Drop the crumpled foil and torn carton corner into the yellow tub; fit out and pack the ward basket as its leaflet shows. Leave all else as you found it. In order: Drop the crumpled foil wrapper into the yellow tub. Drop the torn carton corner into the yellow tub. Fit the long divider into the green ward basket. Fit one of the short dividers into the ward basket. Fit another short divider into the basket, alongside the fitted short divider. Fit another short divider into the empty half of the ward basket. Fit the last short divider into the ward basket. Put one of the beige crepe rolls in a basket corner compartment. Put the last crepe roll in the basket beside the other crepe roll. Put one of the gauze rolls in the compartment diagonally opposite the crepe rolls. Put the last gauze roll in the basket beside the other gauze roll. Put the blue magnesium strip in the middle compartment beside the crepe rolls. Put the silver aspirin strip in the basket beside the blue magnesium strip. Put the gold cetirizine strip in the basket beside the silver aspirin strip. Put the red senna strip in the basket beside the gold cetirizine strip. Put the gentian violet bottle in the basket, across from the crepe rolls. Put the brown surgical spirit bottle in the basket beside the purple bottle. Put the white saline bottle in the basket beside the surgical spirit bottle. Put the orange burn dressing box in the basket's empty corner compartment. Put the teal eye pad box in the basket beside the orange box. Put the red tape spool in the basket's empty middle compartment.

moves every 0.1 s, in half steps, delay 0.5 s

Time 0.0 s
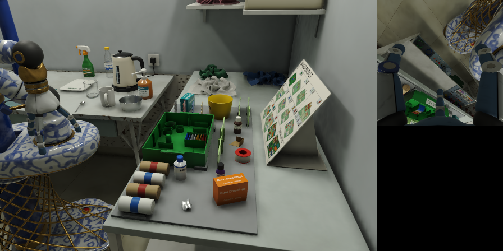C527 R394603437499600500485499599142t500418647i571541647m429541647e315541457

hold
R500494500
R500484500e500484500
R500470500e500468500
R500458500e500460500
R500450500e501458502
R500452500e501458502
R500460500e500460500
R500464500e499462498
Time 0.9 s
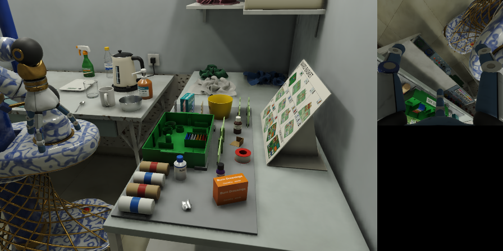C527 R394600437499600500485500599142t500418647i571541647m429541647e315538457

R500460500e500460500
R500460500e500458500
R500458500e500458500
R500460500e500458500
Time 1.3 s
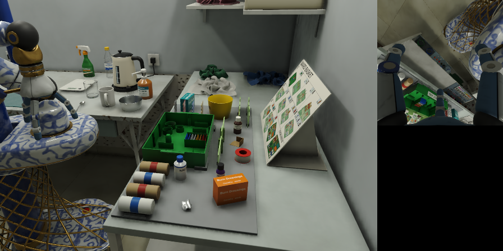C527 R394589437499600500485500599142t500418647i571541647m429541647e315529457

R500468500e499460498
Re499476496
R502496499
hold
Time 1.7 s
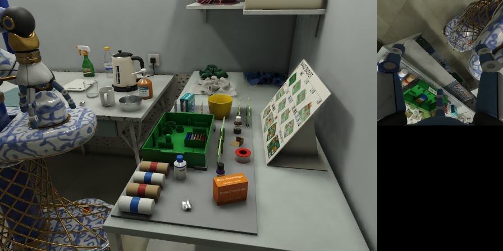C527 R394580437499600500485500599142t500418647i571541647m429541647e315520457

hold
hold
hold
Re497514488
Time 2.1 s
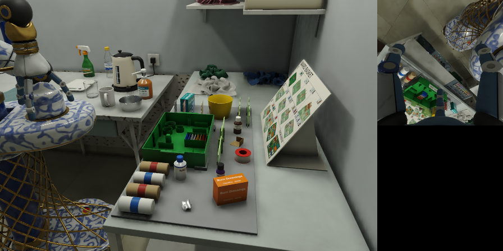C527 R394577437499600500485499599142t500418647i571541647m429541647e315514457

Re494532471
Re494538464
R500500500
hold
hold
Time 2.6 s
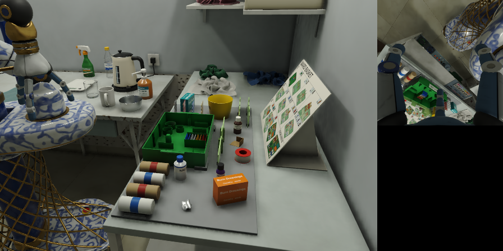C527 R394576437499600500485500599142t500418647i571541647m429541647e315515456

hold
B501500499
B506500494
B515500485
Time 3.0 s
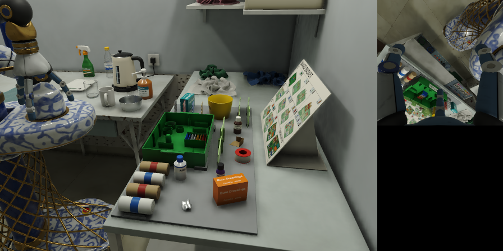C527 R394576437499600500485500599142t500418647i571541647m429541647e315520451

B524501476
B532501468
B539500461
B544500456
B546500454
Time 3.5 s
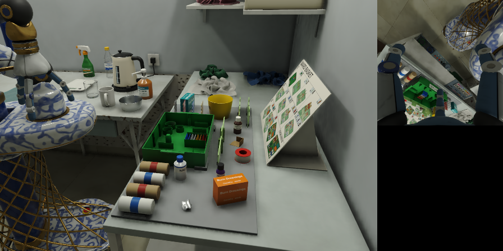C527 R394576437499600500486500599142t500418647i571541647m429541647e317520452

B546500453
B545500455
R500500500 B540500460
B534501466
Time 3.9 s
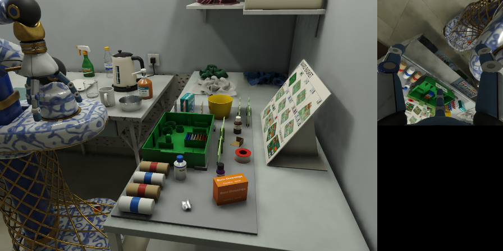C527 R403576434499600500497500600142t500418647i571541647m429541647e328520458

B526501474
B517500483
hold
hold
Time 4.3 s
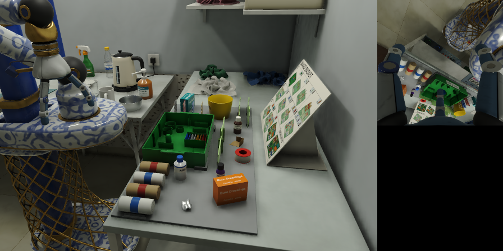C527 R413576429499600501510500599142t500418647i571541647m429541647e341520463

hold
hold
hold
hold
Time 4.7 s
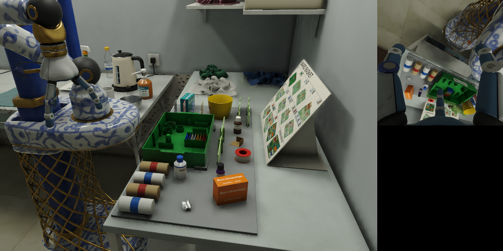C527 R418576426499600501517500598142t500418647i571541647m429541647e347520465

E501502
E511517
E525542
E538562
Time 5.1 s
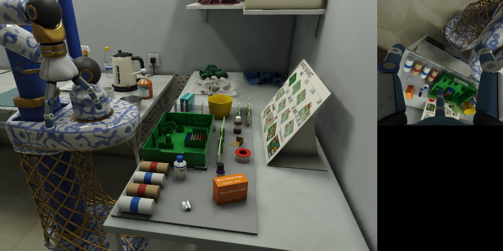C527 R417576426499600501517500599142t500418647i571541647m429541647e347520465

E539564
E527544
hold
hold
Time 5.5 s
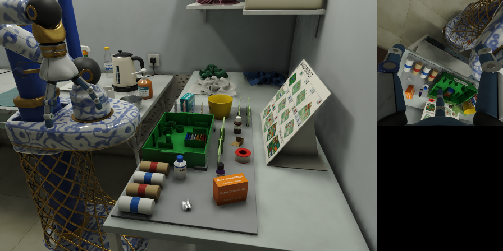C527 R417576426499600501517500599142t500418647i571541647m429541647e347520465

hold
hold
hold
hold
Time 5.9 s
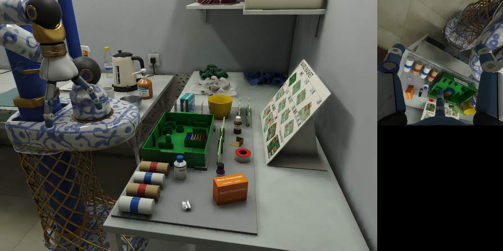C527 R417576426499600501517500599142t500418647i571541647m429541647e347520465

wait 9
R507504497500504500500t500503500i498499500m502499500
R515508495500510500500t500508500i493496500m507496500
R530514489500518500500t500512500i490494500m510494500
R543520483500524500500t500510500i491495500m509495500
R553528481500530500500t500508500i491495500m509495500
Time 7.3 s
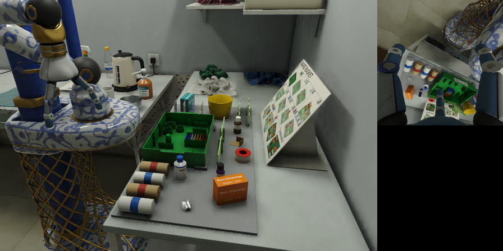C527 R417576426499600501517500599142t500418647i571541647m429541647e347520465

R559530481500534500500t500506500i491495500m509495500
R562530477499536498500t500505500i491495500m509495500
R564532476499536498500t500506500i491495500m509495500e558484464
R562532477497536499500t500507500i491495500m509495500e560490463
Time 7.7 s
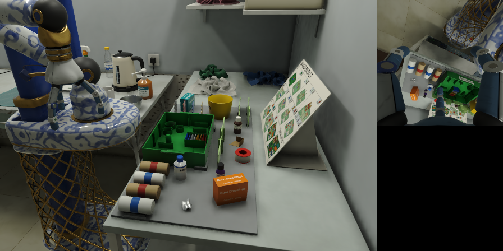C527 R423580424499600501530499595124t500430647i561535647m439535647e353516461

R563532479497536499500t500507500i491494500m509494500
R563530479499538498500t500508500i491494500m509494500
R562530477499538498500t500508500i490494496m510494496
R562532477499536498500t500508500i490494492m510494492
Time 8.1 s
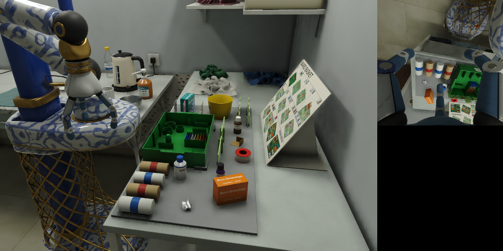C527 R437587419499600502554499584104t500437647i550529647m450529647e366511454

R563532479500536500500t500508500i489494488m511494488
R563532479498536501500t500510495i496498494m504498494
R563532479497536499500t500512491i497498494m503498494
R563532479499536498500t500512488i498499496m502499496
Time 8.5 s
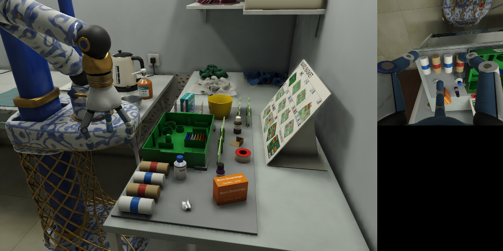C527 R450594414499600501576500566080t500447647i539522646m461522646e380510446

R562532477499536498500t500510493i496498497m504498497
R564532476497538499500t500511499i488493494m512493494
R562534477498538501500t500498501i500500499m500500499
R562536477500536500500t500498496
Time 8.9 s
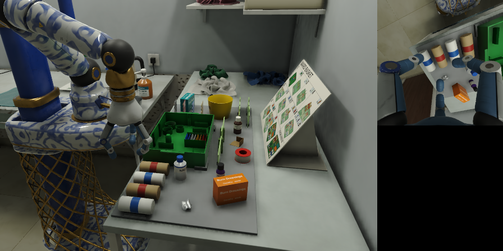C527 R464601409499600501590501543057t500460643i530517636m470517636e394513438

R562540477499536498500t500497496
R561544480497536499500t500500497
R561550480498536501500
R555556480500532500500
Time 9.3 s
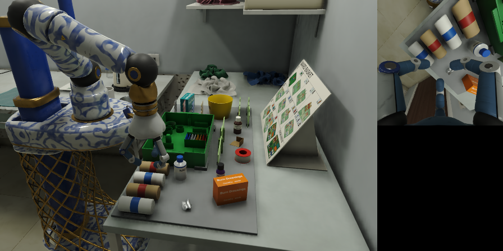C527 R478608404498600502599501515037t500471637i522513631m478513631e408520432

R544558485499526498500
R525546491497516499500
R509532496497506499500
R502516499
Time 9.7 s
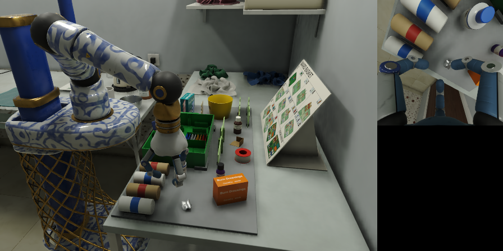C527 R491618399498600502599502488048t500468633i527516632m473516632e422529428

R500504500
hold
hold
R500506496499502498500
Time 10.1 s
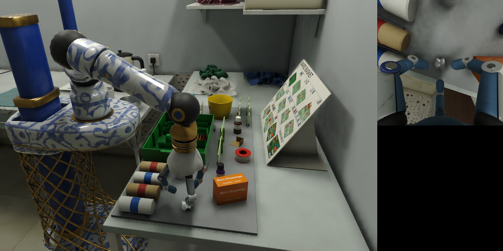C527 R498628396499600502597502475048t500468633i528516632m472516632e429537426

R499516494
R498524496498502501500
R499528498498502501500
R500526500
R500520500
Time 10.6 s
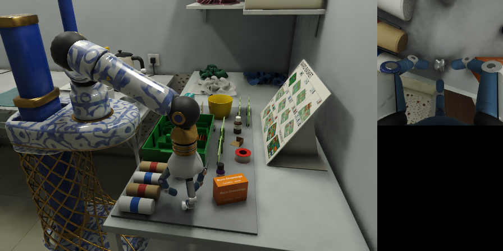C527 R498629396499600501597501474048t500468633i528516632m472516632e429537425

R500510500
hold
hold
R500490500
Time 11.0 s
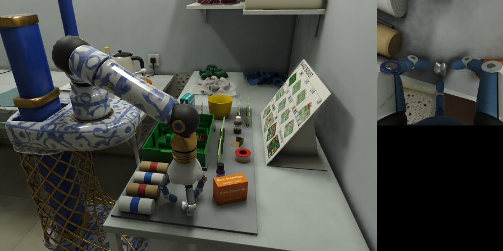C527 R498635395499600500596501473048t500468633i528516632m472516632e430540425

R500480500
R500468500500498500500
R500462500
R499470498500496500500
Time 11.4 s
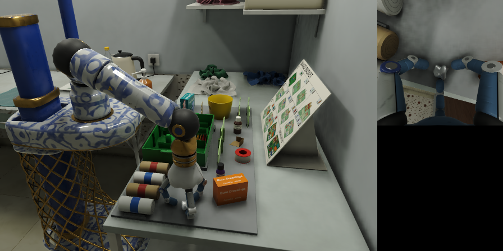C527 R498636395499600500596501473048t500468633i528516632m472516632e430541424

R499482498
R500492500500498500500
hold
R500500500
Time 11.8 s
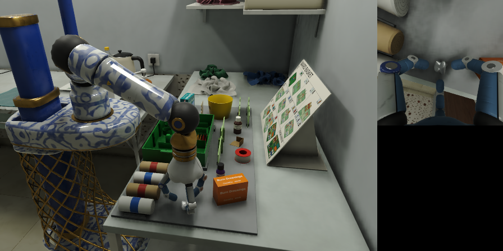C527 R498630395499600500597501474048t500468633i528516632m472516632e429537425

hold
R500502500
R500508500
R500518500502502499500
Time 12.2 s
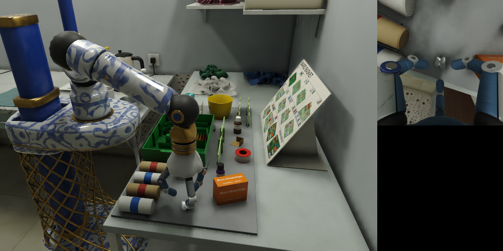C527 R498627395499600500597501476048t500468633i528516632m472516632e428536426

R500528500
R500532500
R500528500
R500520500
R500510500
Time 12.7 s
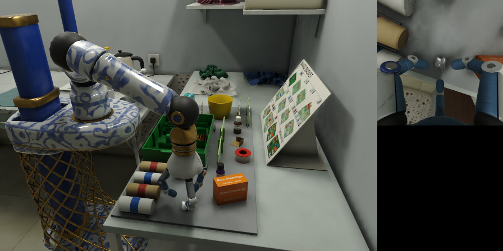C527 R498630395500600501597501475048t500468633i528516632m472516632e429538425

hold
hold
Rt500502500i498499501m502499501
Rt500505500i496498501m504498501
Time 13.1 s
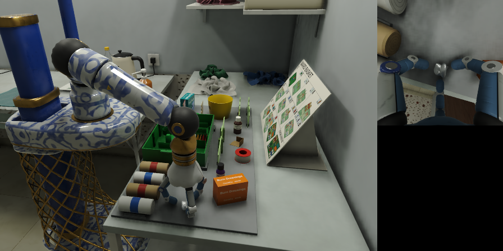C527 R498636395500600501597501475048t500468633i528516632m472516632e429541424

Rt500504500i496498500m504498500
Ri495497500m505497500
Rt500506500i495497500m505497500
hold
Ri495497500m505497500
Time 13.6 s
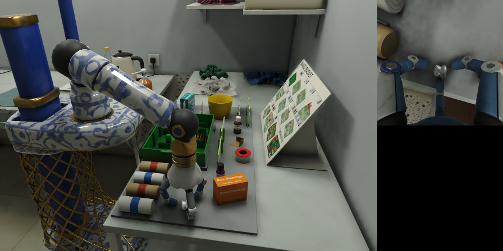C527 R498636395500600501597500475044t500470633i526515633m474515633e429541424

Rt500503500i495497500m505497500
Rt500503500i499500500m501500500
Rt500500499i497499498m503499498
Ri497498497
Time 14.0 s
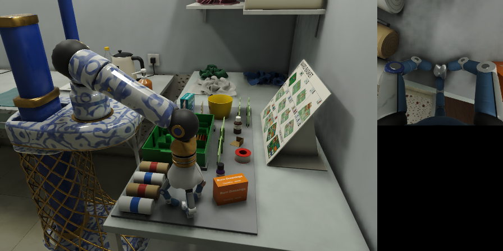C527 R498636395500600501597500475032t500476633i521512633m479512633e429541424

hold
R500498500
R500488500t500501499m502499499
R500474500i498499499
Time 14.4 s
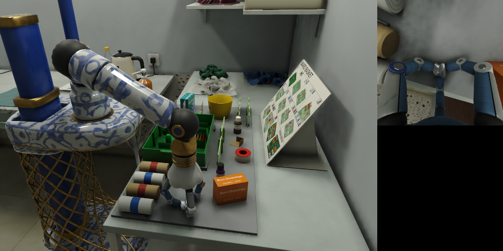C527 R498636395500600501597500475028t500478633i519511633m481511633e429541424

R500454500
R500436500e499466513
R500428500501500502500
R501426502m501499500
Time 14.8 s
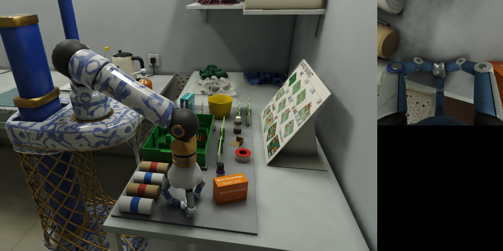C527 R498635395500600501597500475028t500477632i519510632m482510632e429541424

R497424508
R494426520
R484436542
R473448564m501499499
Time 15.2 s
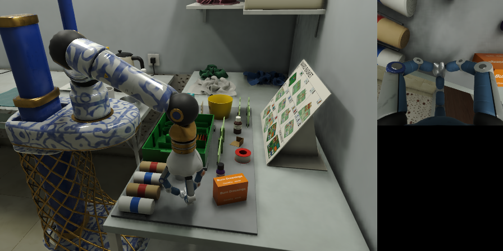C527 R498622395499600501597501475028t500477632i519510633m482510632e428534427

R469460584i498498499
R466472596
R462478597501498502500e463438551
R462478597
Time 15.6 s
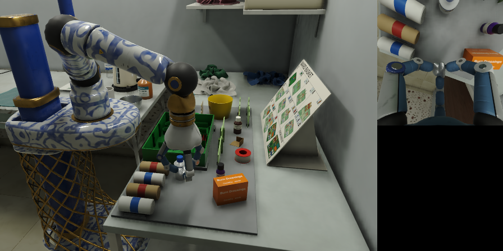C527 R496606400499600501597501475028t500477632i519511633m482510632e424524431

R463478599
R463478599
R464478601503498501500
R464478601
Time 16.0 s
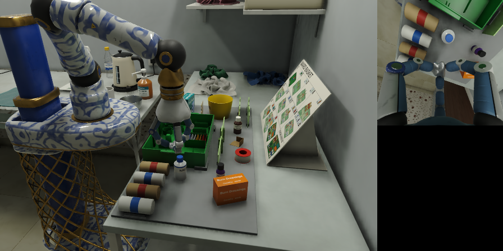C527 R488599420499600500597500476027t500477632i519510633m482510632e415510441

R465480600
R470480601
R473482603
R479486605
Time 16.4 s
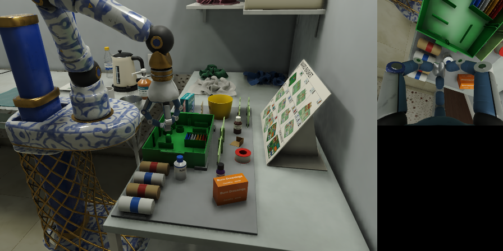C527 R480594442499600499597501476027t500477632i519510633m482510632e408498455

R486488607e481496517
R493490608e492498508
R508494608504498500500e516492521
R524498605e538488542
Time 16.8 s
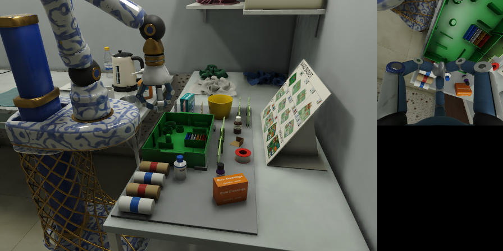C527 R474590464499600499597501477027t500477632i519510633m482510632e402490472

R542504600
R555510591
R567514584
R577516576
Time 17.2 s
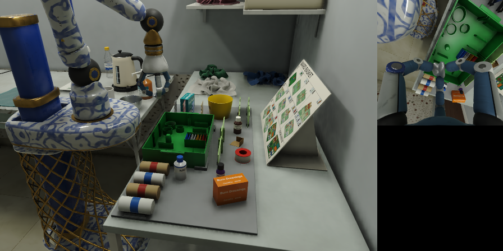C527 R472588487499600499597501477027t500477632i519510633m482510632e402489478

R585518570501498497500
R589520564
R589522559
R590524557
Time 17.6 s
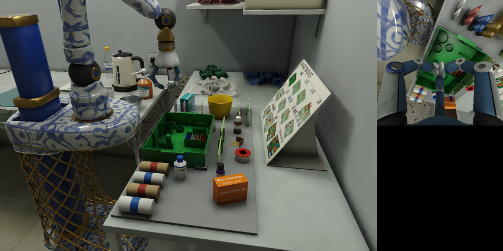C527 R483591507498600500597502477027t500477632i519510633m482510632e415487502

R593524558503498497500
R592522556
R590522557
R587522554
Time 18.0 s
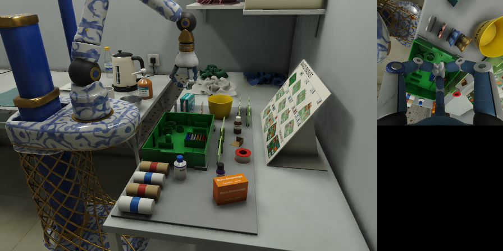C527 R502595521497600499597502477027t500477632i519510633m482510632e431496529

R574524544
R556528532501498497500
R532528519
R513524510e510518509
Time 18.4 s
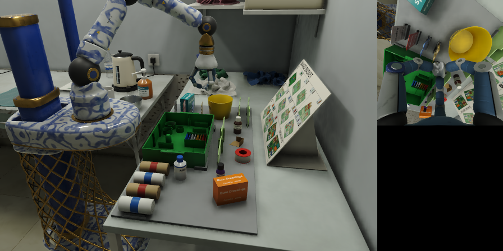C527 R522601534497600499598502478027t500477632i519510633m482510632e447509538

R503512503e501506508
Re499500503
hold
R500498500502500499500
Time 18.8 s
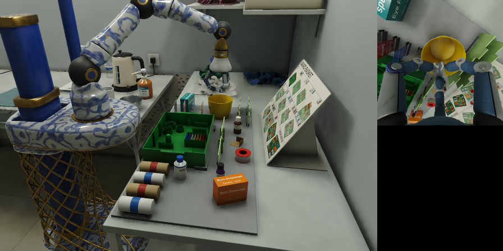C527 R534607541497600499598503479027t500477632i519510633m482510632e458519541

hold
R500500500
R500506500499498498500
R499512498
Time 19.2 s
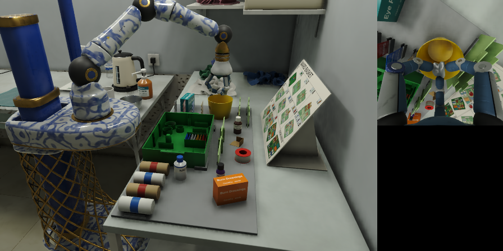C527 R534609541498600500598502479027t500477632i519510633m482510632e458520542

R497520497499498498500
R497528497501496497500
R497524499
R499516498
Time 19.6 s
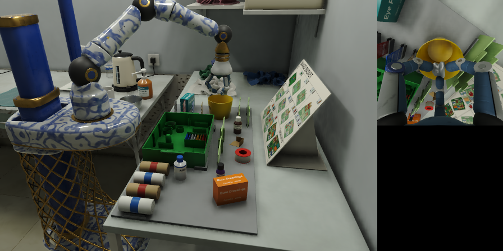C527 R534610541499600500598501479027t500477632i519510633m482510632e458520542

R500508500i498499498m500499500
hold
hold
Ri499499499
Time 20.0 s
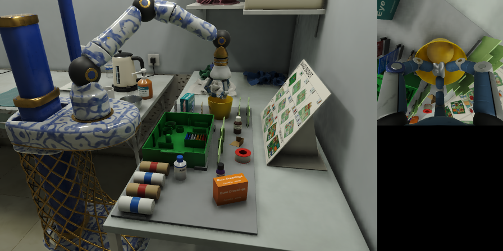C527 R534615541500600500598500482027t500477632i519510633m482510632e458521543

Rt500501500i500499500
Rt500499500i501500500m500501500
Rt500498500i501501500m499501500
Rt500497500i502501500m498501500
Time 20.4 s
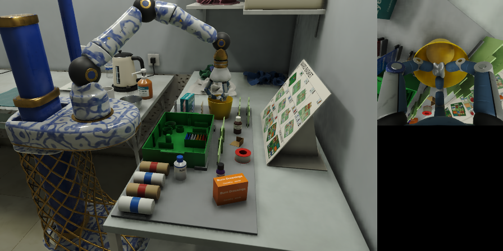C527 R534616541500600501598500481028t500477632i518510632m481509632e458521543

Rt500497500i504503500m496502500
Rt500499500m497503500
hold
Rm499502500
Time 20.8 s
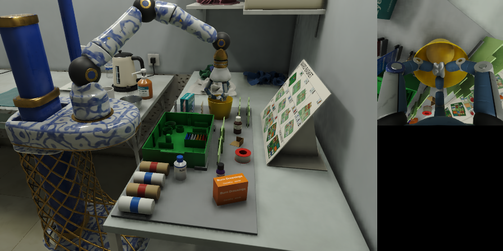C527 R534616541500600501598500481029t500476632i519510632m481510632e458521543

R500492500
R500482500
R500470500
R500462500
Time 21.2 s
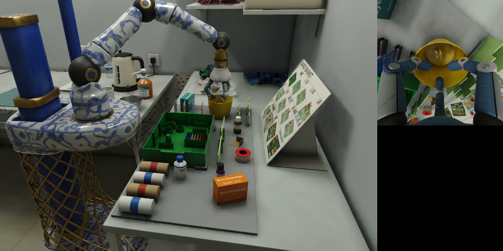C527 R534616541500600501598500481036t500473632i523513632m478512632e458521543

R500468500
R499480498
R499490498
hold
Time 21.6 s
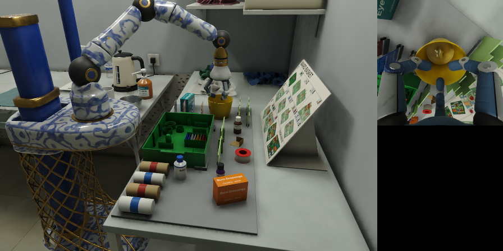C527 R534612541500600501598500481037t500474632i523513632m477513632e457520542

hold
hold
hold
Rt500499501i500501501
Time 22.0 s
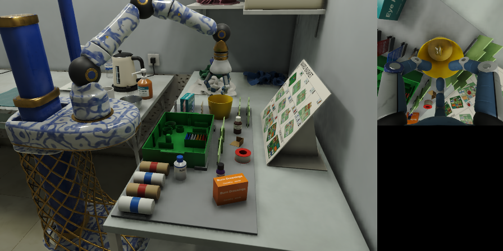C527 R534607541500600501598500482037t500474632i523513632m477513632e456518541

Rt500493506i506504506m494503506
Rt500477514i520512514m479512514
Rt500464514i532519515m467519515
Rt500456508i537521509m463521509
Rt500469501i526515502m474515502
Rt500481498i517510498m483510498
hold
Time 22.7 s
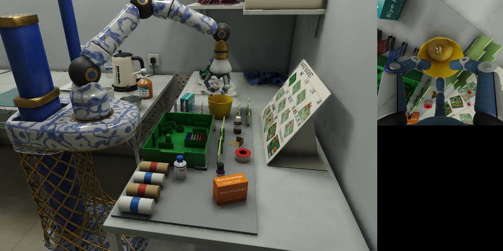C527 R534607541500600501598500481053t500465640i530517639m470517639e456518541

hold
hold
R502498490500498500500t500506500i498499499m502499499
R507498475500496500500t500513500i493496500m507496500
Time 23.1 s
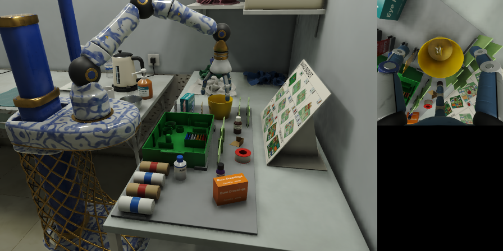C527 R534607541500600501598500481139t500421647i567539648m433539648e456518541

R513500451498492501500i491494500m509494500
R518500431498488501500t500509500i491494500m509494500e520502476
R521500414500484500500t500506499i491495499m509495499e525502467
R525500402500482500500i491495499m509495499e529504457
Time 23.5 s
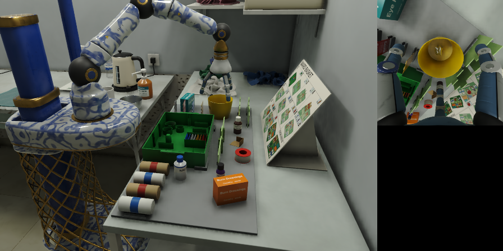C527 R534607540500600500598500482142t500420647i570541647m430541647e456518541

R528500398500482500500t500505500i491495500m509495500
R526498399499482498500t500506500i490494500m510494500
R524500400497482499500t500507500i489494500m511494500
R526500399498484501500t500508500i490494500m510494500
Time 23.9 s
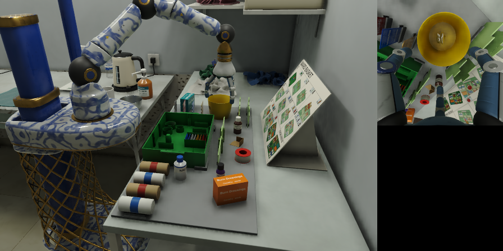C527 R537607526500600500600500491118t500433647i558533647m442533647e461518535

R526502399500484500500t500508500i490494500m510494500
R525504404499482498500t500508500i490494500m510494500
R518518422499486498500t500508500i490494500m511494500e529528461
R514536443500490500500t500509500i489494500m511494500e526532474
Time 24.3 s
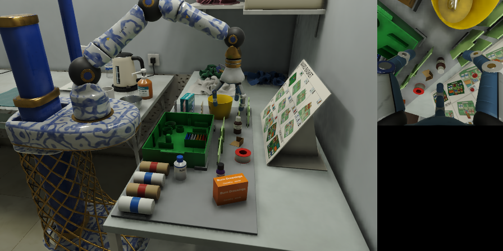C527 R543607503500600500600500505095t500441646i547527647m454527647e468519524

R510552467t500512500i489494500m511494500
R504562483499498498500t500512500i489494500m511494500
R500552496t500512500i489494500m511494500
R500532500t500512500i495497500m505497500
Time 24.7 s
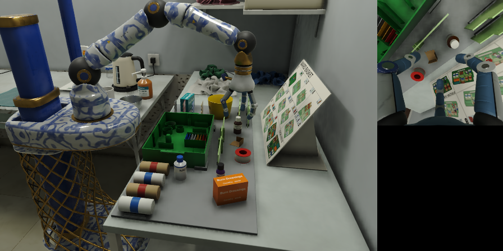C527 R548609483500600500598500517070t500450646i535520647m465520647e475525512

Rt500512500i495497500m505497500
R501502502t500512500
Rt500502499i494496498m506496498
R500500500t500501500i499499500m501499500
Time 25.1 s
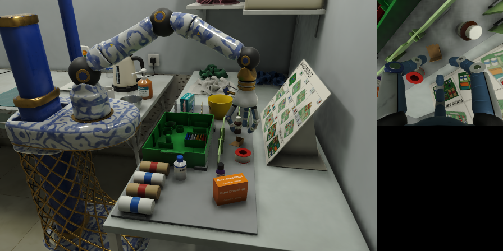C527 R549621478500600500598500520042t500465647i522513647m478513647e479531509

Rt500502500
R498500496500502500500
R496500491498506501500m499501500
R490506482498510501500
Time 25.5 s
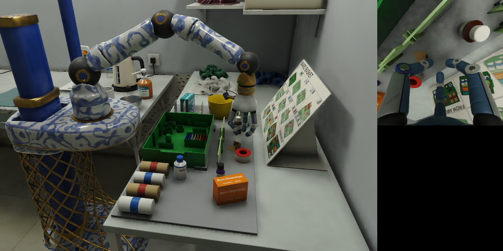C527 R550623478500600500598500520025t500478646i517510647m483510647e479531509

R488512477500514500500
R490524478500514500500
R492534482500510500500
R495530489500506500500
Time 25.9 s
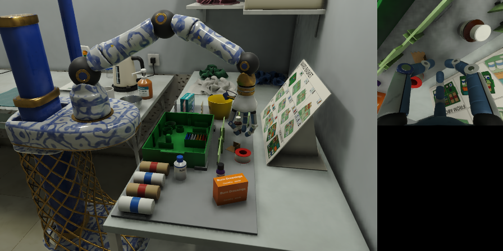C527 R549623477500600499598500518023t500480646i517510647m483509647e480531509

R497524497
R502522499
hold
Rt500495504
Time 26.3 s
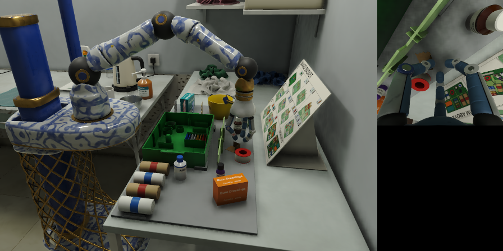C527 R547628473500600499600500509023t500481646i517510647m483510647e480533507

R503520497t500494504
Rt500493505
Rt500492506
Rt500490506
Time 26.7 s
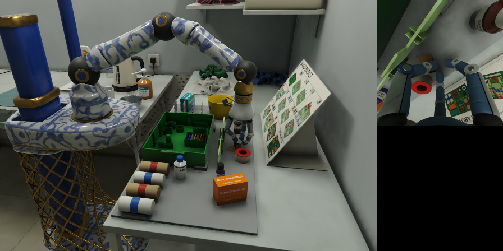C527 R546628473499600499600501507020t500485643i517510647m483510647e481533507

Rt500489507
R503518497t500487507
R502510499t500486507
R501500497t500486506
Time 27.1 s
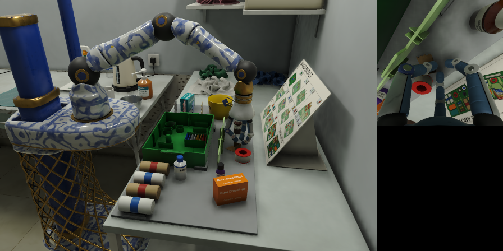C527 R546628473499600499600501507020t500485643i517510647m483510647e481533507

R498488496t500486505
R496482491t500487504
R494486481t500500499
R494502476t500508496
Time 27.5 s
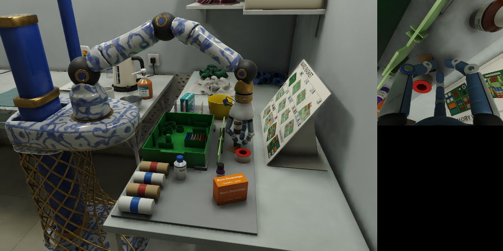C527 R547627473499600499600501507022t500483646i517510647m483510647e481533507

R495520485t500510496
R498528495
R499524498t500503499
R500518500t500501499e506512504
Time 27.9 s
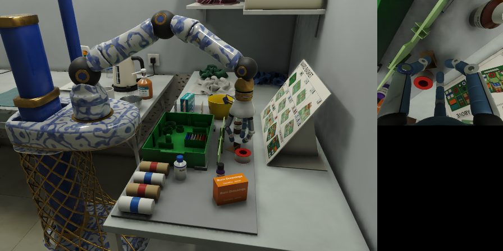C527 R546625470500600499600501507030t500470651i517510647m483510647e480531506

R500510500e503508507
hold
hold
hold
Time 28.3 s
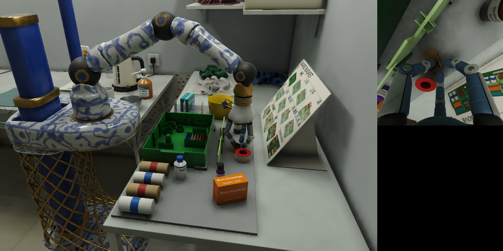C527 R545630468500600500600500508024t500480647i517510647m483510647e481533505

hold
Rt500504500i496498500m504498500
Rt500505500i495497500
Ri495497500m504497500
Rt500505500i495497500m504497500
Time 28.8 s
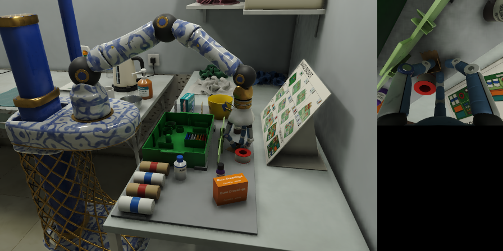C527 R545631468500600499600500508024t500480646i517510647m483510647e481534505

Rt500505500i495497500m504497500
Rt500505500i495497500m505497500
Rt500505500i494497499m505497500
Rt500505500i494497499m505497500
Rt500503500i498499499m505497499
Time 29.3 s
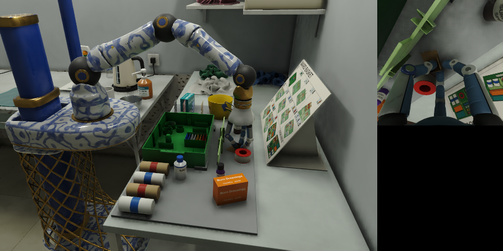C527 R545631468500600499600500508013t500485646i512507647m487507647e481534505

Rt500502498i496497497m505498497
Rt500506496i491495494m509495494
Rt500509495i488493492m511494492
R500496500
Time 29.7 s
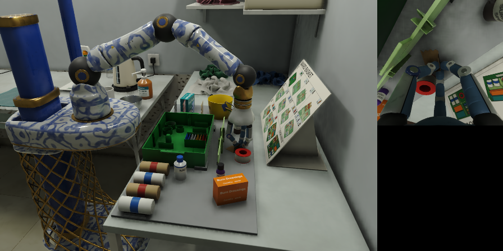C527 R545631468500600499600500508002t500491647i507504647m492505648e481534505

R500484500t500508496
R499468503
R498450510
R497436519500502500500
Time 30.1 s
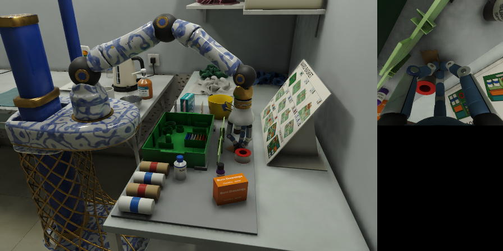C527 R545631468500600499600500508000t500491646i506503646m493504646e481534505

R497430532500504500500
R495434548
R491444565501504502500
R490458577501506502500
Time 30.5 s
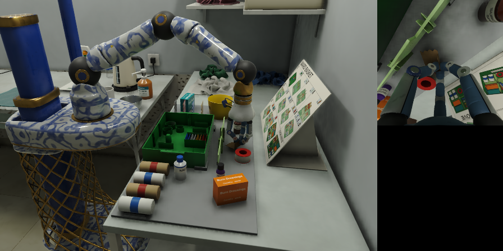C527 R545624469500600499600500508000t500492646i506503646m493504646e479530506

R488472588500506500500e472480551
R486482598500506500500e472486556
R488492601501508502500e475492552
R486498602501508502500e478494549
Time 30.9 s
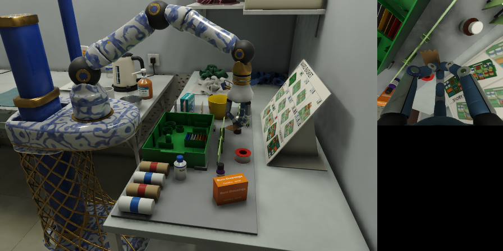C527 R544610479500600499600500505000t500492646i506503646m493504646e473522512

R487500604500508500500e475496548
R487500604502506499500i490494494m509493494e476500545
R486500602503506501500
R487500600501508502500
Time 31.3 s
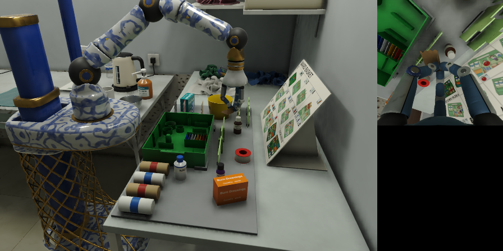C527 R541606500500600499600500499000t500492646i506503646m493504646e467518524

R487500591500506500500
R490500572502504499500
R495498548
R497500528500502500500
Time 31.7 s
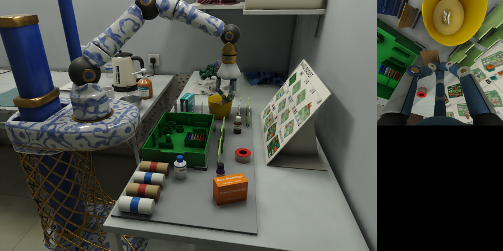C527 R539606523500600500600500494000t500492646i506503646m493504646e462518534

hold
hold
R501498497503500501500
R500498500
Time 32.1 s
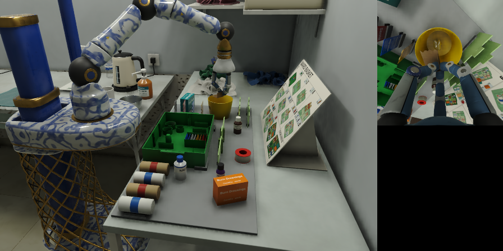C527 R537606539500600500600500490000t500492646i506503646m493504646e459519540

hold
R500504500
R499516498
R499530498
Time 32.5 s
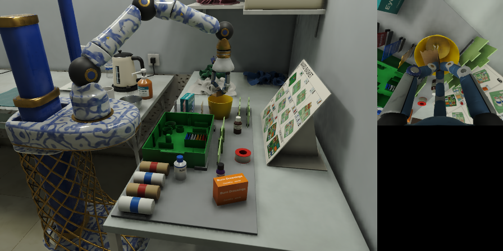C527 R536606541500600500599500490000t500492646i506503646m493504646e458519540

R500544500499500498500
R498550501e507520516
R498540501
R499526498
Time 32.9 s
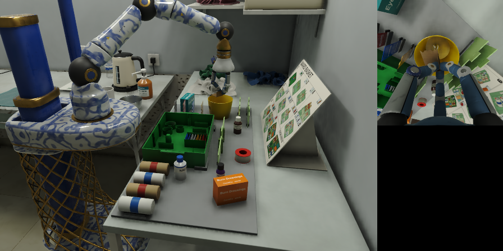C527 R536607541499600500599501490000t500492646i506503646m493504646e459520540

R499512498
hold
hold
hold
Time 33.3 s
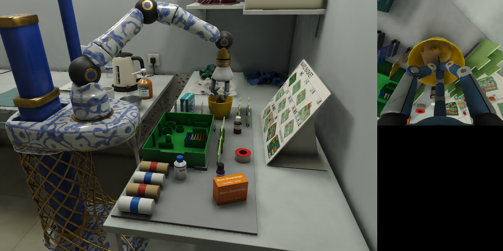C527 R536617541500600500599500490000t500492646i506503646m493504646e460523543

hold
hold
Rt500508495i491493494
R501498497
hold
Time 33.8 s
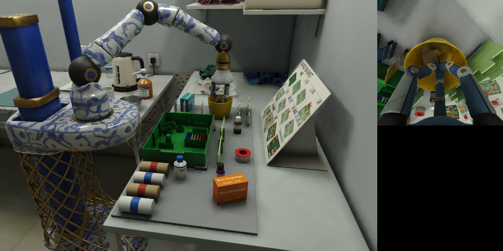C527 R536618541500600500599500490000t500492646i506503646m493504646e461524543

R500500500
hold
R500500500t500507496i492495495m507495495
Rt500503498i497498498m503498498
Rt500499500i501500500m499500500
Rt500499500i501501500m499501500
Rt500498500i502501500m499501500
Rt500498500i502501500m498501500
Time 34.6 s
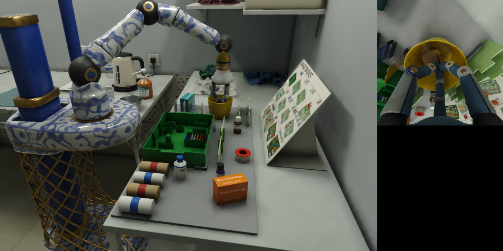C527 R536618541500600500599500490000t500491646i506503646m493504646e461524543

Rt500496500i504502500m496502500
Rt500494500i506504500m494503500
Rt500496500m495503500
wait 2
R500490500i501501500
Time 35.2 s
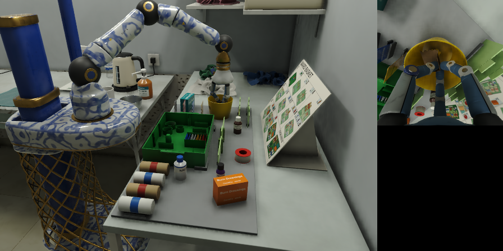C527 R536618541500600500599500490005t500488646i509504646m491505646e461524543

R500476500
R499456498
R498440496
R499446483
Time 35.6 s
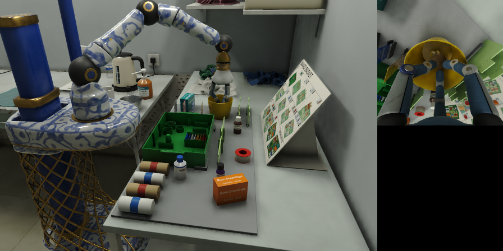C527 R536618541500600500599500490016t500484646i514508646m486508646e461524543

R497462464
R494480437500502500500
R490492413500504500500
R491498399e506486469
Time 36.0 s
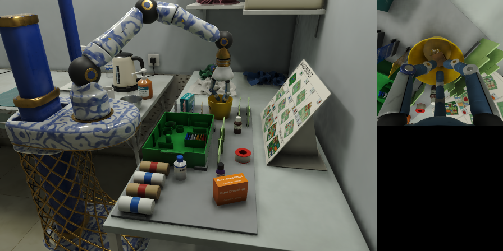C527 R536611540500600500599500490017t500484646i514508646m485508646e459520541

R491500395499504503500
R490500393
R489498391498504501500
R489500391
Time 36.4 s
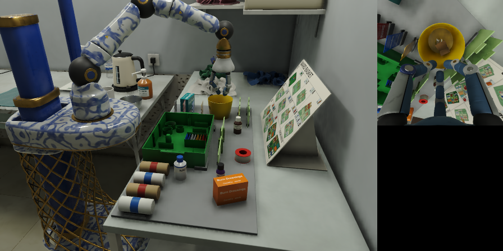C527 R535604530501600500599499489017t500484646i515509646m485508646e458515535

R490500393500504500500
R491500395e515500460
R491500399
R493508420498502501500
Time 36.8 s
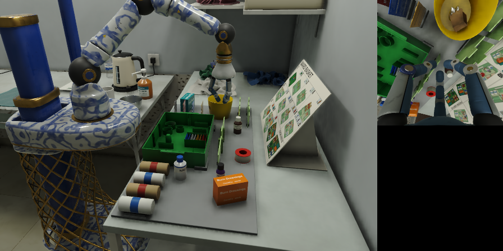C527 R533604507500600500599500486017t500484646i515509646m485508646e460512527

R494518441497504499500
R496526467
R498526486
R499518498500500500500
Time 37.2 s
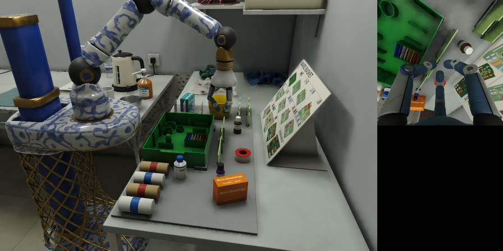C527 R531604483500600501599500484017t500484646i515509646m485508646e464512517

R498506501
hold
hold
R500506500
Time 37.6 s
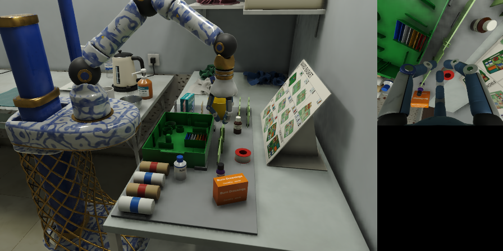C527 R530609472500600500598500482017t500484646i515509646m485508646e467514513

R500514500
R501522502
R501528502
R500526500
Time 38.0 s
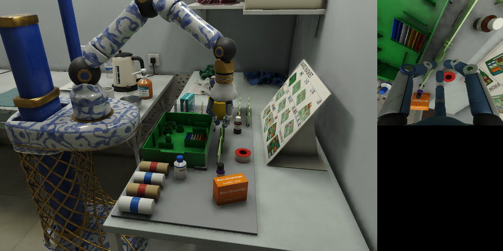C527 R529610472500600500598500482017t500484646i515509646m485508646e467514513

R500516500
R500508500
hold
hold
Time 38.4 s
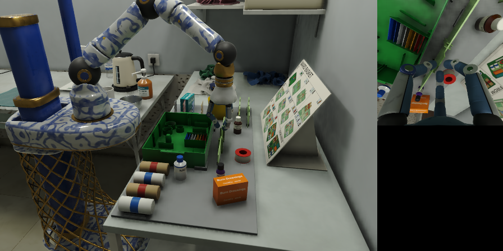C527 R530615472500600500598500482017t500484646i515509646m485508646e468516512

hold
Rt500504500i496498500m504498500
hold
Ri496498500m504498500
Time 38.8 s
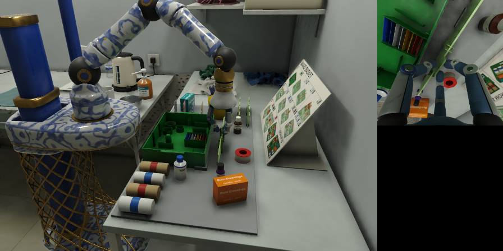C527 R530617472500600500598500482017t500484646i515509646m485508646e469517512

Rt500504500i496497500m504498500
Ri496497500m504498500
Rt500504500i496497500m504498500
Rt500499500i500500499m505497500
Rm505497500
Rt500505498i494496497m505496497
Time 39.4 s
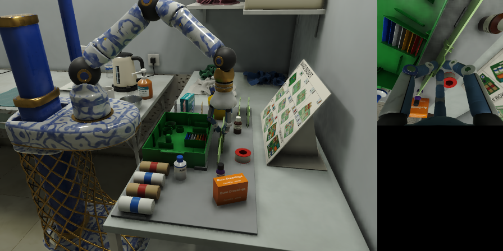C527 R530617472500600500598500482009t500488646i511507646m489506646e469517512

Rt500514493i484490491m514491489
Rt500521489i476486483m522487481
Rt500521487i476485481m524485479
R500492500i476486481
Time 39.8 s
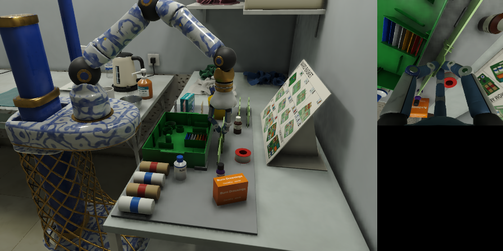C527 R530617472500600500598500482005t500488647i509506647m492505648e469517512

R500480500
R500462500
R500442500e484482507
R492432501
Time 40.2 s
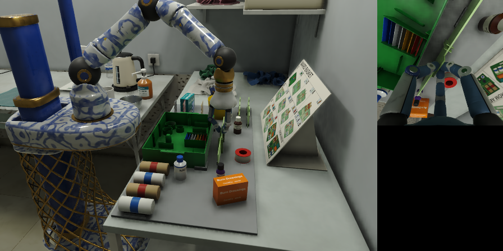C527 R530617472500600500598500482000t500491646i506504645m495504646e469517512

R482432504
R461444506498500501500
R435466511496500502500
R413482516
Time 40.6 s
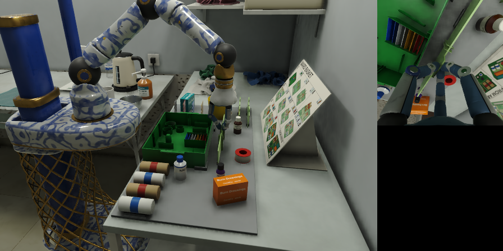C527 R530611472500600500598500482000t500491646i505504645m495504646e467514513

R401492517497500503500
R400498516497500503500e420456507
R409502516496500502500
R428506514
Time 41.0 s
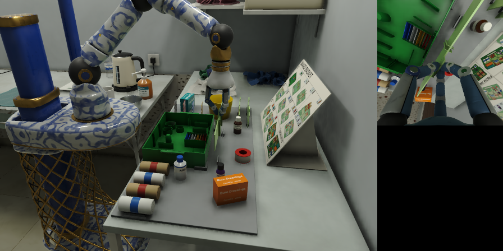C527 R523598473501600499598499482000t500491646i505504645m495504646e456505515

R455510507
R477510503
R493506503499500503500
hold
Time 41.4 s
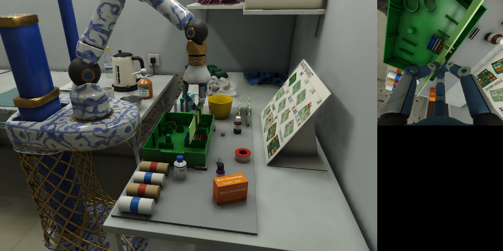C527 R502597477500600497598499482000t500491646i505504645m495504646e438494515

hold
hold
R501510497502500504500
R500522496502500505500
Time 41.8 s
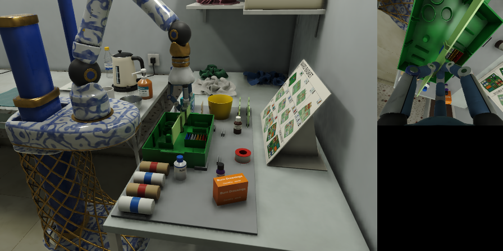C527 R494599479500600496598499482000t500491646i505504645m495504646e433492514

R503522501
R502514504503500501500
R499514503
R499522498504500498500
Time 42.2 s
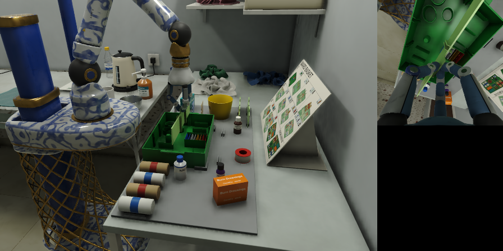C527 R493599479499600496598500482000t500491646i505504645m495504646e435493514

R498532496505500498500
R499538494506500499500
R500540496
R499538498m523486481
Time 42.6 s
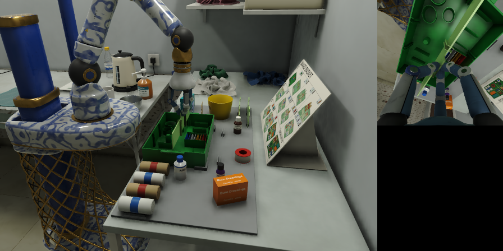C527 R494603479496600498598503482000t500491646i505504645m495504646e439495515

R497542499
R500536500
R498526501
hold
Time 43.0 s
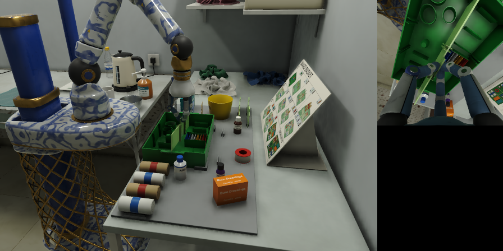C527 R494610478497600501598503482000t500492645i505504645m495504645e444497514

hold
hold
R499500498
R499488498
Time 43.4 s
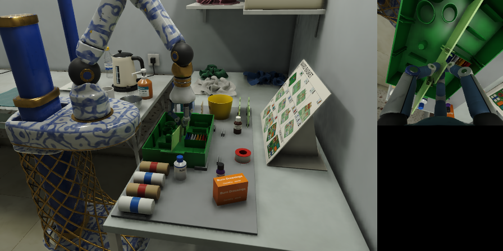C527 R494615478497600502598503482000t500492645i504505645m495505646e447499514

R500476500505500498500e483490496
R498468501510500493500
R496466502515498489500
R495466502518498486500
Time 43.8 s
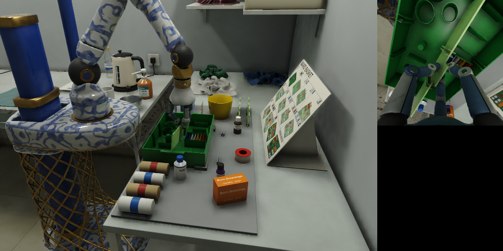C527 R494615478497600502598503482000t500492644i505505645m495505646e447498514

R496472502515498489500
R498482501510498493500
hold
hold
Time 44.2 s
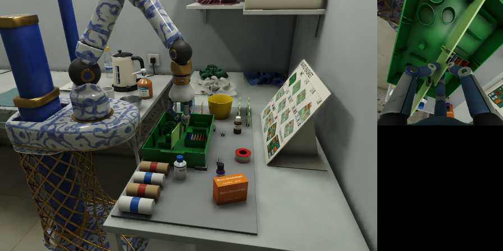C527 R494610478501600507599501483000t500492645i505505645m495505646e441495510

hold
hold
hold
R500508500501500502500
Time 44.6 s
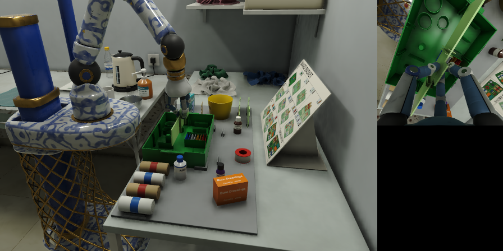C527 R493605479508598516599495484000t500492645i505505645m495505646e436492506

R501516502
R502516504501498502500
R500510504
R501506502
R501508502
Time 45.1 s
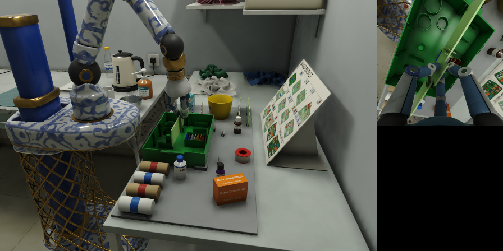C527 R493606479507598517599495484000t500492645i505505645m495505646e437493506

R500514500
R499520498502500499500
R498530496505500498500
R500538496506502499500
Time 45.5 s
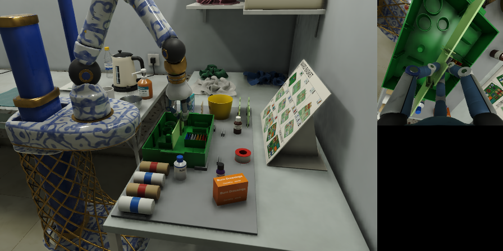C527 R493608480506598517599496485000t500492645i505505645m495505646e440494507

R500540496504502500500
R499536498
R497528499
R498518501
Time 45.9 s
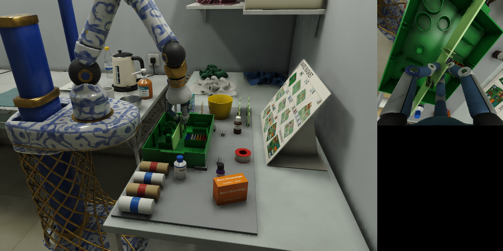C527 R493613480507598519599496485000t500492645i504505645m495505646e444496506

R500508500
hold
R500502500
hold
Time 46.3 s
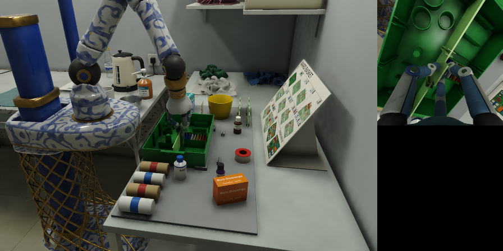C527 R493621479507597521599496484000t500492645i505505645m495505646e450499504

R500500500
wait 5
Ri478484481m523485480
Ri479484481m522485480
Rt500518489i480485482m521485481
Rt500509496i491492493m509492493
Rt500499500i503500500m497500500
Ri504500500m496500500
R500500500t500499500i505500500m495500500
Rt500498500i505500500m496500500
Rt500497499i504501500m496501500
Rt500493500i507502501m493503500
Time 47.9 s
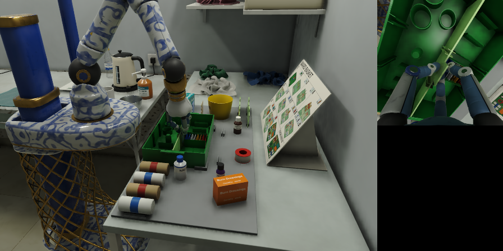C527 R493622479507598521599496484000t500492645i505506645m494505646e451500504

Rt500494501i507502502m494503501
Rt500497501i505501501m496501500
Ri502500501m499500501
R500492500
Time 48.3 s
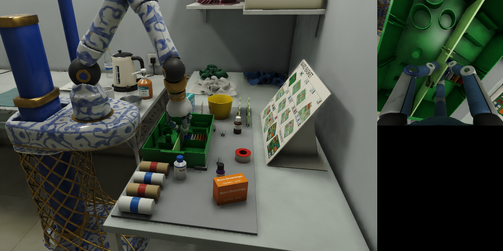C527 R493622479507598521599496484008t500489645i510507645m490507646e451500504

R500482500i499500500
R500464500t500500501m501500500
R502442499
R508442509i499500500m501500500
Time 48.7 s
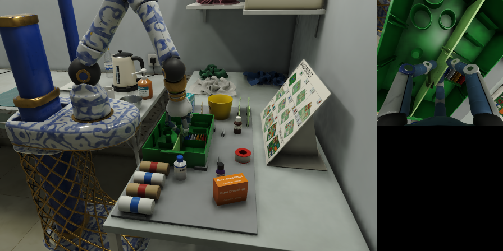C527 R493622479507598521599496484020t500483646i516509646m484509646e451500504

R521456523
R541476543
R557490560498500501500
R567498573
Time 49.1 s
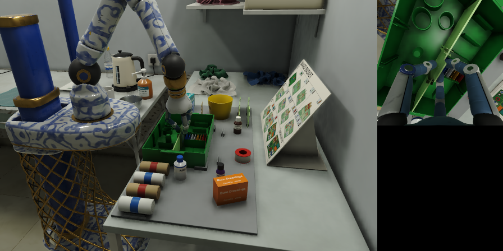C527 R493616479507598521599496484019t500483646i516509647m484509647e445496505

R569500579501500502500e533526545
R571500582501500502500
R573502582
R573500582500500500500
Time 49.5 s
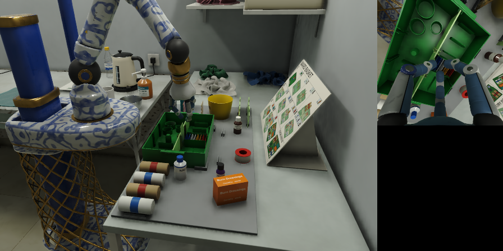C527 R500608486507598521599496484018t500483647i515509647m485509647e443496509

R572500580500502500500
R572500580
R572500580499500498500
R573500582500500500500e538552538
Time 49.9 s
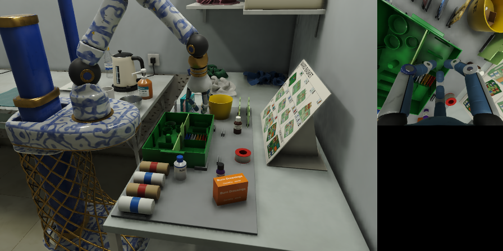C527 R515608504505598519599498484018t500483647i515509647m485509647e451502518

R575500581
R574502579
R573500577499502498500
R566502571
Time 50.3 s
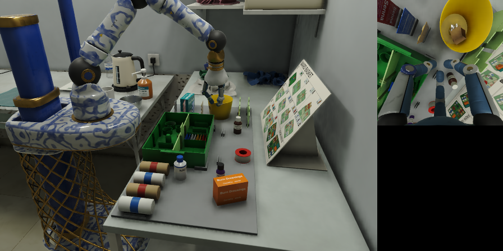C527 R531608521504598518599499483018t500483647i515509647m485509647e459511526

R556508558502500499500
R538514538502500499500
R520522520
R507518506
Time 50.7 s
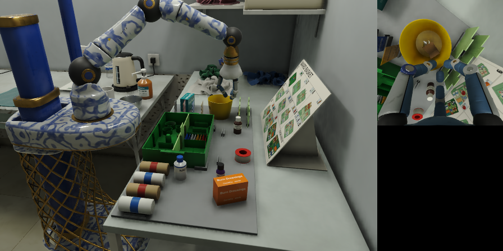C527 R548608539503598517599500483018t500483647i515509647m485509647e469526532

hold
hold
hold
R500500500
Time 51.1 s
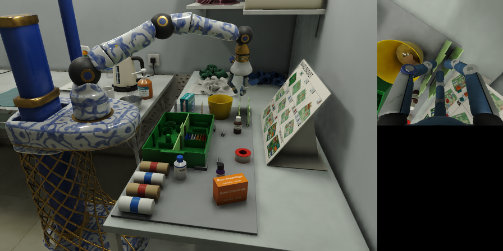C527 R558610550502599516599501483018t500483647i515509647m485509647e476539532

R503506501
R503512501
R502520499500502500500
R500526500
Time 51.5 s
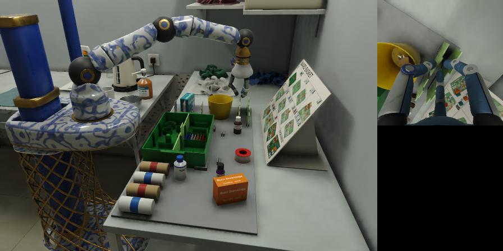C527 R558612551503599517599500483018t500483647i515509647m485509647e476539532

R500524500
R500516500
hold
hold
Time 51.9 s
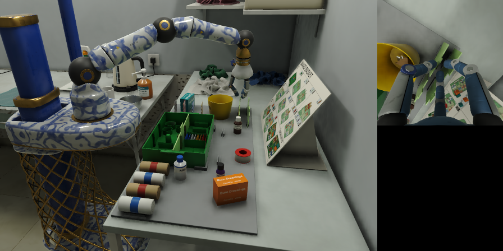C527 R559614551503598517599500483018t500483647i515509647m485509647e477540532

hold
hold
Rt500503500i497498500m503498500
Rt500506500i496497500m505497500
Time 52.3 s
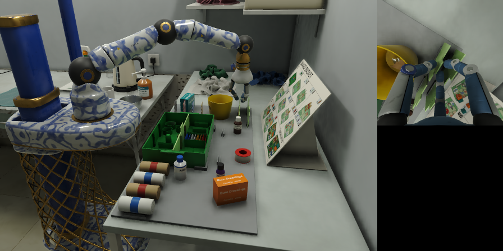C527 R559619551503599517598500482018t500483647i515509647m485509647e477541533

Ri495497500
Rt500506500i495497500m505497500
Rt500506500i495497500m505497500
Rt500501499i495497499m506497499
Ri494496499m501499499
Rt500507496i494496496m506495496
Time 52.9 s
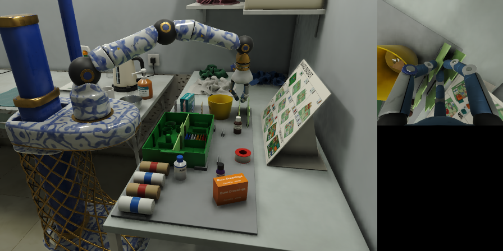C527 R559618551503598517598500482011t500487647i512507647m488507647e477541533

Rt500514494i488492492m513492492
Rt500520490i482489486m520488486
Rt500519490i481488485m520487485
R500488500i481487485
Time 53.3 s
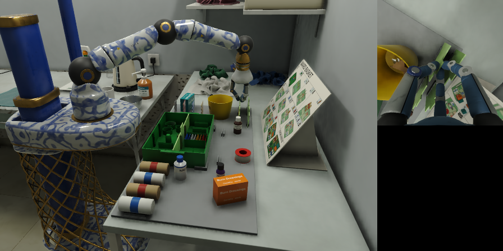C527 R559618551503598517598500482004t500489648i508506648m492506648e477541533

R500474500
R499452498i482487486
R498436496500502500500
R491426489500508500500e485466500
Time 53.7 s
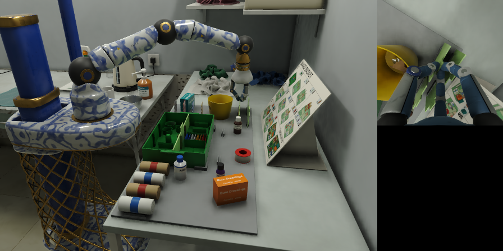C527 R559619551503599517598500482000t500492647i506505646m494505646e477541533

R481428478498514501500
R472438466498524501500
R464456457496530502500
R459474450496534500500
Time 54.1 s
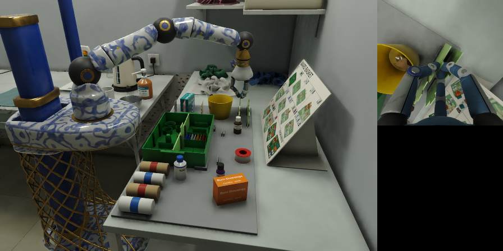C527 R559611551503598517598500482000t500492647i505505646m494505646e476537532

R456486449496536500500
R456494449498536501500
R458498449497536499500
R457500447497536499500e458466508
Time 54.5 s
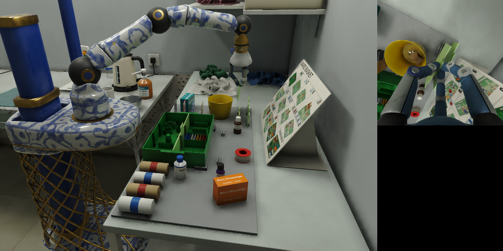C527 R554597545505599516595500468000t500492647i505505646m494505646e468525533

R455498448497536499500
R456500449497536499500
R458500449499536498500
R458500449499536498500
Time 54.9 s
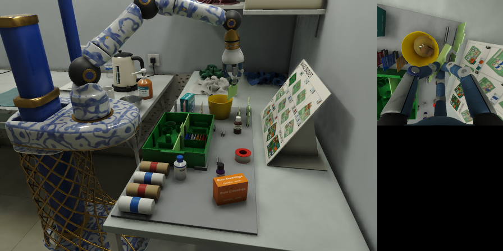C527 R545594534510599512583498444000t500492647i505505646m494505646e458514533

R455498448499536498500
R456498449500534496500
R458500449500534496500
R458500449501536497500e470484496
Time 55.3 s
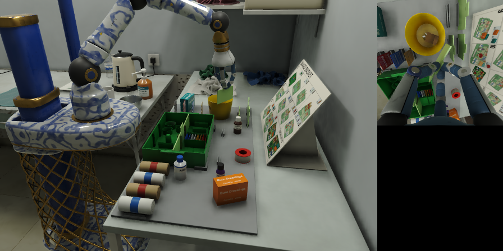C527 R535594522515599508564497423000t500492647i505505646m494505646e449507533

R458498449501536497500e470484496
R458500449502536495500e468482492
R457500447502536495500
R458502449502536495500
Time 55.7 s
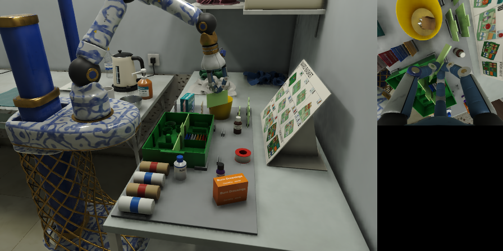C527 R526594510520598504540496409000t500492647i505505646m494505646e441500531

R459506450502534495500
R463514455502530495500
R468520462503526497500
R478522475501518497500
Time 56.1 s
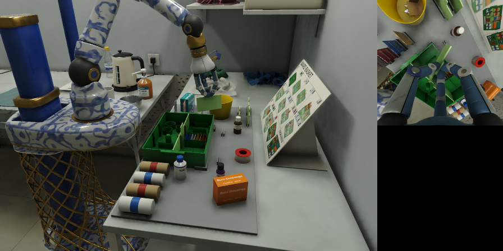C527 R516594499524597500514497401000t500492647i505505646m494505646e434496528

R490520487499508498500
R496512495500504500500
R499504498
hold
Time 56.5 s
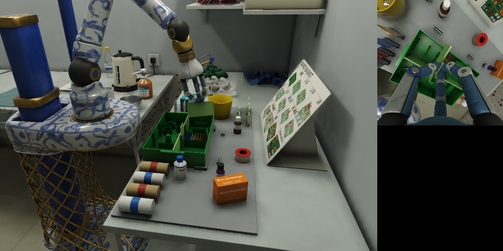C527 R508596488528596496489499401000t500492647i505505646m494505646e429494525

R500500500
hold
hold
R502500504502498499500
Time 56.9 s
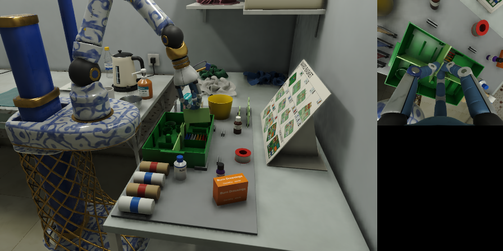C527 R505600486528596495482500402000t500492647i505505646m494505646e430494525

R504502505504498500500
R503512501
R498520501
R495518502
R494514501
R500516500502500504500
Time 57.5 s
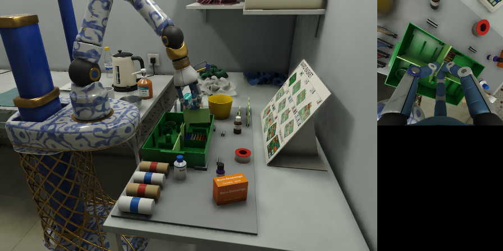C527 R505600486528596496483501401000t500492647i505505646m494505646e431494524

R506520499501500508500
R513530499502500514500
R514538498504500518500
R510540498503500512500
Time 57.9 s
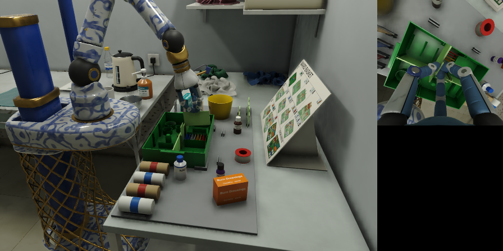C527 R505604486528596497483502401000t500492647i505505646m494505646e433494523

R502538499
R498528501
R498518501
R499508498
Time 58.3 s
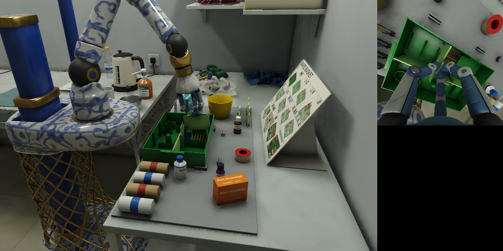C527 R506609486520598498483502402000t500492647i505505646m494505646e443500527

R499502498
R500500500
hold
hold
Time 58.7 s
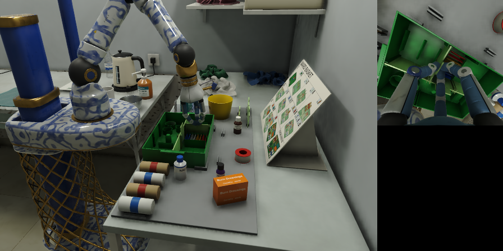C527 R507617486516599499483502402000t500492647i505505646m494505646e448503527

hold
Rt500509496i490493494m510493494
Rt500501500i499500500m501500500
Rt500499500i501500500m499500500
Rt500499499i501501499m499501499
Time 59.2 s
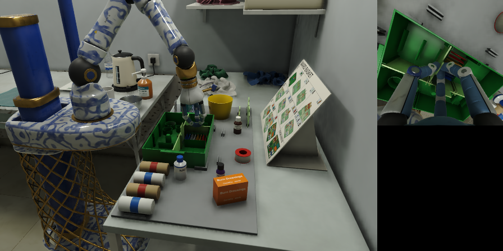C527 R507617486517599499483502402002t500491648i506506647m494506647e448503526

Rt500498499i502500499m498500499
Rt500498499i502501499m498501499
Rt500493499i506503500m494502500
Rt500494500i507502501m494502501
Rt500496500
hold
R500492500i501500500m498500500
R500480500e492498508
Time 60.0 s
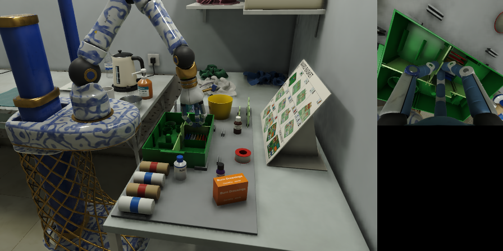C527 R507618486517599499483502402007t500488647i508507646m492507646e448503526

R501466502501498502500
R504450505501496502500
R514450511502492499500
R523468523503484501500
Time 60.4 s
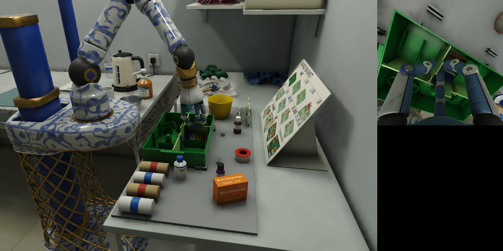C527 R507617486517599499483502402017t500483646i514509647m486509647e448503526

R534486533503474503500
R544496542506468499500
R547498547508466499500
R548500549506464499500
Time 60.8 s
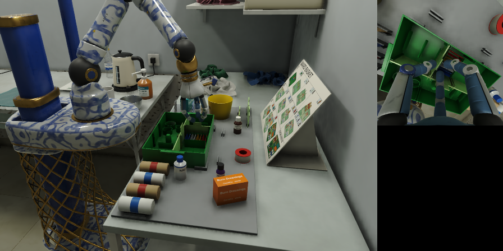C527 R508609487516599500485502401018t500483646i514509647m485509647e443500527

R548500549507462497500
R548500549509464496500
R550498548509464496500
R550500548508464494500e530524500
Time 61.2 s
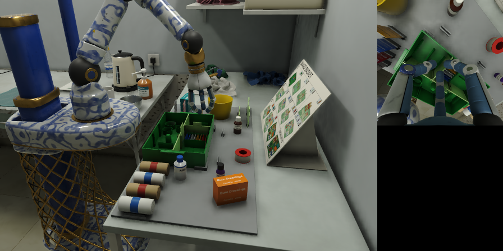C527 R516606495515599507505506400018t500483646i514509647m485509647e447502526

R547500547508464492500
R548500549508464492500
R550500548508466492500
R550500548509466492500
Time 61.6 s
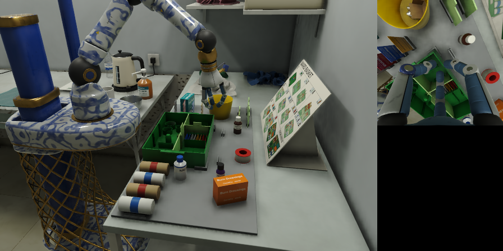C527 R527606506513598516533511406018t500483646i514509647m485509647e454506525

R547500547509464492500
R547500547509466490500
R548500549510466487500
R550500548510466487500
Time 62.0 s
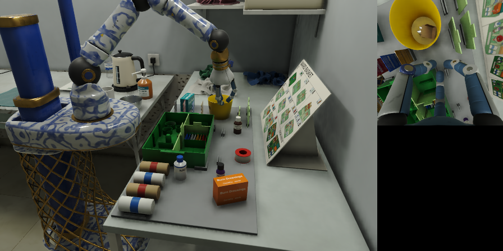C527 R538606517512596524558513420018t500483646i514509647m485509647e461512525

R550500548510466487500
R550500548510466487500
R550498548511468484500
R547500547511470484500
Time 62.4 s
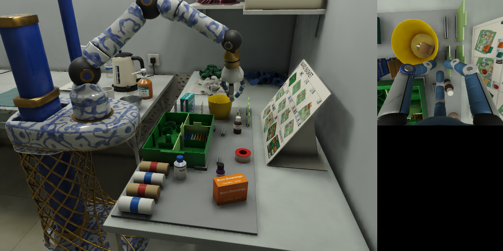C527 R548606528510594533578513439018t500483646i514509647m485509647e468519523

R542506541510472487500
R534516533508478488500
R523524523505486491500
R511528510502494495500
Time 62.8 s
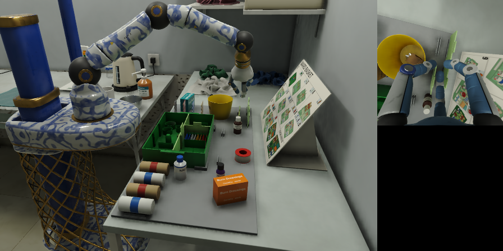C527 R559606539509591542592509462018t500483646i515509647m485509647e476529520

R505522502
R502510499502500499500
R500502500
hold
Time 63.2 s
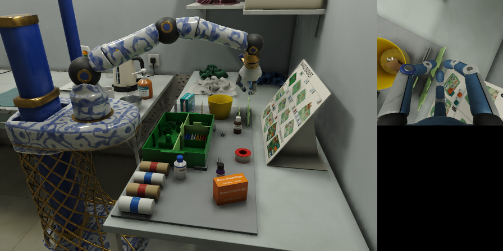C527 R567608548508587548598502481018t500483646i515509647m485509647e482541518

hold
hold
R500504500
R500512500
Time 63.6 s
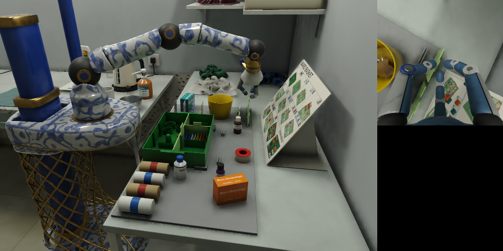C527 R568612549508587549599501483018t500483646i515509647m485509647e483543517

R500524500
R499530498
R499524498
R500514500e501508508
R500508500
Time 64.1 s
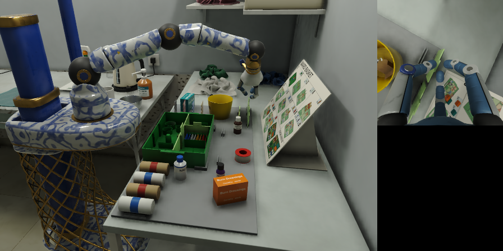C527 R568613549508587549599501483018t500483646i515509647m485509647e483544517

hold
hold
hold
Rt500502500i498498500m502499500
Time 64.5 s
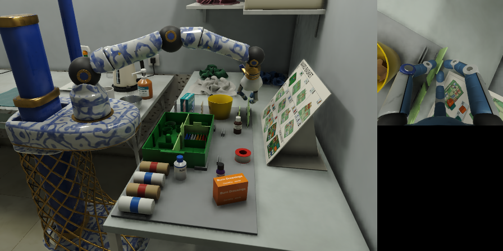C527 R568618549508587549599501483018t500483646i515509647m485509647e484546518

Rt500505500i496497500m504498500
Ri496497500
Rt500505500i495498500m504498500
Rt500505500i495498500m504497500
Rt500505500i495497500m504497500
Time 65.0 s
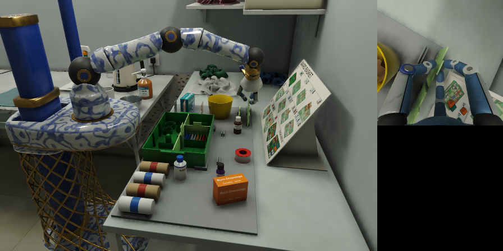C527 R568619549508587549599501483018t500483646i514508647m485508647e484546518

Rt500499500i495496500m502499500
Rt500503498i496497497m504498498
Rt500510495i489493492m511493493
Rt500516492i483489487m518490488
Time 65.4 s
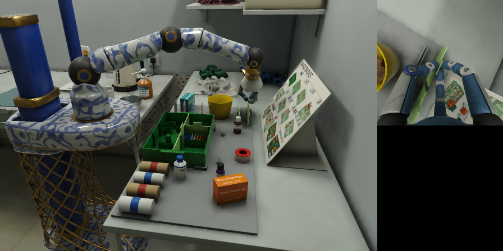C527 R568619549508587549599501483007t500489647i509506647m490506647e484546518

R500498500t500517490i481488485m519489486
R500486500t500516491i482488486
R500472500
R500452500
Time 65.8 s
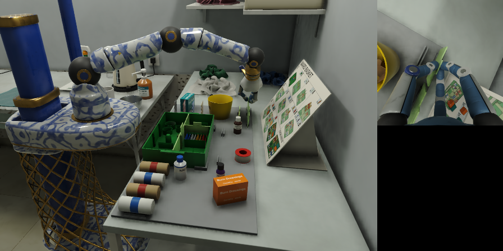C527 R568619549508587549599501483002t500490647i506505646m493505646e484546518

R499434498
R494426492499496498500
R486426484497492499500
R476434469493484499500
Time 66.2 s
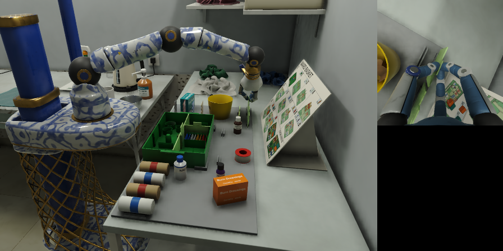C527 R568616549508587549599501483000t500491646i505505646m494505645e484545518

R465444456491476495500
R457464447491470495500
R450482441489466496500
R451494438488466499500
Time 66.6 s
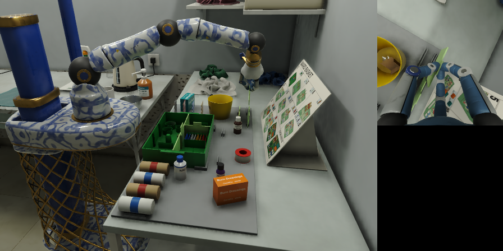C527 R567601547508587549599499486000t500491646i505505646m494505645e481538517

R451498438488466499500e482474495
R451500438490464498500e483476496
R449500439491464500500
R451500438491464500500
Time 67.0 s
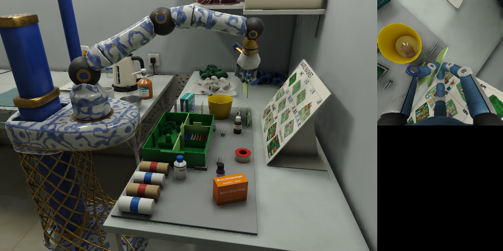C527 R558592535502590544600495507000t500491646i505505646m494505645e476527514

R451500438491464500500
R451500438492464501500
R451502438495464502500
R451502438495464502500
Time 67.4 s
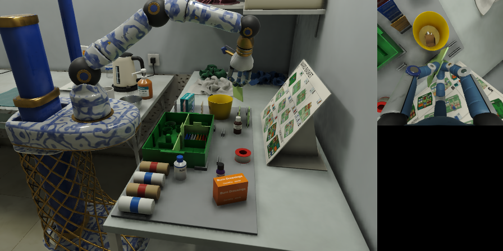C527 R547592522493593537594494533000t500491646i505505646m494505645e472520513

R451500438495464502500
R451500438495464504500
R451500438497464503500
R451500438497464503500e489486490
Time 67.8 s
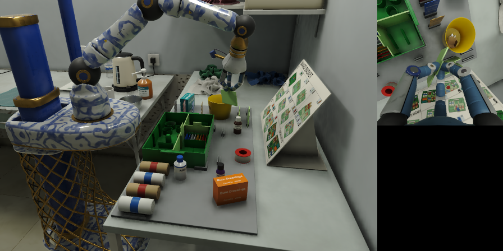C527 R536592508485594530582495557000t500491646i505505646m494505645e468515509

R451500438498464505500e490490491
R451502438499464507500
R450502437499464507500
R451504438501466506500
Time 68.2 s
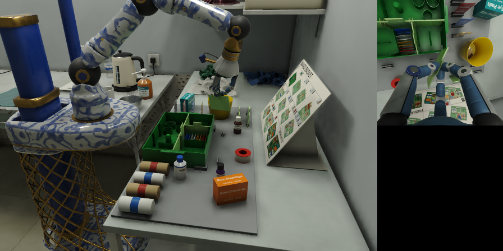C527 R525592494477595522564498577000t500491646i505505646m494505645e465511505

R452510440501466506500
R460520448501470506500
R466530458501474506500
R480532474500484504500
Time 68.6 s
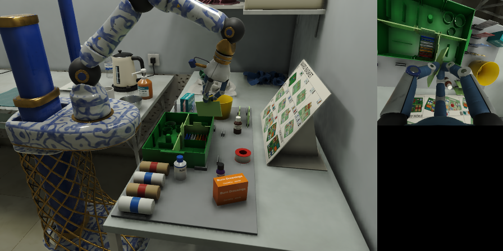C527 R514592481469594515542499591000t500491646i505505646m494505645e462508502

R490526487499494503500
R497514497
hold
R500500500
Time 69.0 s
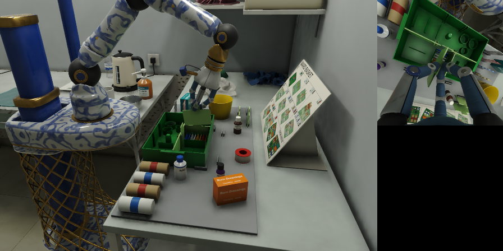C527 R504596469462592509520499598000t500491646i505505646m494505645e461507498

Rt500516491i483488487
R500502500
R501512502498498501500
R501522502496496502500
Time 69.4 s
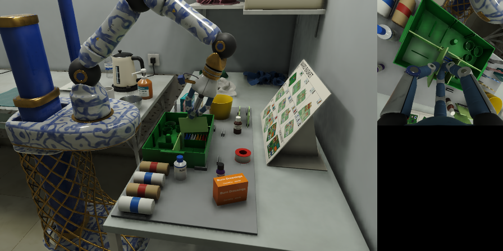C527 R503600467461592507517500598000t500491646i505505646m494505645e462508498

R497520503
R495514502
R498516501499500503500
R505522498501500508500
R512532497502500514500e543546499
R514540498504500518500
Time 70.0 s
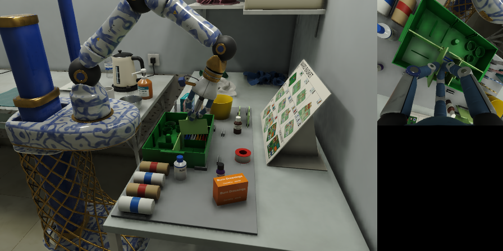C527 R503603468460591505516501599000t500491646i505505646m494505645e463509498

R509542500503500512500
R502538499
R500528500
R500520500
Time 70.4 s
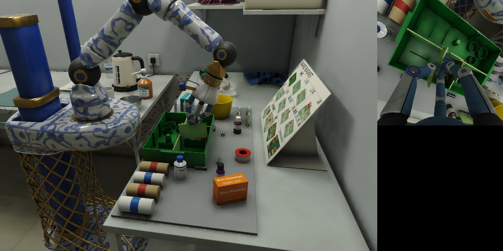C527 R503607467456590506516502599000t500491646i505505646m494505645e469515498

hold
R500502500
hold
hold
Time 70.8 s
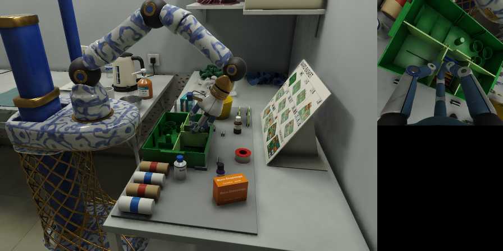C527 R505616467449586507516501599000t500491646i505505646m494505645e474522497

Rt500512493i486491490m513491491
Rt500504498i495497497m505497497
Rt500499500i501500500m499500500
Rt500499500i501501500m499501500
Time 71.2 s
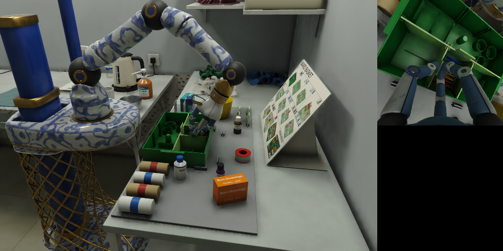C527 R505618467450586507516501599000t500491646i506505646m494505645e475522497

Rt500499500i501501500m499501500
Rt500498500i502501500m498501500
Rt500495500i506503500m495502500
Rt500494499i507502500m495502500
Rt500496500m495502501
hold
R500498500
R500486500
R501474502498502501500m499500500
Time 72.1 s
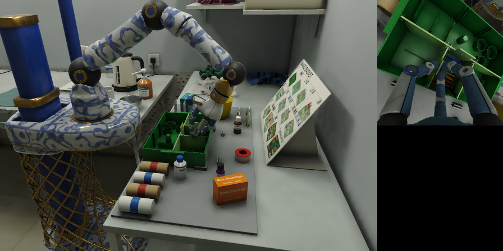C527 R505618467450586507516501599010t500486647i510507646m490507646e475522497

R508462509495508498500
R518456521491514495500
R524466531489522494500
R533480540486528493500
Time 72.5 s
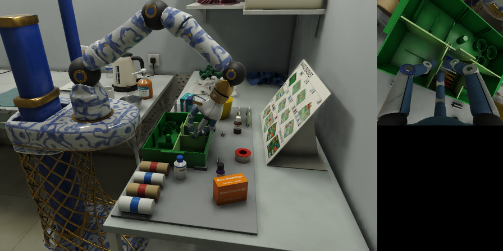C527 R505618467450586507516501599017t500483647i514508646m486509646e474522497

R536492543483530492500
R536496543483532490500
R537498545484534489500e502504534
R537500545486534489500
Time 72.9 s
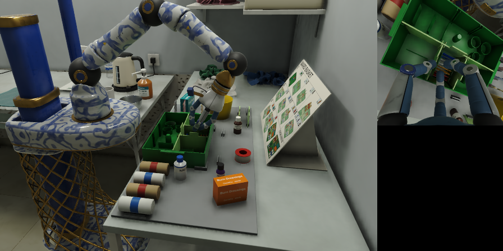C527 R508609471453588506524506597018t500483647i514508646m486509646e472518500

R537500545486532489500
R536498543487534490500
R537498545489534490500
R537500545488534488500
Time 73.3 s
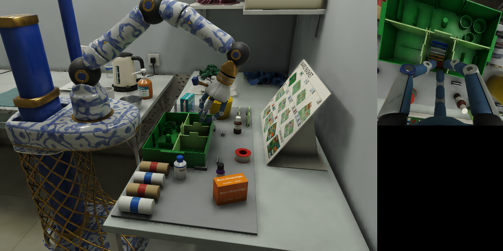C527 R516608480460591505546516587018t500483647i514508646m486509646e472519506

R537500545488534488500
R535500546491534489500
R536500543493534488500
R536500543493536488500
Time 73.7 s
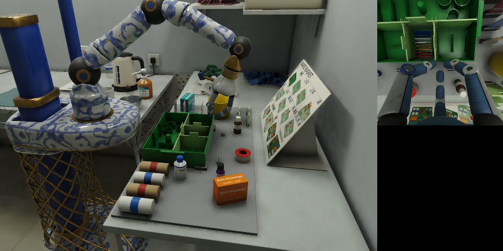C527 R524608490468595504568520570018t500483647i514508646m486509646e472520512

R537498545493536488500
R537498545493534488500e502516530
R536500543494536487500e502518530
R537500545495536489500
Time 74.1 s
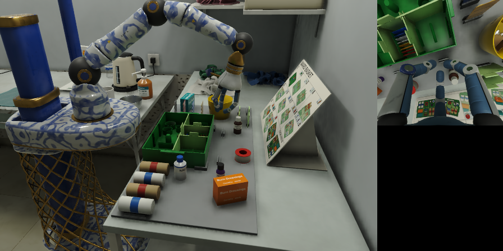C527 R533608500477597503586519548018t500483647i514508646m486509646e472522518

R537500545495534489500
R536502543496534486500
R532506538499532487500
R526510534500526489500
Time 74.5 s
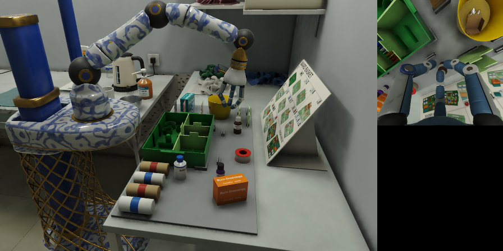C527 R542608510486599502597513522018t500483647i514508646m486509646e473526524

R519516522499518494500
R510518513500510496500
R504512505501504497500
hold
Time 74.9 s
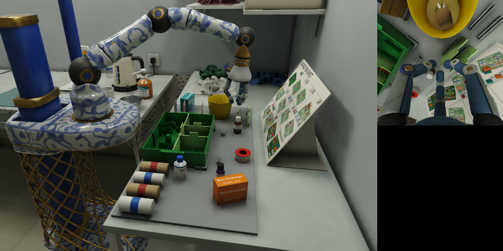C527 R550608519495600501600505495018t500483647i514508646m486509646e474530528

hold
hold
R500504500
R501512497498500501500
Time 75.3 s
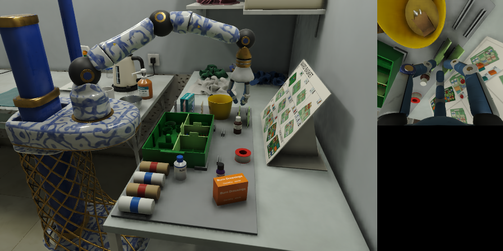C527 R554612524499600501599501483018t500483647i514508646m486509646e474533530

R501522497
R500528500
R500524500
R500518500
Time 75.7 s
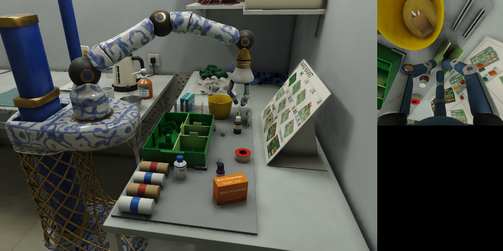C527 R554612524499600501599501483018t500483647i514508646m486509646e475533530

hold
hold
hold
Rt500505500i496498500m504497500
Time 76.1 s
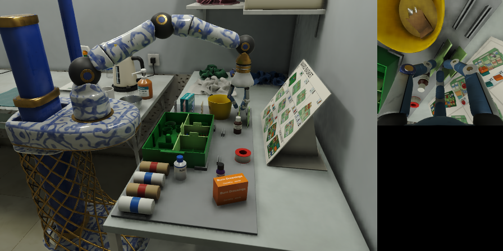C527 R554617523499600500598501483018t500483647i514508646m486509646e476535530

hold
Rt500505500i496498500m504497500
Rt500505500i496497500m505498500
Rt500505500i496497500m504498500
Rt500501500i496497500
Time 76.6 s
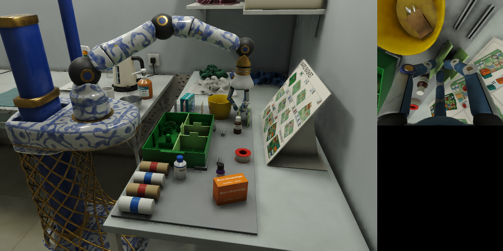C527 R554619523499600500598501483018t500483647i514508646m486509646e476536530

Rt500499499i495497499m500500499
Rt500503499i498498499m502498499
Rt500510496i492495495m509494495
Rt500516493i485491490m516490490
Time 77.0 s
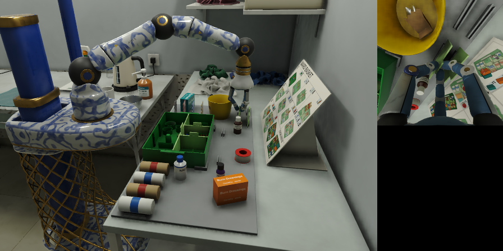C527 R554619523499600500598501483007t500489647i510506647m490506647e476536530

Rt500518490i481488485m520488486
hold
R500494500
R500482500
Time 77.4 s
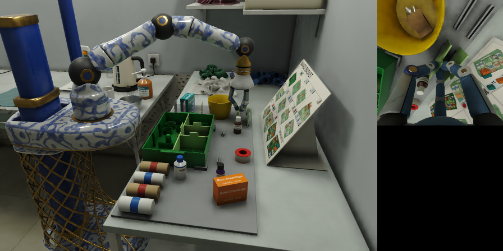C527 R554619523499600500598501483004t500489647i507505647m492505647e476536530

R497460499i482487486
R495440498500504500500
R487430495500510500500
R475430487501516502500e474460505
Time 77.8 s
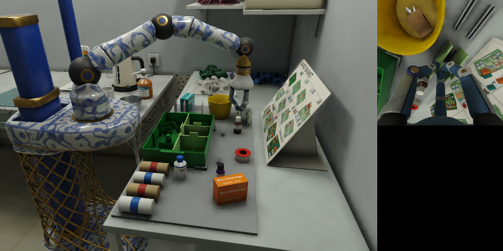C527 R554619523499600500598501483000t500491647i506505646m495505646e476536530

R460440478499526503500
R449458474499532503500
R441474471500536504500
R441488469500538504500
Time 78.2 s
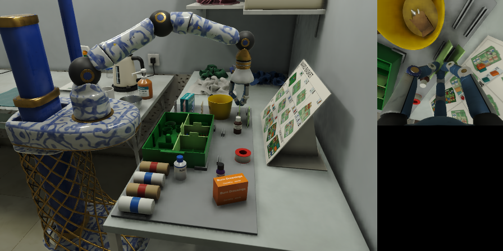C527 R553609523499600500598501480000t500491647i506504646m495505646e473530529

R441496471498538505500t500517490i483488487m518488487
R440498472498538505500
R440498472498538505500
R441500469498538505500
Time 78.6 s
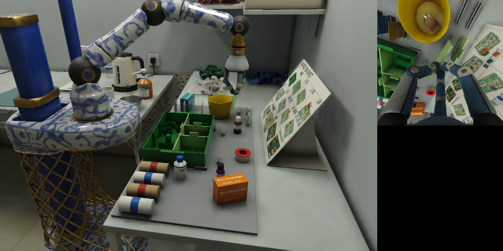C527 R544597518498600501592502461000t500491647i506504646m495505646e464519531

R441500471498538505500e470480507
R441498471498538505500e468482507
R441498471498536505500e469482505
R441500471498538505500
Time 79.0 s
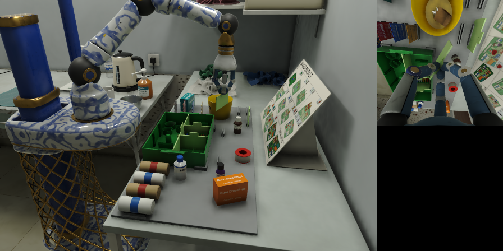C527 R530596512496600501577504436000t500491647i506504646m495505646e456511532

R442500473495538504500
R441500471495536504500
R441498471498536505500
R441498471498538505500
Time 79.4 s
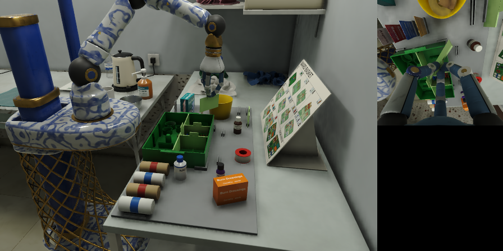C527 R517596506493600502555505416000t500491647i506504646m495505646e449506533

R441500471496538506500
R441502471496538506500e477494508
R444506472495536504500e482496510
R450510476495532504500i484487488m517487487
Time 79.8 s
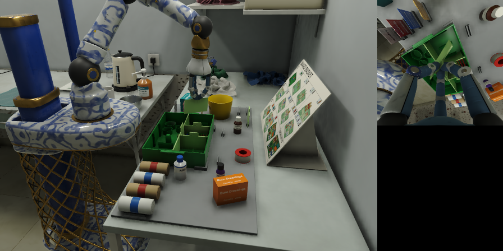C527 R504596500492600502529504404000t500491647i506504646m495505646e442502533

R461512480495524504500
R475516487497514503500
R487514495499508503500
hold
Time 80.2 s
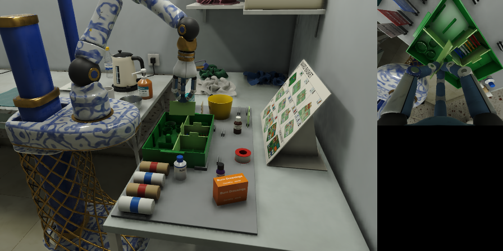C527 R491596493489599503499503400000t500491647i506504646m495505646e436500533

hold
hold
R500512500502502499500
R500524500504504500500
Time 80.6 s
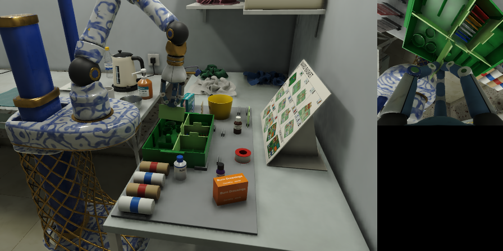C527 R483599490487599502483500401000t500491647i506504646m495504646e436500534

R504520500
R506514499502502499500
R501516502499500494500
R494522501498500490500
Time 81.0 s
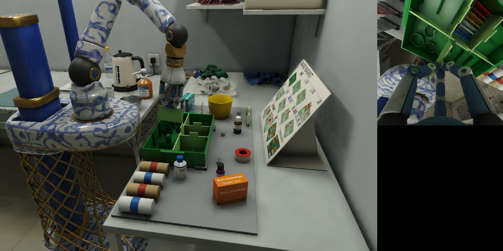C527 R483601490487599503482501402000t500491647i506504646m495504646e436500534

R487530501498500486500
R487536501496500482500
R490538502497500488500
R496536502t501518489
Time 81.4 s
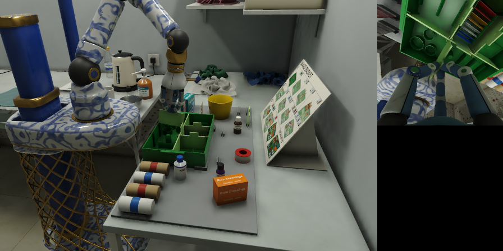C527 R484605490488599505481502402000t500491647i506504646m495504646e439501534

R500528500499500498500
R499518498
R497510499
hold
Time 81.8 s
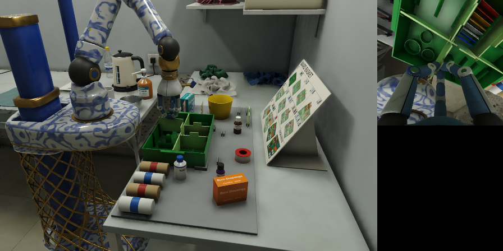C527 R482613490498600503481502402000t500491647i506504646m495504646e437499532

R500500500
hold
Rt501514492i488490491m513490490
Rt500505497i496496497m505496497
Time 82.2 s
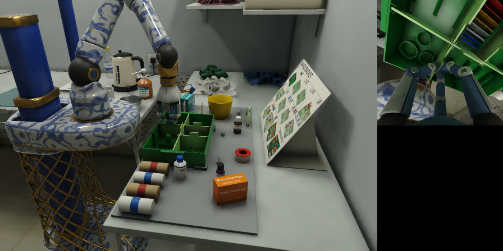C527 R482618490499600502481502402000t500491647i506504646m495504646e440500532

Rt500499500i501500500m499500500
Rt500499500i501501500m499501500
Rt500499500i501501500m498501500
Rt500498500i502501500m498501500
Rt500495499i505502500m495502500
Rt500493499i507503500m493503500
Rt500496499
Rt500499500
R500498500
R500488500
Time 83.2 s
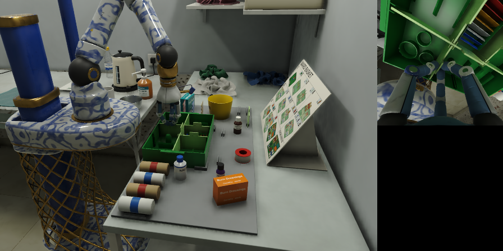C527 R482618490499600502481502402006t500487647i508506646m492506646e440500532

R503476501
R511466504502494499500
R521464508502488499500m500499500
R537476514500480500500
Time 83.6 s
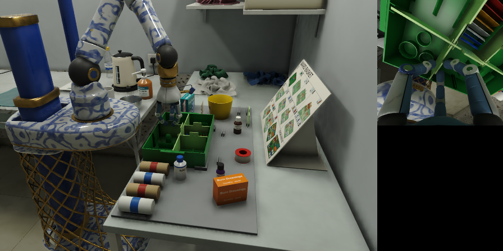C527 R482618490499600502481502402018t500483646i515509646m486509646e440500532

R553490521500472500500e521514508
R562498523502466499500e531518506
R563500525504464498500e533518501
R563500525503464497500e535518500
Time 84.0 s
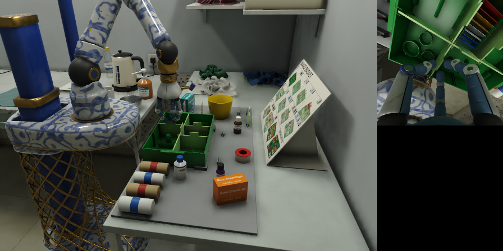C527 R483612491500600503484503401018t500483646i515509647m486509646e435498531

R566500526503464497500
R566500526503464497500
R566500526503464497500
R566498526503462497500
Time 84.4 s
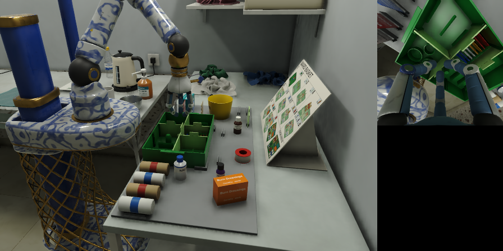C527 R495610495499600503506503400018t500483646i515509647m486508646e442502533

R566498526502462495500
R565500524502464495500
R566500526503464497500
R566500526503464497500
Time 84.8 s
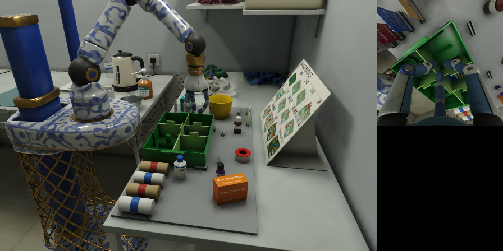C527 R509610501499600505534505406018t500483646i515509647m486508646e450507533

R566500526502464495500e535534496
R565498524502464495500e535536496
R566498526502464495500
R566500526502464495500
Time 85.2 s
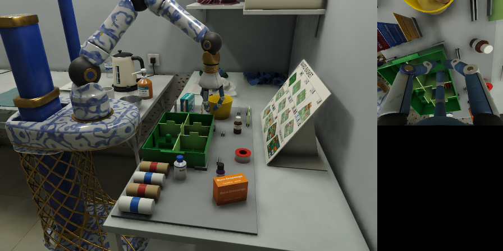C527 R524610507499600506559505419018t500483646i515509647m486508646e458513531

R565500524502464495500
R565500524502464495500
R565500524502464495500
R560502522502468495500
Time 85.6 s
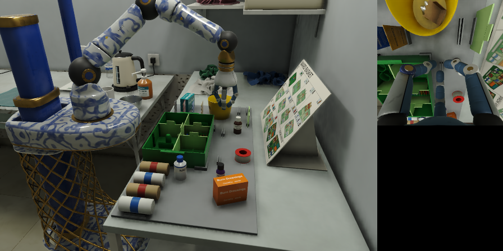C527 R539610512500600507579504439018t500483646i515509647m486508646e466521530

R550504520502472495500
R534508513503480497500
R520512506501490497500
hold
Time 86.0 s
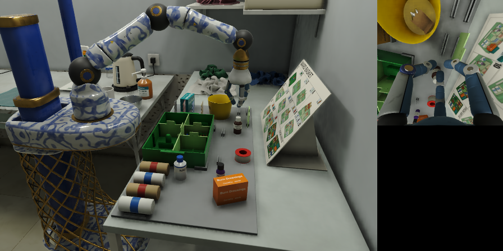C527 R553610518500600508593503464018t500483646i515509647m486508646e476532525

hold
hold
R500500500
hold
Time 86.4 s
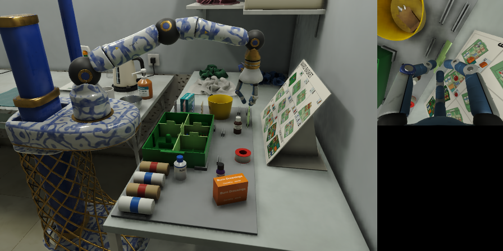C527 R563611522500600509598502482018t500483646i515509647m486508646e482542520

R501506502500498500500
R503512501
R502522499
R500530500
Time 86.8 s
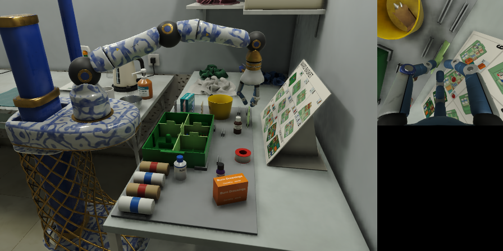C527 R563612522501600509598501482018t500483646i515509647m486508646e482541520

R500526500
R500516500
R500506500
hold
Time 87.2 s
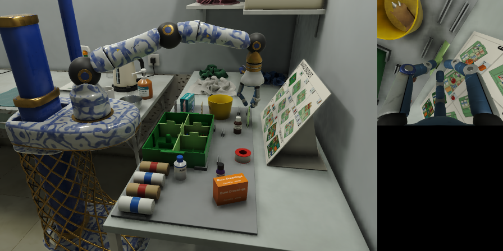C527 R564615522501600509599501483018t500483646i515509647m486508646e482543520

hold
Rt500504500i496497500m503498500
hold
Rt500505500i496497500m504498500
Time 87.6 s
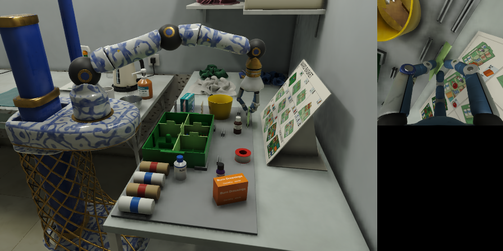C527 R564619522501600509599501483018t500483646i515509647m486508646e483544521

Rt500505500i495497500m504498500
Rt500504500i495498500m504498500
Rt500499500i495497500m504498500
Rt500499500i495496499m499500500
Rt500504498i496497497m503498498
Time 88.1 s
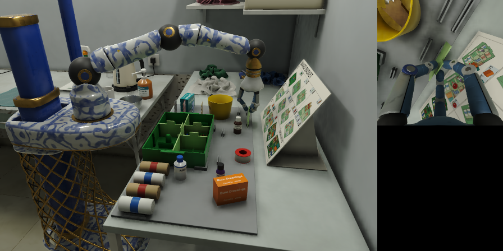C527 R564619522501600509599501483010t500487646i512506647m488507646e483544521

Rt500511495i489493492m510494493
Rt500517491i483490487m518490488
R500494500t500517491i482488486m518489487
R500482500
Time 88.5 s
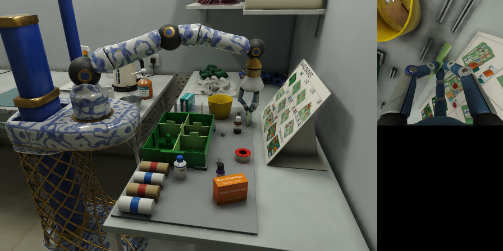C527 R564619522501600509599501483005t500487647i507505647m492505647e483544521

R500464500t500515492
R500444500
R499430498
R498426496
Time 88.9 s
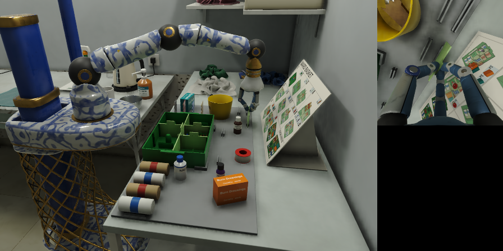C527 R564618522501600509599501483000t500491646i505504646m494505645e483544521

R490430493500506500500
R478438485499512503500
R462454477499520503500e469446520
R449474468499528503500
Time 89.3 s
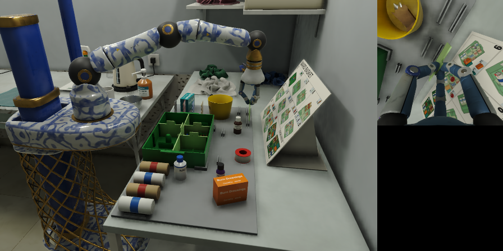C527 R564607522501600509599500483000t500491646i505504646m494505645e482541519

R437488462498534505500
R431496456498536505500
R431500458498536505500
R430500459498536505500
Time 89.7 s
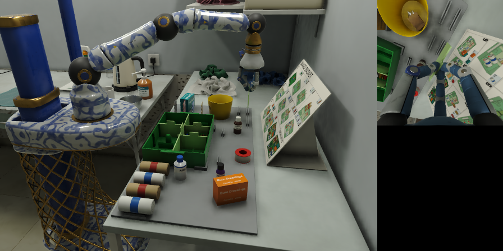C527 R559594519501600508597501474000t500491646i505504646m494505645e477531520

R431498456496538506500
R431498456496538506500
R431500458498536505500
R431500458498536505500e462472508
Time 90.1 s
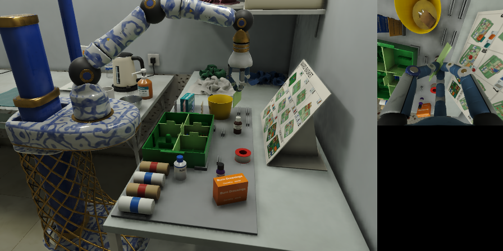C527 R545592510501600508586503449000t500491646i505504646m494505645e466517524

R431500456496538506500
R431500458495536504500
R433498457495536504500t500516491i483489488
R433498457495536504500
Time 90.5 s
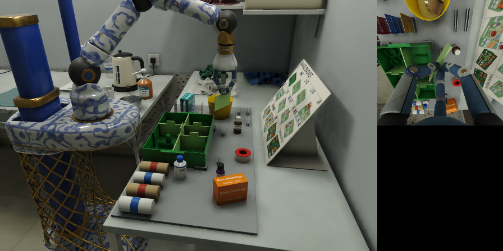C527 R529592501500600507568505427000t500491646i505504646m494504645e456508525

R431500458497538503500
R431500458497538503500
R431498456495536504500
R433498457495536504500e471486498
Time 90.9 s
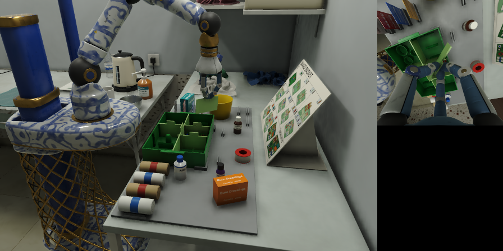C527 R514592491499600505545504411000t500491646i505504646m494505645e447502525

R432500455497538503500e476490500
R433502457497536503500e477490497
R442512462495532504500e484494498
R454526470495526504500e501502502
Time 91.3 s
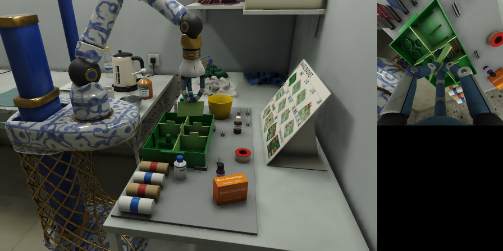C527 R499592482498600503518503402000t500491646i505504646m494505645e438496522

R470532481497516503500e512506503
R484530489498508501500e516506502
R494522496
hold
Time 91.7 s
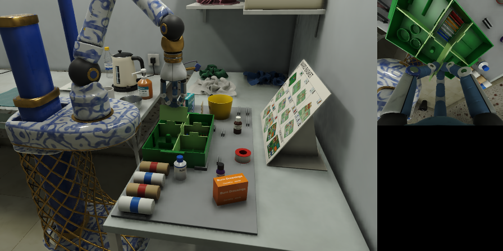C527 R484594473497600502491501400000t500491646i505504646m494505645e433494521

hold
hold
R502512499504500500500
R503522501508502499500
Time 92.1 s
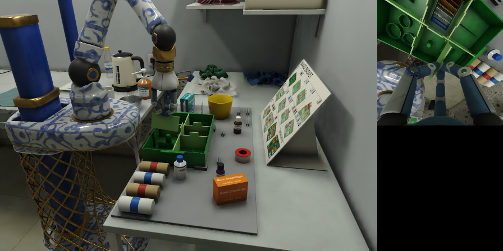C527 R480600470496600501483500401000t500491646i505504646m494505645e435495521

R506520499506502499500
R506514499502500499500
R502516499500500496500
R494522501499500492500
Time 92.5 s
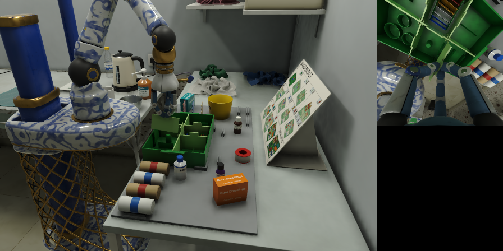C527 R480601470496600502483501401000t500491646i505504646m494505645e437495521

R488530503497500484500t500515491i482488486
R486538504496500482500
R487538501497500488500
R496536500
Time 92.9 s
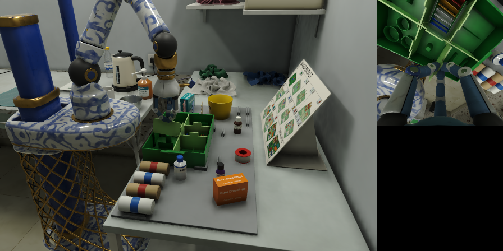C527 R481606470498600505482504402000t500491646i505505646m494505645e440496519

R500528500
R500518500
R500508500
R500502500
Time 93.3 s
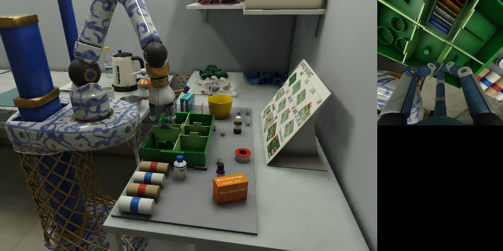C527 R479613471508600502483504402000t500491646i505504646m494505645e437494515

hold
hold
Rt500508496i491494494m509494495
Rt500501500i499500500m501500500
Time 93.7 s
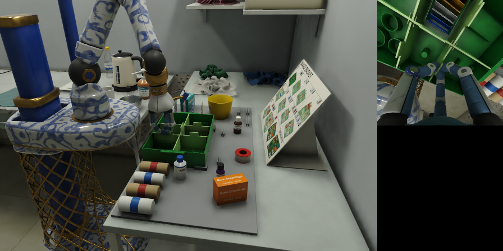C527 R479618471508600502483504402000t500491646i505504646m494505645e441496514

Rt500499500i501500500m499500500
Rt500499500i501500500m499501500
R500502500t500498499i502500499m498500499
Rt500498499i502501499m498501499
Rt500491500i510505500m492504501
Rt500486500i518509500m485507501
Rt500483501i518509501m482509502
Rt500484500i516508501m483509501
Ri510505501
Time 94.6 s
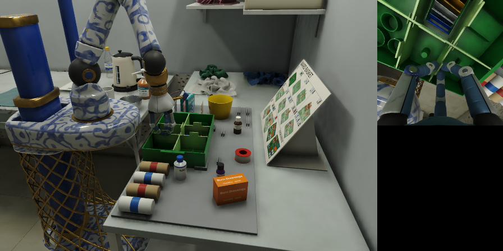C527 R479618471509600502483504402005t500488646i507506646m492506645e441496514

hold
Rt500498500m498501500
hold
R500494500
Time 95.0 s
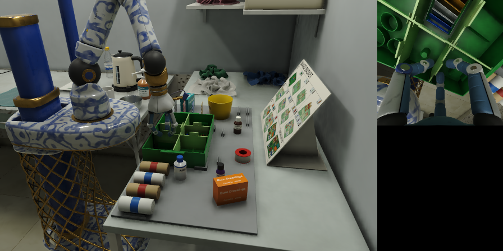C527 R479618471508600502483504402039t500472647i524514646m477514646e441496514

R500482500
R499470494
R496464482
R493470464501500502500
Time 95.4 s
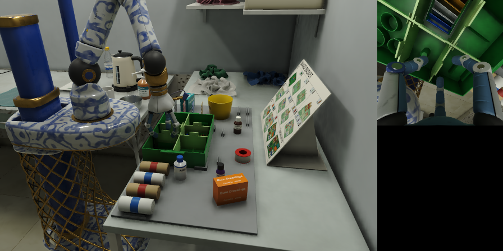C527 R479618471509600502483504402055t500464646i531518647m469518647e441496514

R491484439
R488494418500500504500
R484498404e554522463
R482500399500500504500
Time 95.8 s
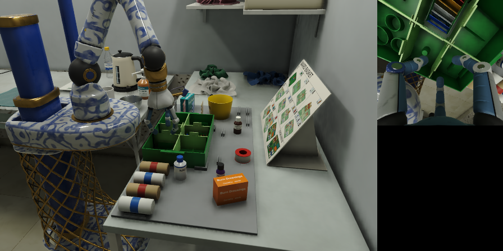C527 R478612469509600502483504402055t500464646i531518647m469518647e437493514

R484502398500500504500
R484502398
R482500399499500503500
R481498397500500504500
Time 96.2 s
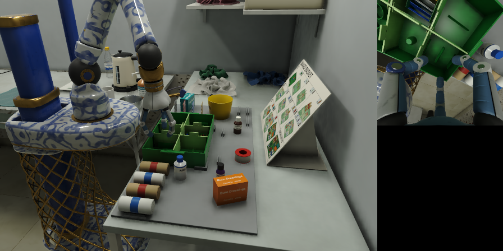C527 R475610452507600503483504402055t500464646i531518647m469518647e444496507

R484500398
R484502404499500503500e528538435
R485504417499500503500e524538441
R491516439
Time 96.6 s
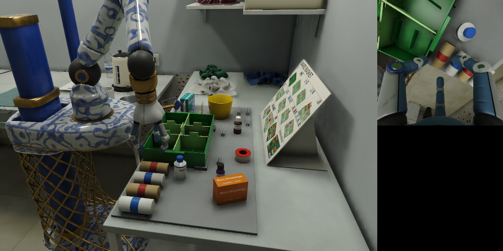C527 R471610430504600504483505402055t500464646i531518647m469518647e454502493

R494532461498500501500
R496538482
R499534494
R500520500
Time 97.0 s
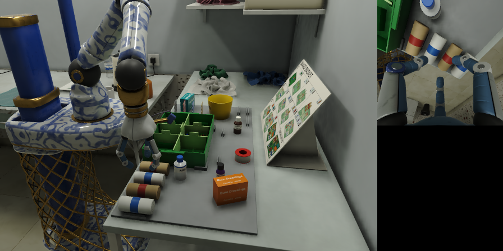C527 R468611409501600505483505402055t500464646i531518647m469518647e461511478

hold
R500500500
hold
R500500500
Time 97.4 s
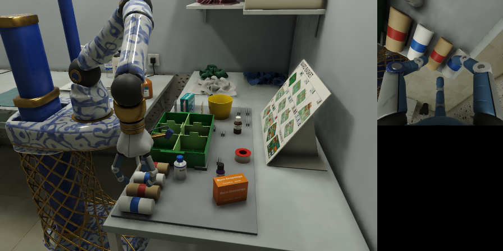C527 R467618403500600505483505402056t500464646i531518647m469518647e463516472

R500506500
R503518501
R503530501
R500536500
R497536499
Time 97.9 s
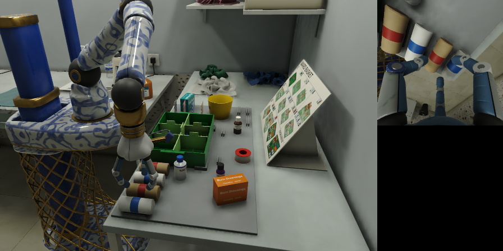C527 R467619403501600504483504402056t500464646i531518647m469518647e463516471

R500530500
R501520502
hold
hold
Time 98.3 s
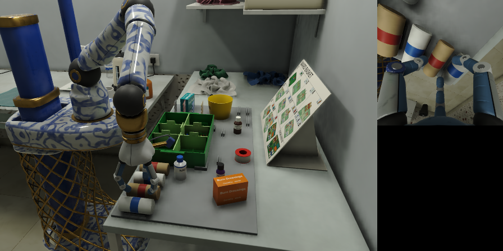C527 R467625403500600504483504402056t500464646i531518647m469518647e465519470

hold
hold
Rt500505500i495497500m505497500
Rt500511500i490494500m510494500
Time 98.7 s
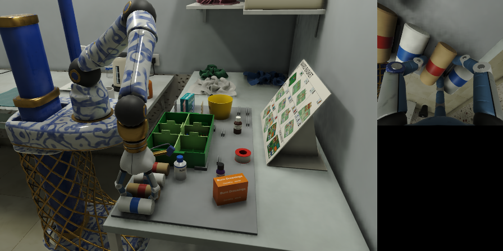C527 R467630403500600504483504402056t500464646i531518647m469518647e466521468

Rt500501500i497498500m503498500
Rt500503498i497497498m503497498
Rt500507497i494494496m506494496
Rt500510497i492493496m507493496
R500494500t500509498i492494497m508494497
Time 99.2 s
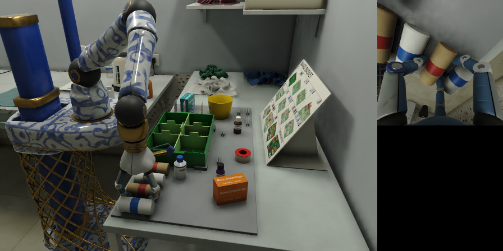C527 R467630404501600504483504402053t500465647i530517647m471517647e466521468

R500482500t500511497i492493497
R502462505i494493498
R506440515i495494498m505494498e491472534
R513430529
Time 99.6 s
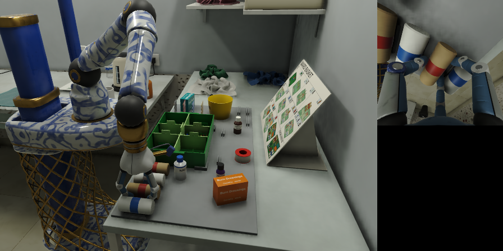C527 R467630403501600504483504402047t500465646i526516646m475516646e466521468

R523434547
R528446564500500500500
R535460579
R539474590
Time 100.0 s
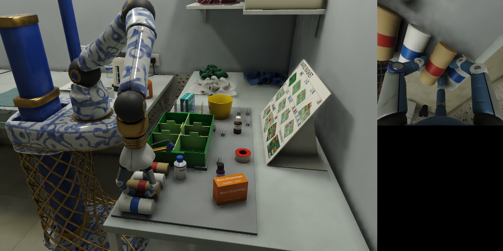C527 R468624404501600504483504402042t500466647i521515645m478516645e464517472

R544486594501500502500e488480577
R543492599e488486577
R544496601500500500500
R544498601500500500500
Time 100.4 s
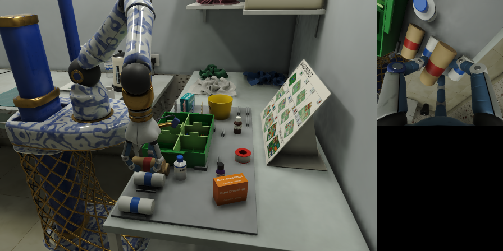C527 R473610416501600503483503402042t500466647i521515645m479516645e460507487

R544500601
R544500601500500500500
R544498601500500500500
R544498601e487506560
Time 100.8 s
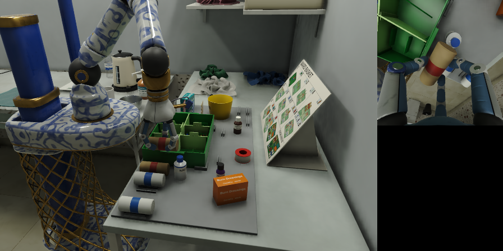C527 R482608437501600502483503402042t500466647i521515645m479516645e456503503

R544500601e491510559
R544502601500500500500e490510552
R543502599
R541506593m504493498
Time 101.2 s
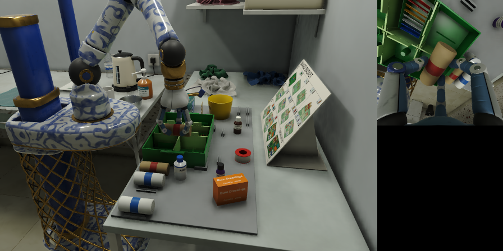C527 R492607460500600501483501402042t500466647i521515645m479516645e451502517

R537510584
R528512564500500500500
R518514540
R509512520
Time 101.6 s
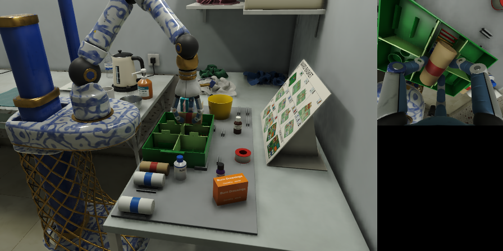C527 R502608482500600501482501402042t500466647i521515645m479516645e449504529

R502506505
hold
hold
hold
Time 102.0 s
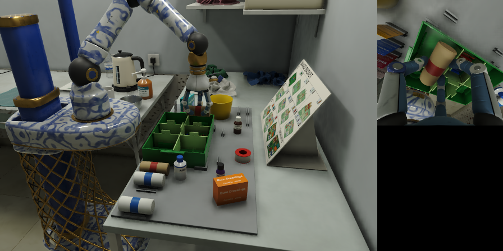C527 R509610498499600500482500402042t500466647i521515645m479516645e449508536

R497506499
R497516499
R499530498
R499540498500502500500
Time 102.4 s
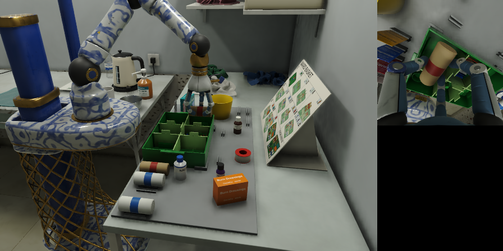C527 R510611500500600500482500402042t500466647i521515645m479516645e449508536

R497538499e519520505
R500532500i497493498m503492498e516518506
R500524500e512514503
R499516498
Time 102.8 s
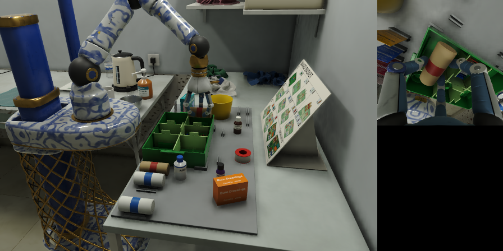C527 R510614500500600501482500402042t500466647i521515645m479516645e451510536

hold
R500502500
hold
hold
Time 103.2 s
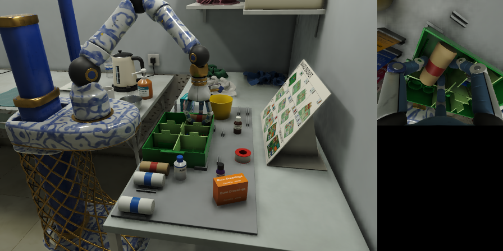C527 R510622500499600500482500402042t500465647i521515645m478515645e455513537

Rt500508498i498495499m503495499
Rt500503500i499498500m501498500
Rt500499500i501500500m499500500
Rt500499500i501501500m499501500
Rt500499500i502501500m498501500
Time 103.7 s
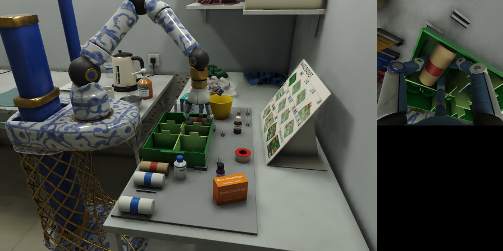C527 R510623499500600501481500402042t500465647i521515645m478515645e455514537

Rt500499499i503501500m497501500
Rt500499499
hold
R500498500
R500488500
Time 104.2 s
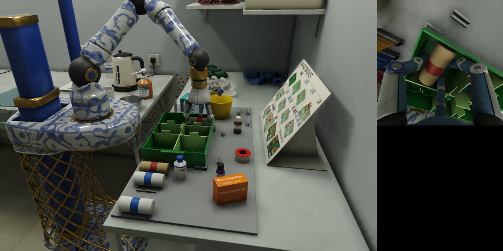C527 R510623499500600501481500402046t500463647i522516645m477516645e455514537

R497472497
R491450484503500501500
R485434470i501501500m499501500
R472436447504500500500t500501500i505502501m496502501
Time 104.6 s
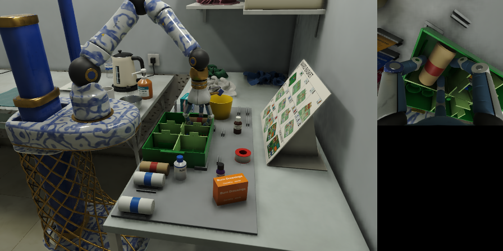C527 R510623499500600500481500402050t500461646i524517645m475517645e455514537

R460446428504500500500t500502500i506502501m495501501
R453464412504500500500i505501501m495501501e485468450
R448480407506498499500i503500501e495478448
R446490406506498499500e504484444
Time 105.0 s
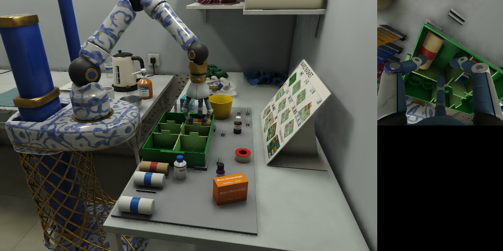C527 R508613496500600502482502402050t500461646i525517645m475517645e450508534

R445496404506500499500e510490443
R447500403506500499500
R447502405504500500500
R446504406505500502500
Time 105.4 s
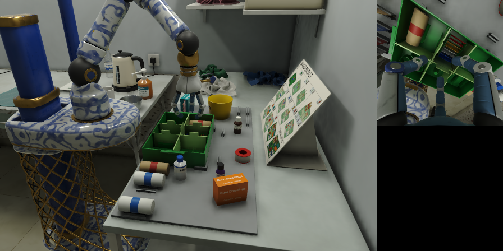C527 R498605478501600506482506402056t500463646i530518646m470518646e446501523

R446506408504500500500
R452516410504500500500
R452528416504500500500
R461542432504500500500
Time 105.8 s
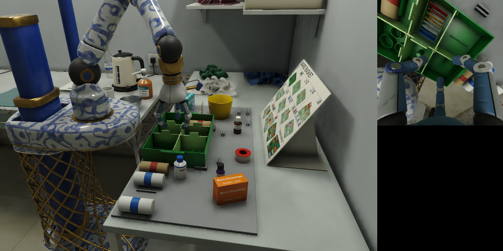C527 R486605457502599512483512402056t500463646i531518646m469518646e449499509

R472552451e536536447
R485546471e528528468
R493532490499500498500e515516485
R497514499
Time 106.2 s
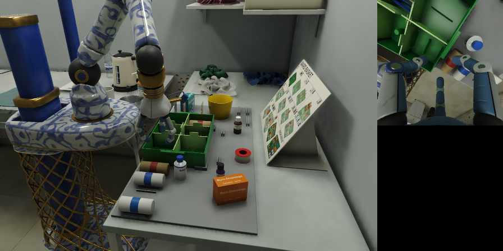C527 R474608438502599517483517403056t500463646i531518646m469518646e455503494

R500504500
hold
hold
R501512502
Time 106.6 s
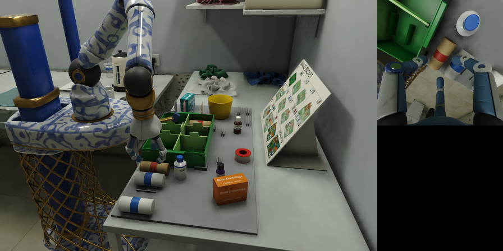C527 R470618431502598518483518403056t500463646i531518646m469518646e461509485

R503524501
R503532501
R501536502
R500534500
R500528500
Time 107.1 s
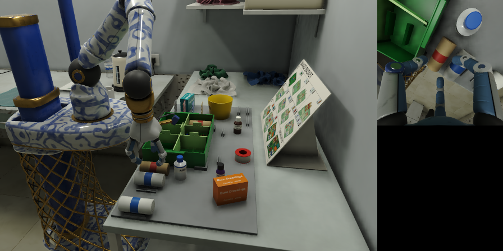C527 R470619431503598518483518403056t500463646i531518646m469518646e462509485

R500514500
hold
Rm499500501
Ri501502501
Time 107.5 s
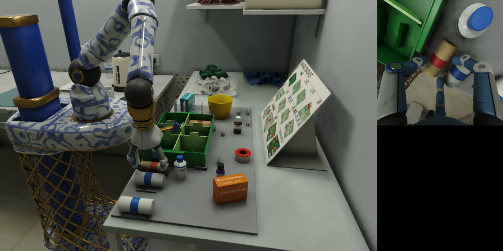C527 R471626431502598518483518403056t500463646i531518646m469518646e465513482

Rt500502500i498500500m502499500
Rt500507500i493497500m507496500
Rt500511501i489495500m511494500
Rt500501500i498500500m501499500
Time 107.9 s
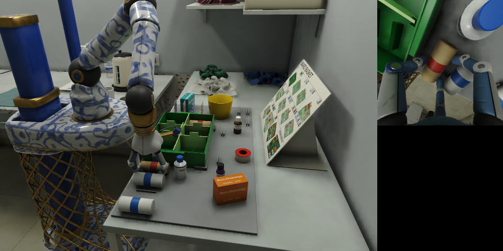C527 R471629431503598518483518403057t500463646i531517647m468518647e465514481

Rt500503498i498498498m503497498
Rt500507496i496495496m506494496
R500500500t500509497i494494497m507493496
R500488500t500511497i493493498m508493497
R500472500t500510498i492495498m508494498
R503452501
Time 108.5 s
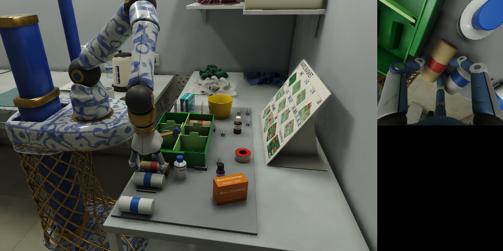C527 R471629431503598518483518403049t500465647i526516647m473517647e465514481

R505436507
R511428519498500501500e471464543
R520430535496500502500e468464556
R534446557496500502500e467468565
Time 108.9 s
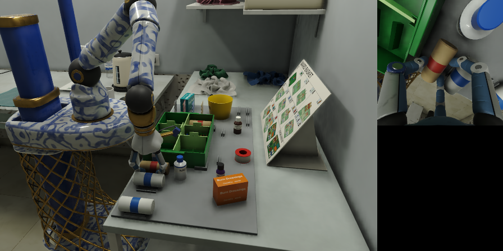C527 R471627431502598518483518403044t500466646i524515645m477515645e464512482

R544464575496500502500e469474568
R551482587494500501500e474482570
R554494592494500501500
R555498596495500502500
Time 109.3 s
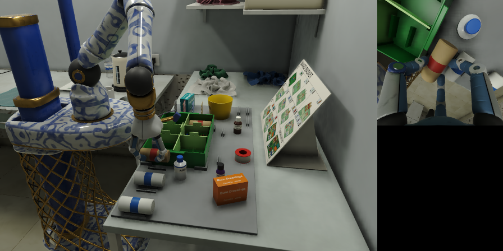C527 R472613434503599516483517403041t500466647i521515645m479515645e457504491

R555498596495500502500
R555500596494500501500
R555500596496500500500e490510561
R554498594496500500500e494514562
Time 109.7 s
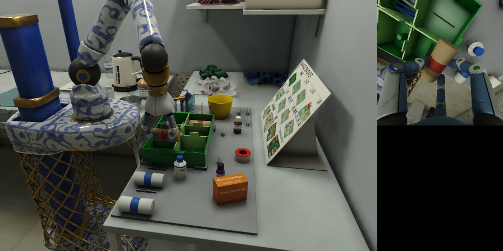C527 R482606450502599512483512402041t500466647i521515645m479515645e451500507

R552500593494500501500
R548506584494500501500
R540512572496500500500
R527518547
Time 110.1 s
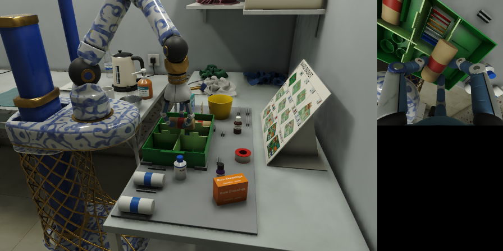C527 R495606471500600506483506402041t500466647i521515645m479515645e448501521

R512518523
R506510508
hold
hold
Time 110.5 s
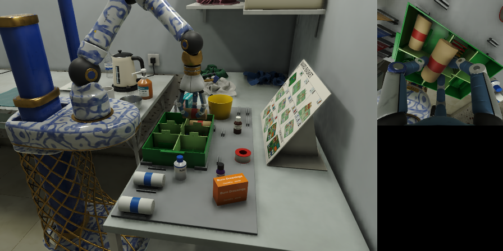C527 R506607491499600501482501402041t500466647i521515645m479515645e448506532

hold
R497512497
R496524495
R497538497
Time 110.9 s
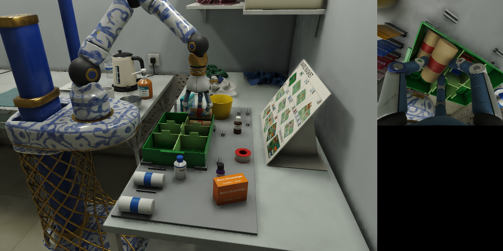C527 R509610496500600501482501402041t500466647i521515645m479515645e449507534

R497546499
R500538500
R500524500
R500512500
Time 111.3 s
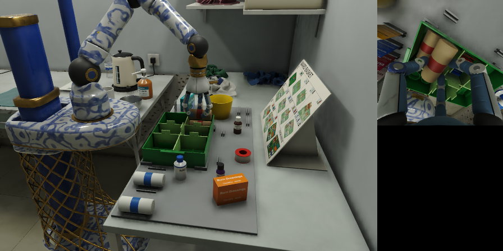C527 R508613495500600501483501402041t500466647i521515645m479515645e450508534

hold
hold
hold
R499498498498500501500t500508498i497495498m503495498
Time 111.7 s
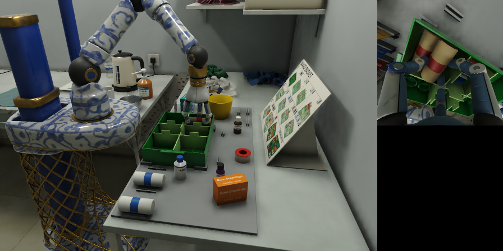C527 R508621495499600501482501402041t500466647i521515645m479515645e454511534

Rt500504499i502498500m498498500
Rt500499500i508502501m492502501
Rt500497500i510503501m490503501
Ri511503501m490503501
Ri506502501
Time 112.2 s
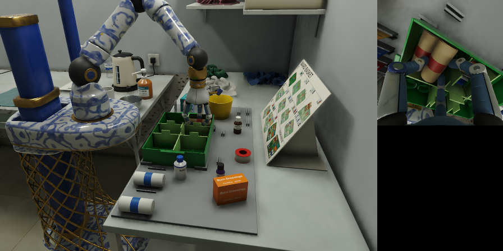C527 R508621495499600500482500402041t500466647i521515645m479515645e455511534

Ri502501501
hold
R498494501
R500482500e491496504
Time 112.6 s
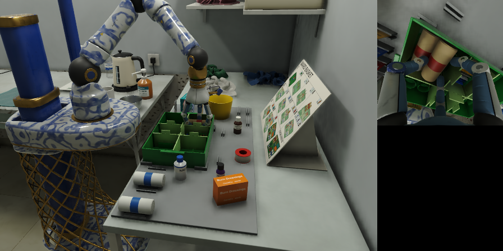C527 R508621495499600500482500402054t500464647i530518646m470517646e455511534

R498464496e483488501
R494446487m501500500e474476492
R484446468502500499500e476472480
R473462444
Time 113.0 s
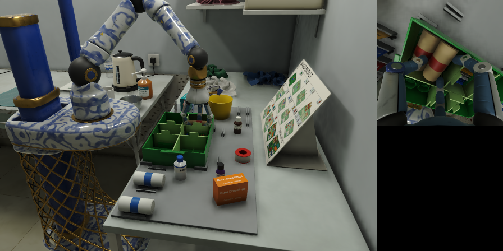C527 R508621495499600500482500402058t500463647i532519647m468518646e454511534

R464478424503500501500
R458492409504500500500
R453498403504500500500
R452500401503500501500
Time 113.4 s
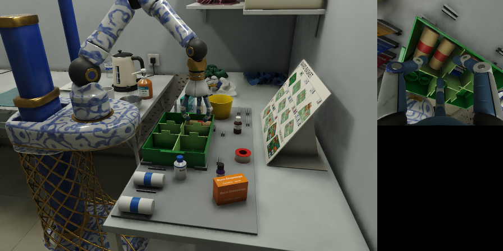C527 R506611492500600501482501402058t500463647i532519647m468519646e449507532

R453500403503500501500e518498446
R453500403504500500500e520502445
R450500402e520504441
R450500402502500499500e520506437
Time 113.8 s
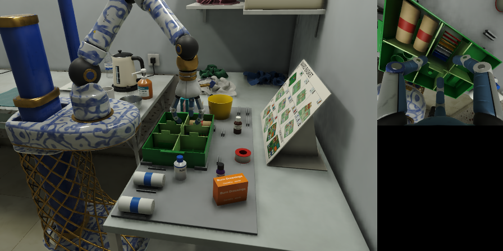C527 R497608473500600504483504402058t500463647i532519647m468519646e450502521

R453500403503500501500
R452500401503500501500
R453502403504500498500
R455506408
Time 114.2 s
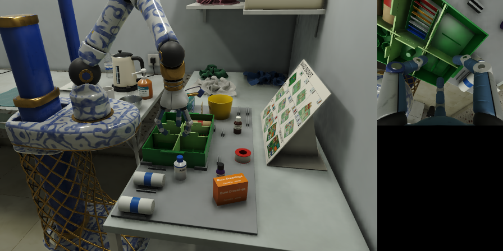C527 R486608451501600507483507402058t500463647i532519647m468519646e454502508

R463518425502500499500
R472536447
R484544468
R494536485e519524483
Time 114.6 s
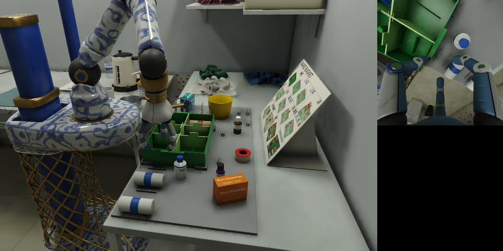C527 R476609430501599511483511402058t500463647i532519647m468519646e458505491

R498522496e513516494
hold
R498502501500500500500
hold
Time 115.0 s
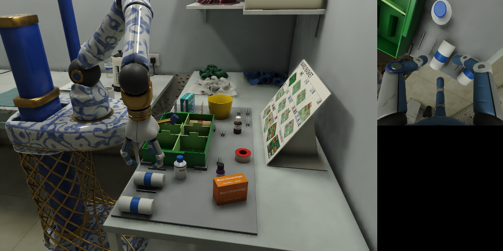C527 R469615417502599512483512402058t500463647i532519647m468519646e461511479

hold
R501506502
R503514501
R502524499
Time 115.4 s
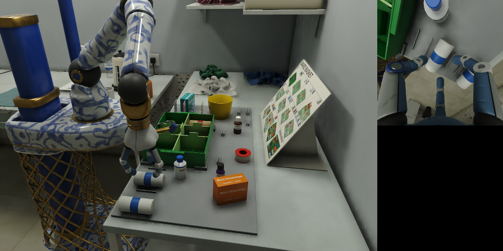C527 R469618417502599512483512402058t500463647i532519647m468519646e463513478

R500530500
R498532501502502499500
R500530500
R500524500500500500500
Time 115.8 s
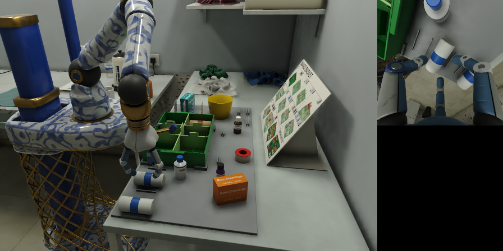C527 R469620417502599512483512402058t500463647i532519647m468519646e463513477

R500516500
R500508500
hold
hold
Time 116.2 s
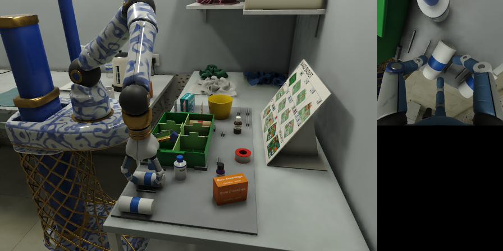C527 R469627417502599513482513402058t500463647i532519647m468519646e465517475

hold
Rt500506500i495497500m504497500
Rt500511500i490494500m509494500
Rt500512500i489493500m510494500
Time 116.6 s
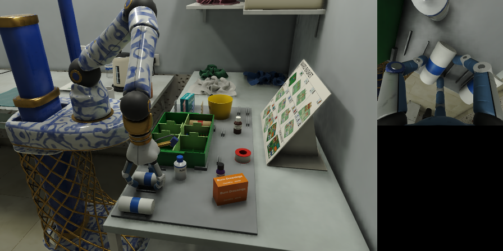C527 R469629417502599513482513402058t500463647i532519647m468519646e466518474

Rt500502499i498498499m501499500
Rt500506497i497495497m503496498
Rt500510496i493492495m506493496
R500494500i490492496m509493496
R500484500t500510497i492493497
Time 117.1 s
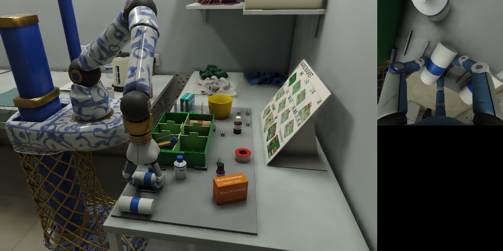C527 R469629417502599513482513402049t500467648i526517648m473517647e466518474

R501468506i495494498m506493497
R503450516498500501500i498493498m502494498
R506442534496500502500i496494498m503494498
R508446553496500502500
R510456568496500502500e473460573
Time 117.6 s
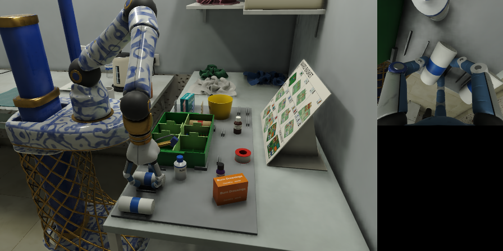C527 R469628417502599513482513402044t500466647i522516645m476517645e465517474

R513468579495500502500e472464580
R515480589493500503500e465466581
R517488593492500501500e460470579
R515494589494500501500e462478569
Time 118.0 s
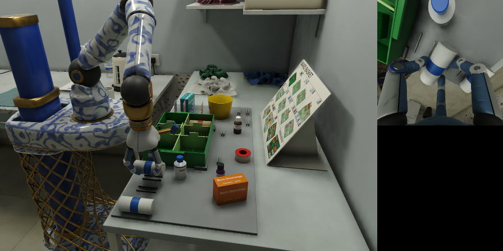C527 R470618422502599510482511402042t500466647i521516645m478516645e460508485

R514498581496500502500
R510498563496500502500
R505498541
R503500523
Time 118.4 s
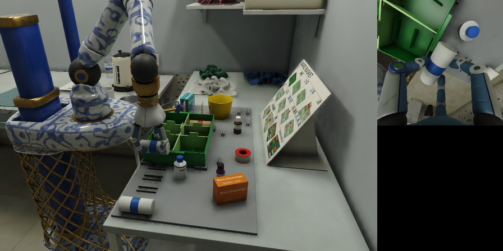C527 R473611440500600505482505402042t500466647i521516645m478516645e452500503

R501500508501500502500
hold
hold
hold
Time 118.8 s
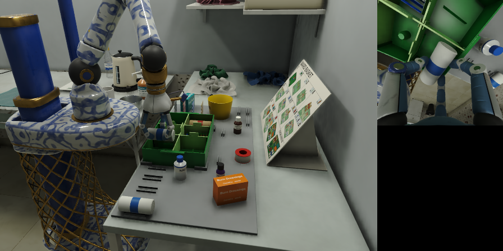C527 R476611456500600501482501402042t500466647i521516645m478516645e445497513

R499500498504500498500
R498502496508500499500
R498502495512500497500
R500506496514498496500
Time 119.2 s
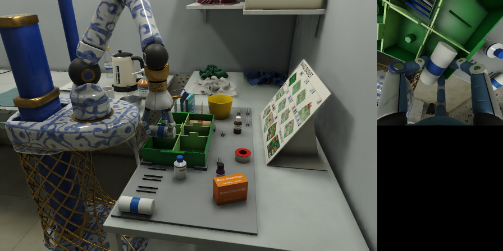C527 R476611458499600501482501402042t500466647i521516645m478516645e445498513

R498516496510498498500
R499528498
R500540500
R500544500
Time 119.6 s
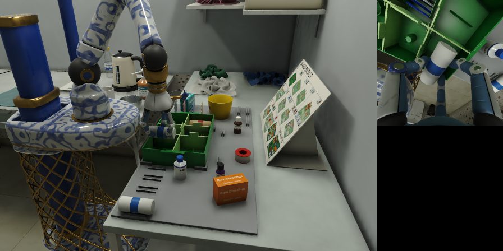C527 R476611458501600506482506402042t500466647i521516645m478516645e446497510

R498536501
R498522501
R500512500
hold
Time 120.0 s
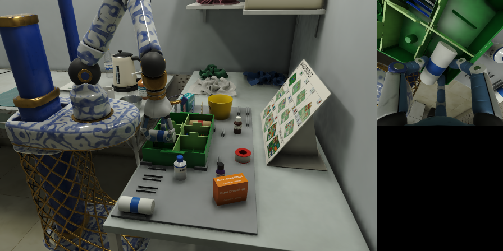C527 R476617457501599511483511402042t500466647i521516645m478516645e451500506

hold
R500500500
hold
hold
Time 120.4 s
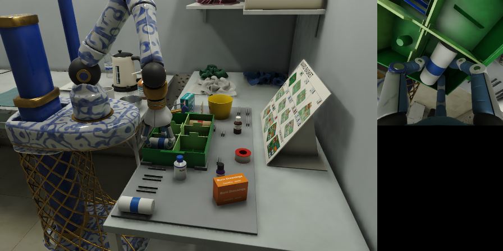C527 R476623457501599511483511402042t500466647i521516645m478516644e455502504

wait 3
R500500500
hold
Rt500510497m503495499
Rt500505498i499497499m502498499
Rt500499500i501500500m500500499
Rm499500500
Rt500499500i501501500m498501500
Rt500498500i502501500m497501501
Rt500497500i503502500m497501500
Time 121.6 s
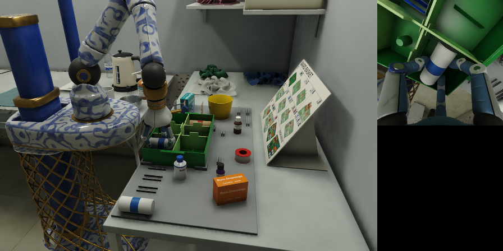C527 R476623457502599511483511402042t500466647i521516645m478516645e455502504

hold
Rt500500499i505501501m496501501
R500492500t500502500i505501501
R499482498m496501501
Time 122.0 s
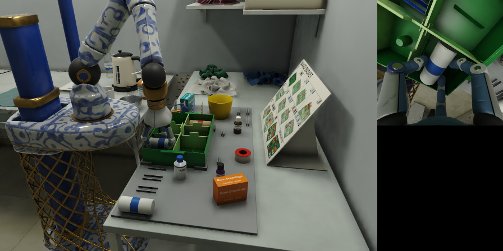C527 R476623457502599511483511402046t500464647i522517645m477517644e455502504

R497468488
R498454475i501500500m499500500
R493458453i502500501m499500501
R488476427m498500501
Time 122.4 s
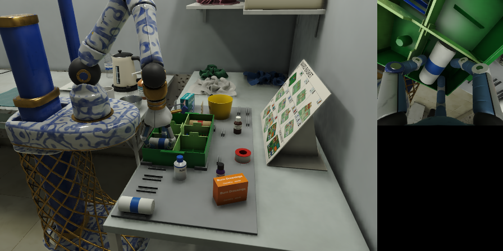C527 R476623457502599511483511402052t500462647i526519645m474518645e454502505

R486490408503502501500i502499501
R484498400
R483500396i501499500m499500500e536534434
R482500394e532538429
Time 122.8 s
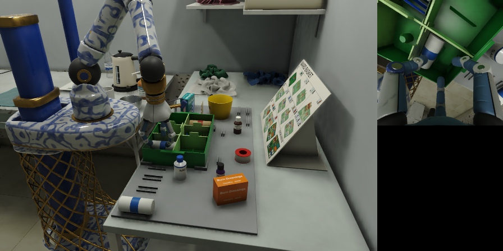C527 R475615454502599511483511402054t500463647i529519646m471519646e450499503

R483502396e524538424
R483502396499500498500e516538421
R483500396e509542420
R483500396e502544420
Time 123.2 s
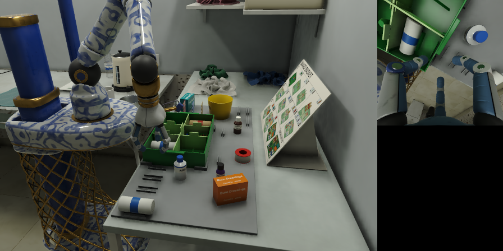C527 R472613433501599512482512402056t500463647i531518647m470519646e458505489

R485508406e500544426
R489520424500500500500
R492526451
R496526476
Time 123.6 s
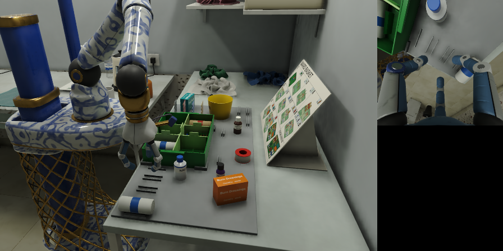C527 R468613410502599513482513402057t500463647i531518647m469519646e462514472

R499518494
R502508499
hold
hold
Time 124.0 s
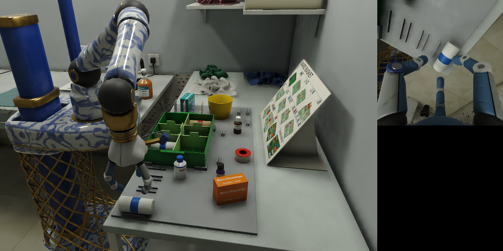C527 R465616391501599514483514403057t500463647i531518647m469519646e462524457

R501512502499500498500
R501524502
R501532502
R501536502498500501500
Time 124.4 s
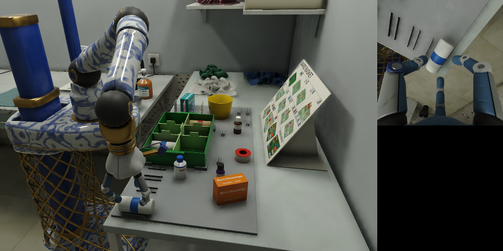C527 R464619389502599513482513402057t500463647i531518647m469519646e462525456

R500534500
R500526500
R500514500
R500504500
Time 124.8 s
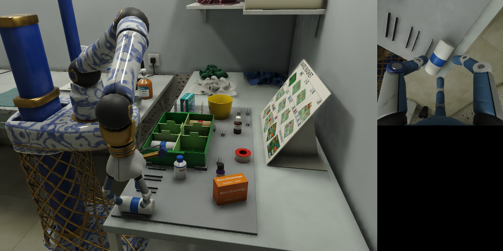C527 R465623389502599513483513402057t500463647i531518647m469519646e462527455

hold
hold
Rt500507500i495497500m504497500
Rt500512500i490494500m509494500
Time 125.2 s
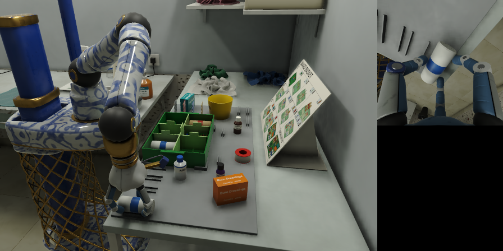C527 R465629389502599512483513402057t500463647i531518647m469519646e463529454

Rt500504500i493496500m510494500
Rt500503498i498497498m502498499
Rt500508496i496495496m503495497
Rt500512496i492493496m505493496
R500494500m506493497
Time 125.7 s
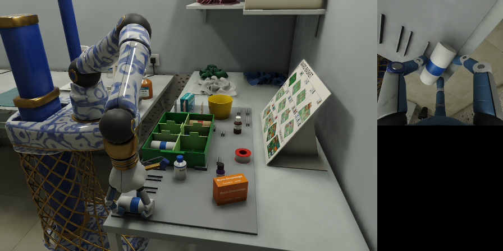C527 R465630389502599512483512402053t500466647i530517647m470518647e463529454

R500484500i491493497m508494497
R501466508i494494498
R504448518i497494498m506493497
R506442534497500499500m502493498e500460544
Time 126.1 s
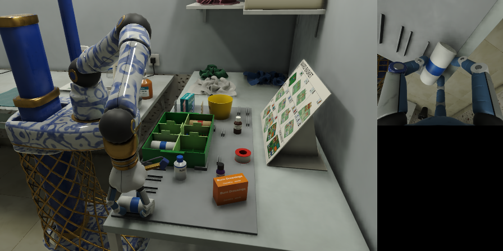C527 R465630389502599512483512402048t500466647i526517646m474517646e463529454

R508446553
R511454570496500502500
R514466581i499492499m501493499
R516478591496500502500
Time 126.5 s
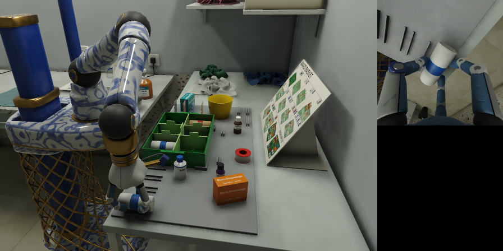C527 R465624391502599512482512402042t500467647i521516645m478517645e462525457

R516490596496500502500
R517494599496500502500e487466584
R517496599497500503500i499492498m500492499
R516498602497500503500
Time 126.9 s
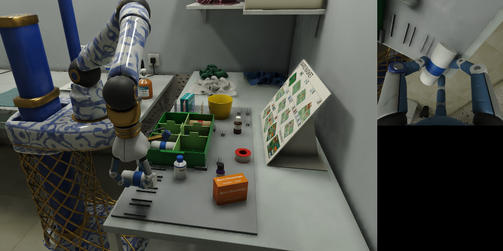C527 R467613403503600509482509402042t500466647i521516645m478516644e461513473

R516500602496500502500
R515500594496500502500i496494498m504495498
R515500583496500502500
R511500565
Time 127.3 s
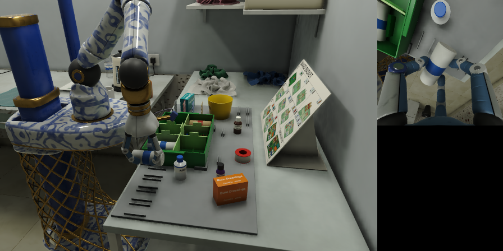C527 R471611424502600505482505402043t500466647i521516645m478516645e457504492

R508498542498500501500e486496532
R503498523e495500519
R501500508e500500504
Re502502499
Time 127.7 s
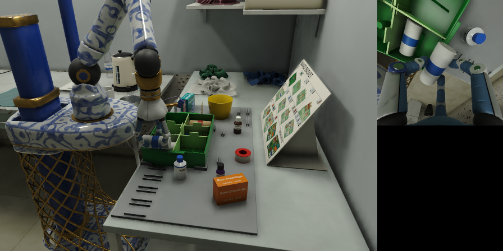C527 R474611446501600501482501402042t500466647i521516645m478516645e449499507

hold
hold
R499500498504500498500
R499502498506500499500
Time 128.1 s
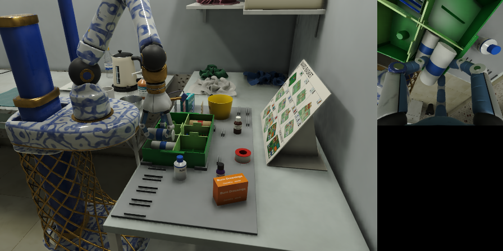C527 R476611454500600500482500402042t500466647i521516645m478516644e447498512

R498504496508500499500
R498508496508500499500
R498522496
R499534498
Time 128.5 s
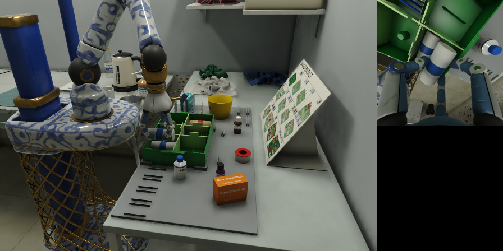C527 R476611454500600500482500402042t500466647i521516645m478516644e447498511

R500538500
R500534500
R498526501
R498518501
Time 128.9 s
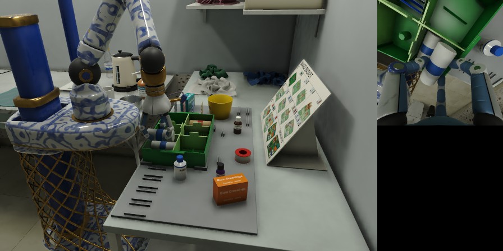C527 R475613453501600506482506402042t500466647i521516645m478516644e450499507

R500510500
hold
hold
Rt500508498i497495499m502495499
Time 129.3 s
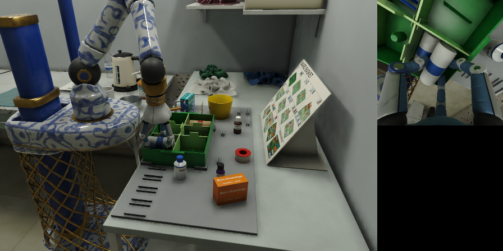C527 R475621453501600506482506402042t500466647i521516645m478516644e455502505

Rt500503500i499498500m501498500
Rt500499500i501500500m499500500
Rt500499500i501501500m499501500
Rt500499500i502501500m498501500
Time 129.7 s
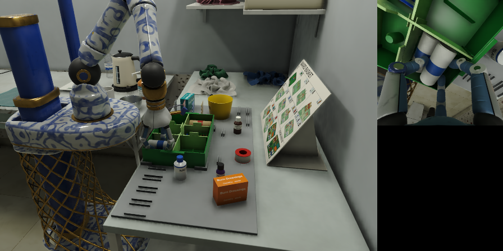C527 R475622453501600506482506402042t500466647i521516645m478516644e455503504

Rt500498500i503502500m497502500
Ri504502500m496502500
Rt500498499
Rt500498499i503502500m497502500
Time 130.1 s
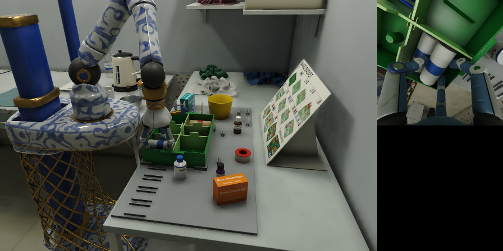C527 R475622453501600506482506402044t500464647i521516645m478517645e455503504

Ri503503500m497503500
R500498500t500501500
R499490498
R499478498
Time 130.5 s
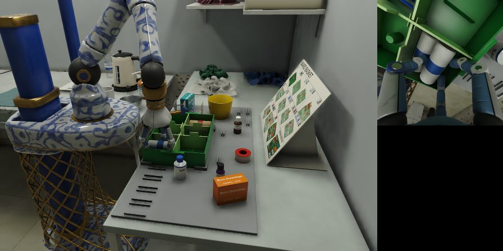C527 R475622453501600506482506402049t500462647i524517645m475517644e455503504

R500462500m499501501
R500450500t500501500i503500501m498499501
R500456500i504499501m498499501
R500472500i504499501m498499501
R502486499i503499501m498499501
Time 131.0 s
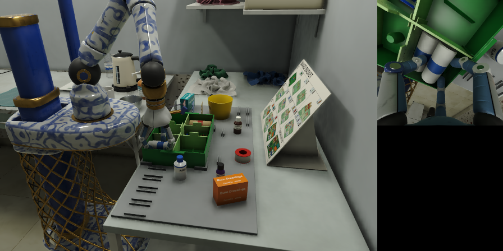C527 R475621453501600506482506402053t500462647i526519645m473519644e454501505

hold
hold
hold
R503494507500496500500t500506500i496498500m504497500
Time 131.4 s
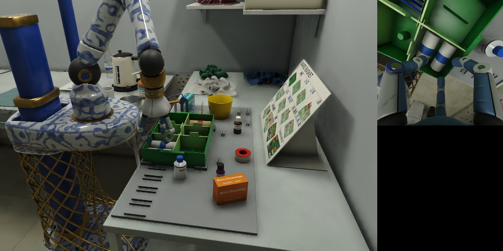C527 R475612453502600506482506402055t500463647i529519646m471519645e447498507

R505486515500492500500t500511500i491495500m509495500
R511484530499482498500t500512500i490494500m510494500e478490519
R516488546499474498500t500512500i490494500m510494500
R520490557497468499500t500512500i490494500m510494500
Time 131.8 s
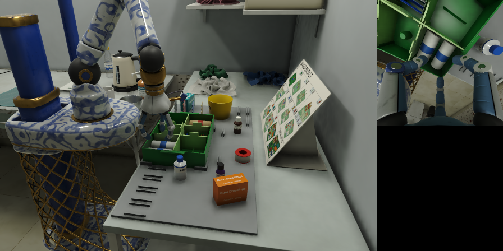C527 R475611453501600506482506402057t500463647i531518646m469518646e447497507

R522492560497464499500t500501500i498499500m501499500
R524494564500464500500t500505498i494496498m506497498
R524496564500464500500t500503500i497498500m503498500
R524498564499464498500
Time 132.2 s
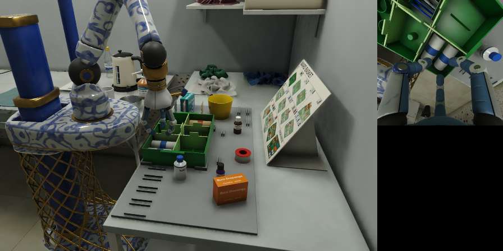C527 R478608460502600506495506400034t500476647i522513646m478513646e442495511

R524498564499464498500t500502501i497499501m502499501
R524498566499462498500t500503499i496498499m504498499
R524498564499462498500t500501500i498499500m501499500
R524500564502464499500e495504519
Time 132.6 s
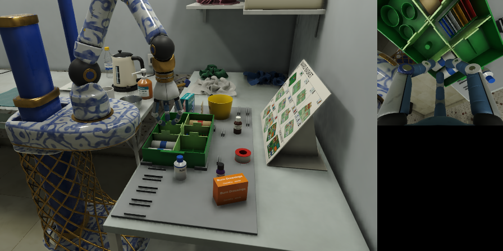C527 R483606473500600504523504403019t500483646i516509646m485509646e436493515

R524500564502464499500e498506521
R524500564499464498500e498504516
R522498565499464498500
R523498567500462500500
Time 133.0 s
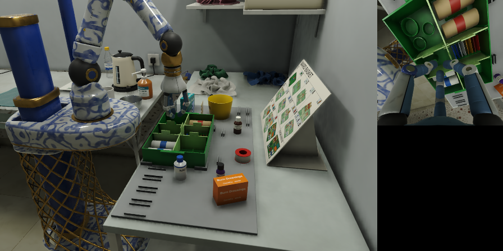C527 R488606488501600503549502413013t500486646i512507646m488507646e432492517

R524500564500462500500
R524500564500464500500
R524500564499464498500
R524502564499464498500
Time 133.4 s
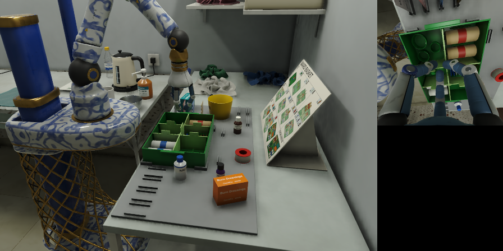C527 R493606502501600502571501430013t500485647i513507647m487507646e432494522

R521502563500464500500
R520502557500466500500
R518504551502470499500
R513506536502480499500e508512518
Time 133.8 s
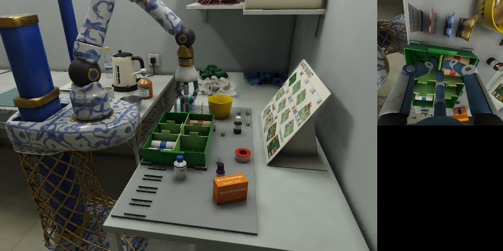C527 R499606516500600501588501453013t500485647i513507647m487507646e434496526

R508506518500490500500
R502504510500496500500
hold
hold
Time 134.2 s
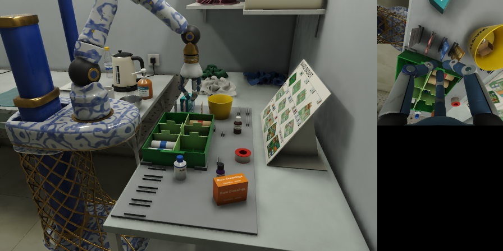C527 R503607529500600501597501478013t500485647i513507647m487507646e436498531

hold
R498512496
R498524495
R498528496
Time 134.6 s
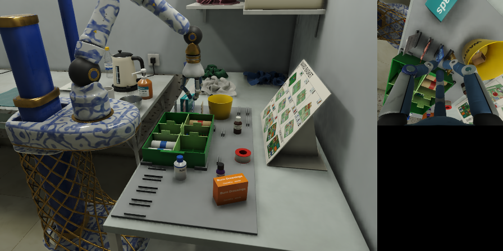C527 R504608532499600500598501482013t500485647i513507647m487507646e437500533

R500526500
R500516500
hold
hold
hold
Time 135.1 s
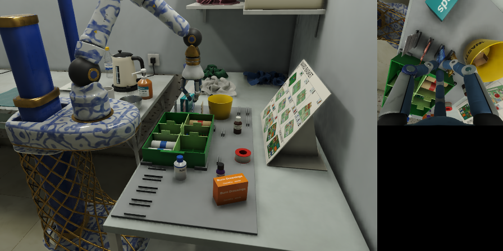C527 R504611531499600501598501482013t500485647i513507647m487507646e439501534

hold
Rt500503500i498499500m502499500
Rt500505500i496497500m504498500
Rt500505500i496497500
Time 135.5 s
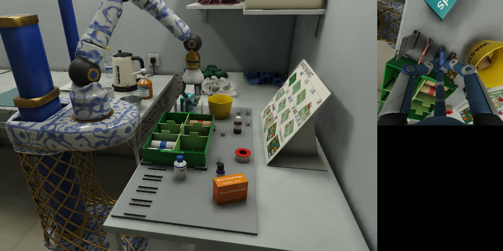C527 R504614531500600501598501482013t500485647i513507647m487507646e440502534

Rt500501500i495497500m504498500
Ri495497500m499500500
Rt500500499i494496499
Rt500505498i497497497m503498498
Rt500509496i494495495m508495496
Rt500512495i491493493m512493494
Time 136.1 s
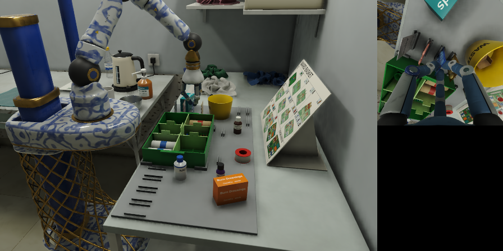C527 R504614531500600501598501482008t500488647i510506648m490506647e440502534

hold
R500498500i491492494m507493495
R500488500t500509495
R500476500
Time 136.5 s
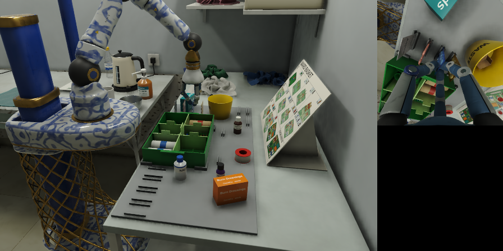C527 R504614531500600501598501482004t500489647i507505647m491506646e440502534

R500458500
R501444497i492491494
R500436489
R498438477
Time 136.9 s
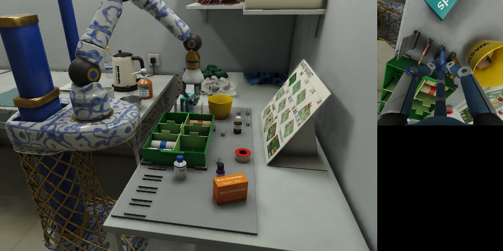C527 R504613531499600501598501482002t500490647i506505646m493505645e439501534

R496454456i493491494m506493496
R495472434
R494488415e497488473
R491498404
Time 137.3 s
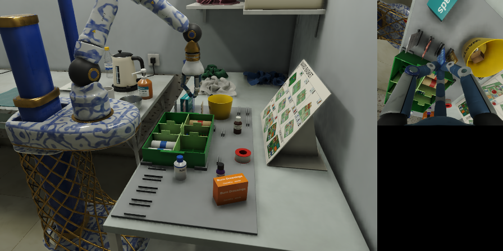C527 R504602530500600501598500482002t500489647i506505646m493505645e434497529

R490500402
R491500399498498501500t500510495m505493496
R491500399
R491500404
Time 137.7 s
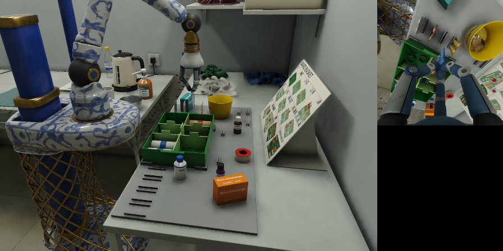C527 R503595516500600501598500482002t500489647i506504646m493505645e431493522

R492502412
R494504426i494491495m504492496
R496508451e516506497
R497510473
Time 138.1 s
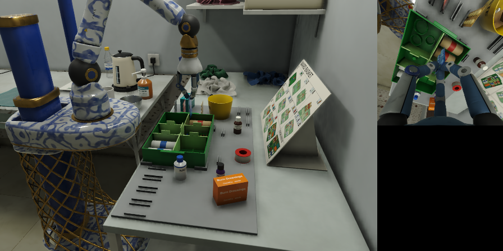C527 R500595495499600501599501483002t500489647i506504646m493504645e433492515

R498508490
hold
hold
R500498500
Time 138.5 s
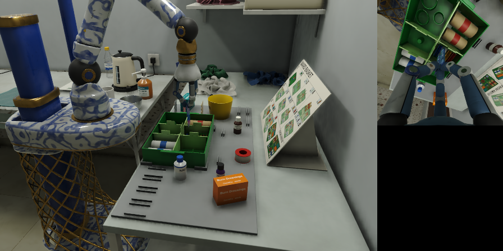C527 R499596479500600501599501483002t500489647i506504646m493504645e437493511

hold
R501500502500500504500
R503502503501500506500
R503508503501500508500
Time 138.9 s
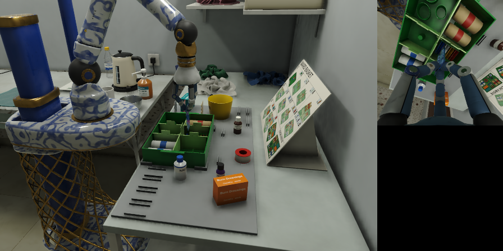C527 R499597477499600501599501483002t500489647i506504646m493504645e438493511

R501516502501500508500t500511495i495491496m503492497
R500532500
R500544500
R500548500t500511495i490494493m509495494
R500546500
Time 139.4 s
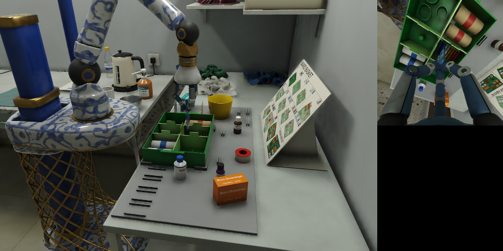C527 R499597478496600501599504483002t500489647i506504646m493504645e441495512

R500538500
R498528501
R497514499
hold
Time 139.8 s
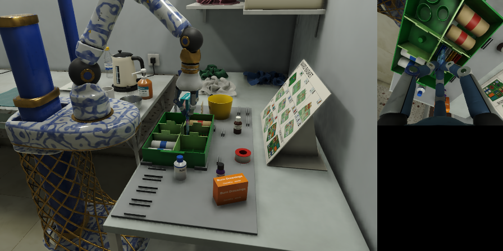C527 R499605478493600501598507483002t500488647i506504646m493504646e447498513

hold
hold
Rt500509496i492494495m507495496
Rt500503497i498497497m502498498
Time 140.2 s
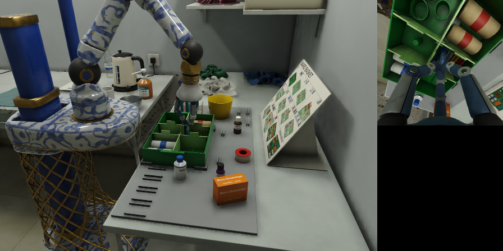C527 R499613478493600501598507483002t500489647i506505646m493505645e450500514

Rt500498499i505501500m496501501
Rt500496499i507502500m494502501
Rt500497500i507503501m493502501
Rt500497500m495502501
R500492500t500499501i502501501m498501501
R503480501
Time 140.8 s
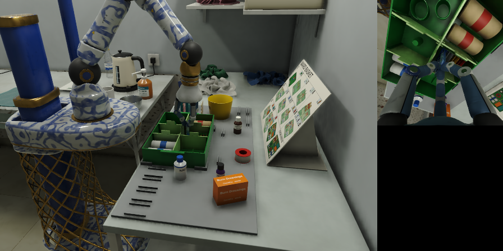C527 R499613478493600501598507483003t500488647i506505646m493505645e450500514

R499470507t500501500
R495460518
R491466539e461482515
R482482564499500498500e457484521
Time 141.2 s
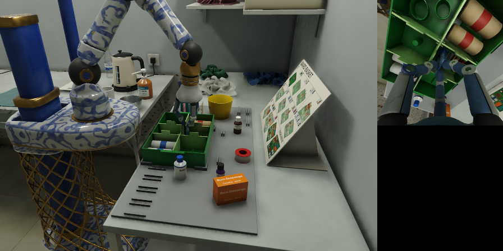C527 R499613478493600501598507483015t500484646i513508647m487507646e450500513

R478494588
R474498601501500497500
R472498606501502497500
R470498607501502497500
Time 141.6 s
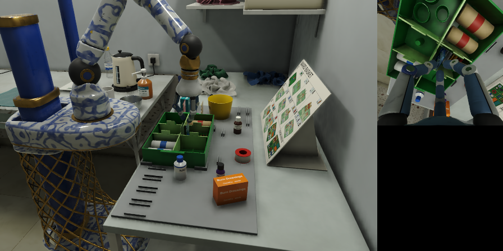C527 R498606481494600501598506483015t500485647i513508647m486508647e443497515

R472500606501500497500
R472500606501500497500
R475502598501500497500e472498521
R477506582
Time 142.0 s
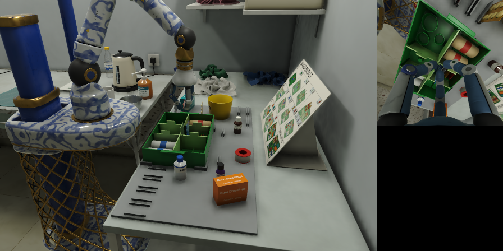C527 R493604500496600501598504483015t500485647i513508647m486508647e431492518

R484512559502500499500
R493520529
R496518511
R499508503
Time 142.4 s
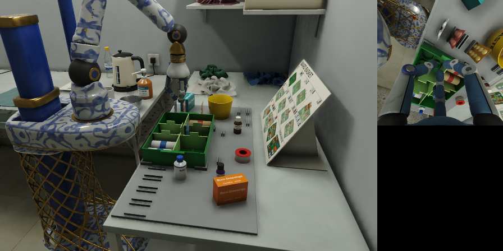C527 R487604524499600500598501482015t500485647i513508647m486508647e424491522

hold
hold
R499512498
R498524496499500498500
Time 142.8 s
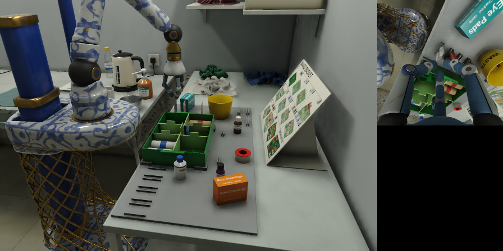C527 R485608535499600500598501482015t500485647i513508647m486508647e424492526

R499528498
R499524498
R499514498
hold
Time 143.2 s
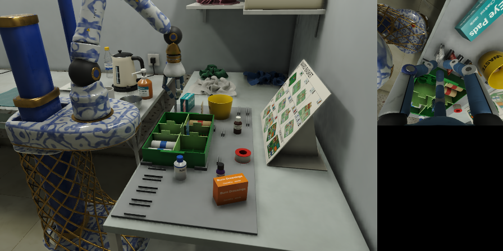C527 R484609535499600501598501482015t500485647i513508647m486508647e424493526

R500500500
hold
R500500500
hold
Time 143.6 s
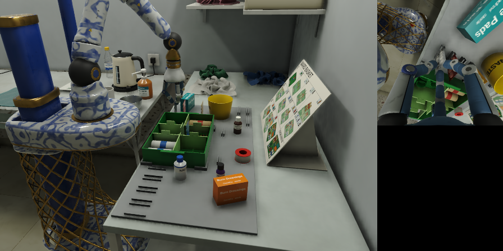C527 R484614534500600500598500482015t500485647i513508647m486508647e426494529

R498500501
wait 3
Rt500505500i495497500m505497500
hold
Rt500505500i495497499m506497499
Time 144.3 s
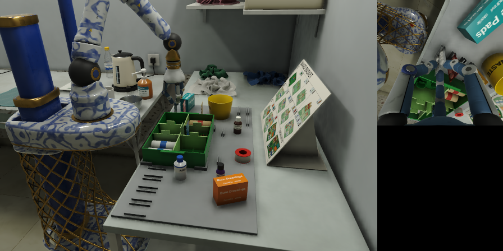C527 R484614535500600500598500482015t500485647i513508647m486508647e426494529

Rt500500499i494496499m502499499
Rt500499499i494496499
hold
Rt500506498i498498498m505497498
Rt500510496i495496495m509495495
Rt500512495i492494493m511493493
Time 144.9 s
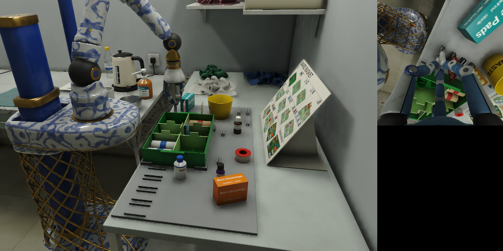C527 R484614535500600500598500482007t500488647i510506647m490506647e426494529

hold
R500494500t500509496i491493494m508493495
R500482500
R500464500m508492495
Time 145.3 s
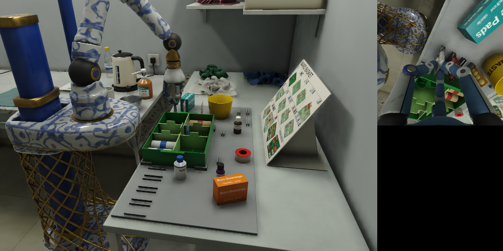C527 R484614535500600500598500482004t500488647i506505647m492505646e426494529

R500444500
R503432497
R505426491i492492495
R509428476
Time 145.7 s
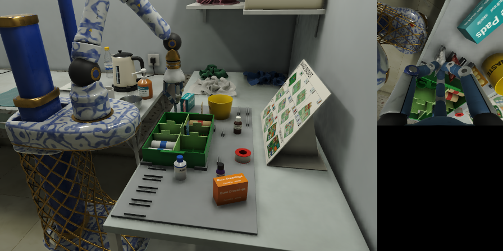C527 R484613535500600500598500482002t500489646i506505646m494505646e425494528

R516434456
R524450435
R528470415m507492494
R533486405
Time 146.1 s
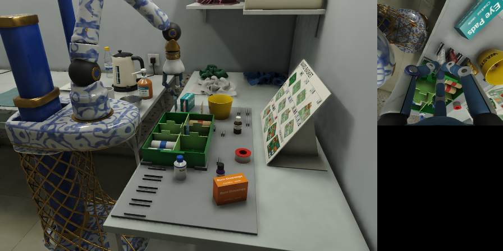C527 R484601534500600500598500482002t500489647i506505646m494505646e419489518

R535496400e525506517
R535500400
R535500400
R535504400
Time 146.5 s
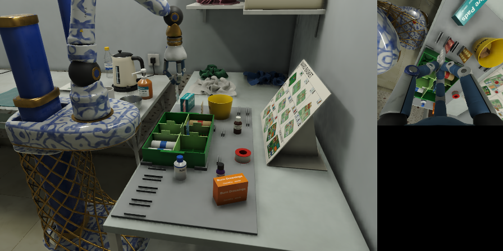C527 R488588523500600501598500482002t500489647i506504646m494505646e417487509

R534510402i493492494m507491495
R529522413
R522538431
R514542457
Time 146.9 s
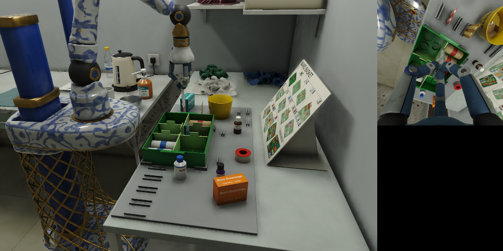C527 R496587501500600501598501482002t500489647i506504646m493504646e425489512

R507534482
R502520495t500510495i494493495m506491495
R499508498
Ri490494494m510494494
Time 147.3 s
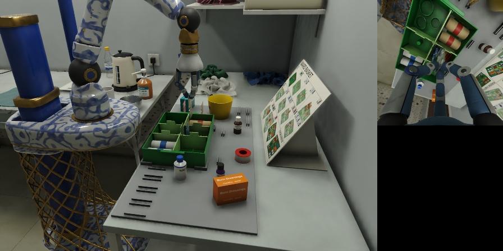C527 R502591481499600501598501482002t500488647i506504646m493504646e438494514

hold
hold
R501500502500498504500
R503502501500498509500
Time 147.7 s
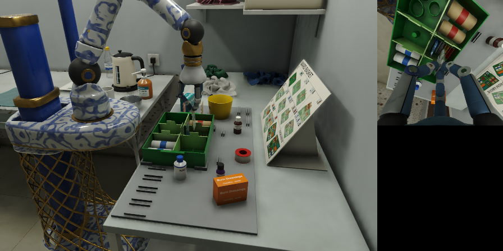C527 R504597477500600501598500482002t500488647i506504646m493504646e442496514

R505504502501498513500
R503508503503498512500
R501524502503498507500e528520509
R500540500
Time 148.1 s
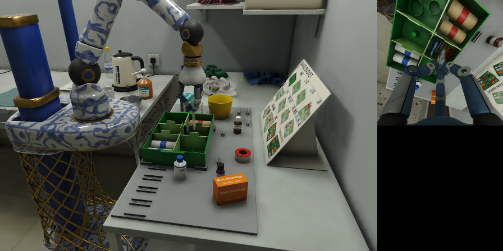C527 R504597477500600501598500483002t500489647i506505646m494505646e443496514

R500548500
R499546498
R500538500
R500528500
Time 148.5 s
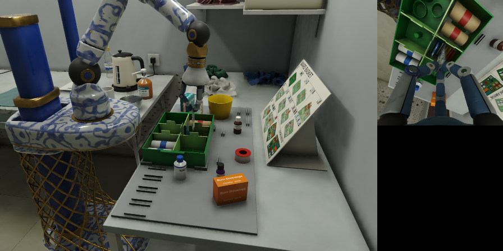C527 R504599477491600502598509484002t500489647i506505646m494505646e449500516

R498516501
hold
hold
hold
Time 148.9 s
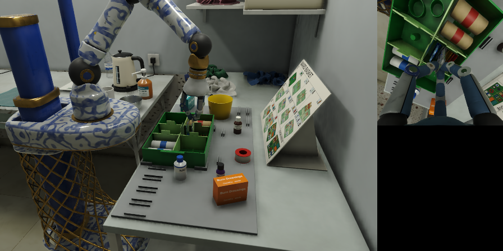C527 R504609477490600502598510485002t500489647i506505646m494505646e454504516

Rt500505498i495496497m505496497
Rt500499500i499500500m501500500
Ri501500500m499500500
Rt500499500i501501500m499501500
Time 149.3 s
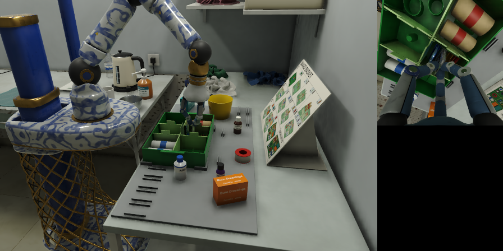C527 R504612477491600502598509485002t500489647i506505646m494505646e455504516

Rt500499499i502501499m498501499
Rt500498499i503501499m497501499
Rt500497500i503501500m497501500
Rt500498500i503502500m497501500
R500494500t500501500i503502501m497501501
R501482502t500501500
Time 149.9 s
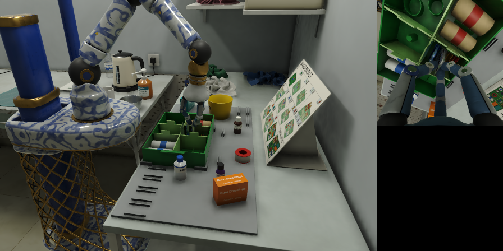C527 R504612477491600502598509485006t500486647i508506647m492506646e455504516

R503474516i502500500
R507476536499502498500
R511482561498502496500
R515492583498500496500m499500500
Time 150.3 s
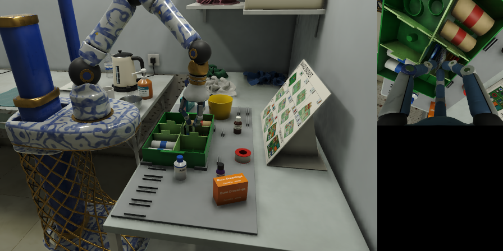C527 R504611477491600502598509485012t500484647i511507646m489507646e455504516

R517498598500500496500e480500544
R517500604500502496500
R518500606500502496500
R520498605499502494500
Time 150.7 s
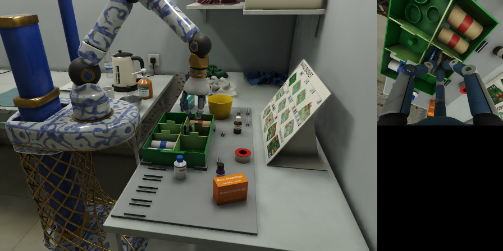C527 R506606485492600501598508484013t500485647i513507646m488507646e450502519

R518500601
R514502592500500496500
R511504570e491512530
R507510541501500497500e499512522
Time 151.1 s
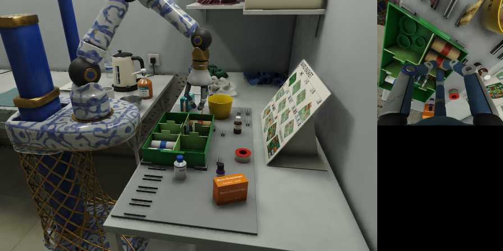C527 R510606508495600500598505483014t500485647i513507646m487507646e446502528

R504510520
hold
hold
R499500498
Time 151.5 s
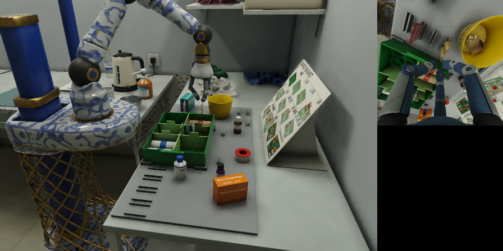C527 R513607527498600499598501482014t500485647i513507646m487507646e443505536

hold
hold
R500512500
R500524500502500499500
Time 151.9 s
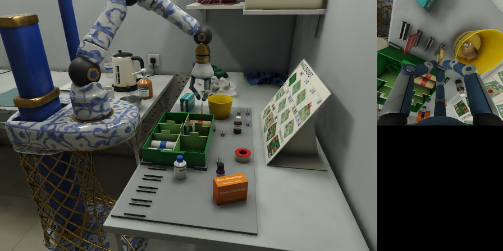C527 R514608530499600500598501482014t500485647i513507646m487507646e443506538

R502528499
R499524498
R499514498
R500506500
hold
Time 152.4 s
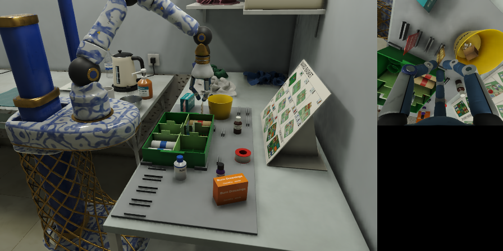C527 R514610530499600500598501482014t500485647i513507646m487507646e445506538

hold
Rt500503500i498499500m502499500
Rt500505500i496498500m504498500
Rt500505500
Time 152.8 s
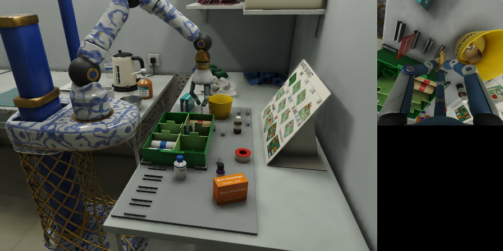C527 R514614529499600501598501482014t500485647i513507646m487507646e446508538

Ri496498500m504498500
Rt500500499i496497500m499500500
Ri496497500m499500500
Ri495496499
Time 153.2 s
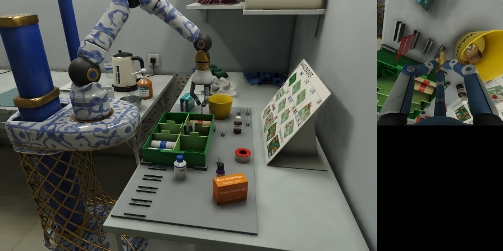C527 R514614529500600501598501482010t500487647i511507646m488507647e446508538

Rt500505498i497497498m505497498
Rt500509496i494495495m509494495
Rt500512495i491494493m512493493
R500496500i492493494m509494495
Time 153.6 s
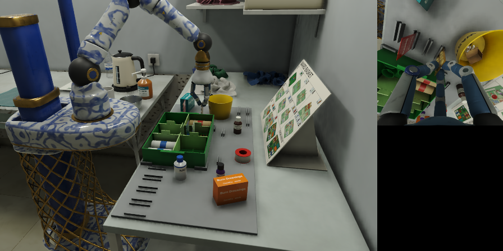C527 R514614529500600501598501482007t500487647i508506647m489507647e446508538

R500488500i492493494m507494495
R500476500t500509496i492492494m507493496
R499458498
R500440496
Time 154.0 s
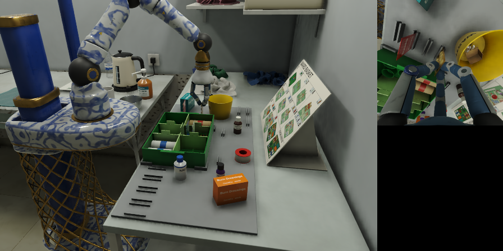C527 R514614529500600501598501482002t500489646i506505646m493505645e446508538

R498432486
R499432472e478478479
R497440449e482480475
R494454431i493492494m506492495
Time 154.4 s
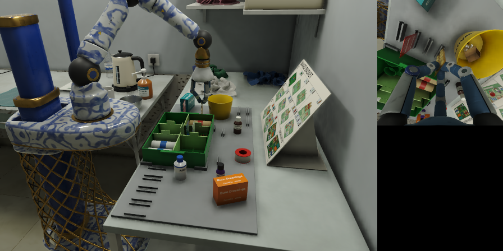C527 R514609529500600501598500482002t500489647i506505646m493505646e444505537

R493474414
R492490403
R493498400
R491500399498500501500
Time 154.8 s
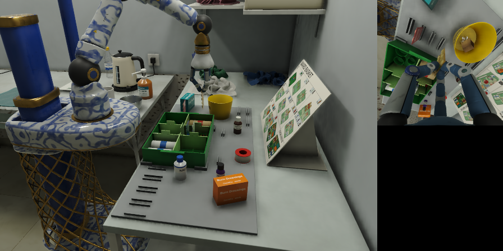C527 R513595523500600501598500482002t500489647i506505646m493505646e439500531

R491502399e517500475
R492504401e523504477
R494514415t500510495i494492495m505493496
R494522431
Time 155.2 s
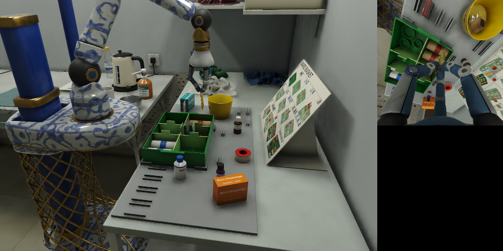C527 R512591502500600501598501482002t500489647i506504646m493505646e440497523

R495524459
R498520481
R499512494
hold
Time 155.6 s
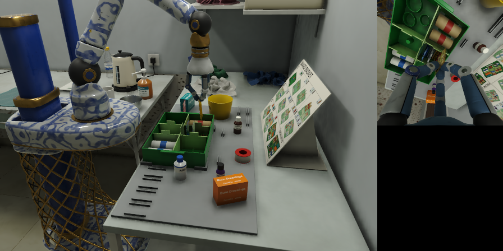C527 R510593481499600501598501482002t500489647i506504646m493505646e444498517

hold
hold
R501500502500500504500
R502502504500500509500i495491495m504492496
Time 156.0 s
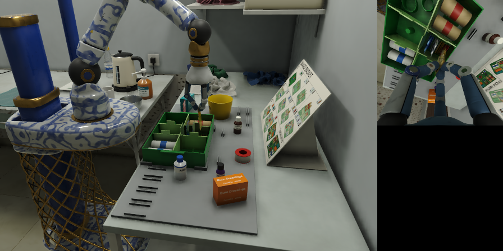C527 R509597475499600501598501482002t500489647i506504646m493505646e448499515

R502504504500498511500
R501510502500498511500
R502524499501500508500
R500540500
R500546500500500500500
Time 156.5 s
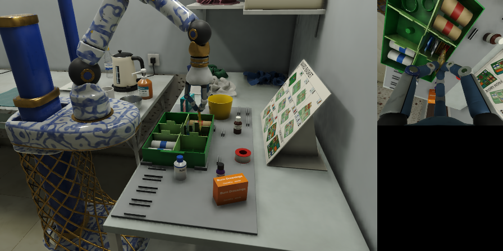C527 R509597476497600501598503482002t500489647i506504646m493505646e449500515

R498546501
R500540500i495492496m503492497
R500530500
R500514500e508508508
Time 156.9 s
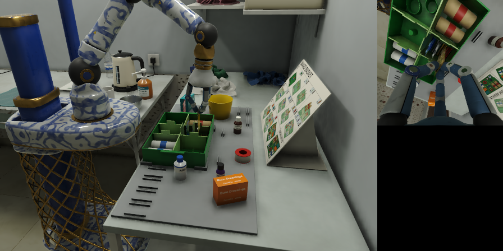C527 R509601476490600501598510483002t500489647i506504646m493504646e454504516

Ri491494494m509495494
hold
hold
hold
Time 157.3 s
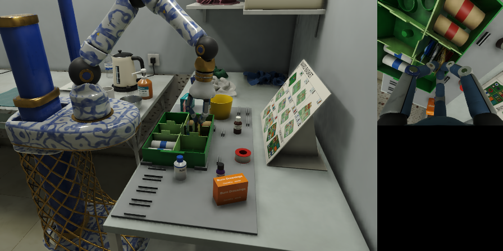C527 R509611476490600501598510483002t500489647i506504646m493504646e458507516

R500500500
Rt500505498i495497497m504497498
Rt500499500i500499500m501500500
Ri501500500m499500500
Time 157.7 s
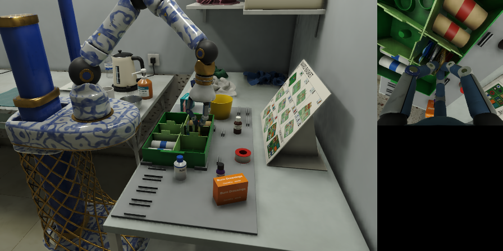C527 R509612476491600501598509483002t500489647i506505646m494505645e459507517

Rt500499500i501501500m499501500
Rt500499499i502501499m498501499
Rt500498500i502501500m497501500
Rt500497500i503501500m498501500
Rt500498500i503501500m498501500
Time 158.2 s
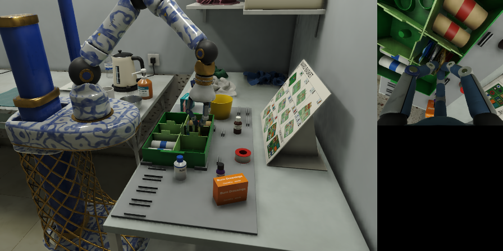C527 R509612476491600501598509483004t500487647i507505646m493506646e459507517

Ri503501500m498500500
Rt500501500m498500501
R500494500i502500501m498500501
R500482500
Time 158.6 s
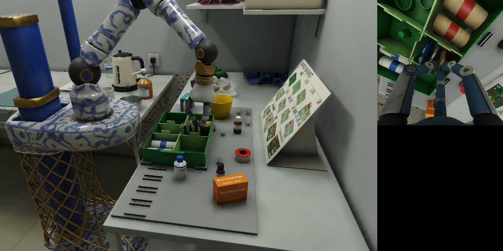C527 R509612476491600501598509483009t500485647i509507646m491507646e459507517

R498474505m499500500
R495476518
R489482540499500498500
R482492564498500496500
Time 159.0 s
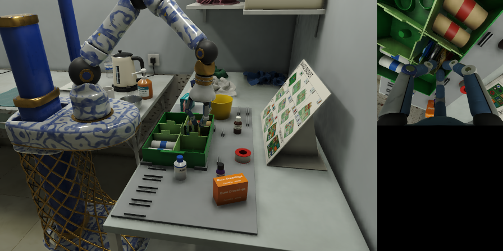C527 R509611476491600501598509483012t500485647i512507646m488507646e458507517

R477496587500500496500
R474498599501500497500
R471500604501500497500e447482534
R470500605500500496500e446486532
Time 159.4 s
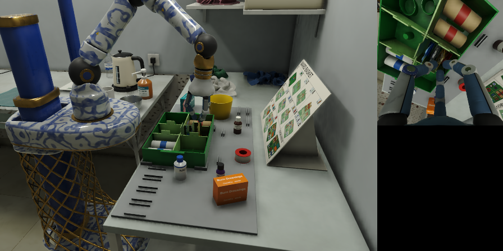C527 R508607481491600501598509483013t500485647i513507647m488507646e454504518

R470498605500500496500e448486527
R471498604500500496500e453490523
R475500596501500497500e461494520
R477500582501500497500e468496516
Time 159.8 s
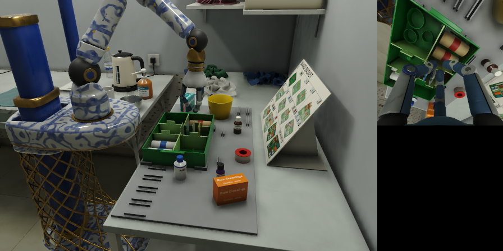C527 R503606502495600500598505483013t500485647i513507647m487507646e442499525

R484504557e480498515
R490510533502500499500e494502511
R496512515e501504506
Re501502502
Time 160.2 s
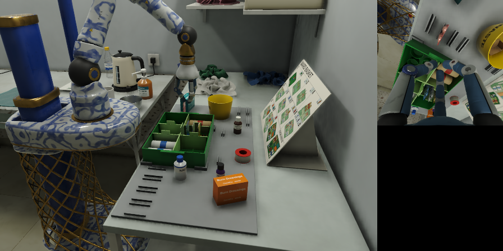C527 R497606524498600499599502483013t500485647i513507647m487507646e431497531

hold
hold
R500512500
R500524500502502499500
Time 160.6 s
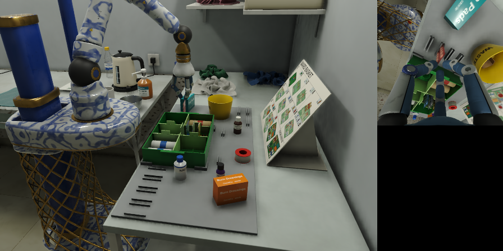C527 R494608533499600500599501483013t500485647i513507647m487507646e429497534

R501528497
R499524498
R500514500
hold
hold
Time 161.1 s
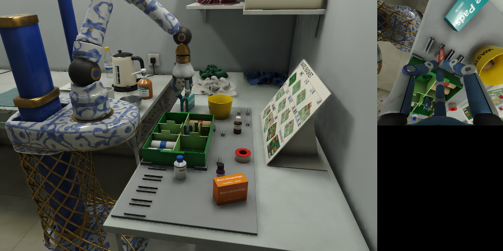C527 R494610533499600500598501483013t500485647i513507647m487507646e430498535

hold
Rt500506500i495497500m504498501
hold
Rt500506499i495497499m504498500
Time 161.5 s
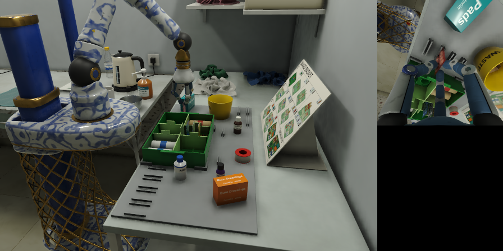C527 R494614533500600501598500482013t500485647i513507647m487507646e432499536

Rt500501499i500499499m506496499
Rm506496499
Rm506496499
Rt500507497i494496497m503497497
Rt500511495i490494495m505495495
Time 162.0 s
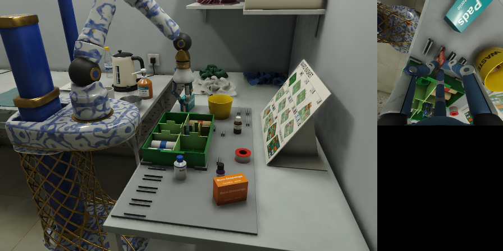C527 R494614533500600501598500482008t500489648i510506648m490507648e432499536

Rt500513494i488492493m508493493
Rt500511495i489493494m510493493
R500494500i491493494
R500482500
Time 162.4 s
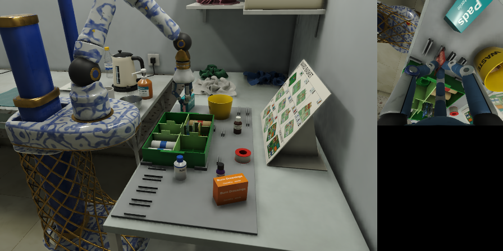C527 R494614533500600501598500482005t500488648i510506647m494505648e432499536

R500464500m509492493
R501444497
R502432495
R504426489
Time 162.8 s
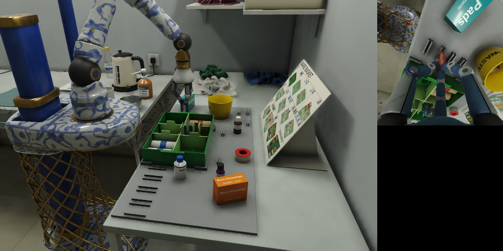C527 R494614533500600501598500482002t500490647i506506646m494506646e432499535

R509428476e478484470
R516434456e490488472
R524450435e504492474
R530470415e521500482
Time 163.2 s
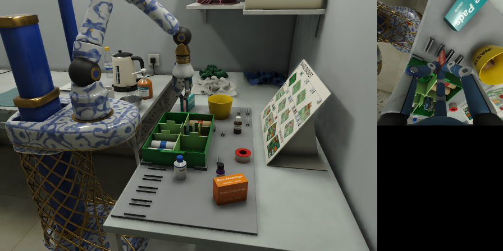C527 R494604533500600501598500482002t500490647i506505646m494505646e426495530

R533488405e534506492
R535496401
R535500400
R535500400
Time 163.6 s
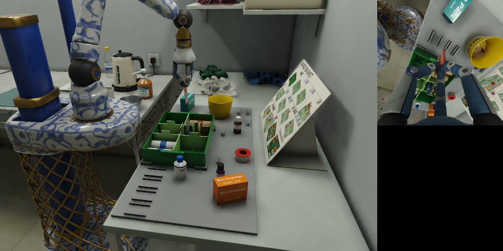C527 R497589526500600501598500482002t500490647i506505646m494505646e424491523

R535504400
R534510402
R529522413
R523536433
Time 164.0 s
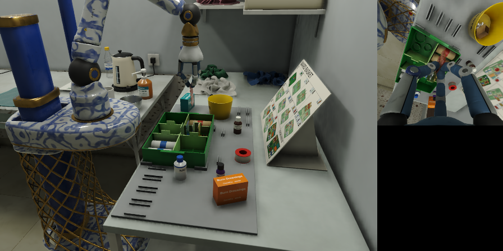C527 R504587505499600501598501482002t500490647i506505645m494505646e433493521

R516540456e542526497
R506534480e526518504
R500522496e510508502
Re503502501
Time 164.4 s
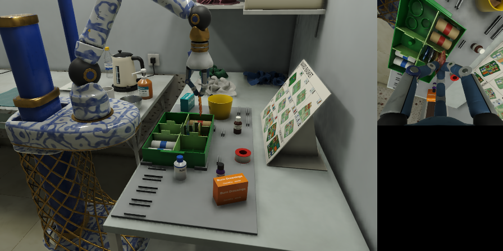C527 R512589483499600502598501482002t500490647i506505645m494505646e446498517

Ri492492495m508493495
hold
hold
R503500501500498504500i491493494m510493493
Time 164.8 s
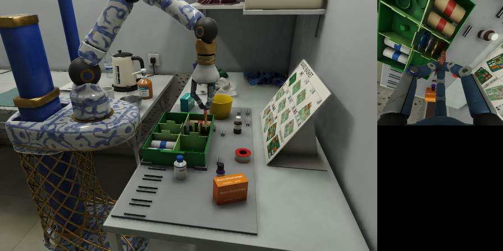C527 R514596475499600501598501482002t500490647i506505645m494505646e452502516

R503502501499498507500
R503508501499498507500
R501514502501498506500
R501528502
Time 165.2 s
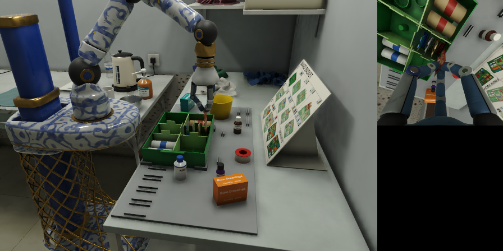C527 R514597475500600501598500482002t500490647i506505646m494505646e452502516

R500542500501500502500
R500546500
R500542500
R497534499
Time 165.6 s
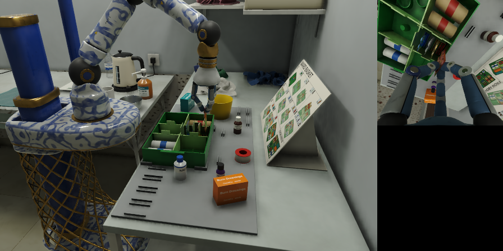C527 R515598475495600501599505484002t500490647i506505646m494505646e455505517

R498524501
R500512500
R500504500
hold
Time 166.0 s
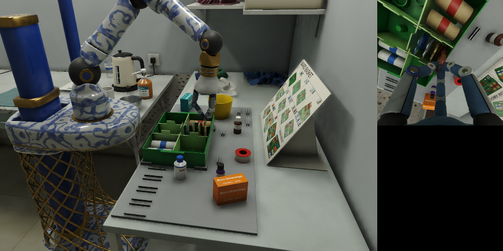C527 R515607475493600501598507484002t500490647i506505646m494505646e460508517

hold
Rt500508496i493495495m507494495
Rt500503499i498498499m502498499
Rt500499500i501500500m499500500
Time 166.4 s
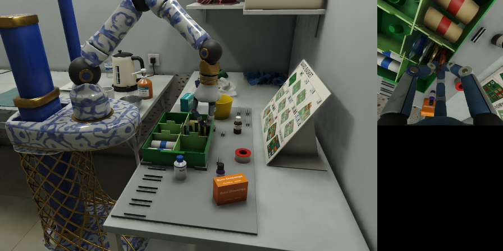C527 R514612475494600501598507484002t500490647i506505646m494505646e461509517

Rt500499500i501500500m499501500
Rt500498500i502501500m498501500
Rt500498500i502501500
Rt500496500i504502500m497502500
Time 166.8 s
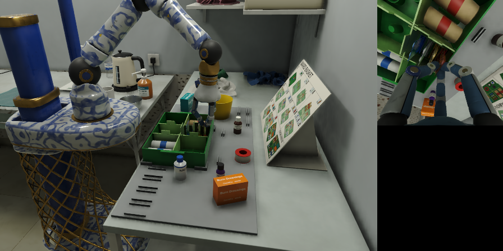C527 R514612475494600501598506484002t500489647i506506646m494506646e461509517

Rt500497499i503501500m497502500
Rt500499499m496501500
Ri502500500m497500500
R500498500i502500501
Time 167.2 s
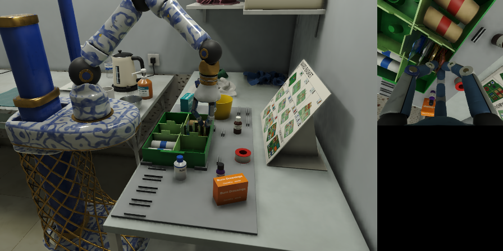C527 R514612475494600501598506484007t500487648i508507646m492507647e461509517

R501490497
R501480493
R504474474
R509474455
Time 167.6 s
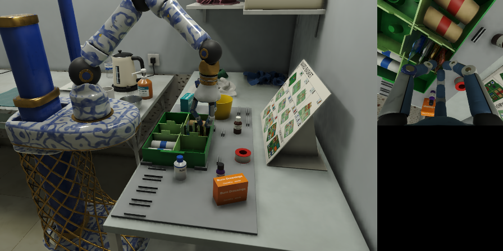C527 R514612475494600501598506484013t500484647i511508646m488508646e461509517

R512484432499500498500
R512494414498500496500e528518459
R515498404500500496500e531524451
R517500403
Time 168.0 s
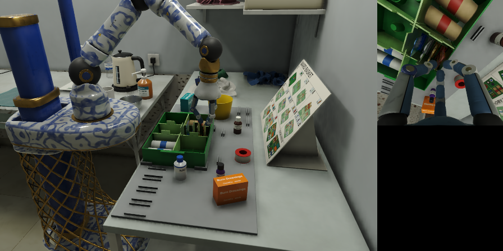C527 R515608473494600501598506484014t500484647i513508647m488508646e460508515

R517500403498502496500
R515500404
R514504408498500496500
R514508413499500494500
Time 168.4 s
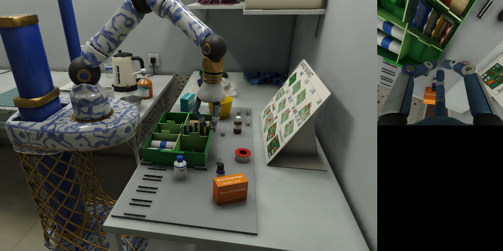C527 R518606455496600501599504484014t500484647i513508647m488508646e466512506

R512520432
R508532453
R505530476e514524487
R500524491
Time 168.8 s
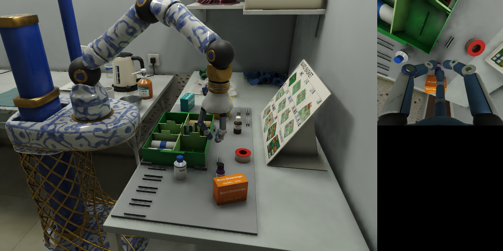C527 R521606434497600501599503483014t500484647i513508647m487508646e472519492

hold
R500502500
hold
hold
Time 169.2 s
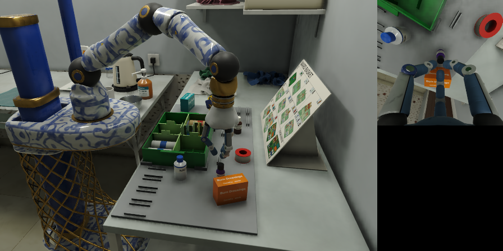C527 R523612423499600501599501483014t500484647i513508647m487508646e475526483

R500506500t500495500i505502500m495502500
R501516502t500494500i506503500m494503500
R503526501
R502532499497500499500
R500530500
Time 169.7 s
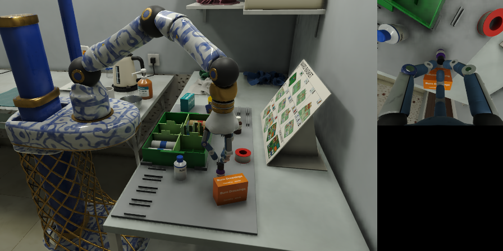C527 R523613422499600501599501483014t500484647i513508647m487508646e475526483

R501520502
R500508500
hold
R500500500
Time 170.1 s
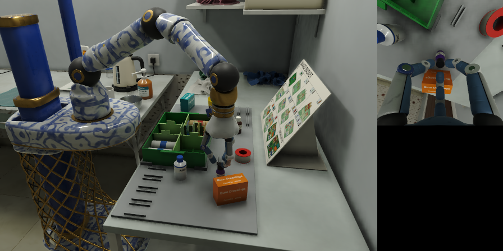C527 R524619422499600500599501483026t500479647i518511647m482511646e477528483

hold
Rt500503500i497498500m502499500
Rt500505500i495497500m504497500
Rt500505500
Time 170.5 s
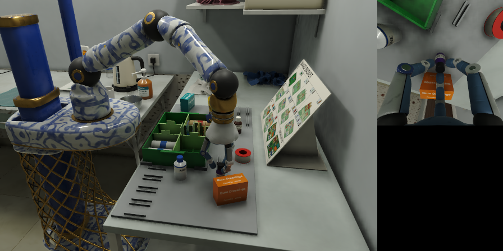C527 R524622423500600500599500483027t500479647i519511647m482511646e477529483

Rt500505500i495497500m504497500
Rt500505500i495497500m504498500
Rt500500499i499499499m505498500
Rt500504497i494496496m505497497
Rt500509495i488493493m510494494
R500498500i488494494m509495494
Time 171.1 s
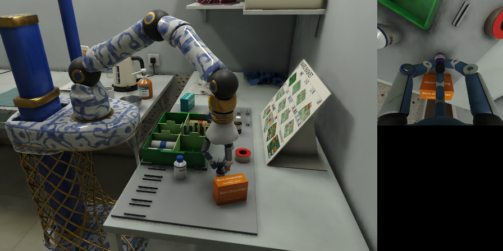C527 R524622423500600500599500483018t500483647i515509647m485508647e477529483

R500488500
R498474501t500508497
R498454505
R494438511
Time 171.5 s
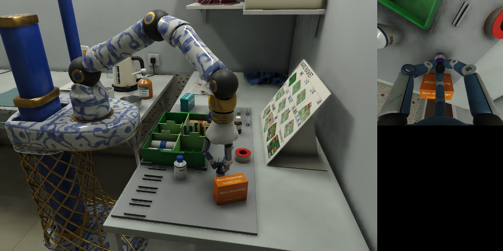C527 R524622423500600500599500483016t500484646i514508647m487507647e477529483

R490432522
R487432534
R480438548t500509496i488492493m511494494e473456543
R475446561t500510495i487491492m512493493e466454552
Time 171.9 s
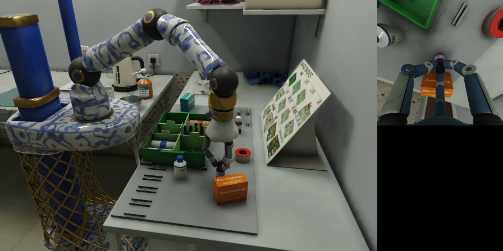C527 R523618423500600500599500483015t500485646i513508647m487507646e476526484

R469460575t500511495i486490492m513493493e460452557
R464472583i486491492
R463484590
R460494594
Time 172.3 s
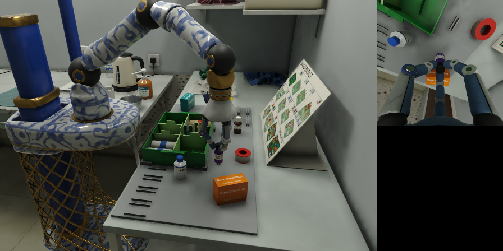C527 R521603429500600499599500483015t500485646i513508647m487507646e470516491

R460498594
R461498596e440466544
R459498596e438470538
R459500596e436472528
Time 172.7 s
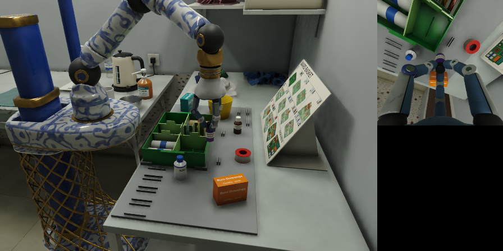C527 R514595446501600499599499483014t500485646i513508647m487507646e459505504

R460502594503500501500e436474519
R460504594
R461510591
R463516586
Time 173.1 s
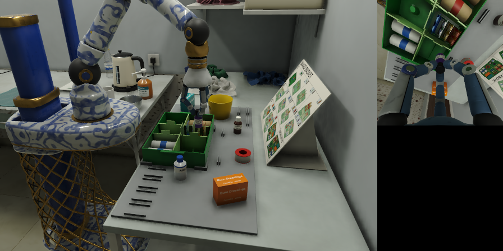C527 R506594467501600499599499483014t500485646i513508647m487507646e444497513

R471526574t500509496i487491493m511493494
R477536558t500511495i486491492m512492493
R485534535
R493524514
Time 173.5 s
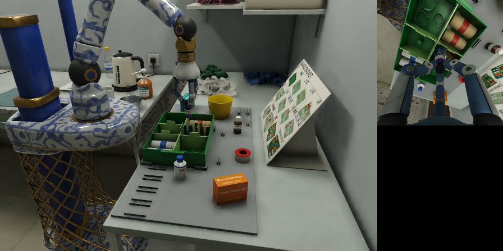C527 R497595487501600500599499483014t500485646i513508647m487507646e430491516

R497514503t500509496i488492494m510494495
Rt500507497i490493495m508495496
hold
hold
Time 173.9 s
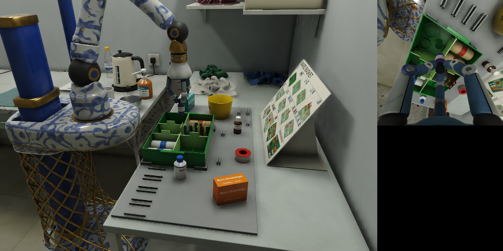C527 R491602502500600499599500483014t500485646i513508647m487507646e427491518

R500508500t500508496
R500522500503500501500
R499538498503500503500
R497550499503500503500i490492494m509495495e541522524
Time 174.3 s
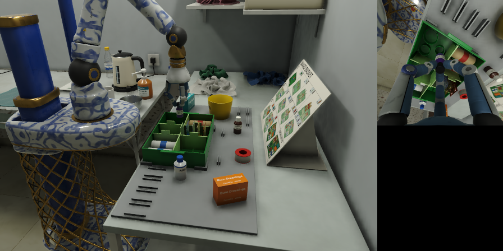C527 R490604503500600500599500483015t500485647i513508647m487507646e428491519

R497548499t500510496i488491493m511494494
R498540501t500511495i487491492m512493493
R500530500i486491492
R500522500500500500500
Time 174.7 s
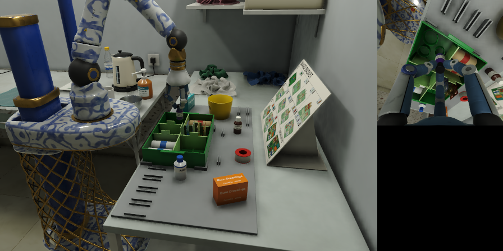C527 R490609503499600501598502483015t500485646i513508647m487507646e432493521

R499512498t500509496i488492494m510494495
Rt500508496i490493494m508495496
hold
hold
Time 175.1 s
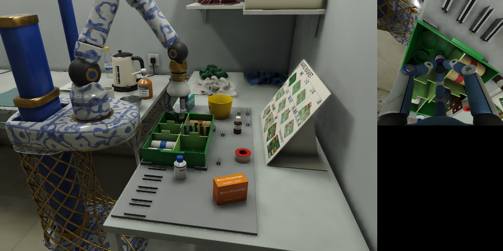C527 R490619503498600502598502483014t500485647i513507647m487507646e439497524

Rt500504498i495496497m504498498
Rt500501500i500500501m501500500
Rt500499500i501500500m499501500
Rt500499500i501501500m499501500
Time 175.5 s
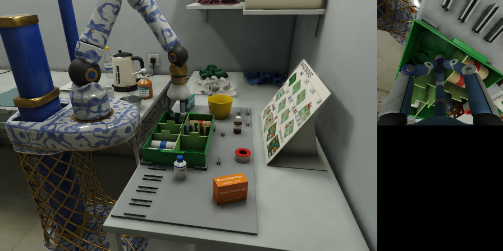C527 R490620503498600502598502483015t500485647i513507647m487507646e440498524

Rt500498499i501501499m498501499
Rt500497500i502501500m498501500
Rt500496500i504502500m496502500
Ri503502500m497502501
hold
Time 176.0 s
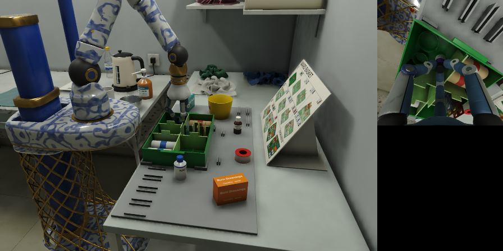C527 R490620503498600502598502483018t500483647i515508648m486508646e440498524

hold
R500494500
R500482500
R506472499
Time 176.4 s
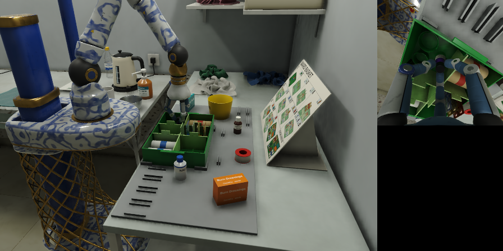C527 R490620503498600502598502483024t500480647i518510647m483510646e440498524

R517462499500498500500
R539468498500494500500
R562484497500492500500
R583496496500490500500
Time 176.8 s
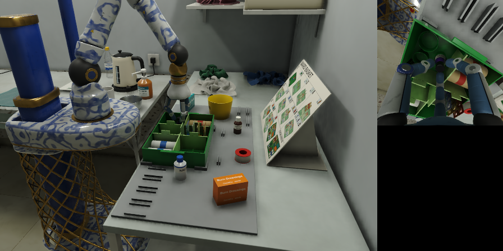C527 R490618503498600502598502483027t500479647i519511647m482511647e439497524

R598500494499488498500e566544517
R602500493499488498500e569548513
R604500494499486498500e569550503
R606500493501486497500e567552494
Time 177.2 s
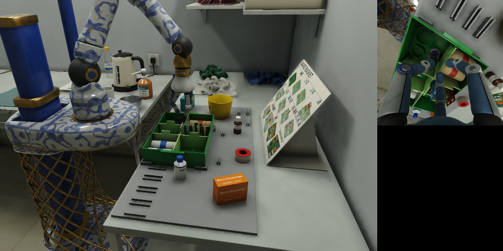C527 R498612503498600502599502486027t500479647i519511647m482511647e440498524

R604502494500486496500
R598502494498488496500
R587500495498488496500
R568500496501490497500
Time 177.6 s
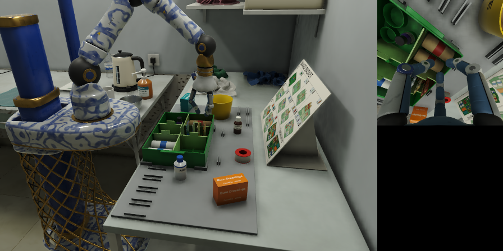C527 R520612501497600501600503496027t500479647i519511647m482511647e456509526

R545500498
R523500498501498497500
R509500500
hold
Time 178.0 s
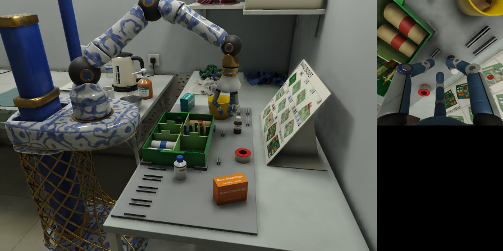C527 R541612500498600500600502506027t500479647i519511647m482511647e470521523

hold
hold
R500504500499500498500
R500512500
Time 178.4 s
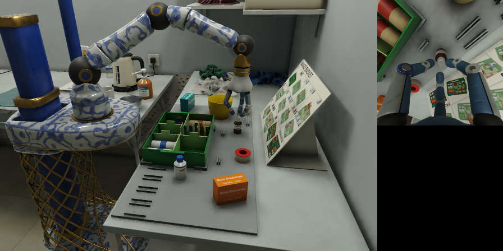C527 R548613500498600501600501508027t500479647i519511647m482511647e474526521

R500520500499498498500
R502526499
R500524500
R500516500
hold
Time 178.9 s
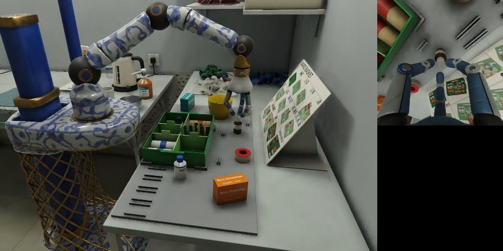C527 R548614500499600500600501508027t500479647i519511647m482511647e474526521

R500502500
hold
hold
Rt500503500i497498500m503498500
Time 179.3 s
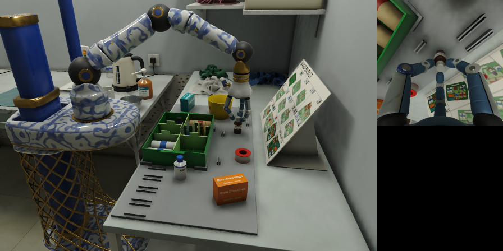C527 R548619499500600500600500509027t500479647i519511647m482511647e475528521

Rt500505500i495497500m505497500
Rt500505500i495497500
Rt500505500i495497500m505497500
Ri494497500m505497500
Rt500503499i496497498m504498498
Rt500507496i491495494m509495494
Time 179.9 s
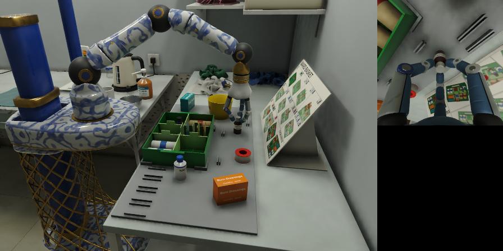C527 R548619500500600500600500509024t500480647i518510647m483510647e475528521

Rt500511494i486492491m513492491
R500498500t500511494i485492491m514492492
R498488501
R497476499
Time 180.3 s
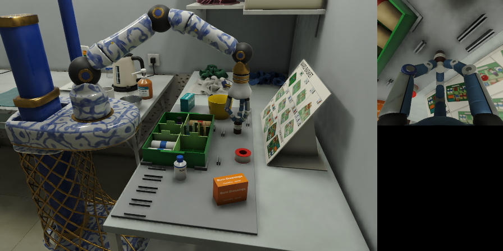C527 R548619500500600500600500509016t500484648i514508648m487508648e475528521

R491458500t500509496i488492493m511494494
R482440499t500507497i491494495m509495495e475468507
R465436500500498500500t500508496i489493494m511494494
R448442501500496500500t500509496i488492493m512493494
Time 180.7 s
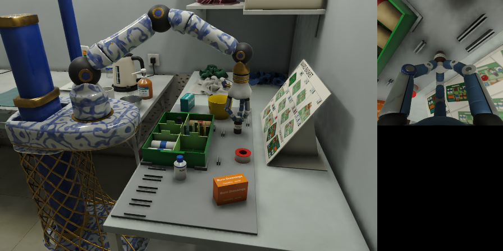C527 R548618500500600500600500509014t500485646i513508647m487507646e475527521

R433452497500494500500t500511495i486491492m513492493
R420464498501494502500
R412476499499494503500
R405486498499494503500
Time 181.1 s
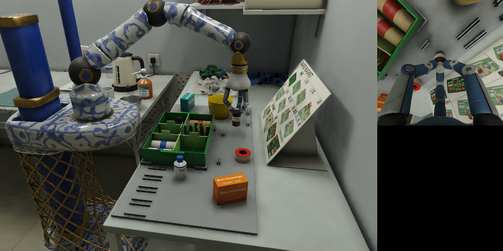C527 R544607500501600500600499510015t500484646i513508647m487507646e469520522

R401492498499492503500e426450495
R401496498499492503500
R402500500499494503500
R401500498499494503500
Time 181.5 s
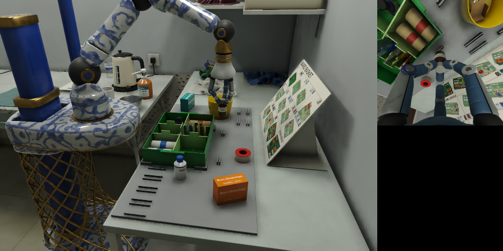C527 R527599499501600501599499514014t500485646i513508647m487507646e454506522

R401502498499492503500
R405504498501492502500
R414508498501494502500
R428510499499496503500
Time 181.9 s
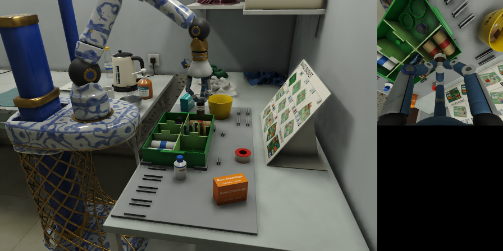C527 R505598499501600500598499519014t500485646i513508647m487507646e437495519

R452512499
R474514500499498503500
R491508500
R497502499
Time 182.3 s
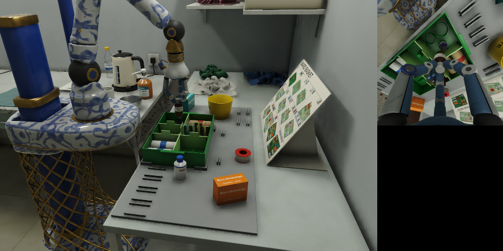C527 R485599499501600501597499525014t500485646i513508647m487507646e419487506

hold
hold
R500510500
R500522500501500502500
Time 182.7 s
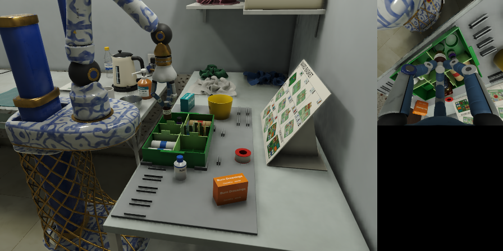C527 R478602499500600500597500526014t500485646i513508647m487507646e415487501

R499538503
R498552501501500502500
R499550498e548516549
R500540500
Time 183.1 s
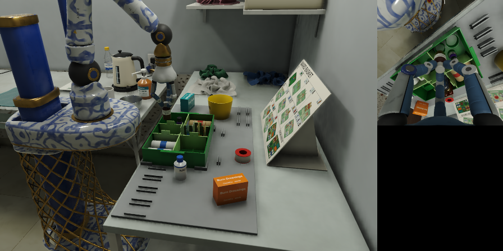C527 R477603499500600500597500526014t500485646i513508647m487507646e416487502

R500530500502500499500
R499522498
R500512500
hold
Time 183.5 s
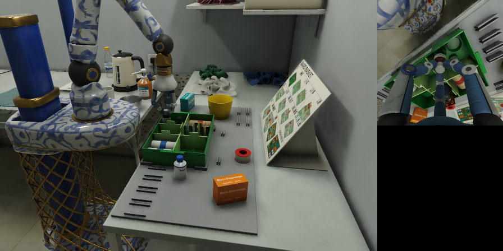C527 R477613499498600501597502526014t500485646i513508647m487507646e426489512

hold
hold
Rt500505498i493495497m507497497
Rt500499500i499500500m501500500
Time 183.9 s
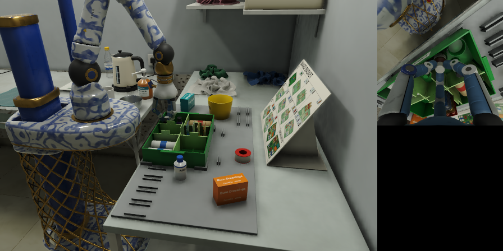C527 R477618499498600501597502526014t500485646i513508647m487507646e431491515

Ri501500500m499500500
Rt500499500i501501500m498501500
Rt500498499i502501499
Rt500498499i502501499m498501499
Rt500496500i503502500m497502500
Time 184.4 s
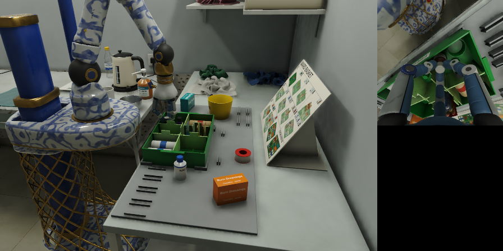C527 R477618499498600502597501526016t500483647i514508647m487508647e431491515

Rt500498500i503502500m497502500
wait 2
R499494498t500499500m499501500
R499482498
R501466493
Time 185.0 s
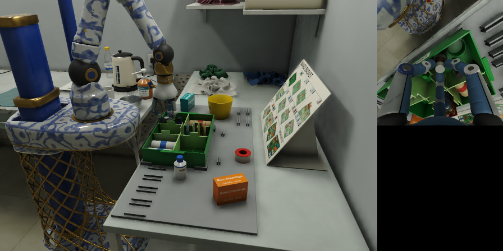C527 R477618499498600502597501526023t500480646i517510647m484509646e431491515

R505450481
R510452458498498501500
R514468433
R520486411498498501500
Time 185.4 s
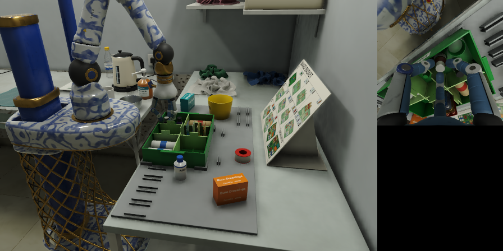C527 R477616499498600502597501526027t500479646i519511647m482511647e429491514

R521496399500496500500
R522500392498496501500e562520501
R522502392497496499500e567524494
R523502394497496499500
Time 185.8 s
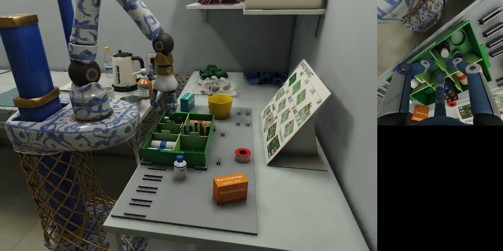C527 R479607490498600501596501527027t500478646i519511647m482511647e424488507

R522500392497496499500
R524500391497496499500
R522500392497496499500
R521504399
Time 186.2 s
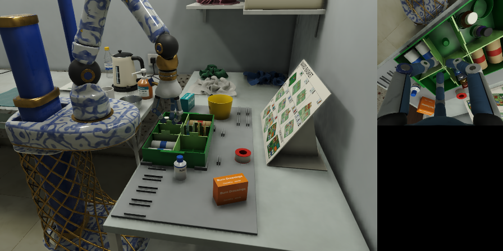C527 R484606467498600502595501530027t500478646i519511647m481511647e437493507

R519508409499498498500e548536455
R516514432
R510520463497498497500
R503518486
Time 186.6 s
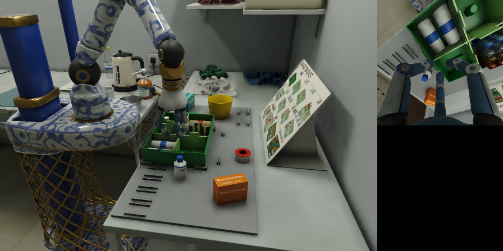C527 R489607443498600501594501533027t500478646i519511647m481511647e450499497

hold
hold
hold
R503504501
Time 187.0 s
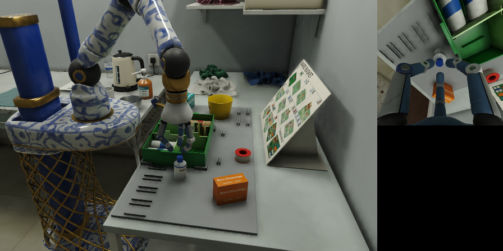C527 R492610428499600501594501534027t500478646i519511647m481511647e459506489

R505512502
R505520502
R503526501
R500524500502500499500
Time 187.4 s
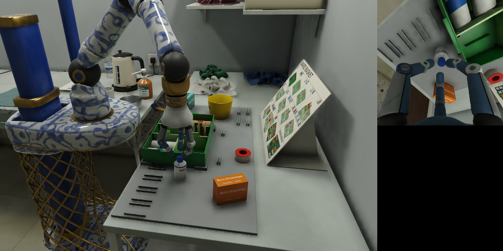C527 R492611427500600500594500534027t500478646i519511647m481511647e459506489

R500516500
R500508500
hold
hold
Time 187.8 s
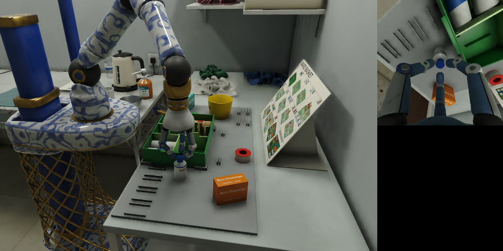C527 R493615427499600500594501534027t500478646i519511647m481511647e461508488

hold
Rt500504500i496497500m504497500
hold
Rt500504500i495497500m504497500
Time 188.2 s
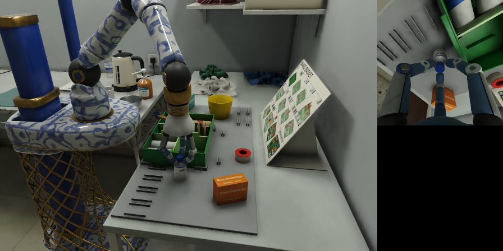C527 R493617427500600501594500534027t500478646i519511647m481511647e462509487

Rt500504501i495497500m505498500
Rt500504500i495497500m505498500
Rt500501500i498499500m501500500
Rt500504497i493496496m506497496
Rt500508495i488493492m511494493
Rt500511495i485492491m514492492
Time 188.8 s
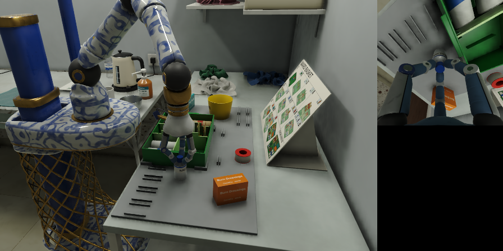C527 R493617427500600501594500534018t500482646i515508647m485508647e462509487

hold
R500492500t500507497i490495495m509495495
R500482500
R500464500
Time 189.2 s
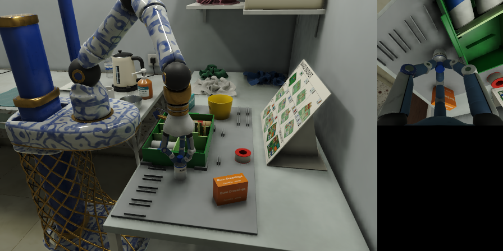C527 R493617427500600501594500534015t500484646i513507647m487507646e462509487

R500446500
R499434503
R499428507t500508496i489493493m511494494e474476520
R496434521t500510495i487492492m513493493e471476528
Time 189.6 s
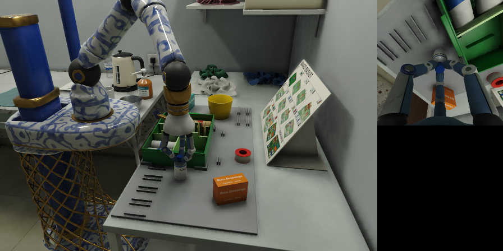C527 R493616427500600501594500534015t500484646i513507647m487507646e461508487

R494450542
R490468566
R486486587
R485496600
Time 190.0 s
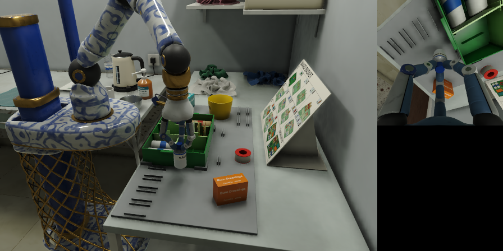C527 R493602428500600501594500534015t500484646i513507647m487507646e455503490

R484498603
R484500603
R484500603
R484498603
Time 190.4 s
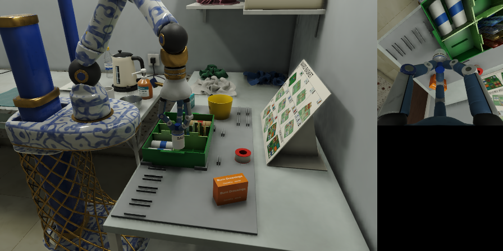C527 R491594442500600500594500534014t500484646i513507646m487507646e445496499

R484498603
R483498606
R482498604
R482498604
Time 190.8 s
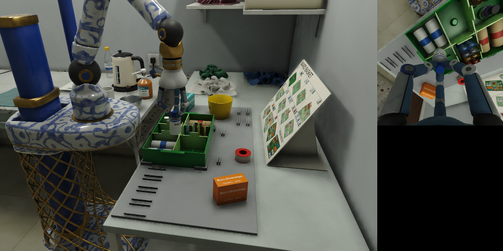C527 R488594465500600500594500534014t500484646i513507646m487507646e429490503

R484498603
R486506593
R488518577
R492524552
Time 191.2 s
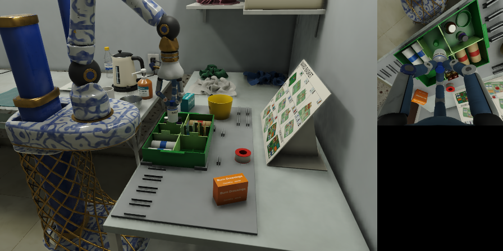C527 R484594488500600500594500534014t500484646i513507646m487507646e417487501

R496524526
R500518509
R501508502
R500502500502500499500
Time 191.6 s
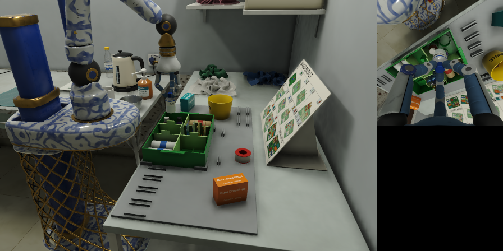C527 R481596508499600499594501534014t500484646i513507646m487507646e415487501

hold
hold
R499510498
R497522499
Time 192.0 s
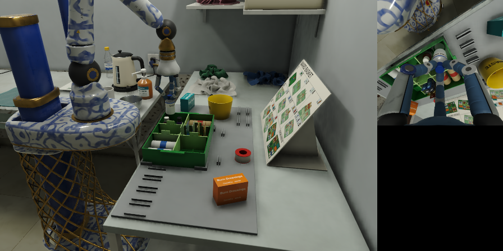C527 R480600511499600500594501534014t500484646i513507646m487507646e417487504

R496540502e525508537
R496552500501500502500e537512549
R497548499e537514540
R499540498e532512528
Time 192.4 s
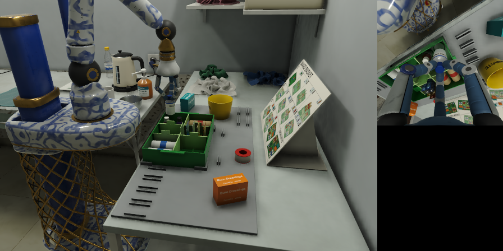C527 R480601511500600501594500534014t500484646i513507646m487507646e417487504

R499530498e523510518
R500524500e519508513
R500512500500500500500e510506507
Re503502501
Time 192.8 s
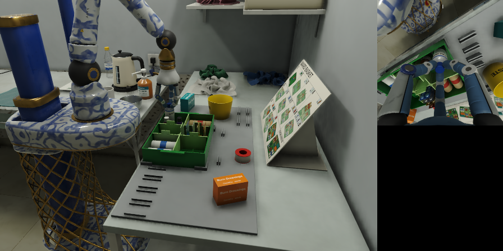C527 R479611511498600501594501534014t500484646i513507646m487507646e424489513

hold
R500500500
Rt500507497i490494495m510494495
Rt500503499i497498498m504498498
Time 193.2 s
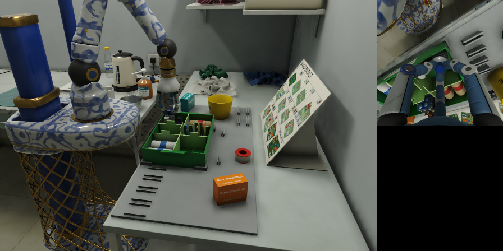C527 R479616511498600501594501534014t500484646i513507646m487507646e428491517

Rt500499500i501500500m499500500
Rt500499500i501501500m499501500
Rt500498500i501501500m498501500
Rt500498500i502501500m498501500
Rt500497500i502501500m497502500
Rt500498500m498501500
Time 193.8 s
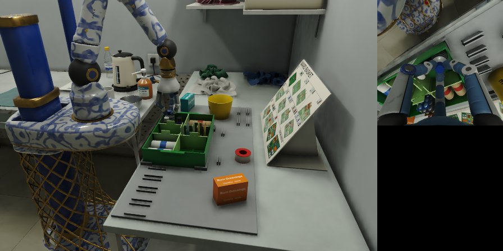C527 R479616511499600501594501534017t500483646i514508647m486508646e428491517

Ri502502500m498501500
Ri502501500m499501500
R500498500t500499500i502501500m499501500
R499488498
R502474495500502500500
R509456481500508500500
R517446464498516501500
R526456440498526501500
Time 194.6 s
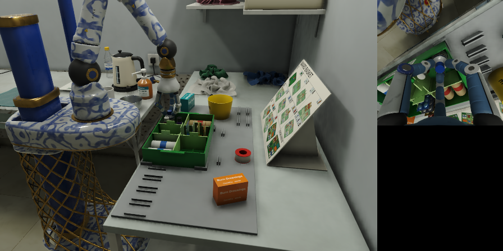C527 R479616511499600501594501534025t500480646i518510647m482510646e428491516

R534474424498534501500
R539488415498538501500
R540496412498538501500
R538500411497536499500
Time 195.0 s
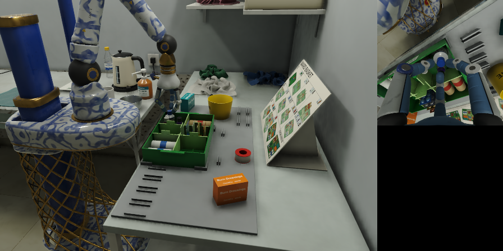C527 R481609508499600501595501530026t500479646i519511647m482510646e423489511

R538500411499536498500
R538500413499538498500
R538502413497538499500e565532500
R538500413497538499500
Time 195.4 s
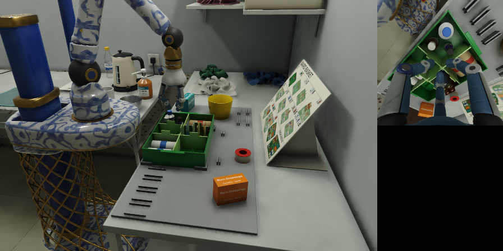C527 R488604492498600501600502505027t500479646i519511647m482510646e431491511

R538500413497536499500
R538500413499536498500
R538500413499538498500
R538500413497538499500
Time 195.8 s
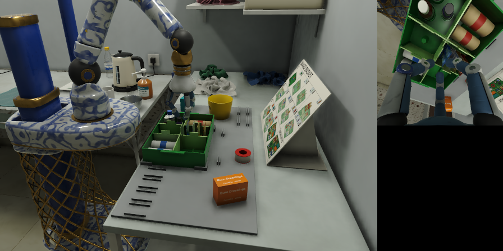C527 R497604472498600501597502476027t500479646i519511647m482510646e445497511

R538500413497538499500
R538500413499538498500
R538500413499538498500e547554447
R538500413499536498500e539556444
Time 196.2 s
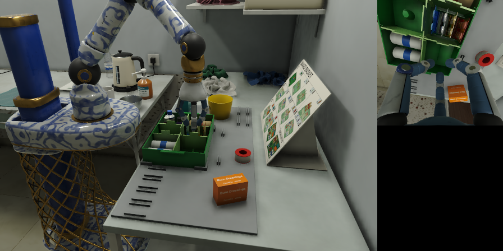C527 R505604453498600501586502449027t500479646i519511647m482510646e459505505

R538500413498536496500e533558435
R538500411497538497500
R538500413497538499500
R537504420499534498500
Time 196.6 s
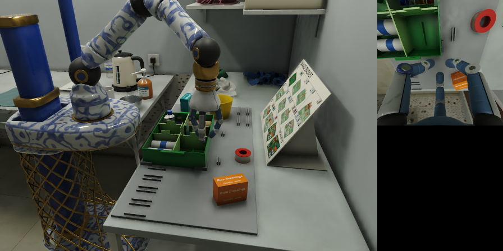C527 R514604433498600501568502426027t500479646i519511647m482510646e470517493

R531506432498530496500
R522508451498522496500
R514508472498512496500
R508504488
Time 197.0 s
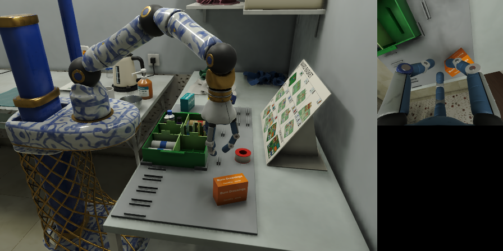C527 R522604414498600500544501410027t500479646i519511647m482510646e477532476

hold
hold
R501510502t500497500i502501500m497502500
R501520502t500491500i507504500m492505500
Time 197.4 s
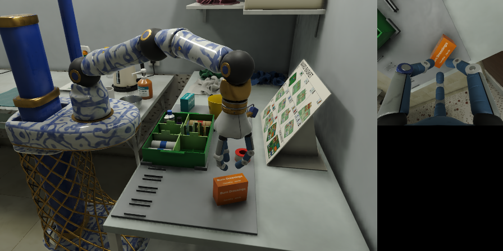C527 R528606401498600501526501403027t500479646i519511647m482510646e476543462

R503532503t500486500i512507500m488507500
R502540504502500499500t500485500i514508500m486508500
R501538502
R500532500
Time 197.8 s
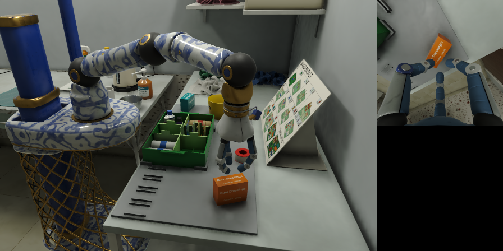C527 R528606400499600500525500403027t500479646i519511647m482510646e476543462

R501528502
R501522502
R500512500
hold
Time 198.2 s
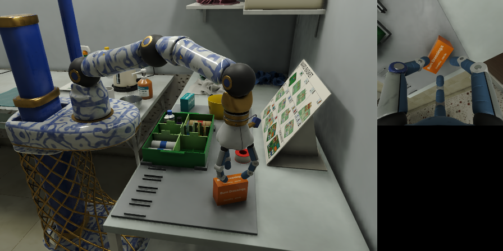C527 R529614401500600501525501403056t500463647i531518647m469518647e477546463

hold
hold
Rt500505500i495497500m505497500
Rt500511500i490494500m510494500
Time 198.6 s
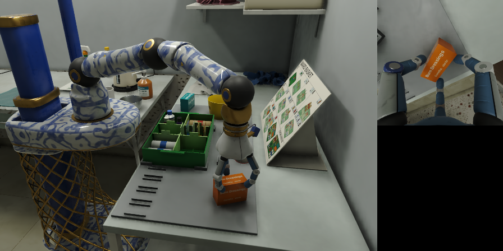C527 R529620401500600501525501403064t500460646i534520647m465520646e478547463

Rt500512500i489494500m510494500
Rt500499500i500500499m510494500
Rt500503498i497497498m502497498
Rt500507497i494494497m504495497
Rt500512497i489492496m508494496
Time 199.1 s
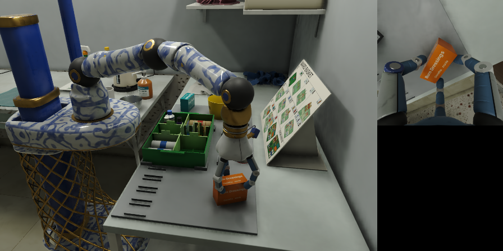C527 R529620401500600501525501403055t500464647i531518647m469518647e478547463

hold
R500492500
R500482500
R496466506499496498500m504494498
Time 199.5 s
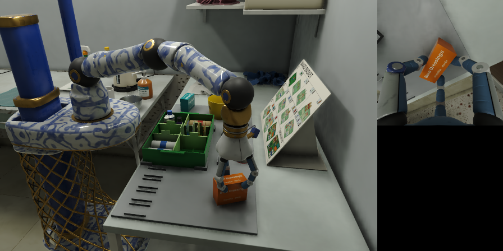C527 R529620401500600501525501403050t500465647i527517646m474517646e478547463

R489448516500490500500
R482438530500482500500e498450540
R476444541500474500500e496440556
R470456552498468501500
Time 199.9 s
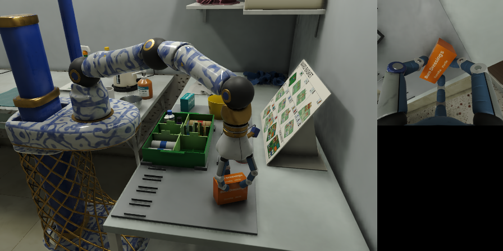C527 R529618401500600501525501403044t500465647i523516645m478516645e478547463

R467468558499464503500
R465478559501464502500
R465486559501464502500
R465492559501464502500
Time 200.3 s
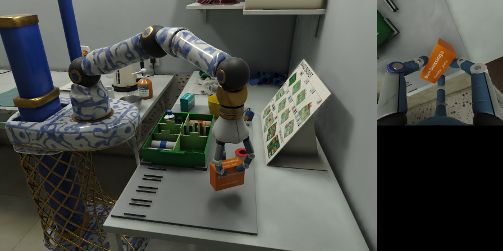C527 R526607407501600501537500407044t500465647i523516645m477516645e477535472

R465496559501464502500
R467498558501464502500
R467498558501464502500i496493498m503493498
R465498559501464502500
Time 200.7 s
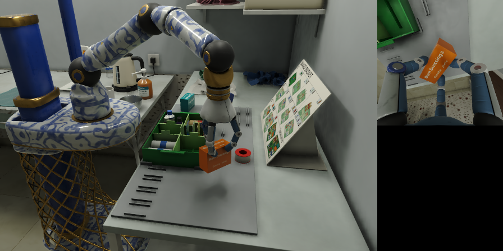C527 R518601419501600500561499421044t500465647i522516645m478516645e472521485

R465500559501464502500e466466537
R466500556501464502500i495494498m505494498
R468500556501466502500
R469502553501468502500
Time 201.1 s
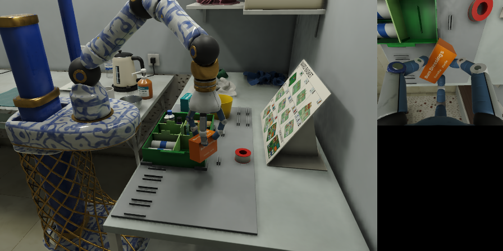C527 R510601432501600500580499440044t500465647i522516645m477516645e465511494

R472504550501470502500
R477506538501476502500
R484506524501486502500
R492504512501492502500
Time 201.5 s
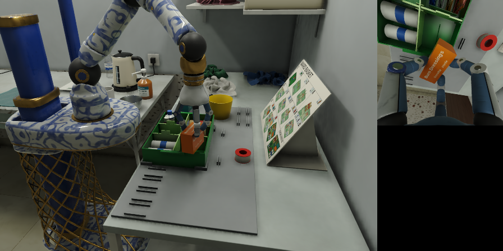C527 R503601445501600501593499464044t500465647i522516645m478516645e456503501

hold
R501500502
hold
hold
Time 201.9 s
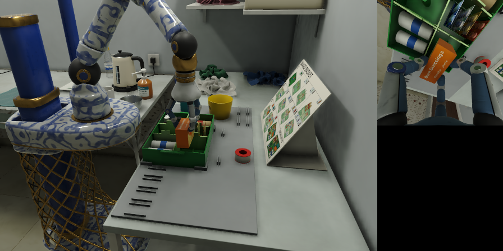C527 R498602454500600501598500481044t500465647i522516645m478516645e449498504

R500504500499502503500
R500514500499502507500
R503526501
R503534501500500504500
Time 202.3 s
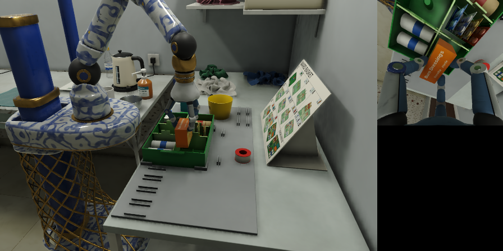C527 R498603454500600501599500483044t500465647i522516645m478516645e449498504

R500544500
R500550500
R498542501
R498526501
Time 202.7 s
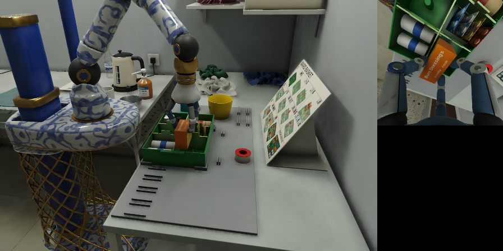C527 R498606455496600501598504482044t500465647i522516645m478516645e452500504

R500512500
hold
hold
hold
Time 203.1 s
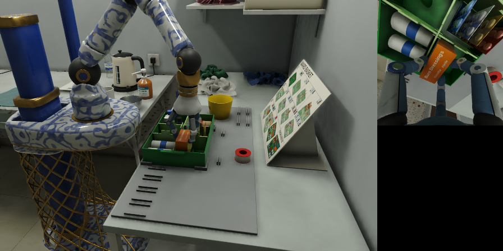C527 R498616455495600501598505482044t500465647i522516645m478516645e458504503

Rt500509497i496494498m503495498
Rt500505499i502498500m498498500
Rt500500499i508501501m492501501
Rt500498500i510502502m491502502
Ri510502502m490502502
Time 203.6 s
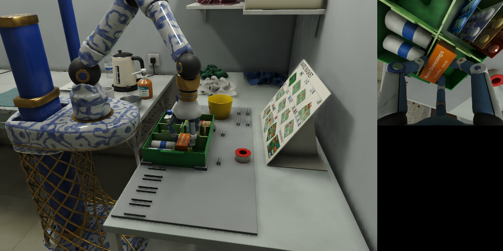C527 R498618455495600501598505482044t500465647i522516645m478516645e459505503

Rt500499500i507502501m493501501
R500494500i502501500m497500500
R499482503m500500499
R499464513t500501500e480486515
R501446528500502500500i499499500m501500500e465478524
R501442552500504500500e452470530
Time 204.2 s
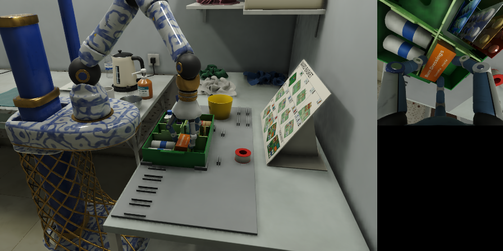C527 R498618455495600501598505482058t500463647i532518647m468518647e459505503

R500450579500504500500e446470537
R501464598500506500500e447474539
R501480607502506499500e452480534
R502490608502506499500e459486531
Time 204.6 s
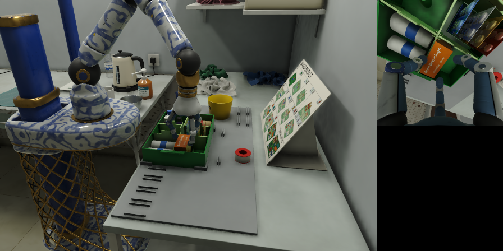C527 R498612457495600501598505482059t500463647i533519647m467518646e454502506

R502496608502506499500e465492530
R502498608502506499500e470496531
R500498609502506499500e474498531
R500498609502506499500
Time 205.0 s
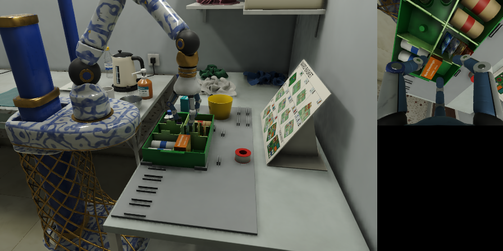C527 R498602475496600500598503478058t500463647i532518647m467518647e442496514

R502500608502506499500
R501500607502504499500
R500500609502506499500
R500500609501506497500
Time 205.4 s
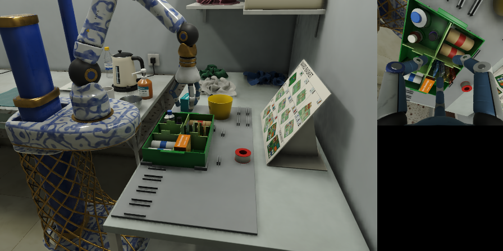C527 R498601499497600500596503473058t500463647i532518647m468518647e434494521

R501502607501506497500e490516546
R500504605502506499500e494522551
R500510605502504499500
R502522595502504499500
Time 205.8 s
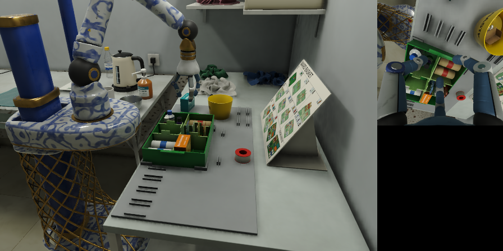C527 R499601523498600501595502469058t500463647i532518647m468518647e431495529

R500534581502504499500
R500538555
R499532527502502499500
R501520508
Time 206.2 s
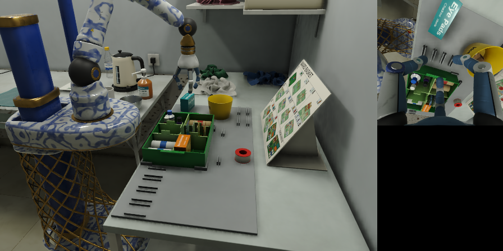C527 R499602547499600500594501465058t500463647i532518647m468518647e429500539

hold
hold
hold
hold
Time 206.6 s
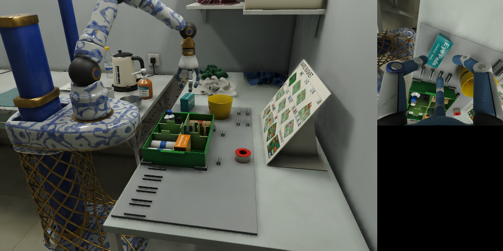C527 R499609562499600500593501463058t500463647i532518647m468518647e431506547

R499508498t500497500i502502500m498501500
R499518498500498500500m498502500
R501528497
R499536498
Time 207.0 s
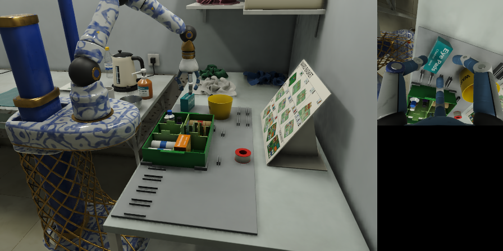C527 R499611563499600501593501462058t500463647i532518647m468518647e431506547

R497532499i501500500
R499520498
R500508500
R500502500
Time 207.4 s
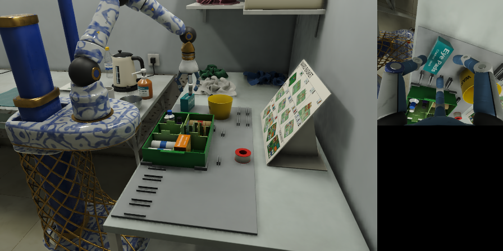C527 R499613562499600501593501463062t500461647i534520647m466519647e433507548

R500500500
hold
Rt500503500i497498500m503498500
Rt500508500i492496500m508495500
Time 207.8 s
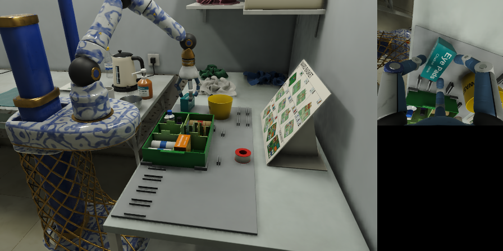C527 R499619562499600501593501463063t500460647i534520647m466520647e434509550

Rt500512500i489494500m511494500
Rt500509500i489494500m511493500
Rt500503499i498497499m502497499
Rt500506497i497495497m504495497
Rt500510496i494492495m507492495
Rm506492496
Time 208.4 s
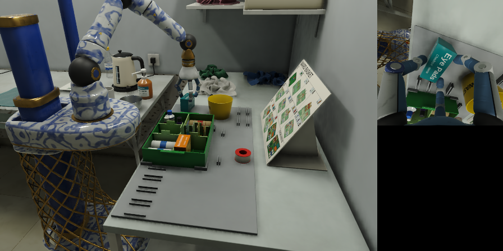C527 R499620562499600501593501463055t500465647i530518647m470518647e434509550

R500498500
R500488500t500509497i497494499m503493498
R501474497
R501454493e481484491
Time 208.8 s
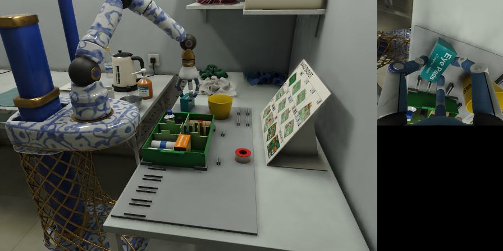C527 R499620562499600501593501463049t500465647i526517646m474517647e434509550

R501436488t500510497i498493498m502492498e475478483
R502428479498498501500e478472470
R503426468498498501500e482468464
R505432452500496500500i499493499
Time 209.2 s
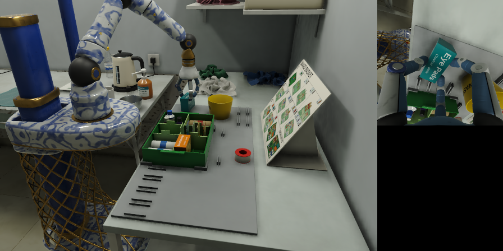C527 R499618562499600501593501463046t500465647i524516645m476516645e433508549

R508442438i494496498m507496498
R509456422498496501500
R512468412498496501500
R510482404498496501500i495493498m504494498
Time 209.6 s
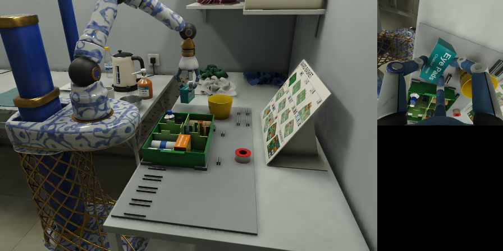C527 R500604559500600501593500464046t500464646i524515645m475515645e429502542

R510492397498494501500
R511496397498494501500e512494473
R511498397498494501500i498493498m502493498
R511500397
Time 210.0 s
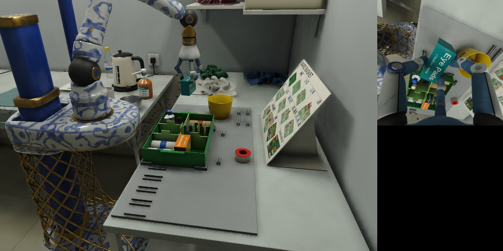C527 R501592544500600501594500467044t500465646i523516645m478516645e427496532

R512500392500496500500
R511500395500494500500
R511500397497494499500
R511500397497494499500m501493499e534510483
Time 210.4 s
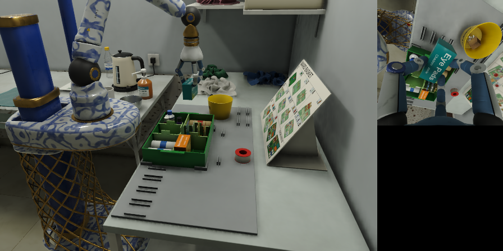C527 R503590521500600501596501471043t500465646i522516645m478516645e430494524

R511500395
R511502395498496501500
R511504397498494501500
R510510399497494499500i499493499
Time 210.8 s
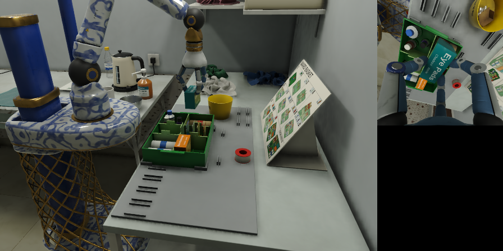C527 R506590498499600501597501475043t500465646i522516645m478515645e436494518

R510516404499494498500
R508526418
R506536434499498498500e542528475
R505534461497498499500i499492499m500493499
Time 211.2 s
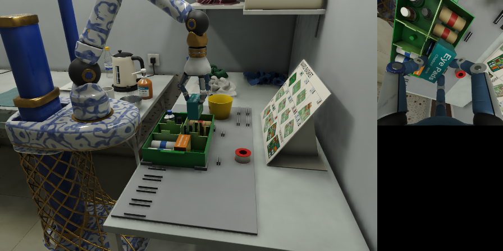C527 R508591474499600501598501478044t500465646i522516644m478515645e446497512

R502526484
R500514496
hold
hold
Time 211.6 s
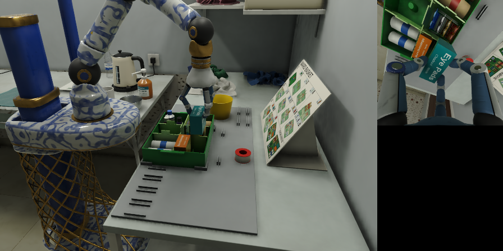C527 R510595455499600501598501482044t500465646i522515645m478515645e456503504

hold
R501500502502500504500
R502502504502500505500
R502510504502500505500i500492499m499493499
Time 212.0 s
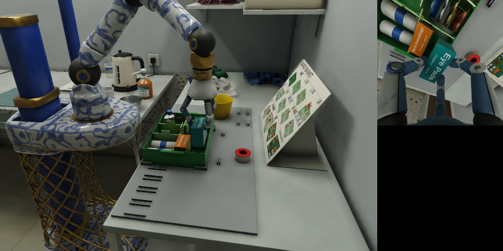C527 R511600451500600500599500483044t500464646i522515645m478515645e458505504

R502520504502500505500
R501536502
R500548500
R498552501
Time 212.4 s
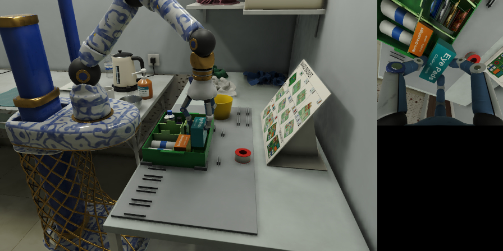C527 R511600451498600501598502483044t500464646i522515645m478515645e459506503

R498550501
R500538500
R499524498
R498512501
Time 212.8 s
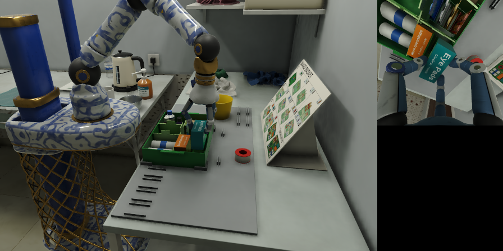C527 R511607452495600502598505483044t500464646i522515645m477514645e463509503

hold
hold
hold
Rt500508499i499496499m500496500
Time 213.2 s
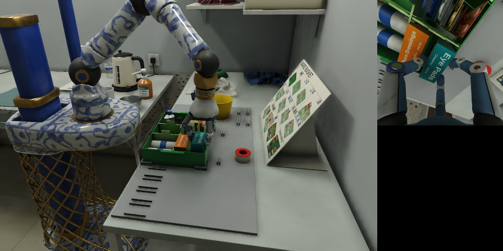C527 R511616452495600502598505483044t500464646i522515645m477514645e466512502

Rt500503500i500498500m500498500
Rt500499500i501500500m499500500
Ri502501500m499501500
Rt500499499m498501500
Rt500499499i503501500m497501500
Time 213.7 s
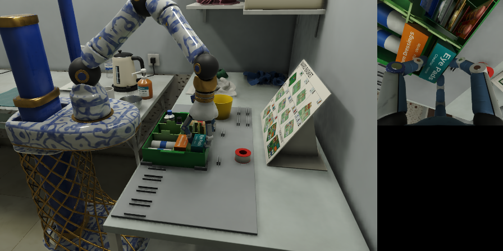C527 R511617452495600502598505483044t500464646i522515645m477514645e466512502

Rm497501500
Rm497501500
hold
R500494500m499500500
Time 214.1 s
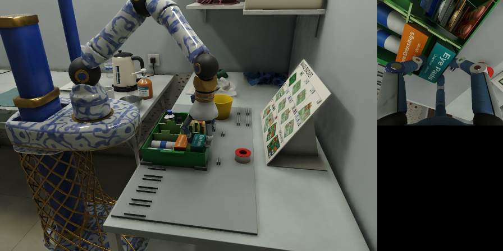C527 R511617452495600502598505483047t500461647i523516645m477515645e466512502

R500486500
R500476500i504502501m497502501
R502472499t500502500i505502501m496502501
R500476500t500503500i505502501m496502501
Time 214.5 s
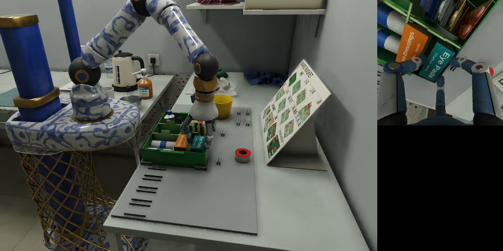C527 R511617452495600502598505483051t500460646i525516645m474516645e466512502

R499482498m497501501
hold
Ri502500500
Rm499500500
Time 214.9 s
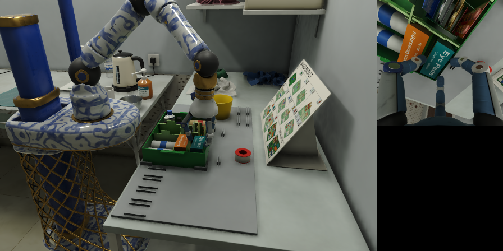C527 R511613452495600502598505483054t500460646i527517646m472517645e464510502

hold
R503500501t500502500i498499500m502498500
R511500500t500507500i493496500m507496500
R524500500t500511500i490494500m510494500e514514503
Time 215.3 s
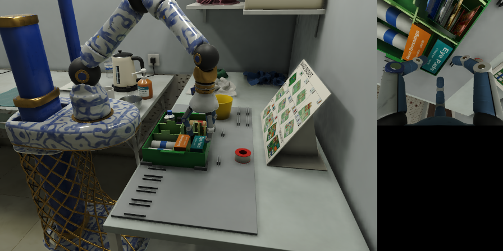C527 R511610452495600502598505483057t500463646i531519646m469518646e463509502

R548500499501500497500t500511500i490494500m510494500e525524502
R569500498498500496500t500510500i491495500m509495500
R586502497498500496500t500502500i496498499m505498499
R596506499t500500501i499500500m501499500
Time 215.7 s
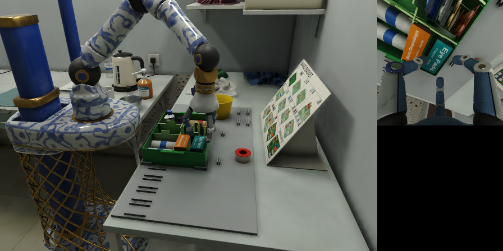C527 R512611452495600502598505483053t500466646i530517646m471517647e464510502

R598514499500502496500t500500501i499500500m501499500
R593522498499502494500t500505498i495497498m505497498
R580532498t500503499i499499500m502499500
R562542497i499499500m502499500
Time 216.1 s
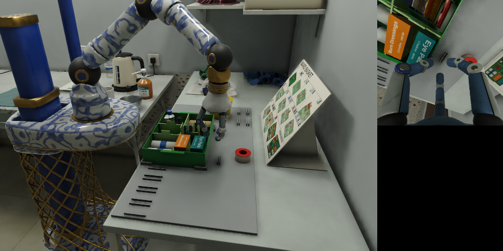C527 R526611452496600501598504483028t500478646i520511646m481511646e471518501

R537538499500500496500t500504499i496498498m504498498
R515528500t500499500i500500501m500501500
R504514500498500496500t500502500i497498499m504498499
Rt500498502i502501502m497502502
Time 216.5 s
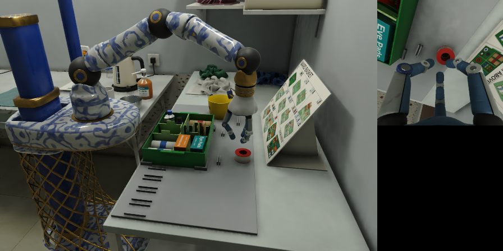C527 R546615451498600501598503482023t500480645i517510645m484509645e481533494

Rt500501500i499499500m501499500
Rt500499501i502501501m497502501
hold
R499508498500498500500
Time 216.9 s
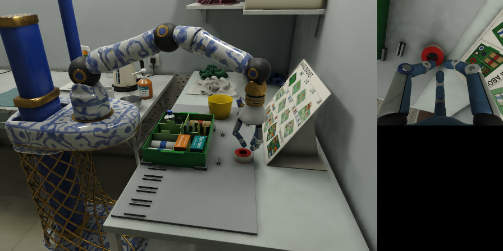C527 R551622451499600501598501482021t500481645i516509646m486509645e484540492

R499516498
R499524498
R499528498
R500526500
R500520500e505514507
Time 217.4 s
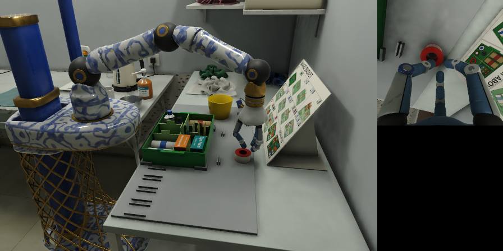C527 R551622451500600501598500482023t500480647i517510646m484510646e484540492

R498510501
hold
R500498500
hold
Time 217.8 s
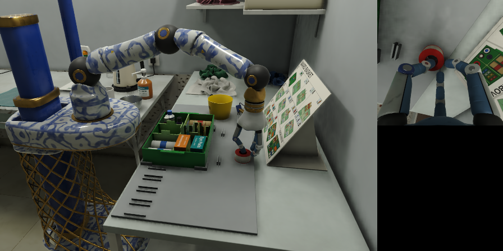C527 R551628451500600501599501483024t500480647i517510646m483510646e485542491

Rt500504499i498499500m502499500
Rt500506499i496498500m504497500
Rt500505500
Rt500504500i496498500m504497500
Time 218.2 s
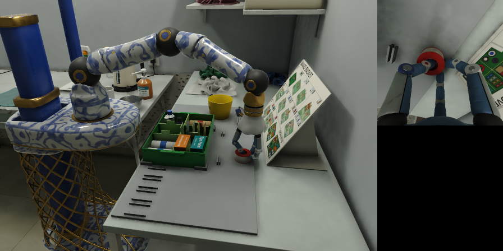C527 R551630451500600501598500483024t500480647i517510646m483510646e485543492

Rt500499500i496497500m502499500
Rt500502498i496498498m503498498
Rt500506497i493496496m507496496
Rt500510496i491494494m510494494
R500498500
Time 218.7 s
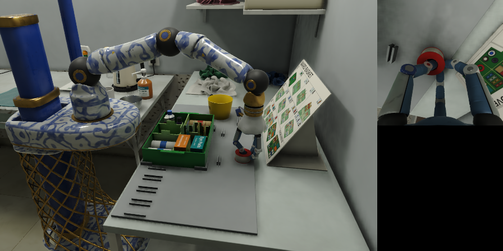C527 R551630451500600501598500483016t500485647i514508647m486508647e485543492

R500488500
R498476501m508493495
R495456502
R490440502
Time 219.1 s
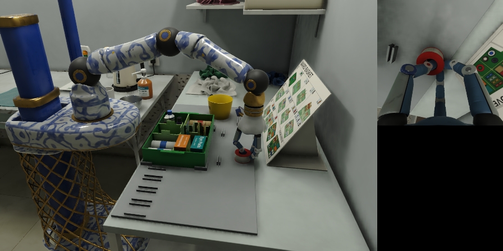C527 R551630451500600501598500483013t500485646i512507646m488507646e485543492

R481432506
R473430512
R458434518
R445442524
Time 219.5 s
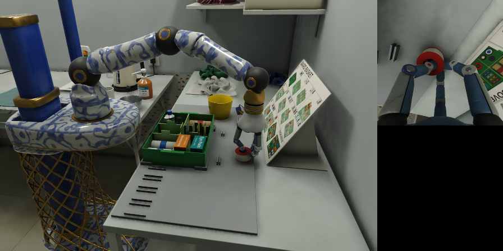C527 R550626451500600501598500483012t500486646i512507646m488508646e484540493

R432452530i494494496m507493496
R421466535500498500500e445430548
R414480538
R408490540
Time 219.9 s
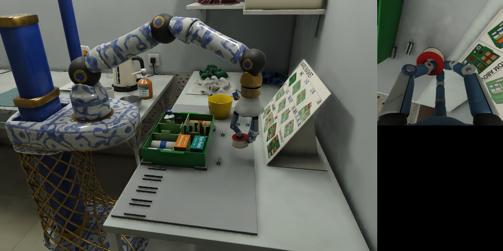C527 R546611453500600501599500483012t500486646i511507646m488507646e478527497

R407496541
R407498541498500501500
R407500541m506492495
R408502540
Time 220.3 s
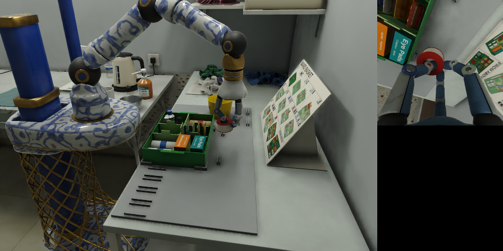C527 R530602460502600501599498484012t500485646i512507646m488507646e465511507

R411510537501502502500e425464502
R416518537e431470497
R427528532500500500500e449480494
R443536525
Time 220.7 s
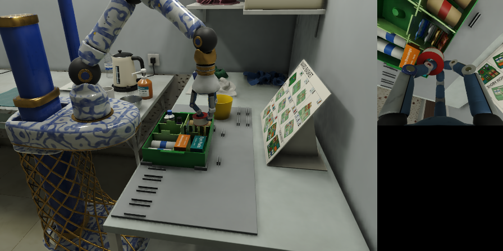C527 R510601469503600500599497484012t500485646i512507646m488507646e448498511

R467532514
R486524504
R496514502t500509495i495494496m506493496
R498504501
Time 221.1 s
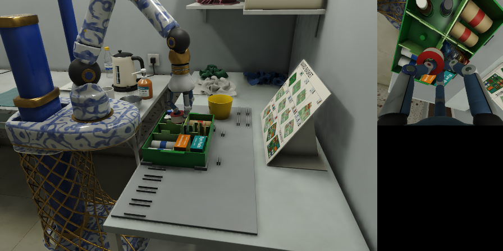C527 R491604477503600500598497483012t500485646i512507645m488507645e432491511

hold
hold
R503508501
R501518502i496494498
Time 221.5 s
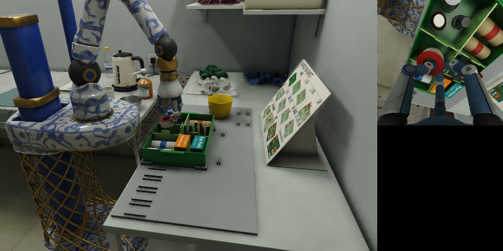C527 R484611480503600500599497483012t500485647i512507645m488506645e432491511

R501532502
R499540503501502502500
R498538501
R500532500
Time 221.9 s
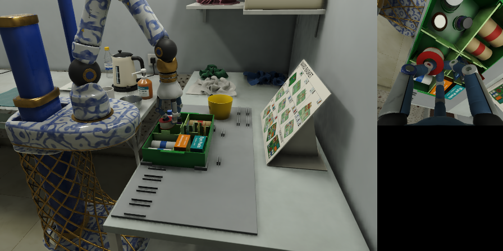C527 R484611480503600500599497483012t500485646i512506645m488506645e433492511

R500526500
R500520500m505492497
hold
hold
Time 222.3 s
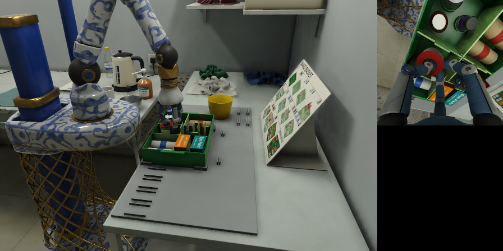C527 R484618481502600500598498482012t500485646i512506646m488506645e441495512

R500500500
hold
hold
hold
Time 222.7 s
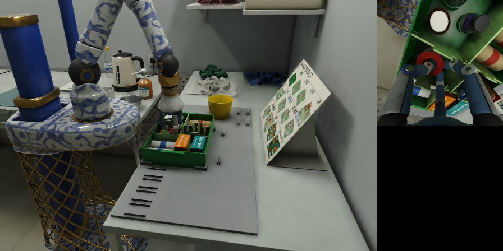C527 R484624481502600500598498482012t500485646i512506646m488506646e444497512

Rt500506497i498497498m503496498
Rt500501500i500499500m500499500
Rt500499500i501500500m499500500
Rt500498500i501501500m498501500
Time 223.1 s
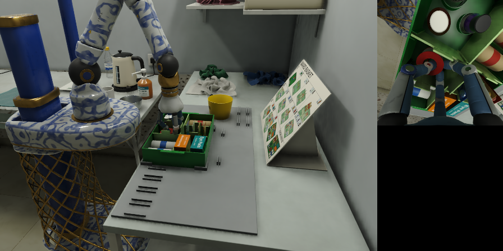C527 R484624481502600500598498482012t500485646i512506646m488506646e444497512

Ri502501500
hold
R500496500
R500486500t500499500i501500500
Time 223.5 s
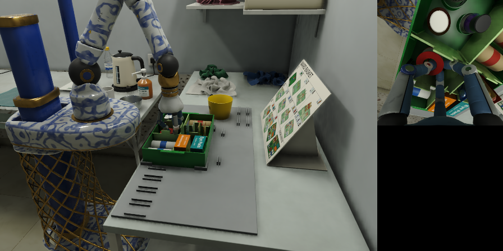C527 R484624481502600500598498482014t500484646i513507646m488507646e444497512

R500470500i501500500m499500500
R500452500i501501500m499501500
R500448500m498501500
R500462500500500500500
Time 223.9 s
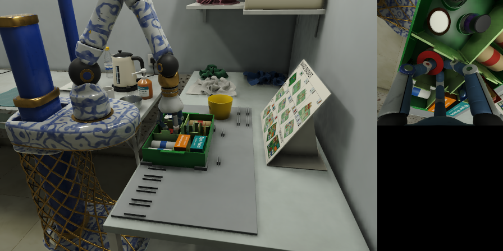C527 R484624481502600500598498482017t500483646i514508646m486508646e444496512

R500478500m499501501
R500490500
hold
R502500499
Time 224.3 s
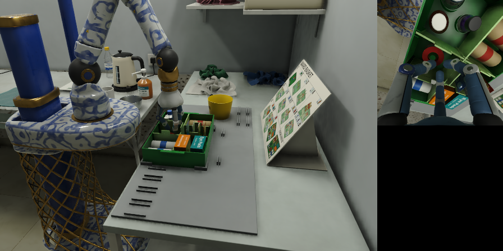C527 R484616480503600500598497482019t500482646i515508646m485508646e436493511

hold
R500496500t500494501i505503501m495503500
R498488501t500489501i510506501m491505500
R497474499t500484500i514508500m486508499
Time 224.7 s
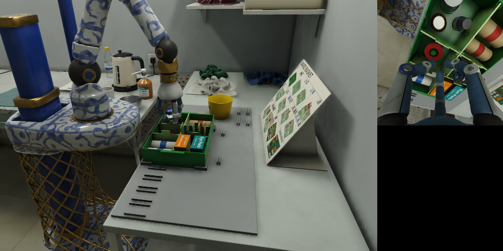C527 R484611481503600500598498482020t500482646i515509646m484509647e433491511

R496458502501500502500t500486500i513508500m487508500e464488492
R495444502m491505500
R495434502500500504500i505503500
R493432499t500498500
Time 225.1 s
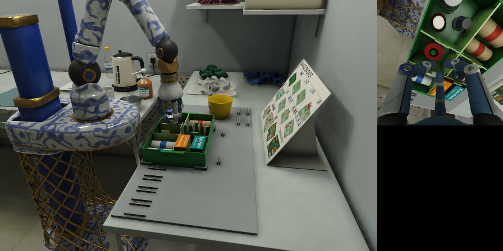C527 R484611481502600500598498482026t500479647i518510647m482511647e432491510

R494438501
R496450500501500502500
R497464499
R498480501
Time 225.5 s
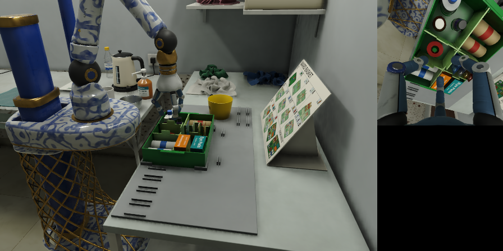C527 R484600481502600500598498482057t500463647i531518647m469518647e421488505

R498492501499500503500
hold
hold
hold
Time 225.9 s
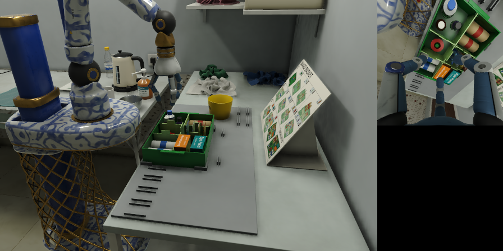C527 R482588481500600501598500482060t500462647i533519647m468519647e411486494

hold
hold
hold
hold
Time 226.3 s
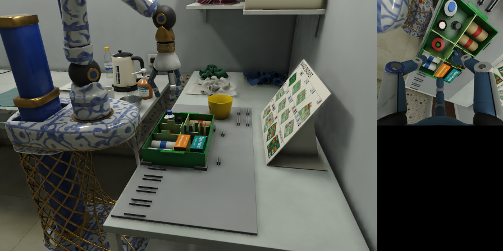C527 R482586481499600500598501482060t500462647i533519647m468519647e411486494

hold
hold
hold
hold
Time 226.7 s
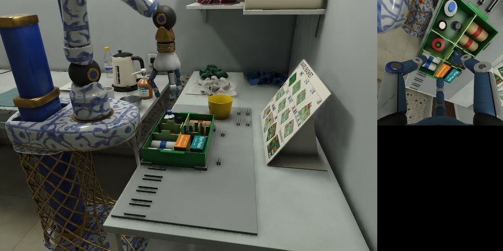C527 R482586481499600500598501482060t500462647i533519647m468519647e411486494

hold
hold
hold
hold
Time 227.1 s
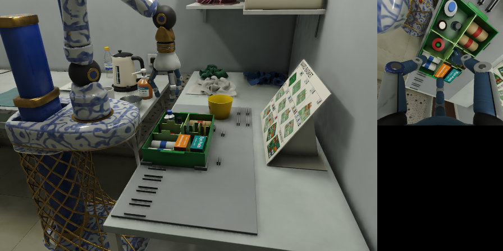C527 R482586481499600500598501482060t500462647i533519647m468519647e411486494

done
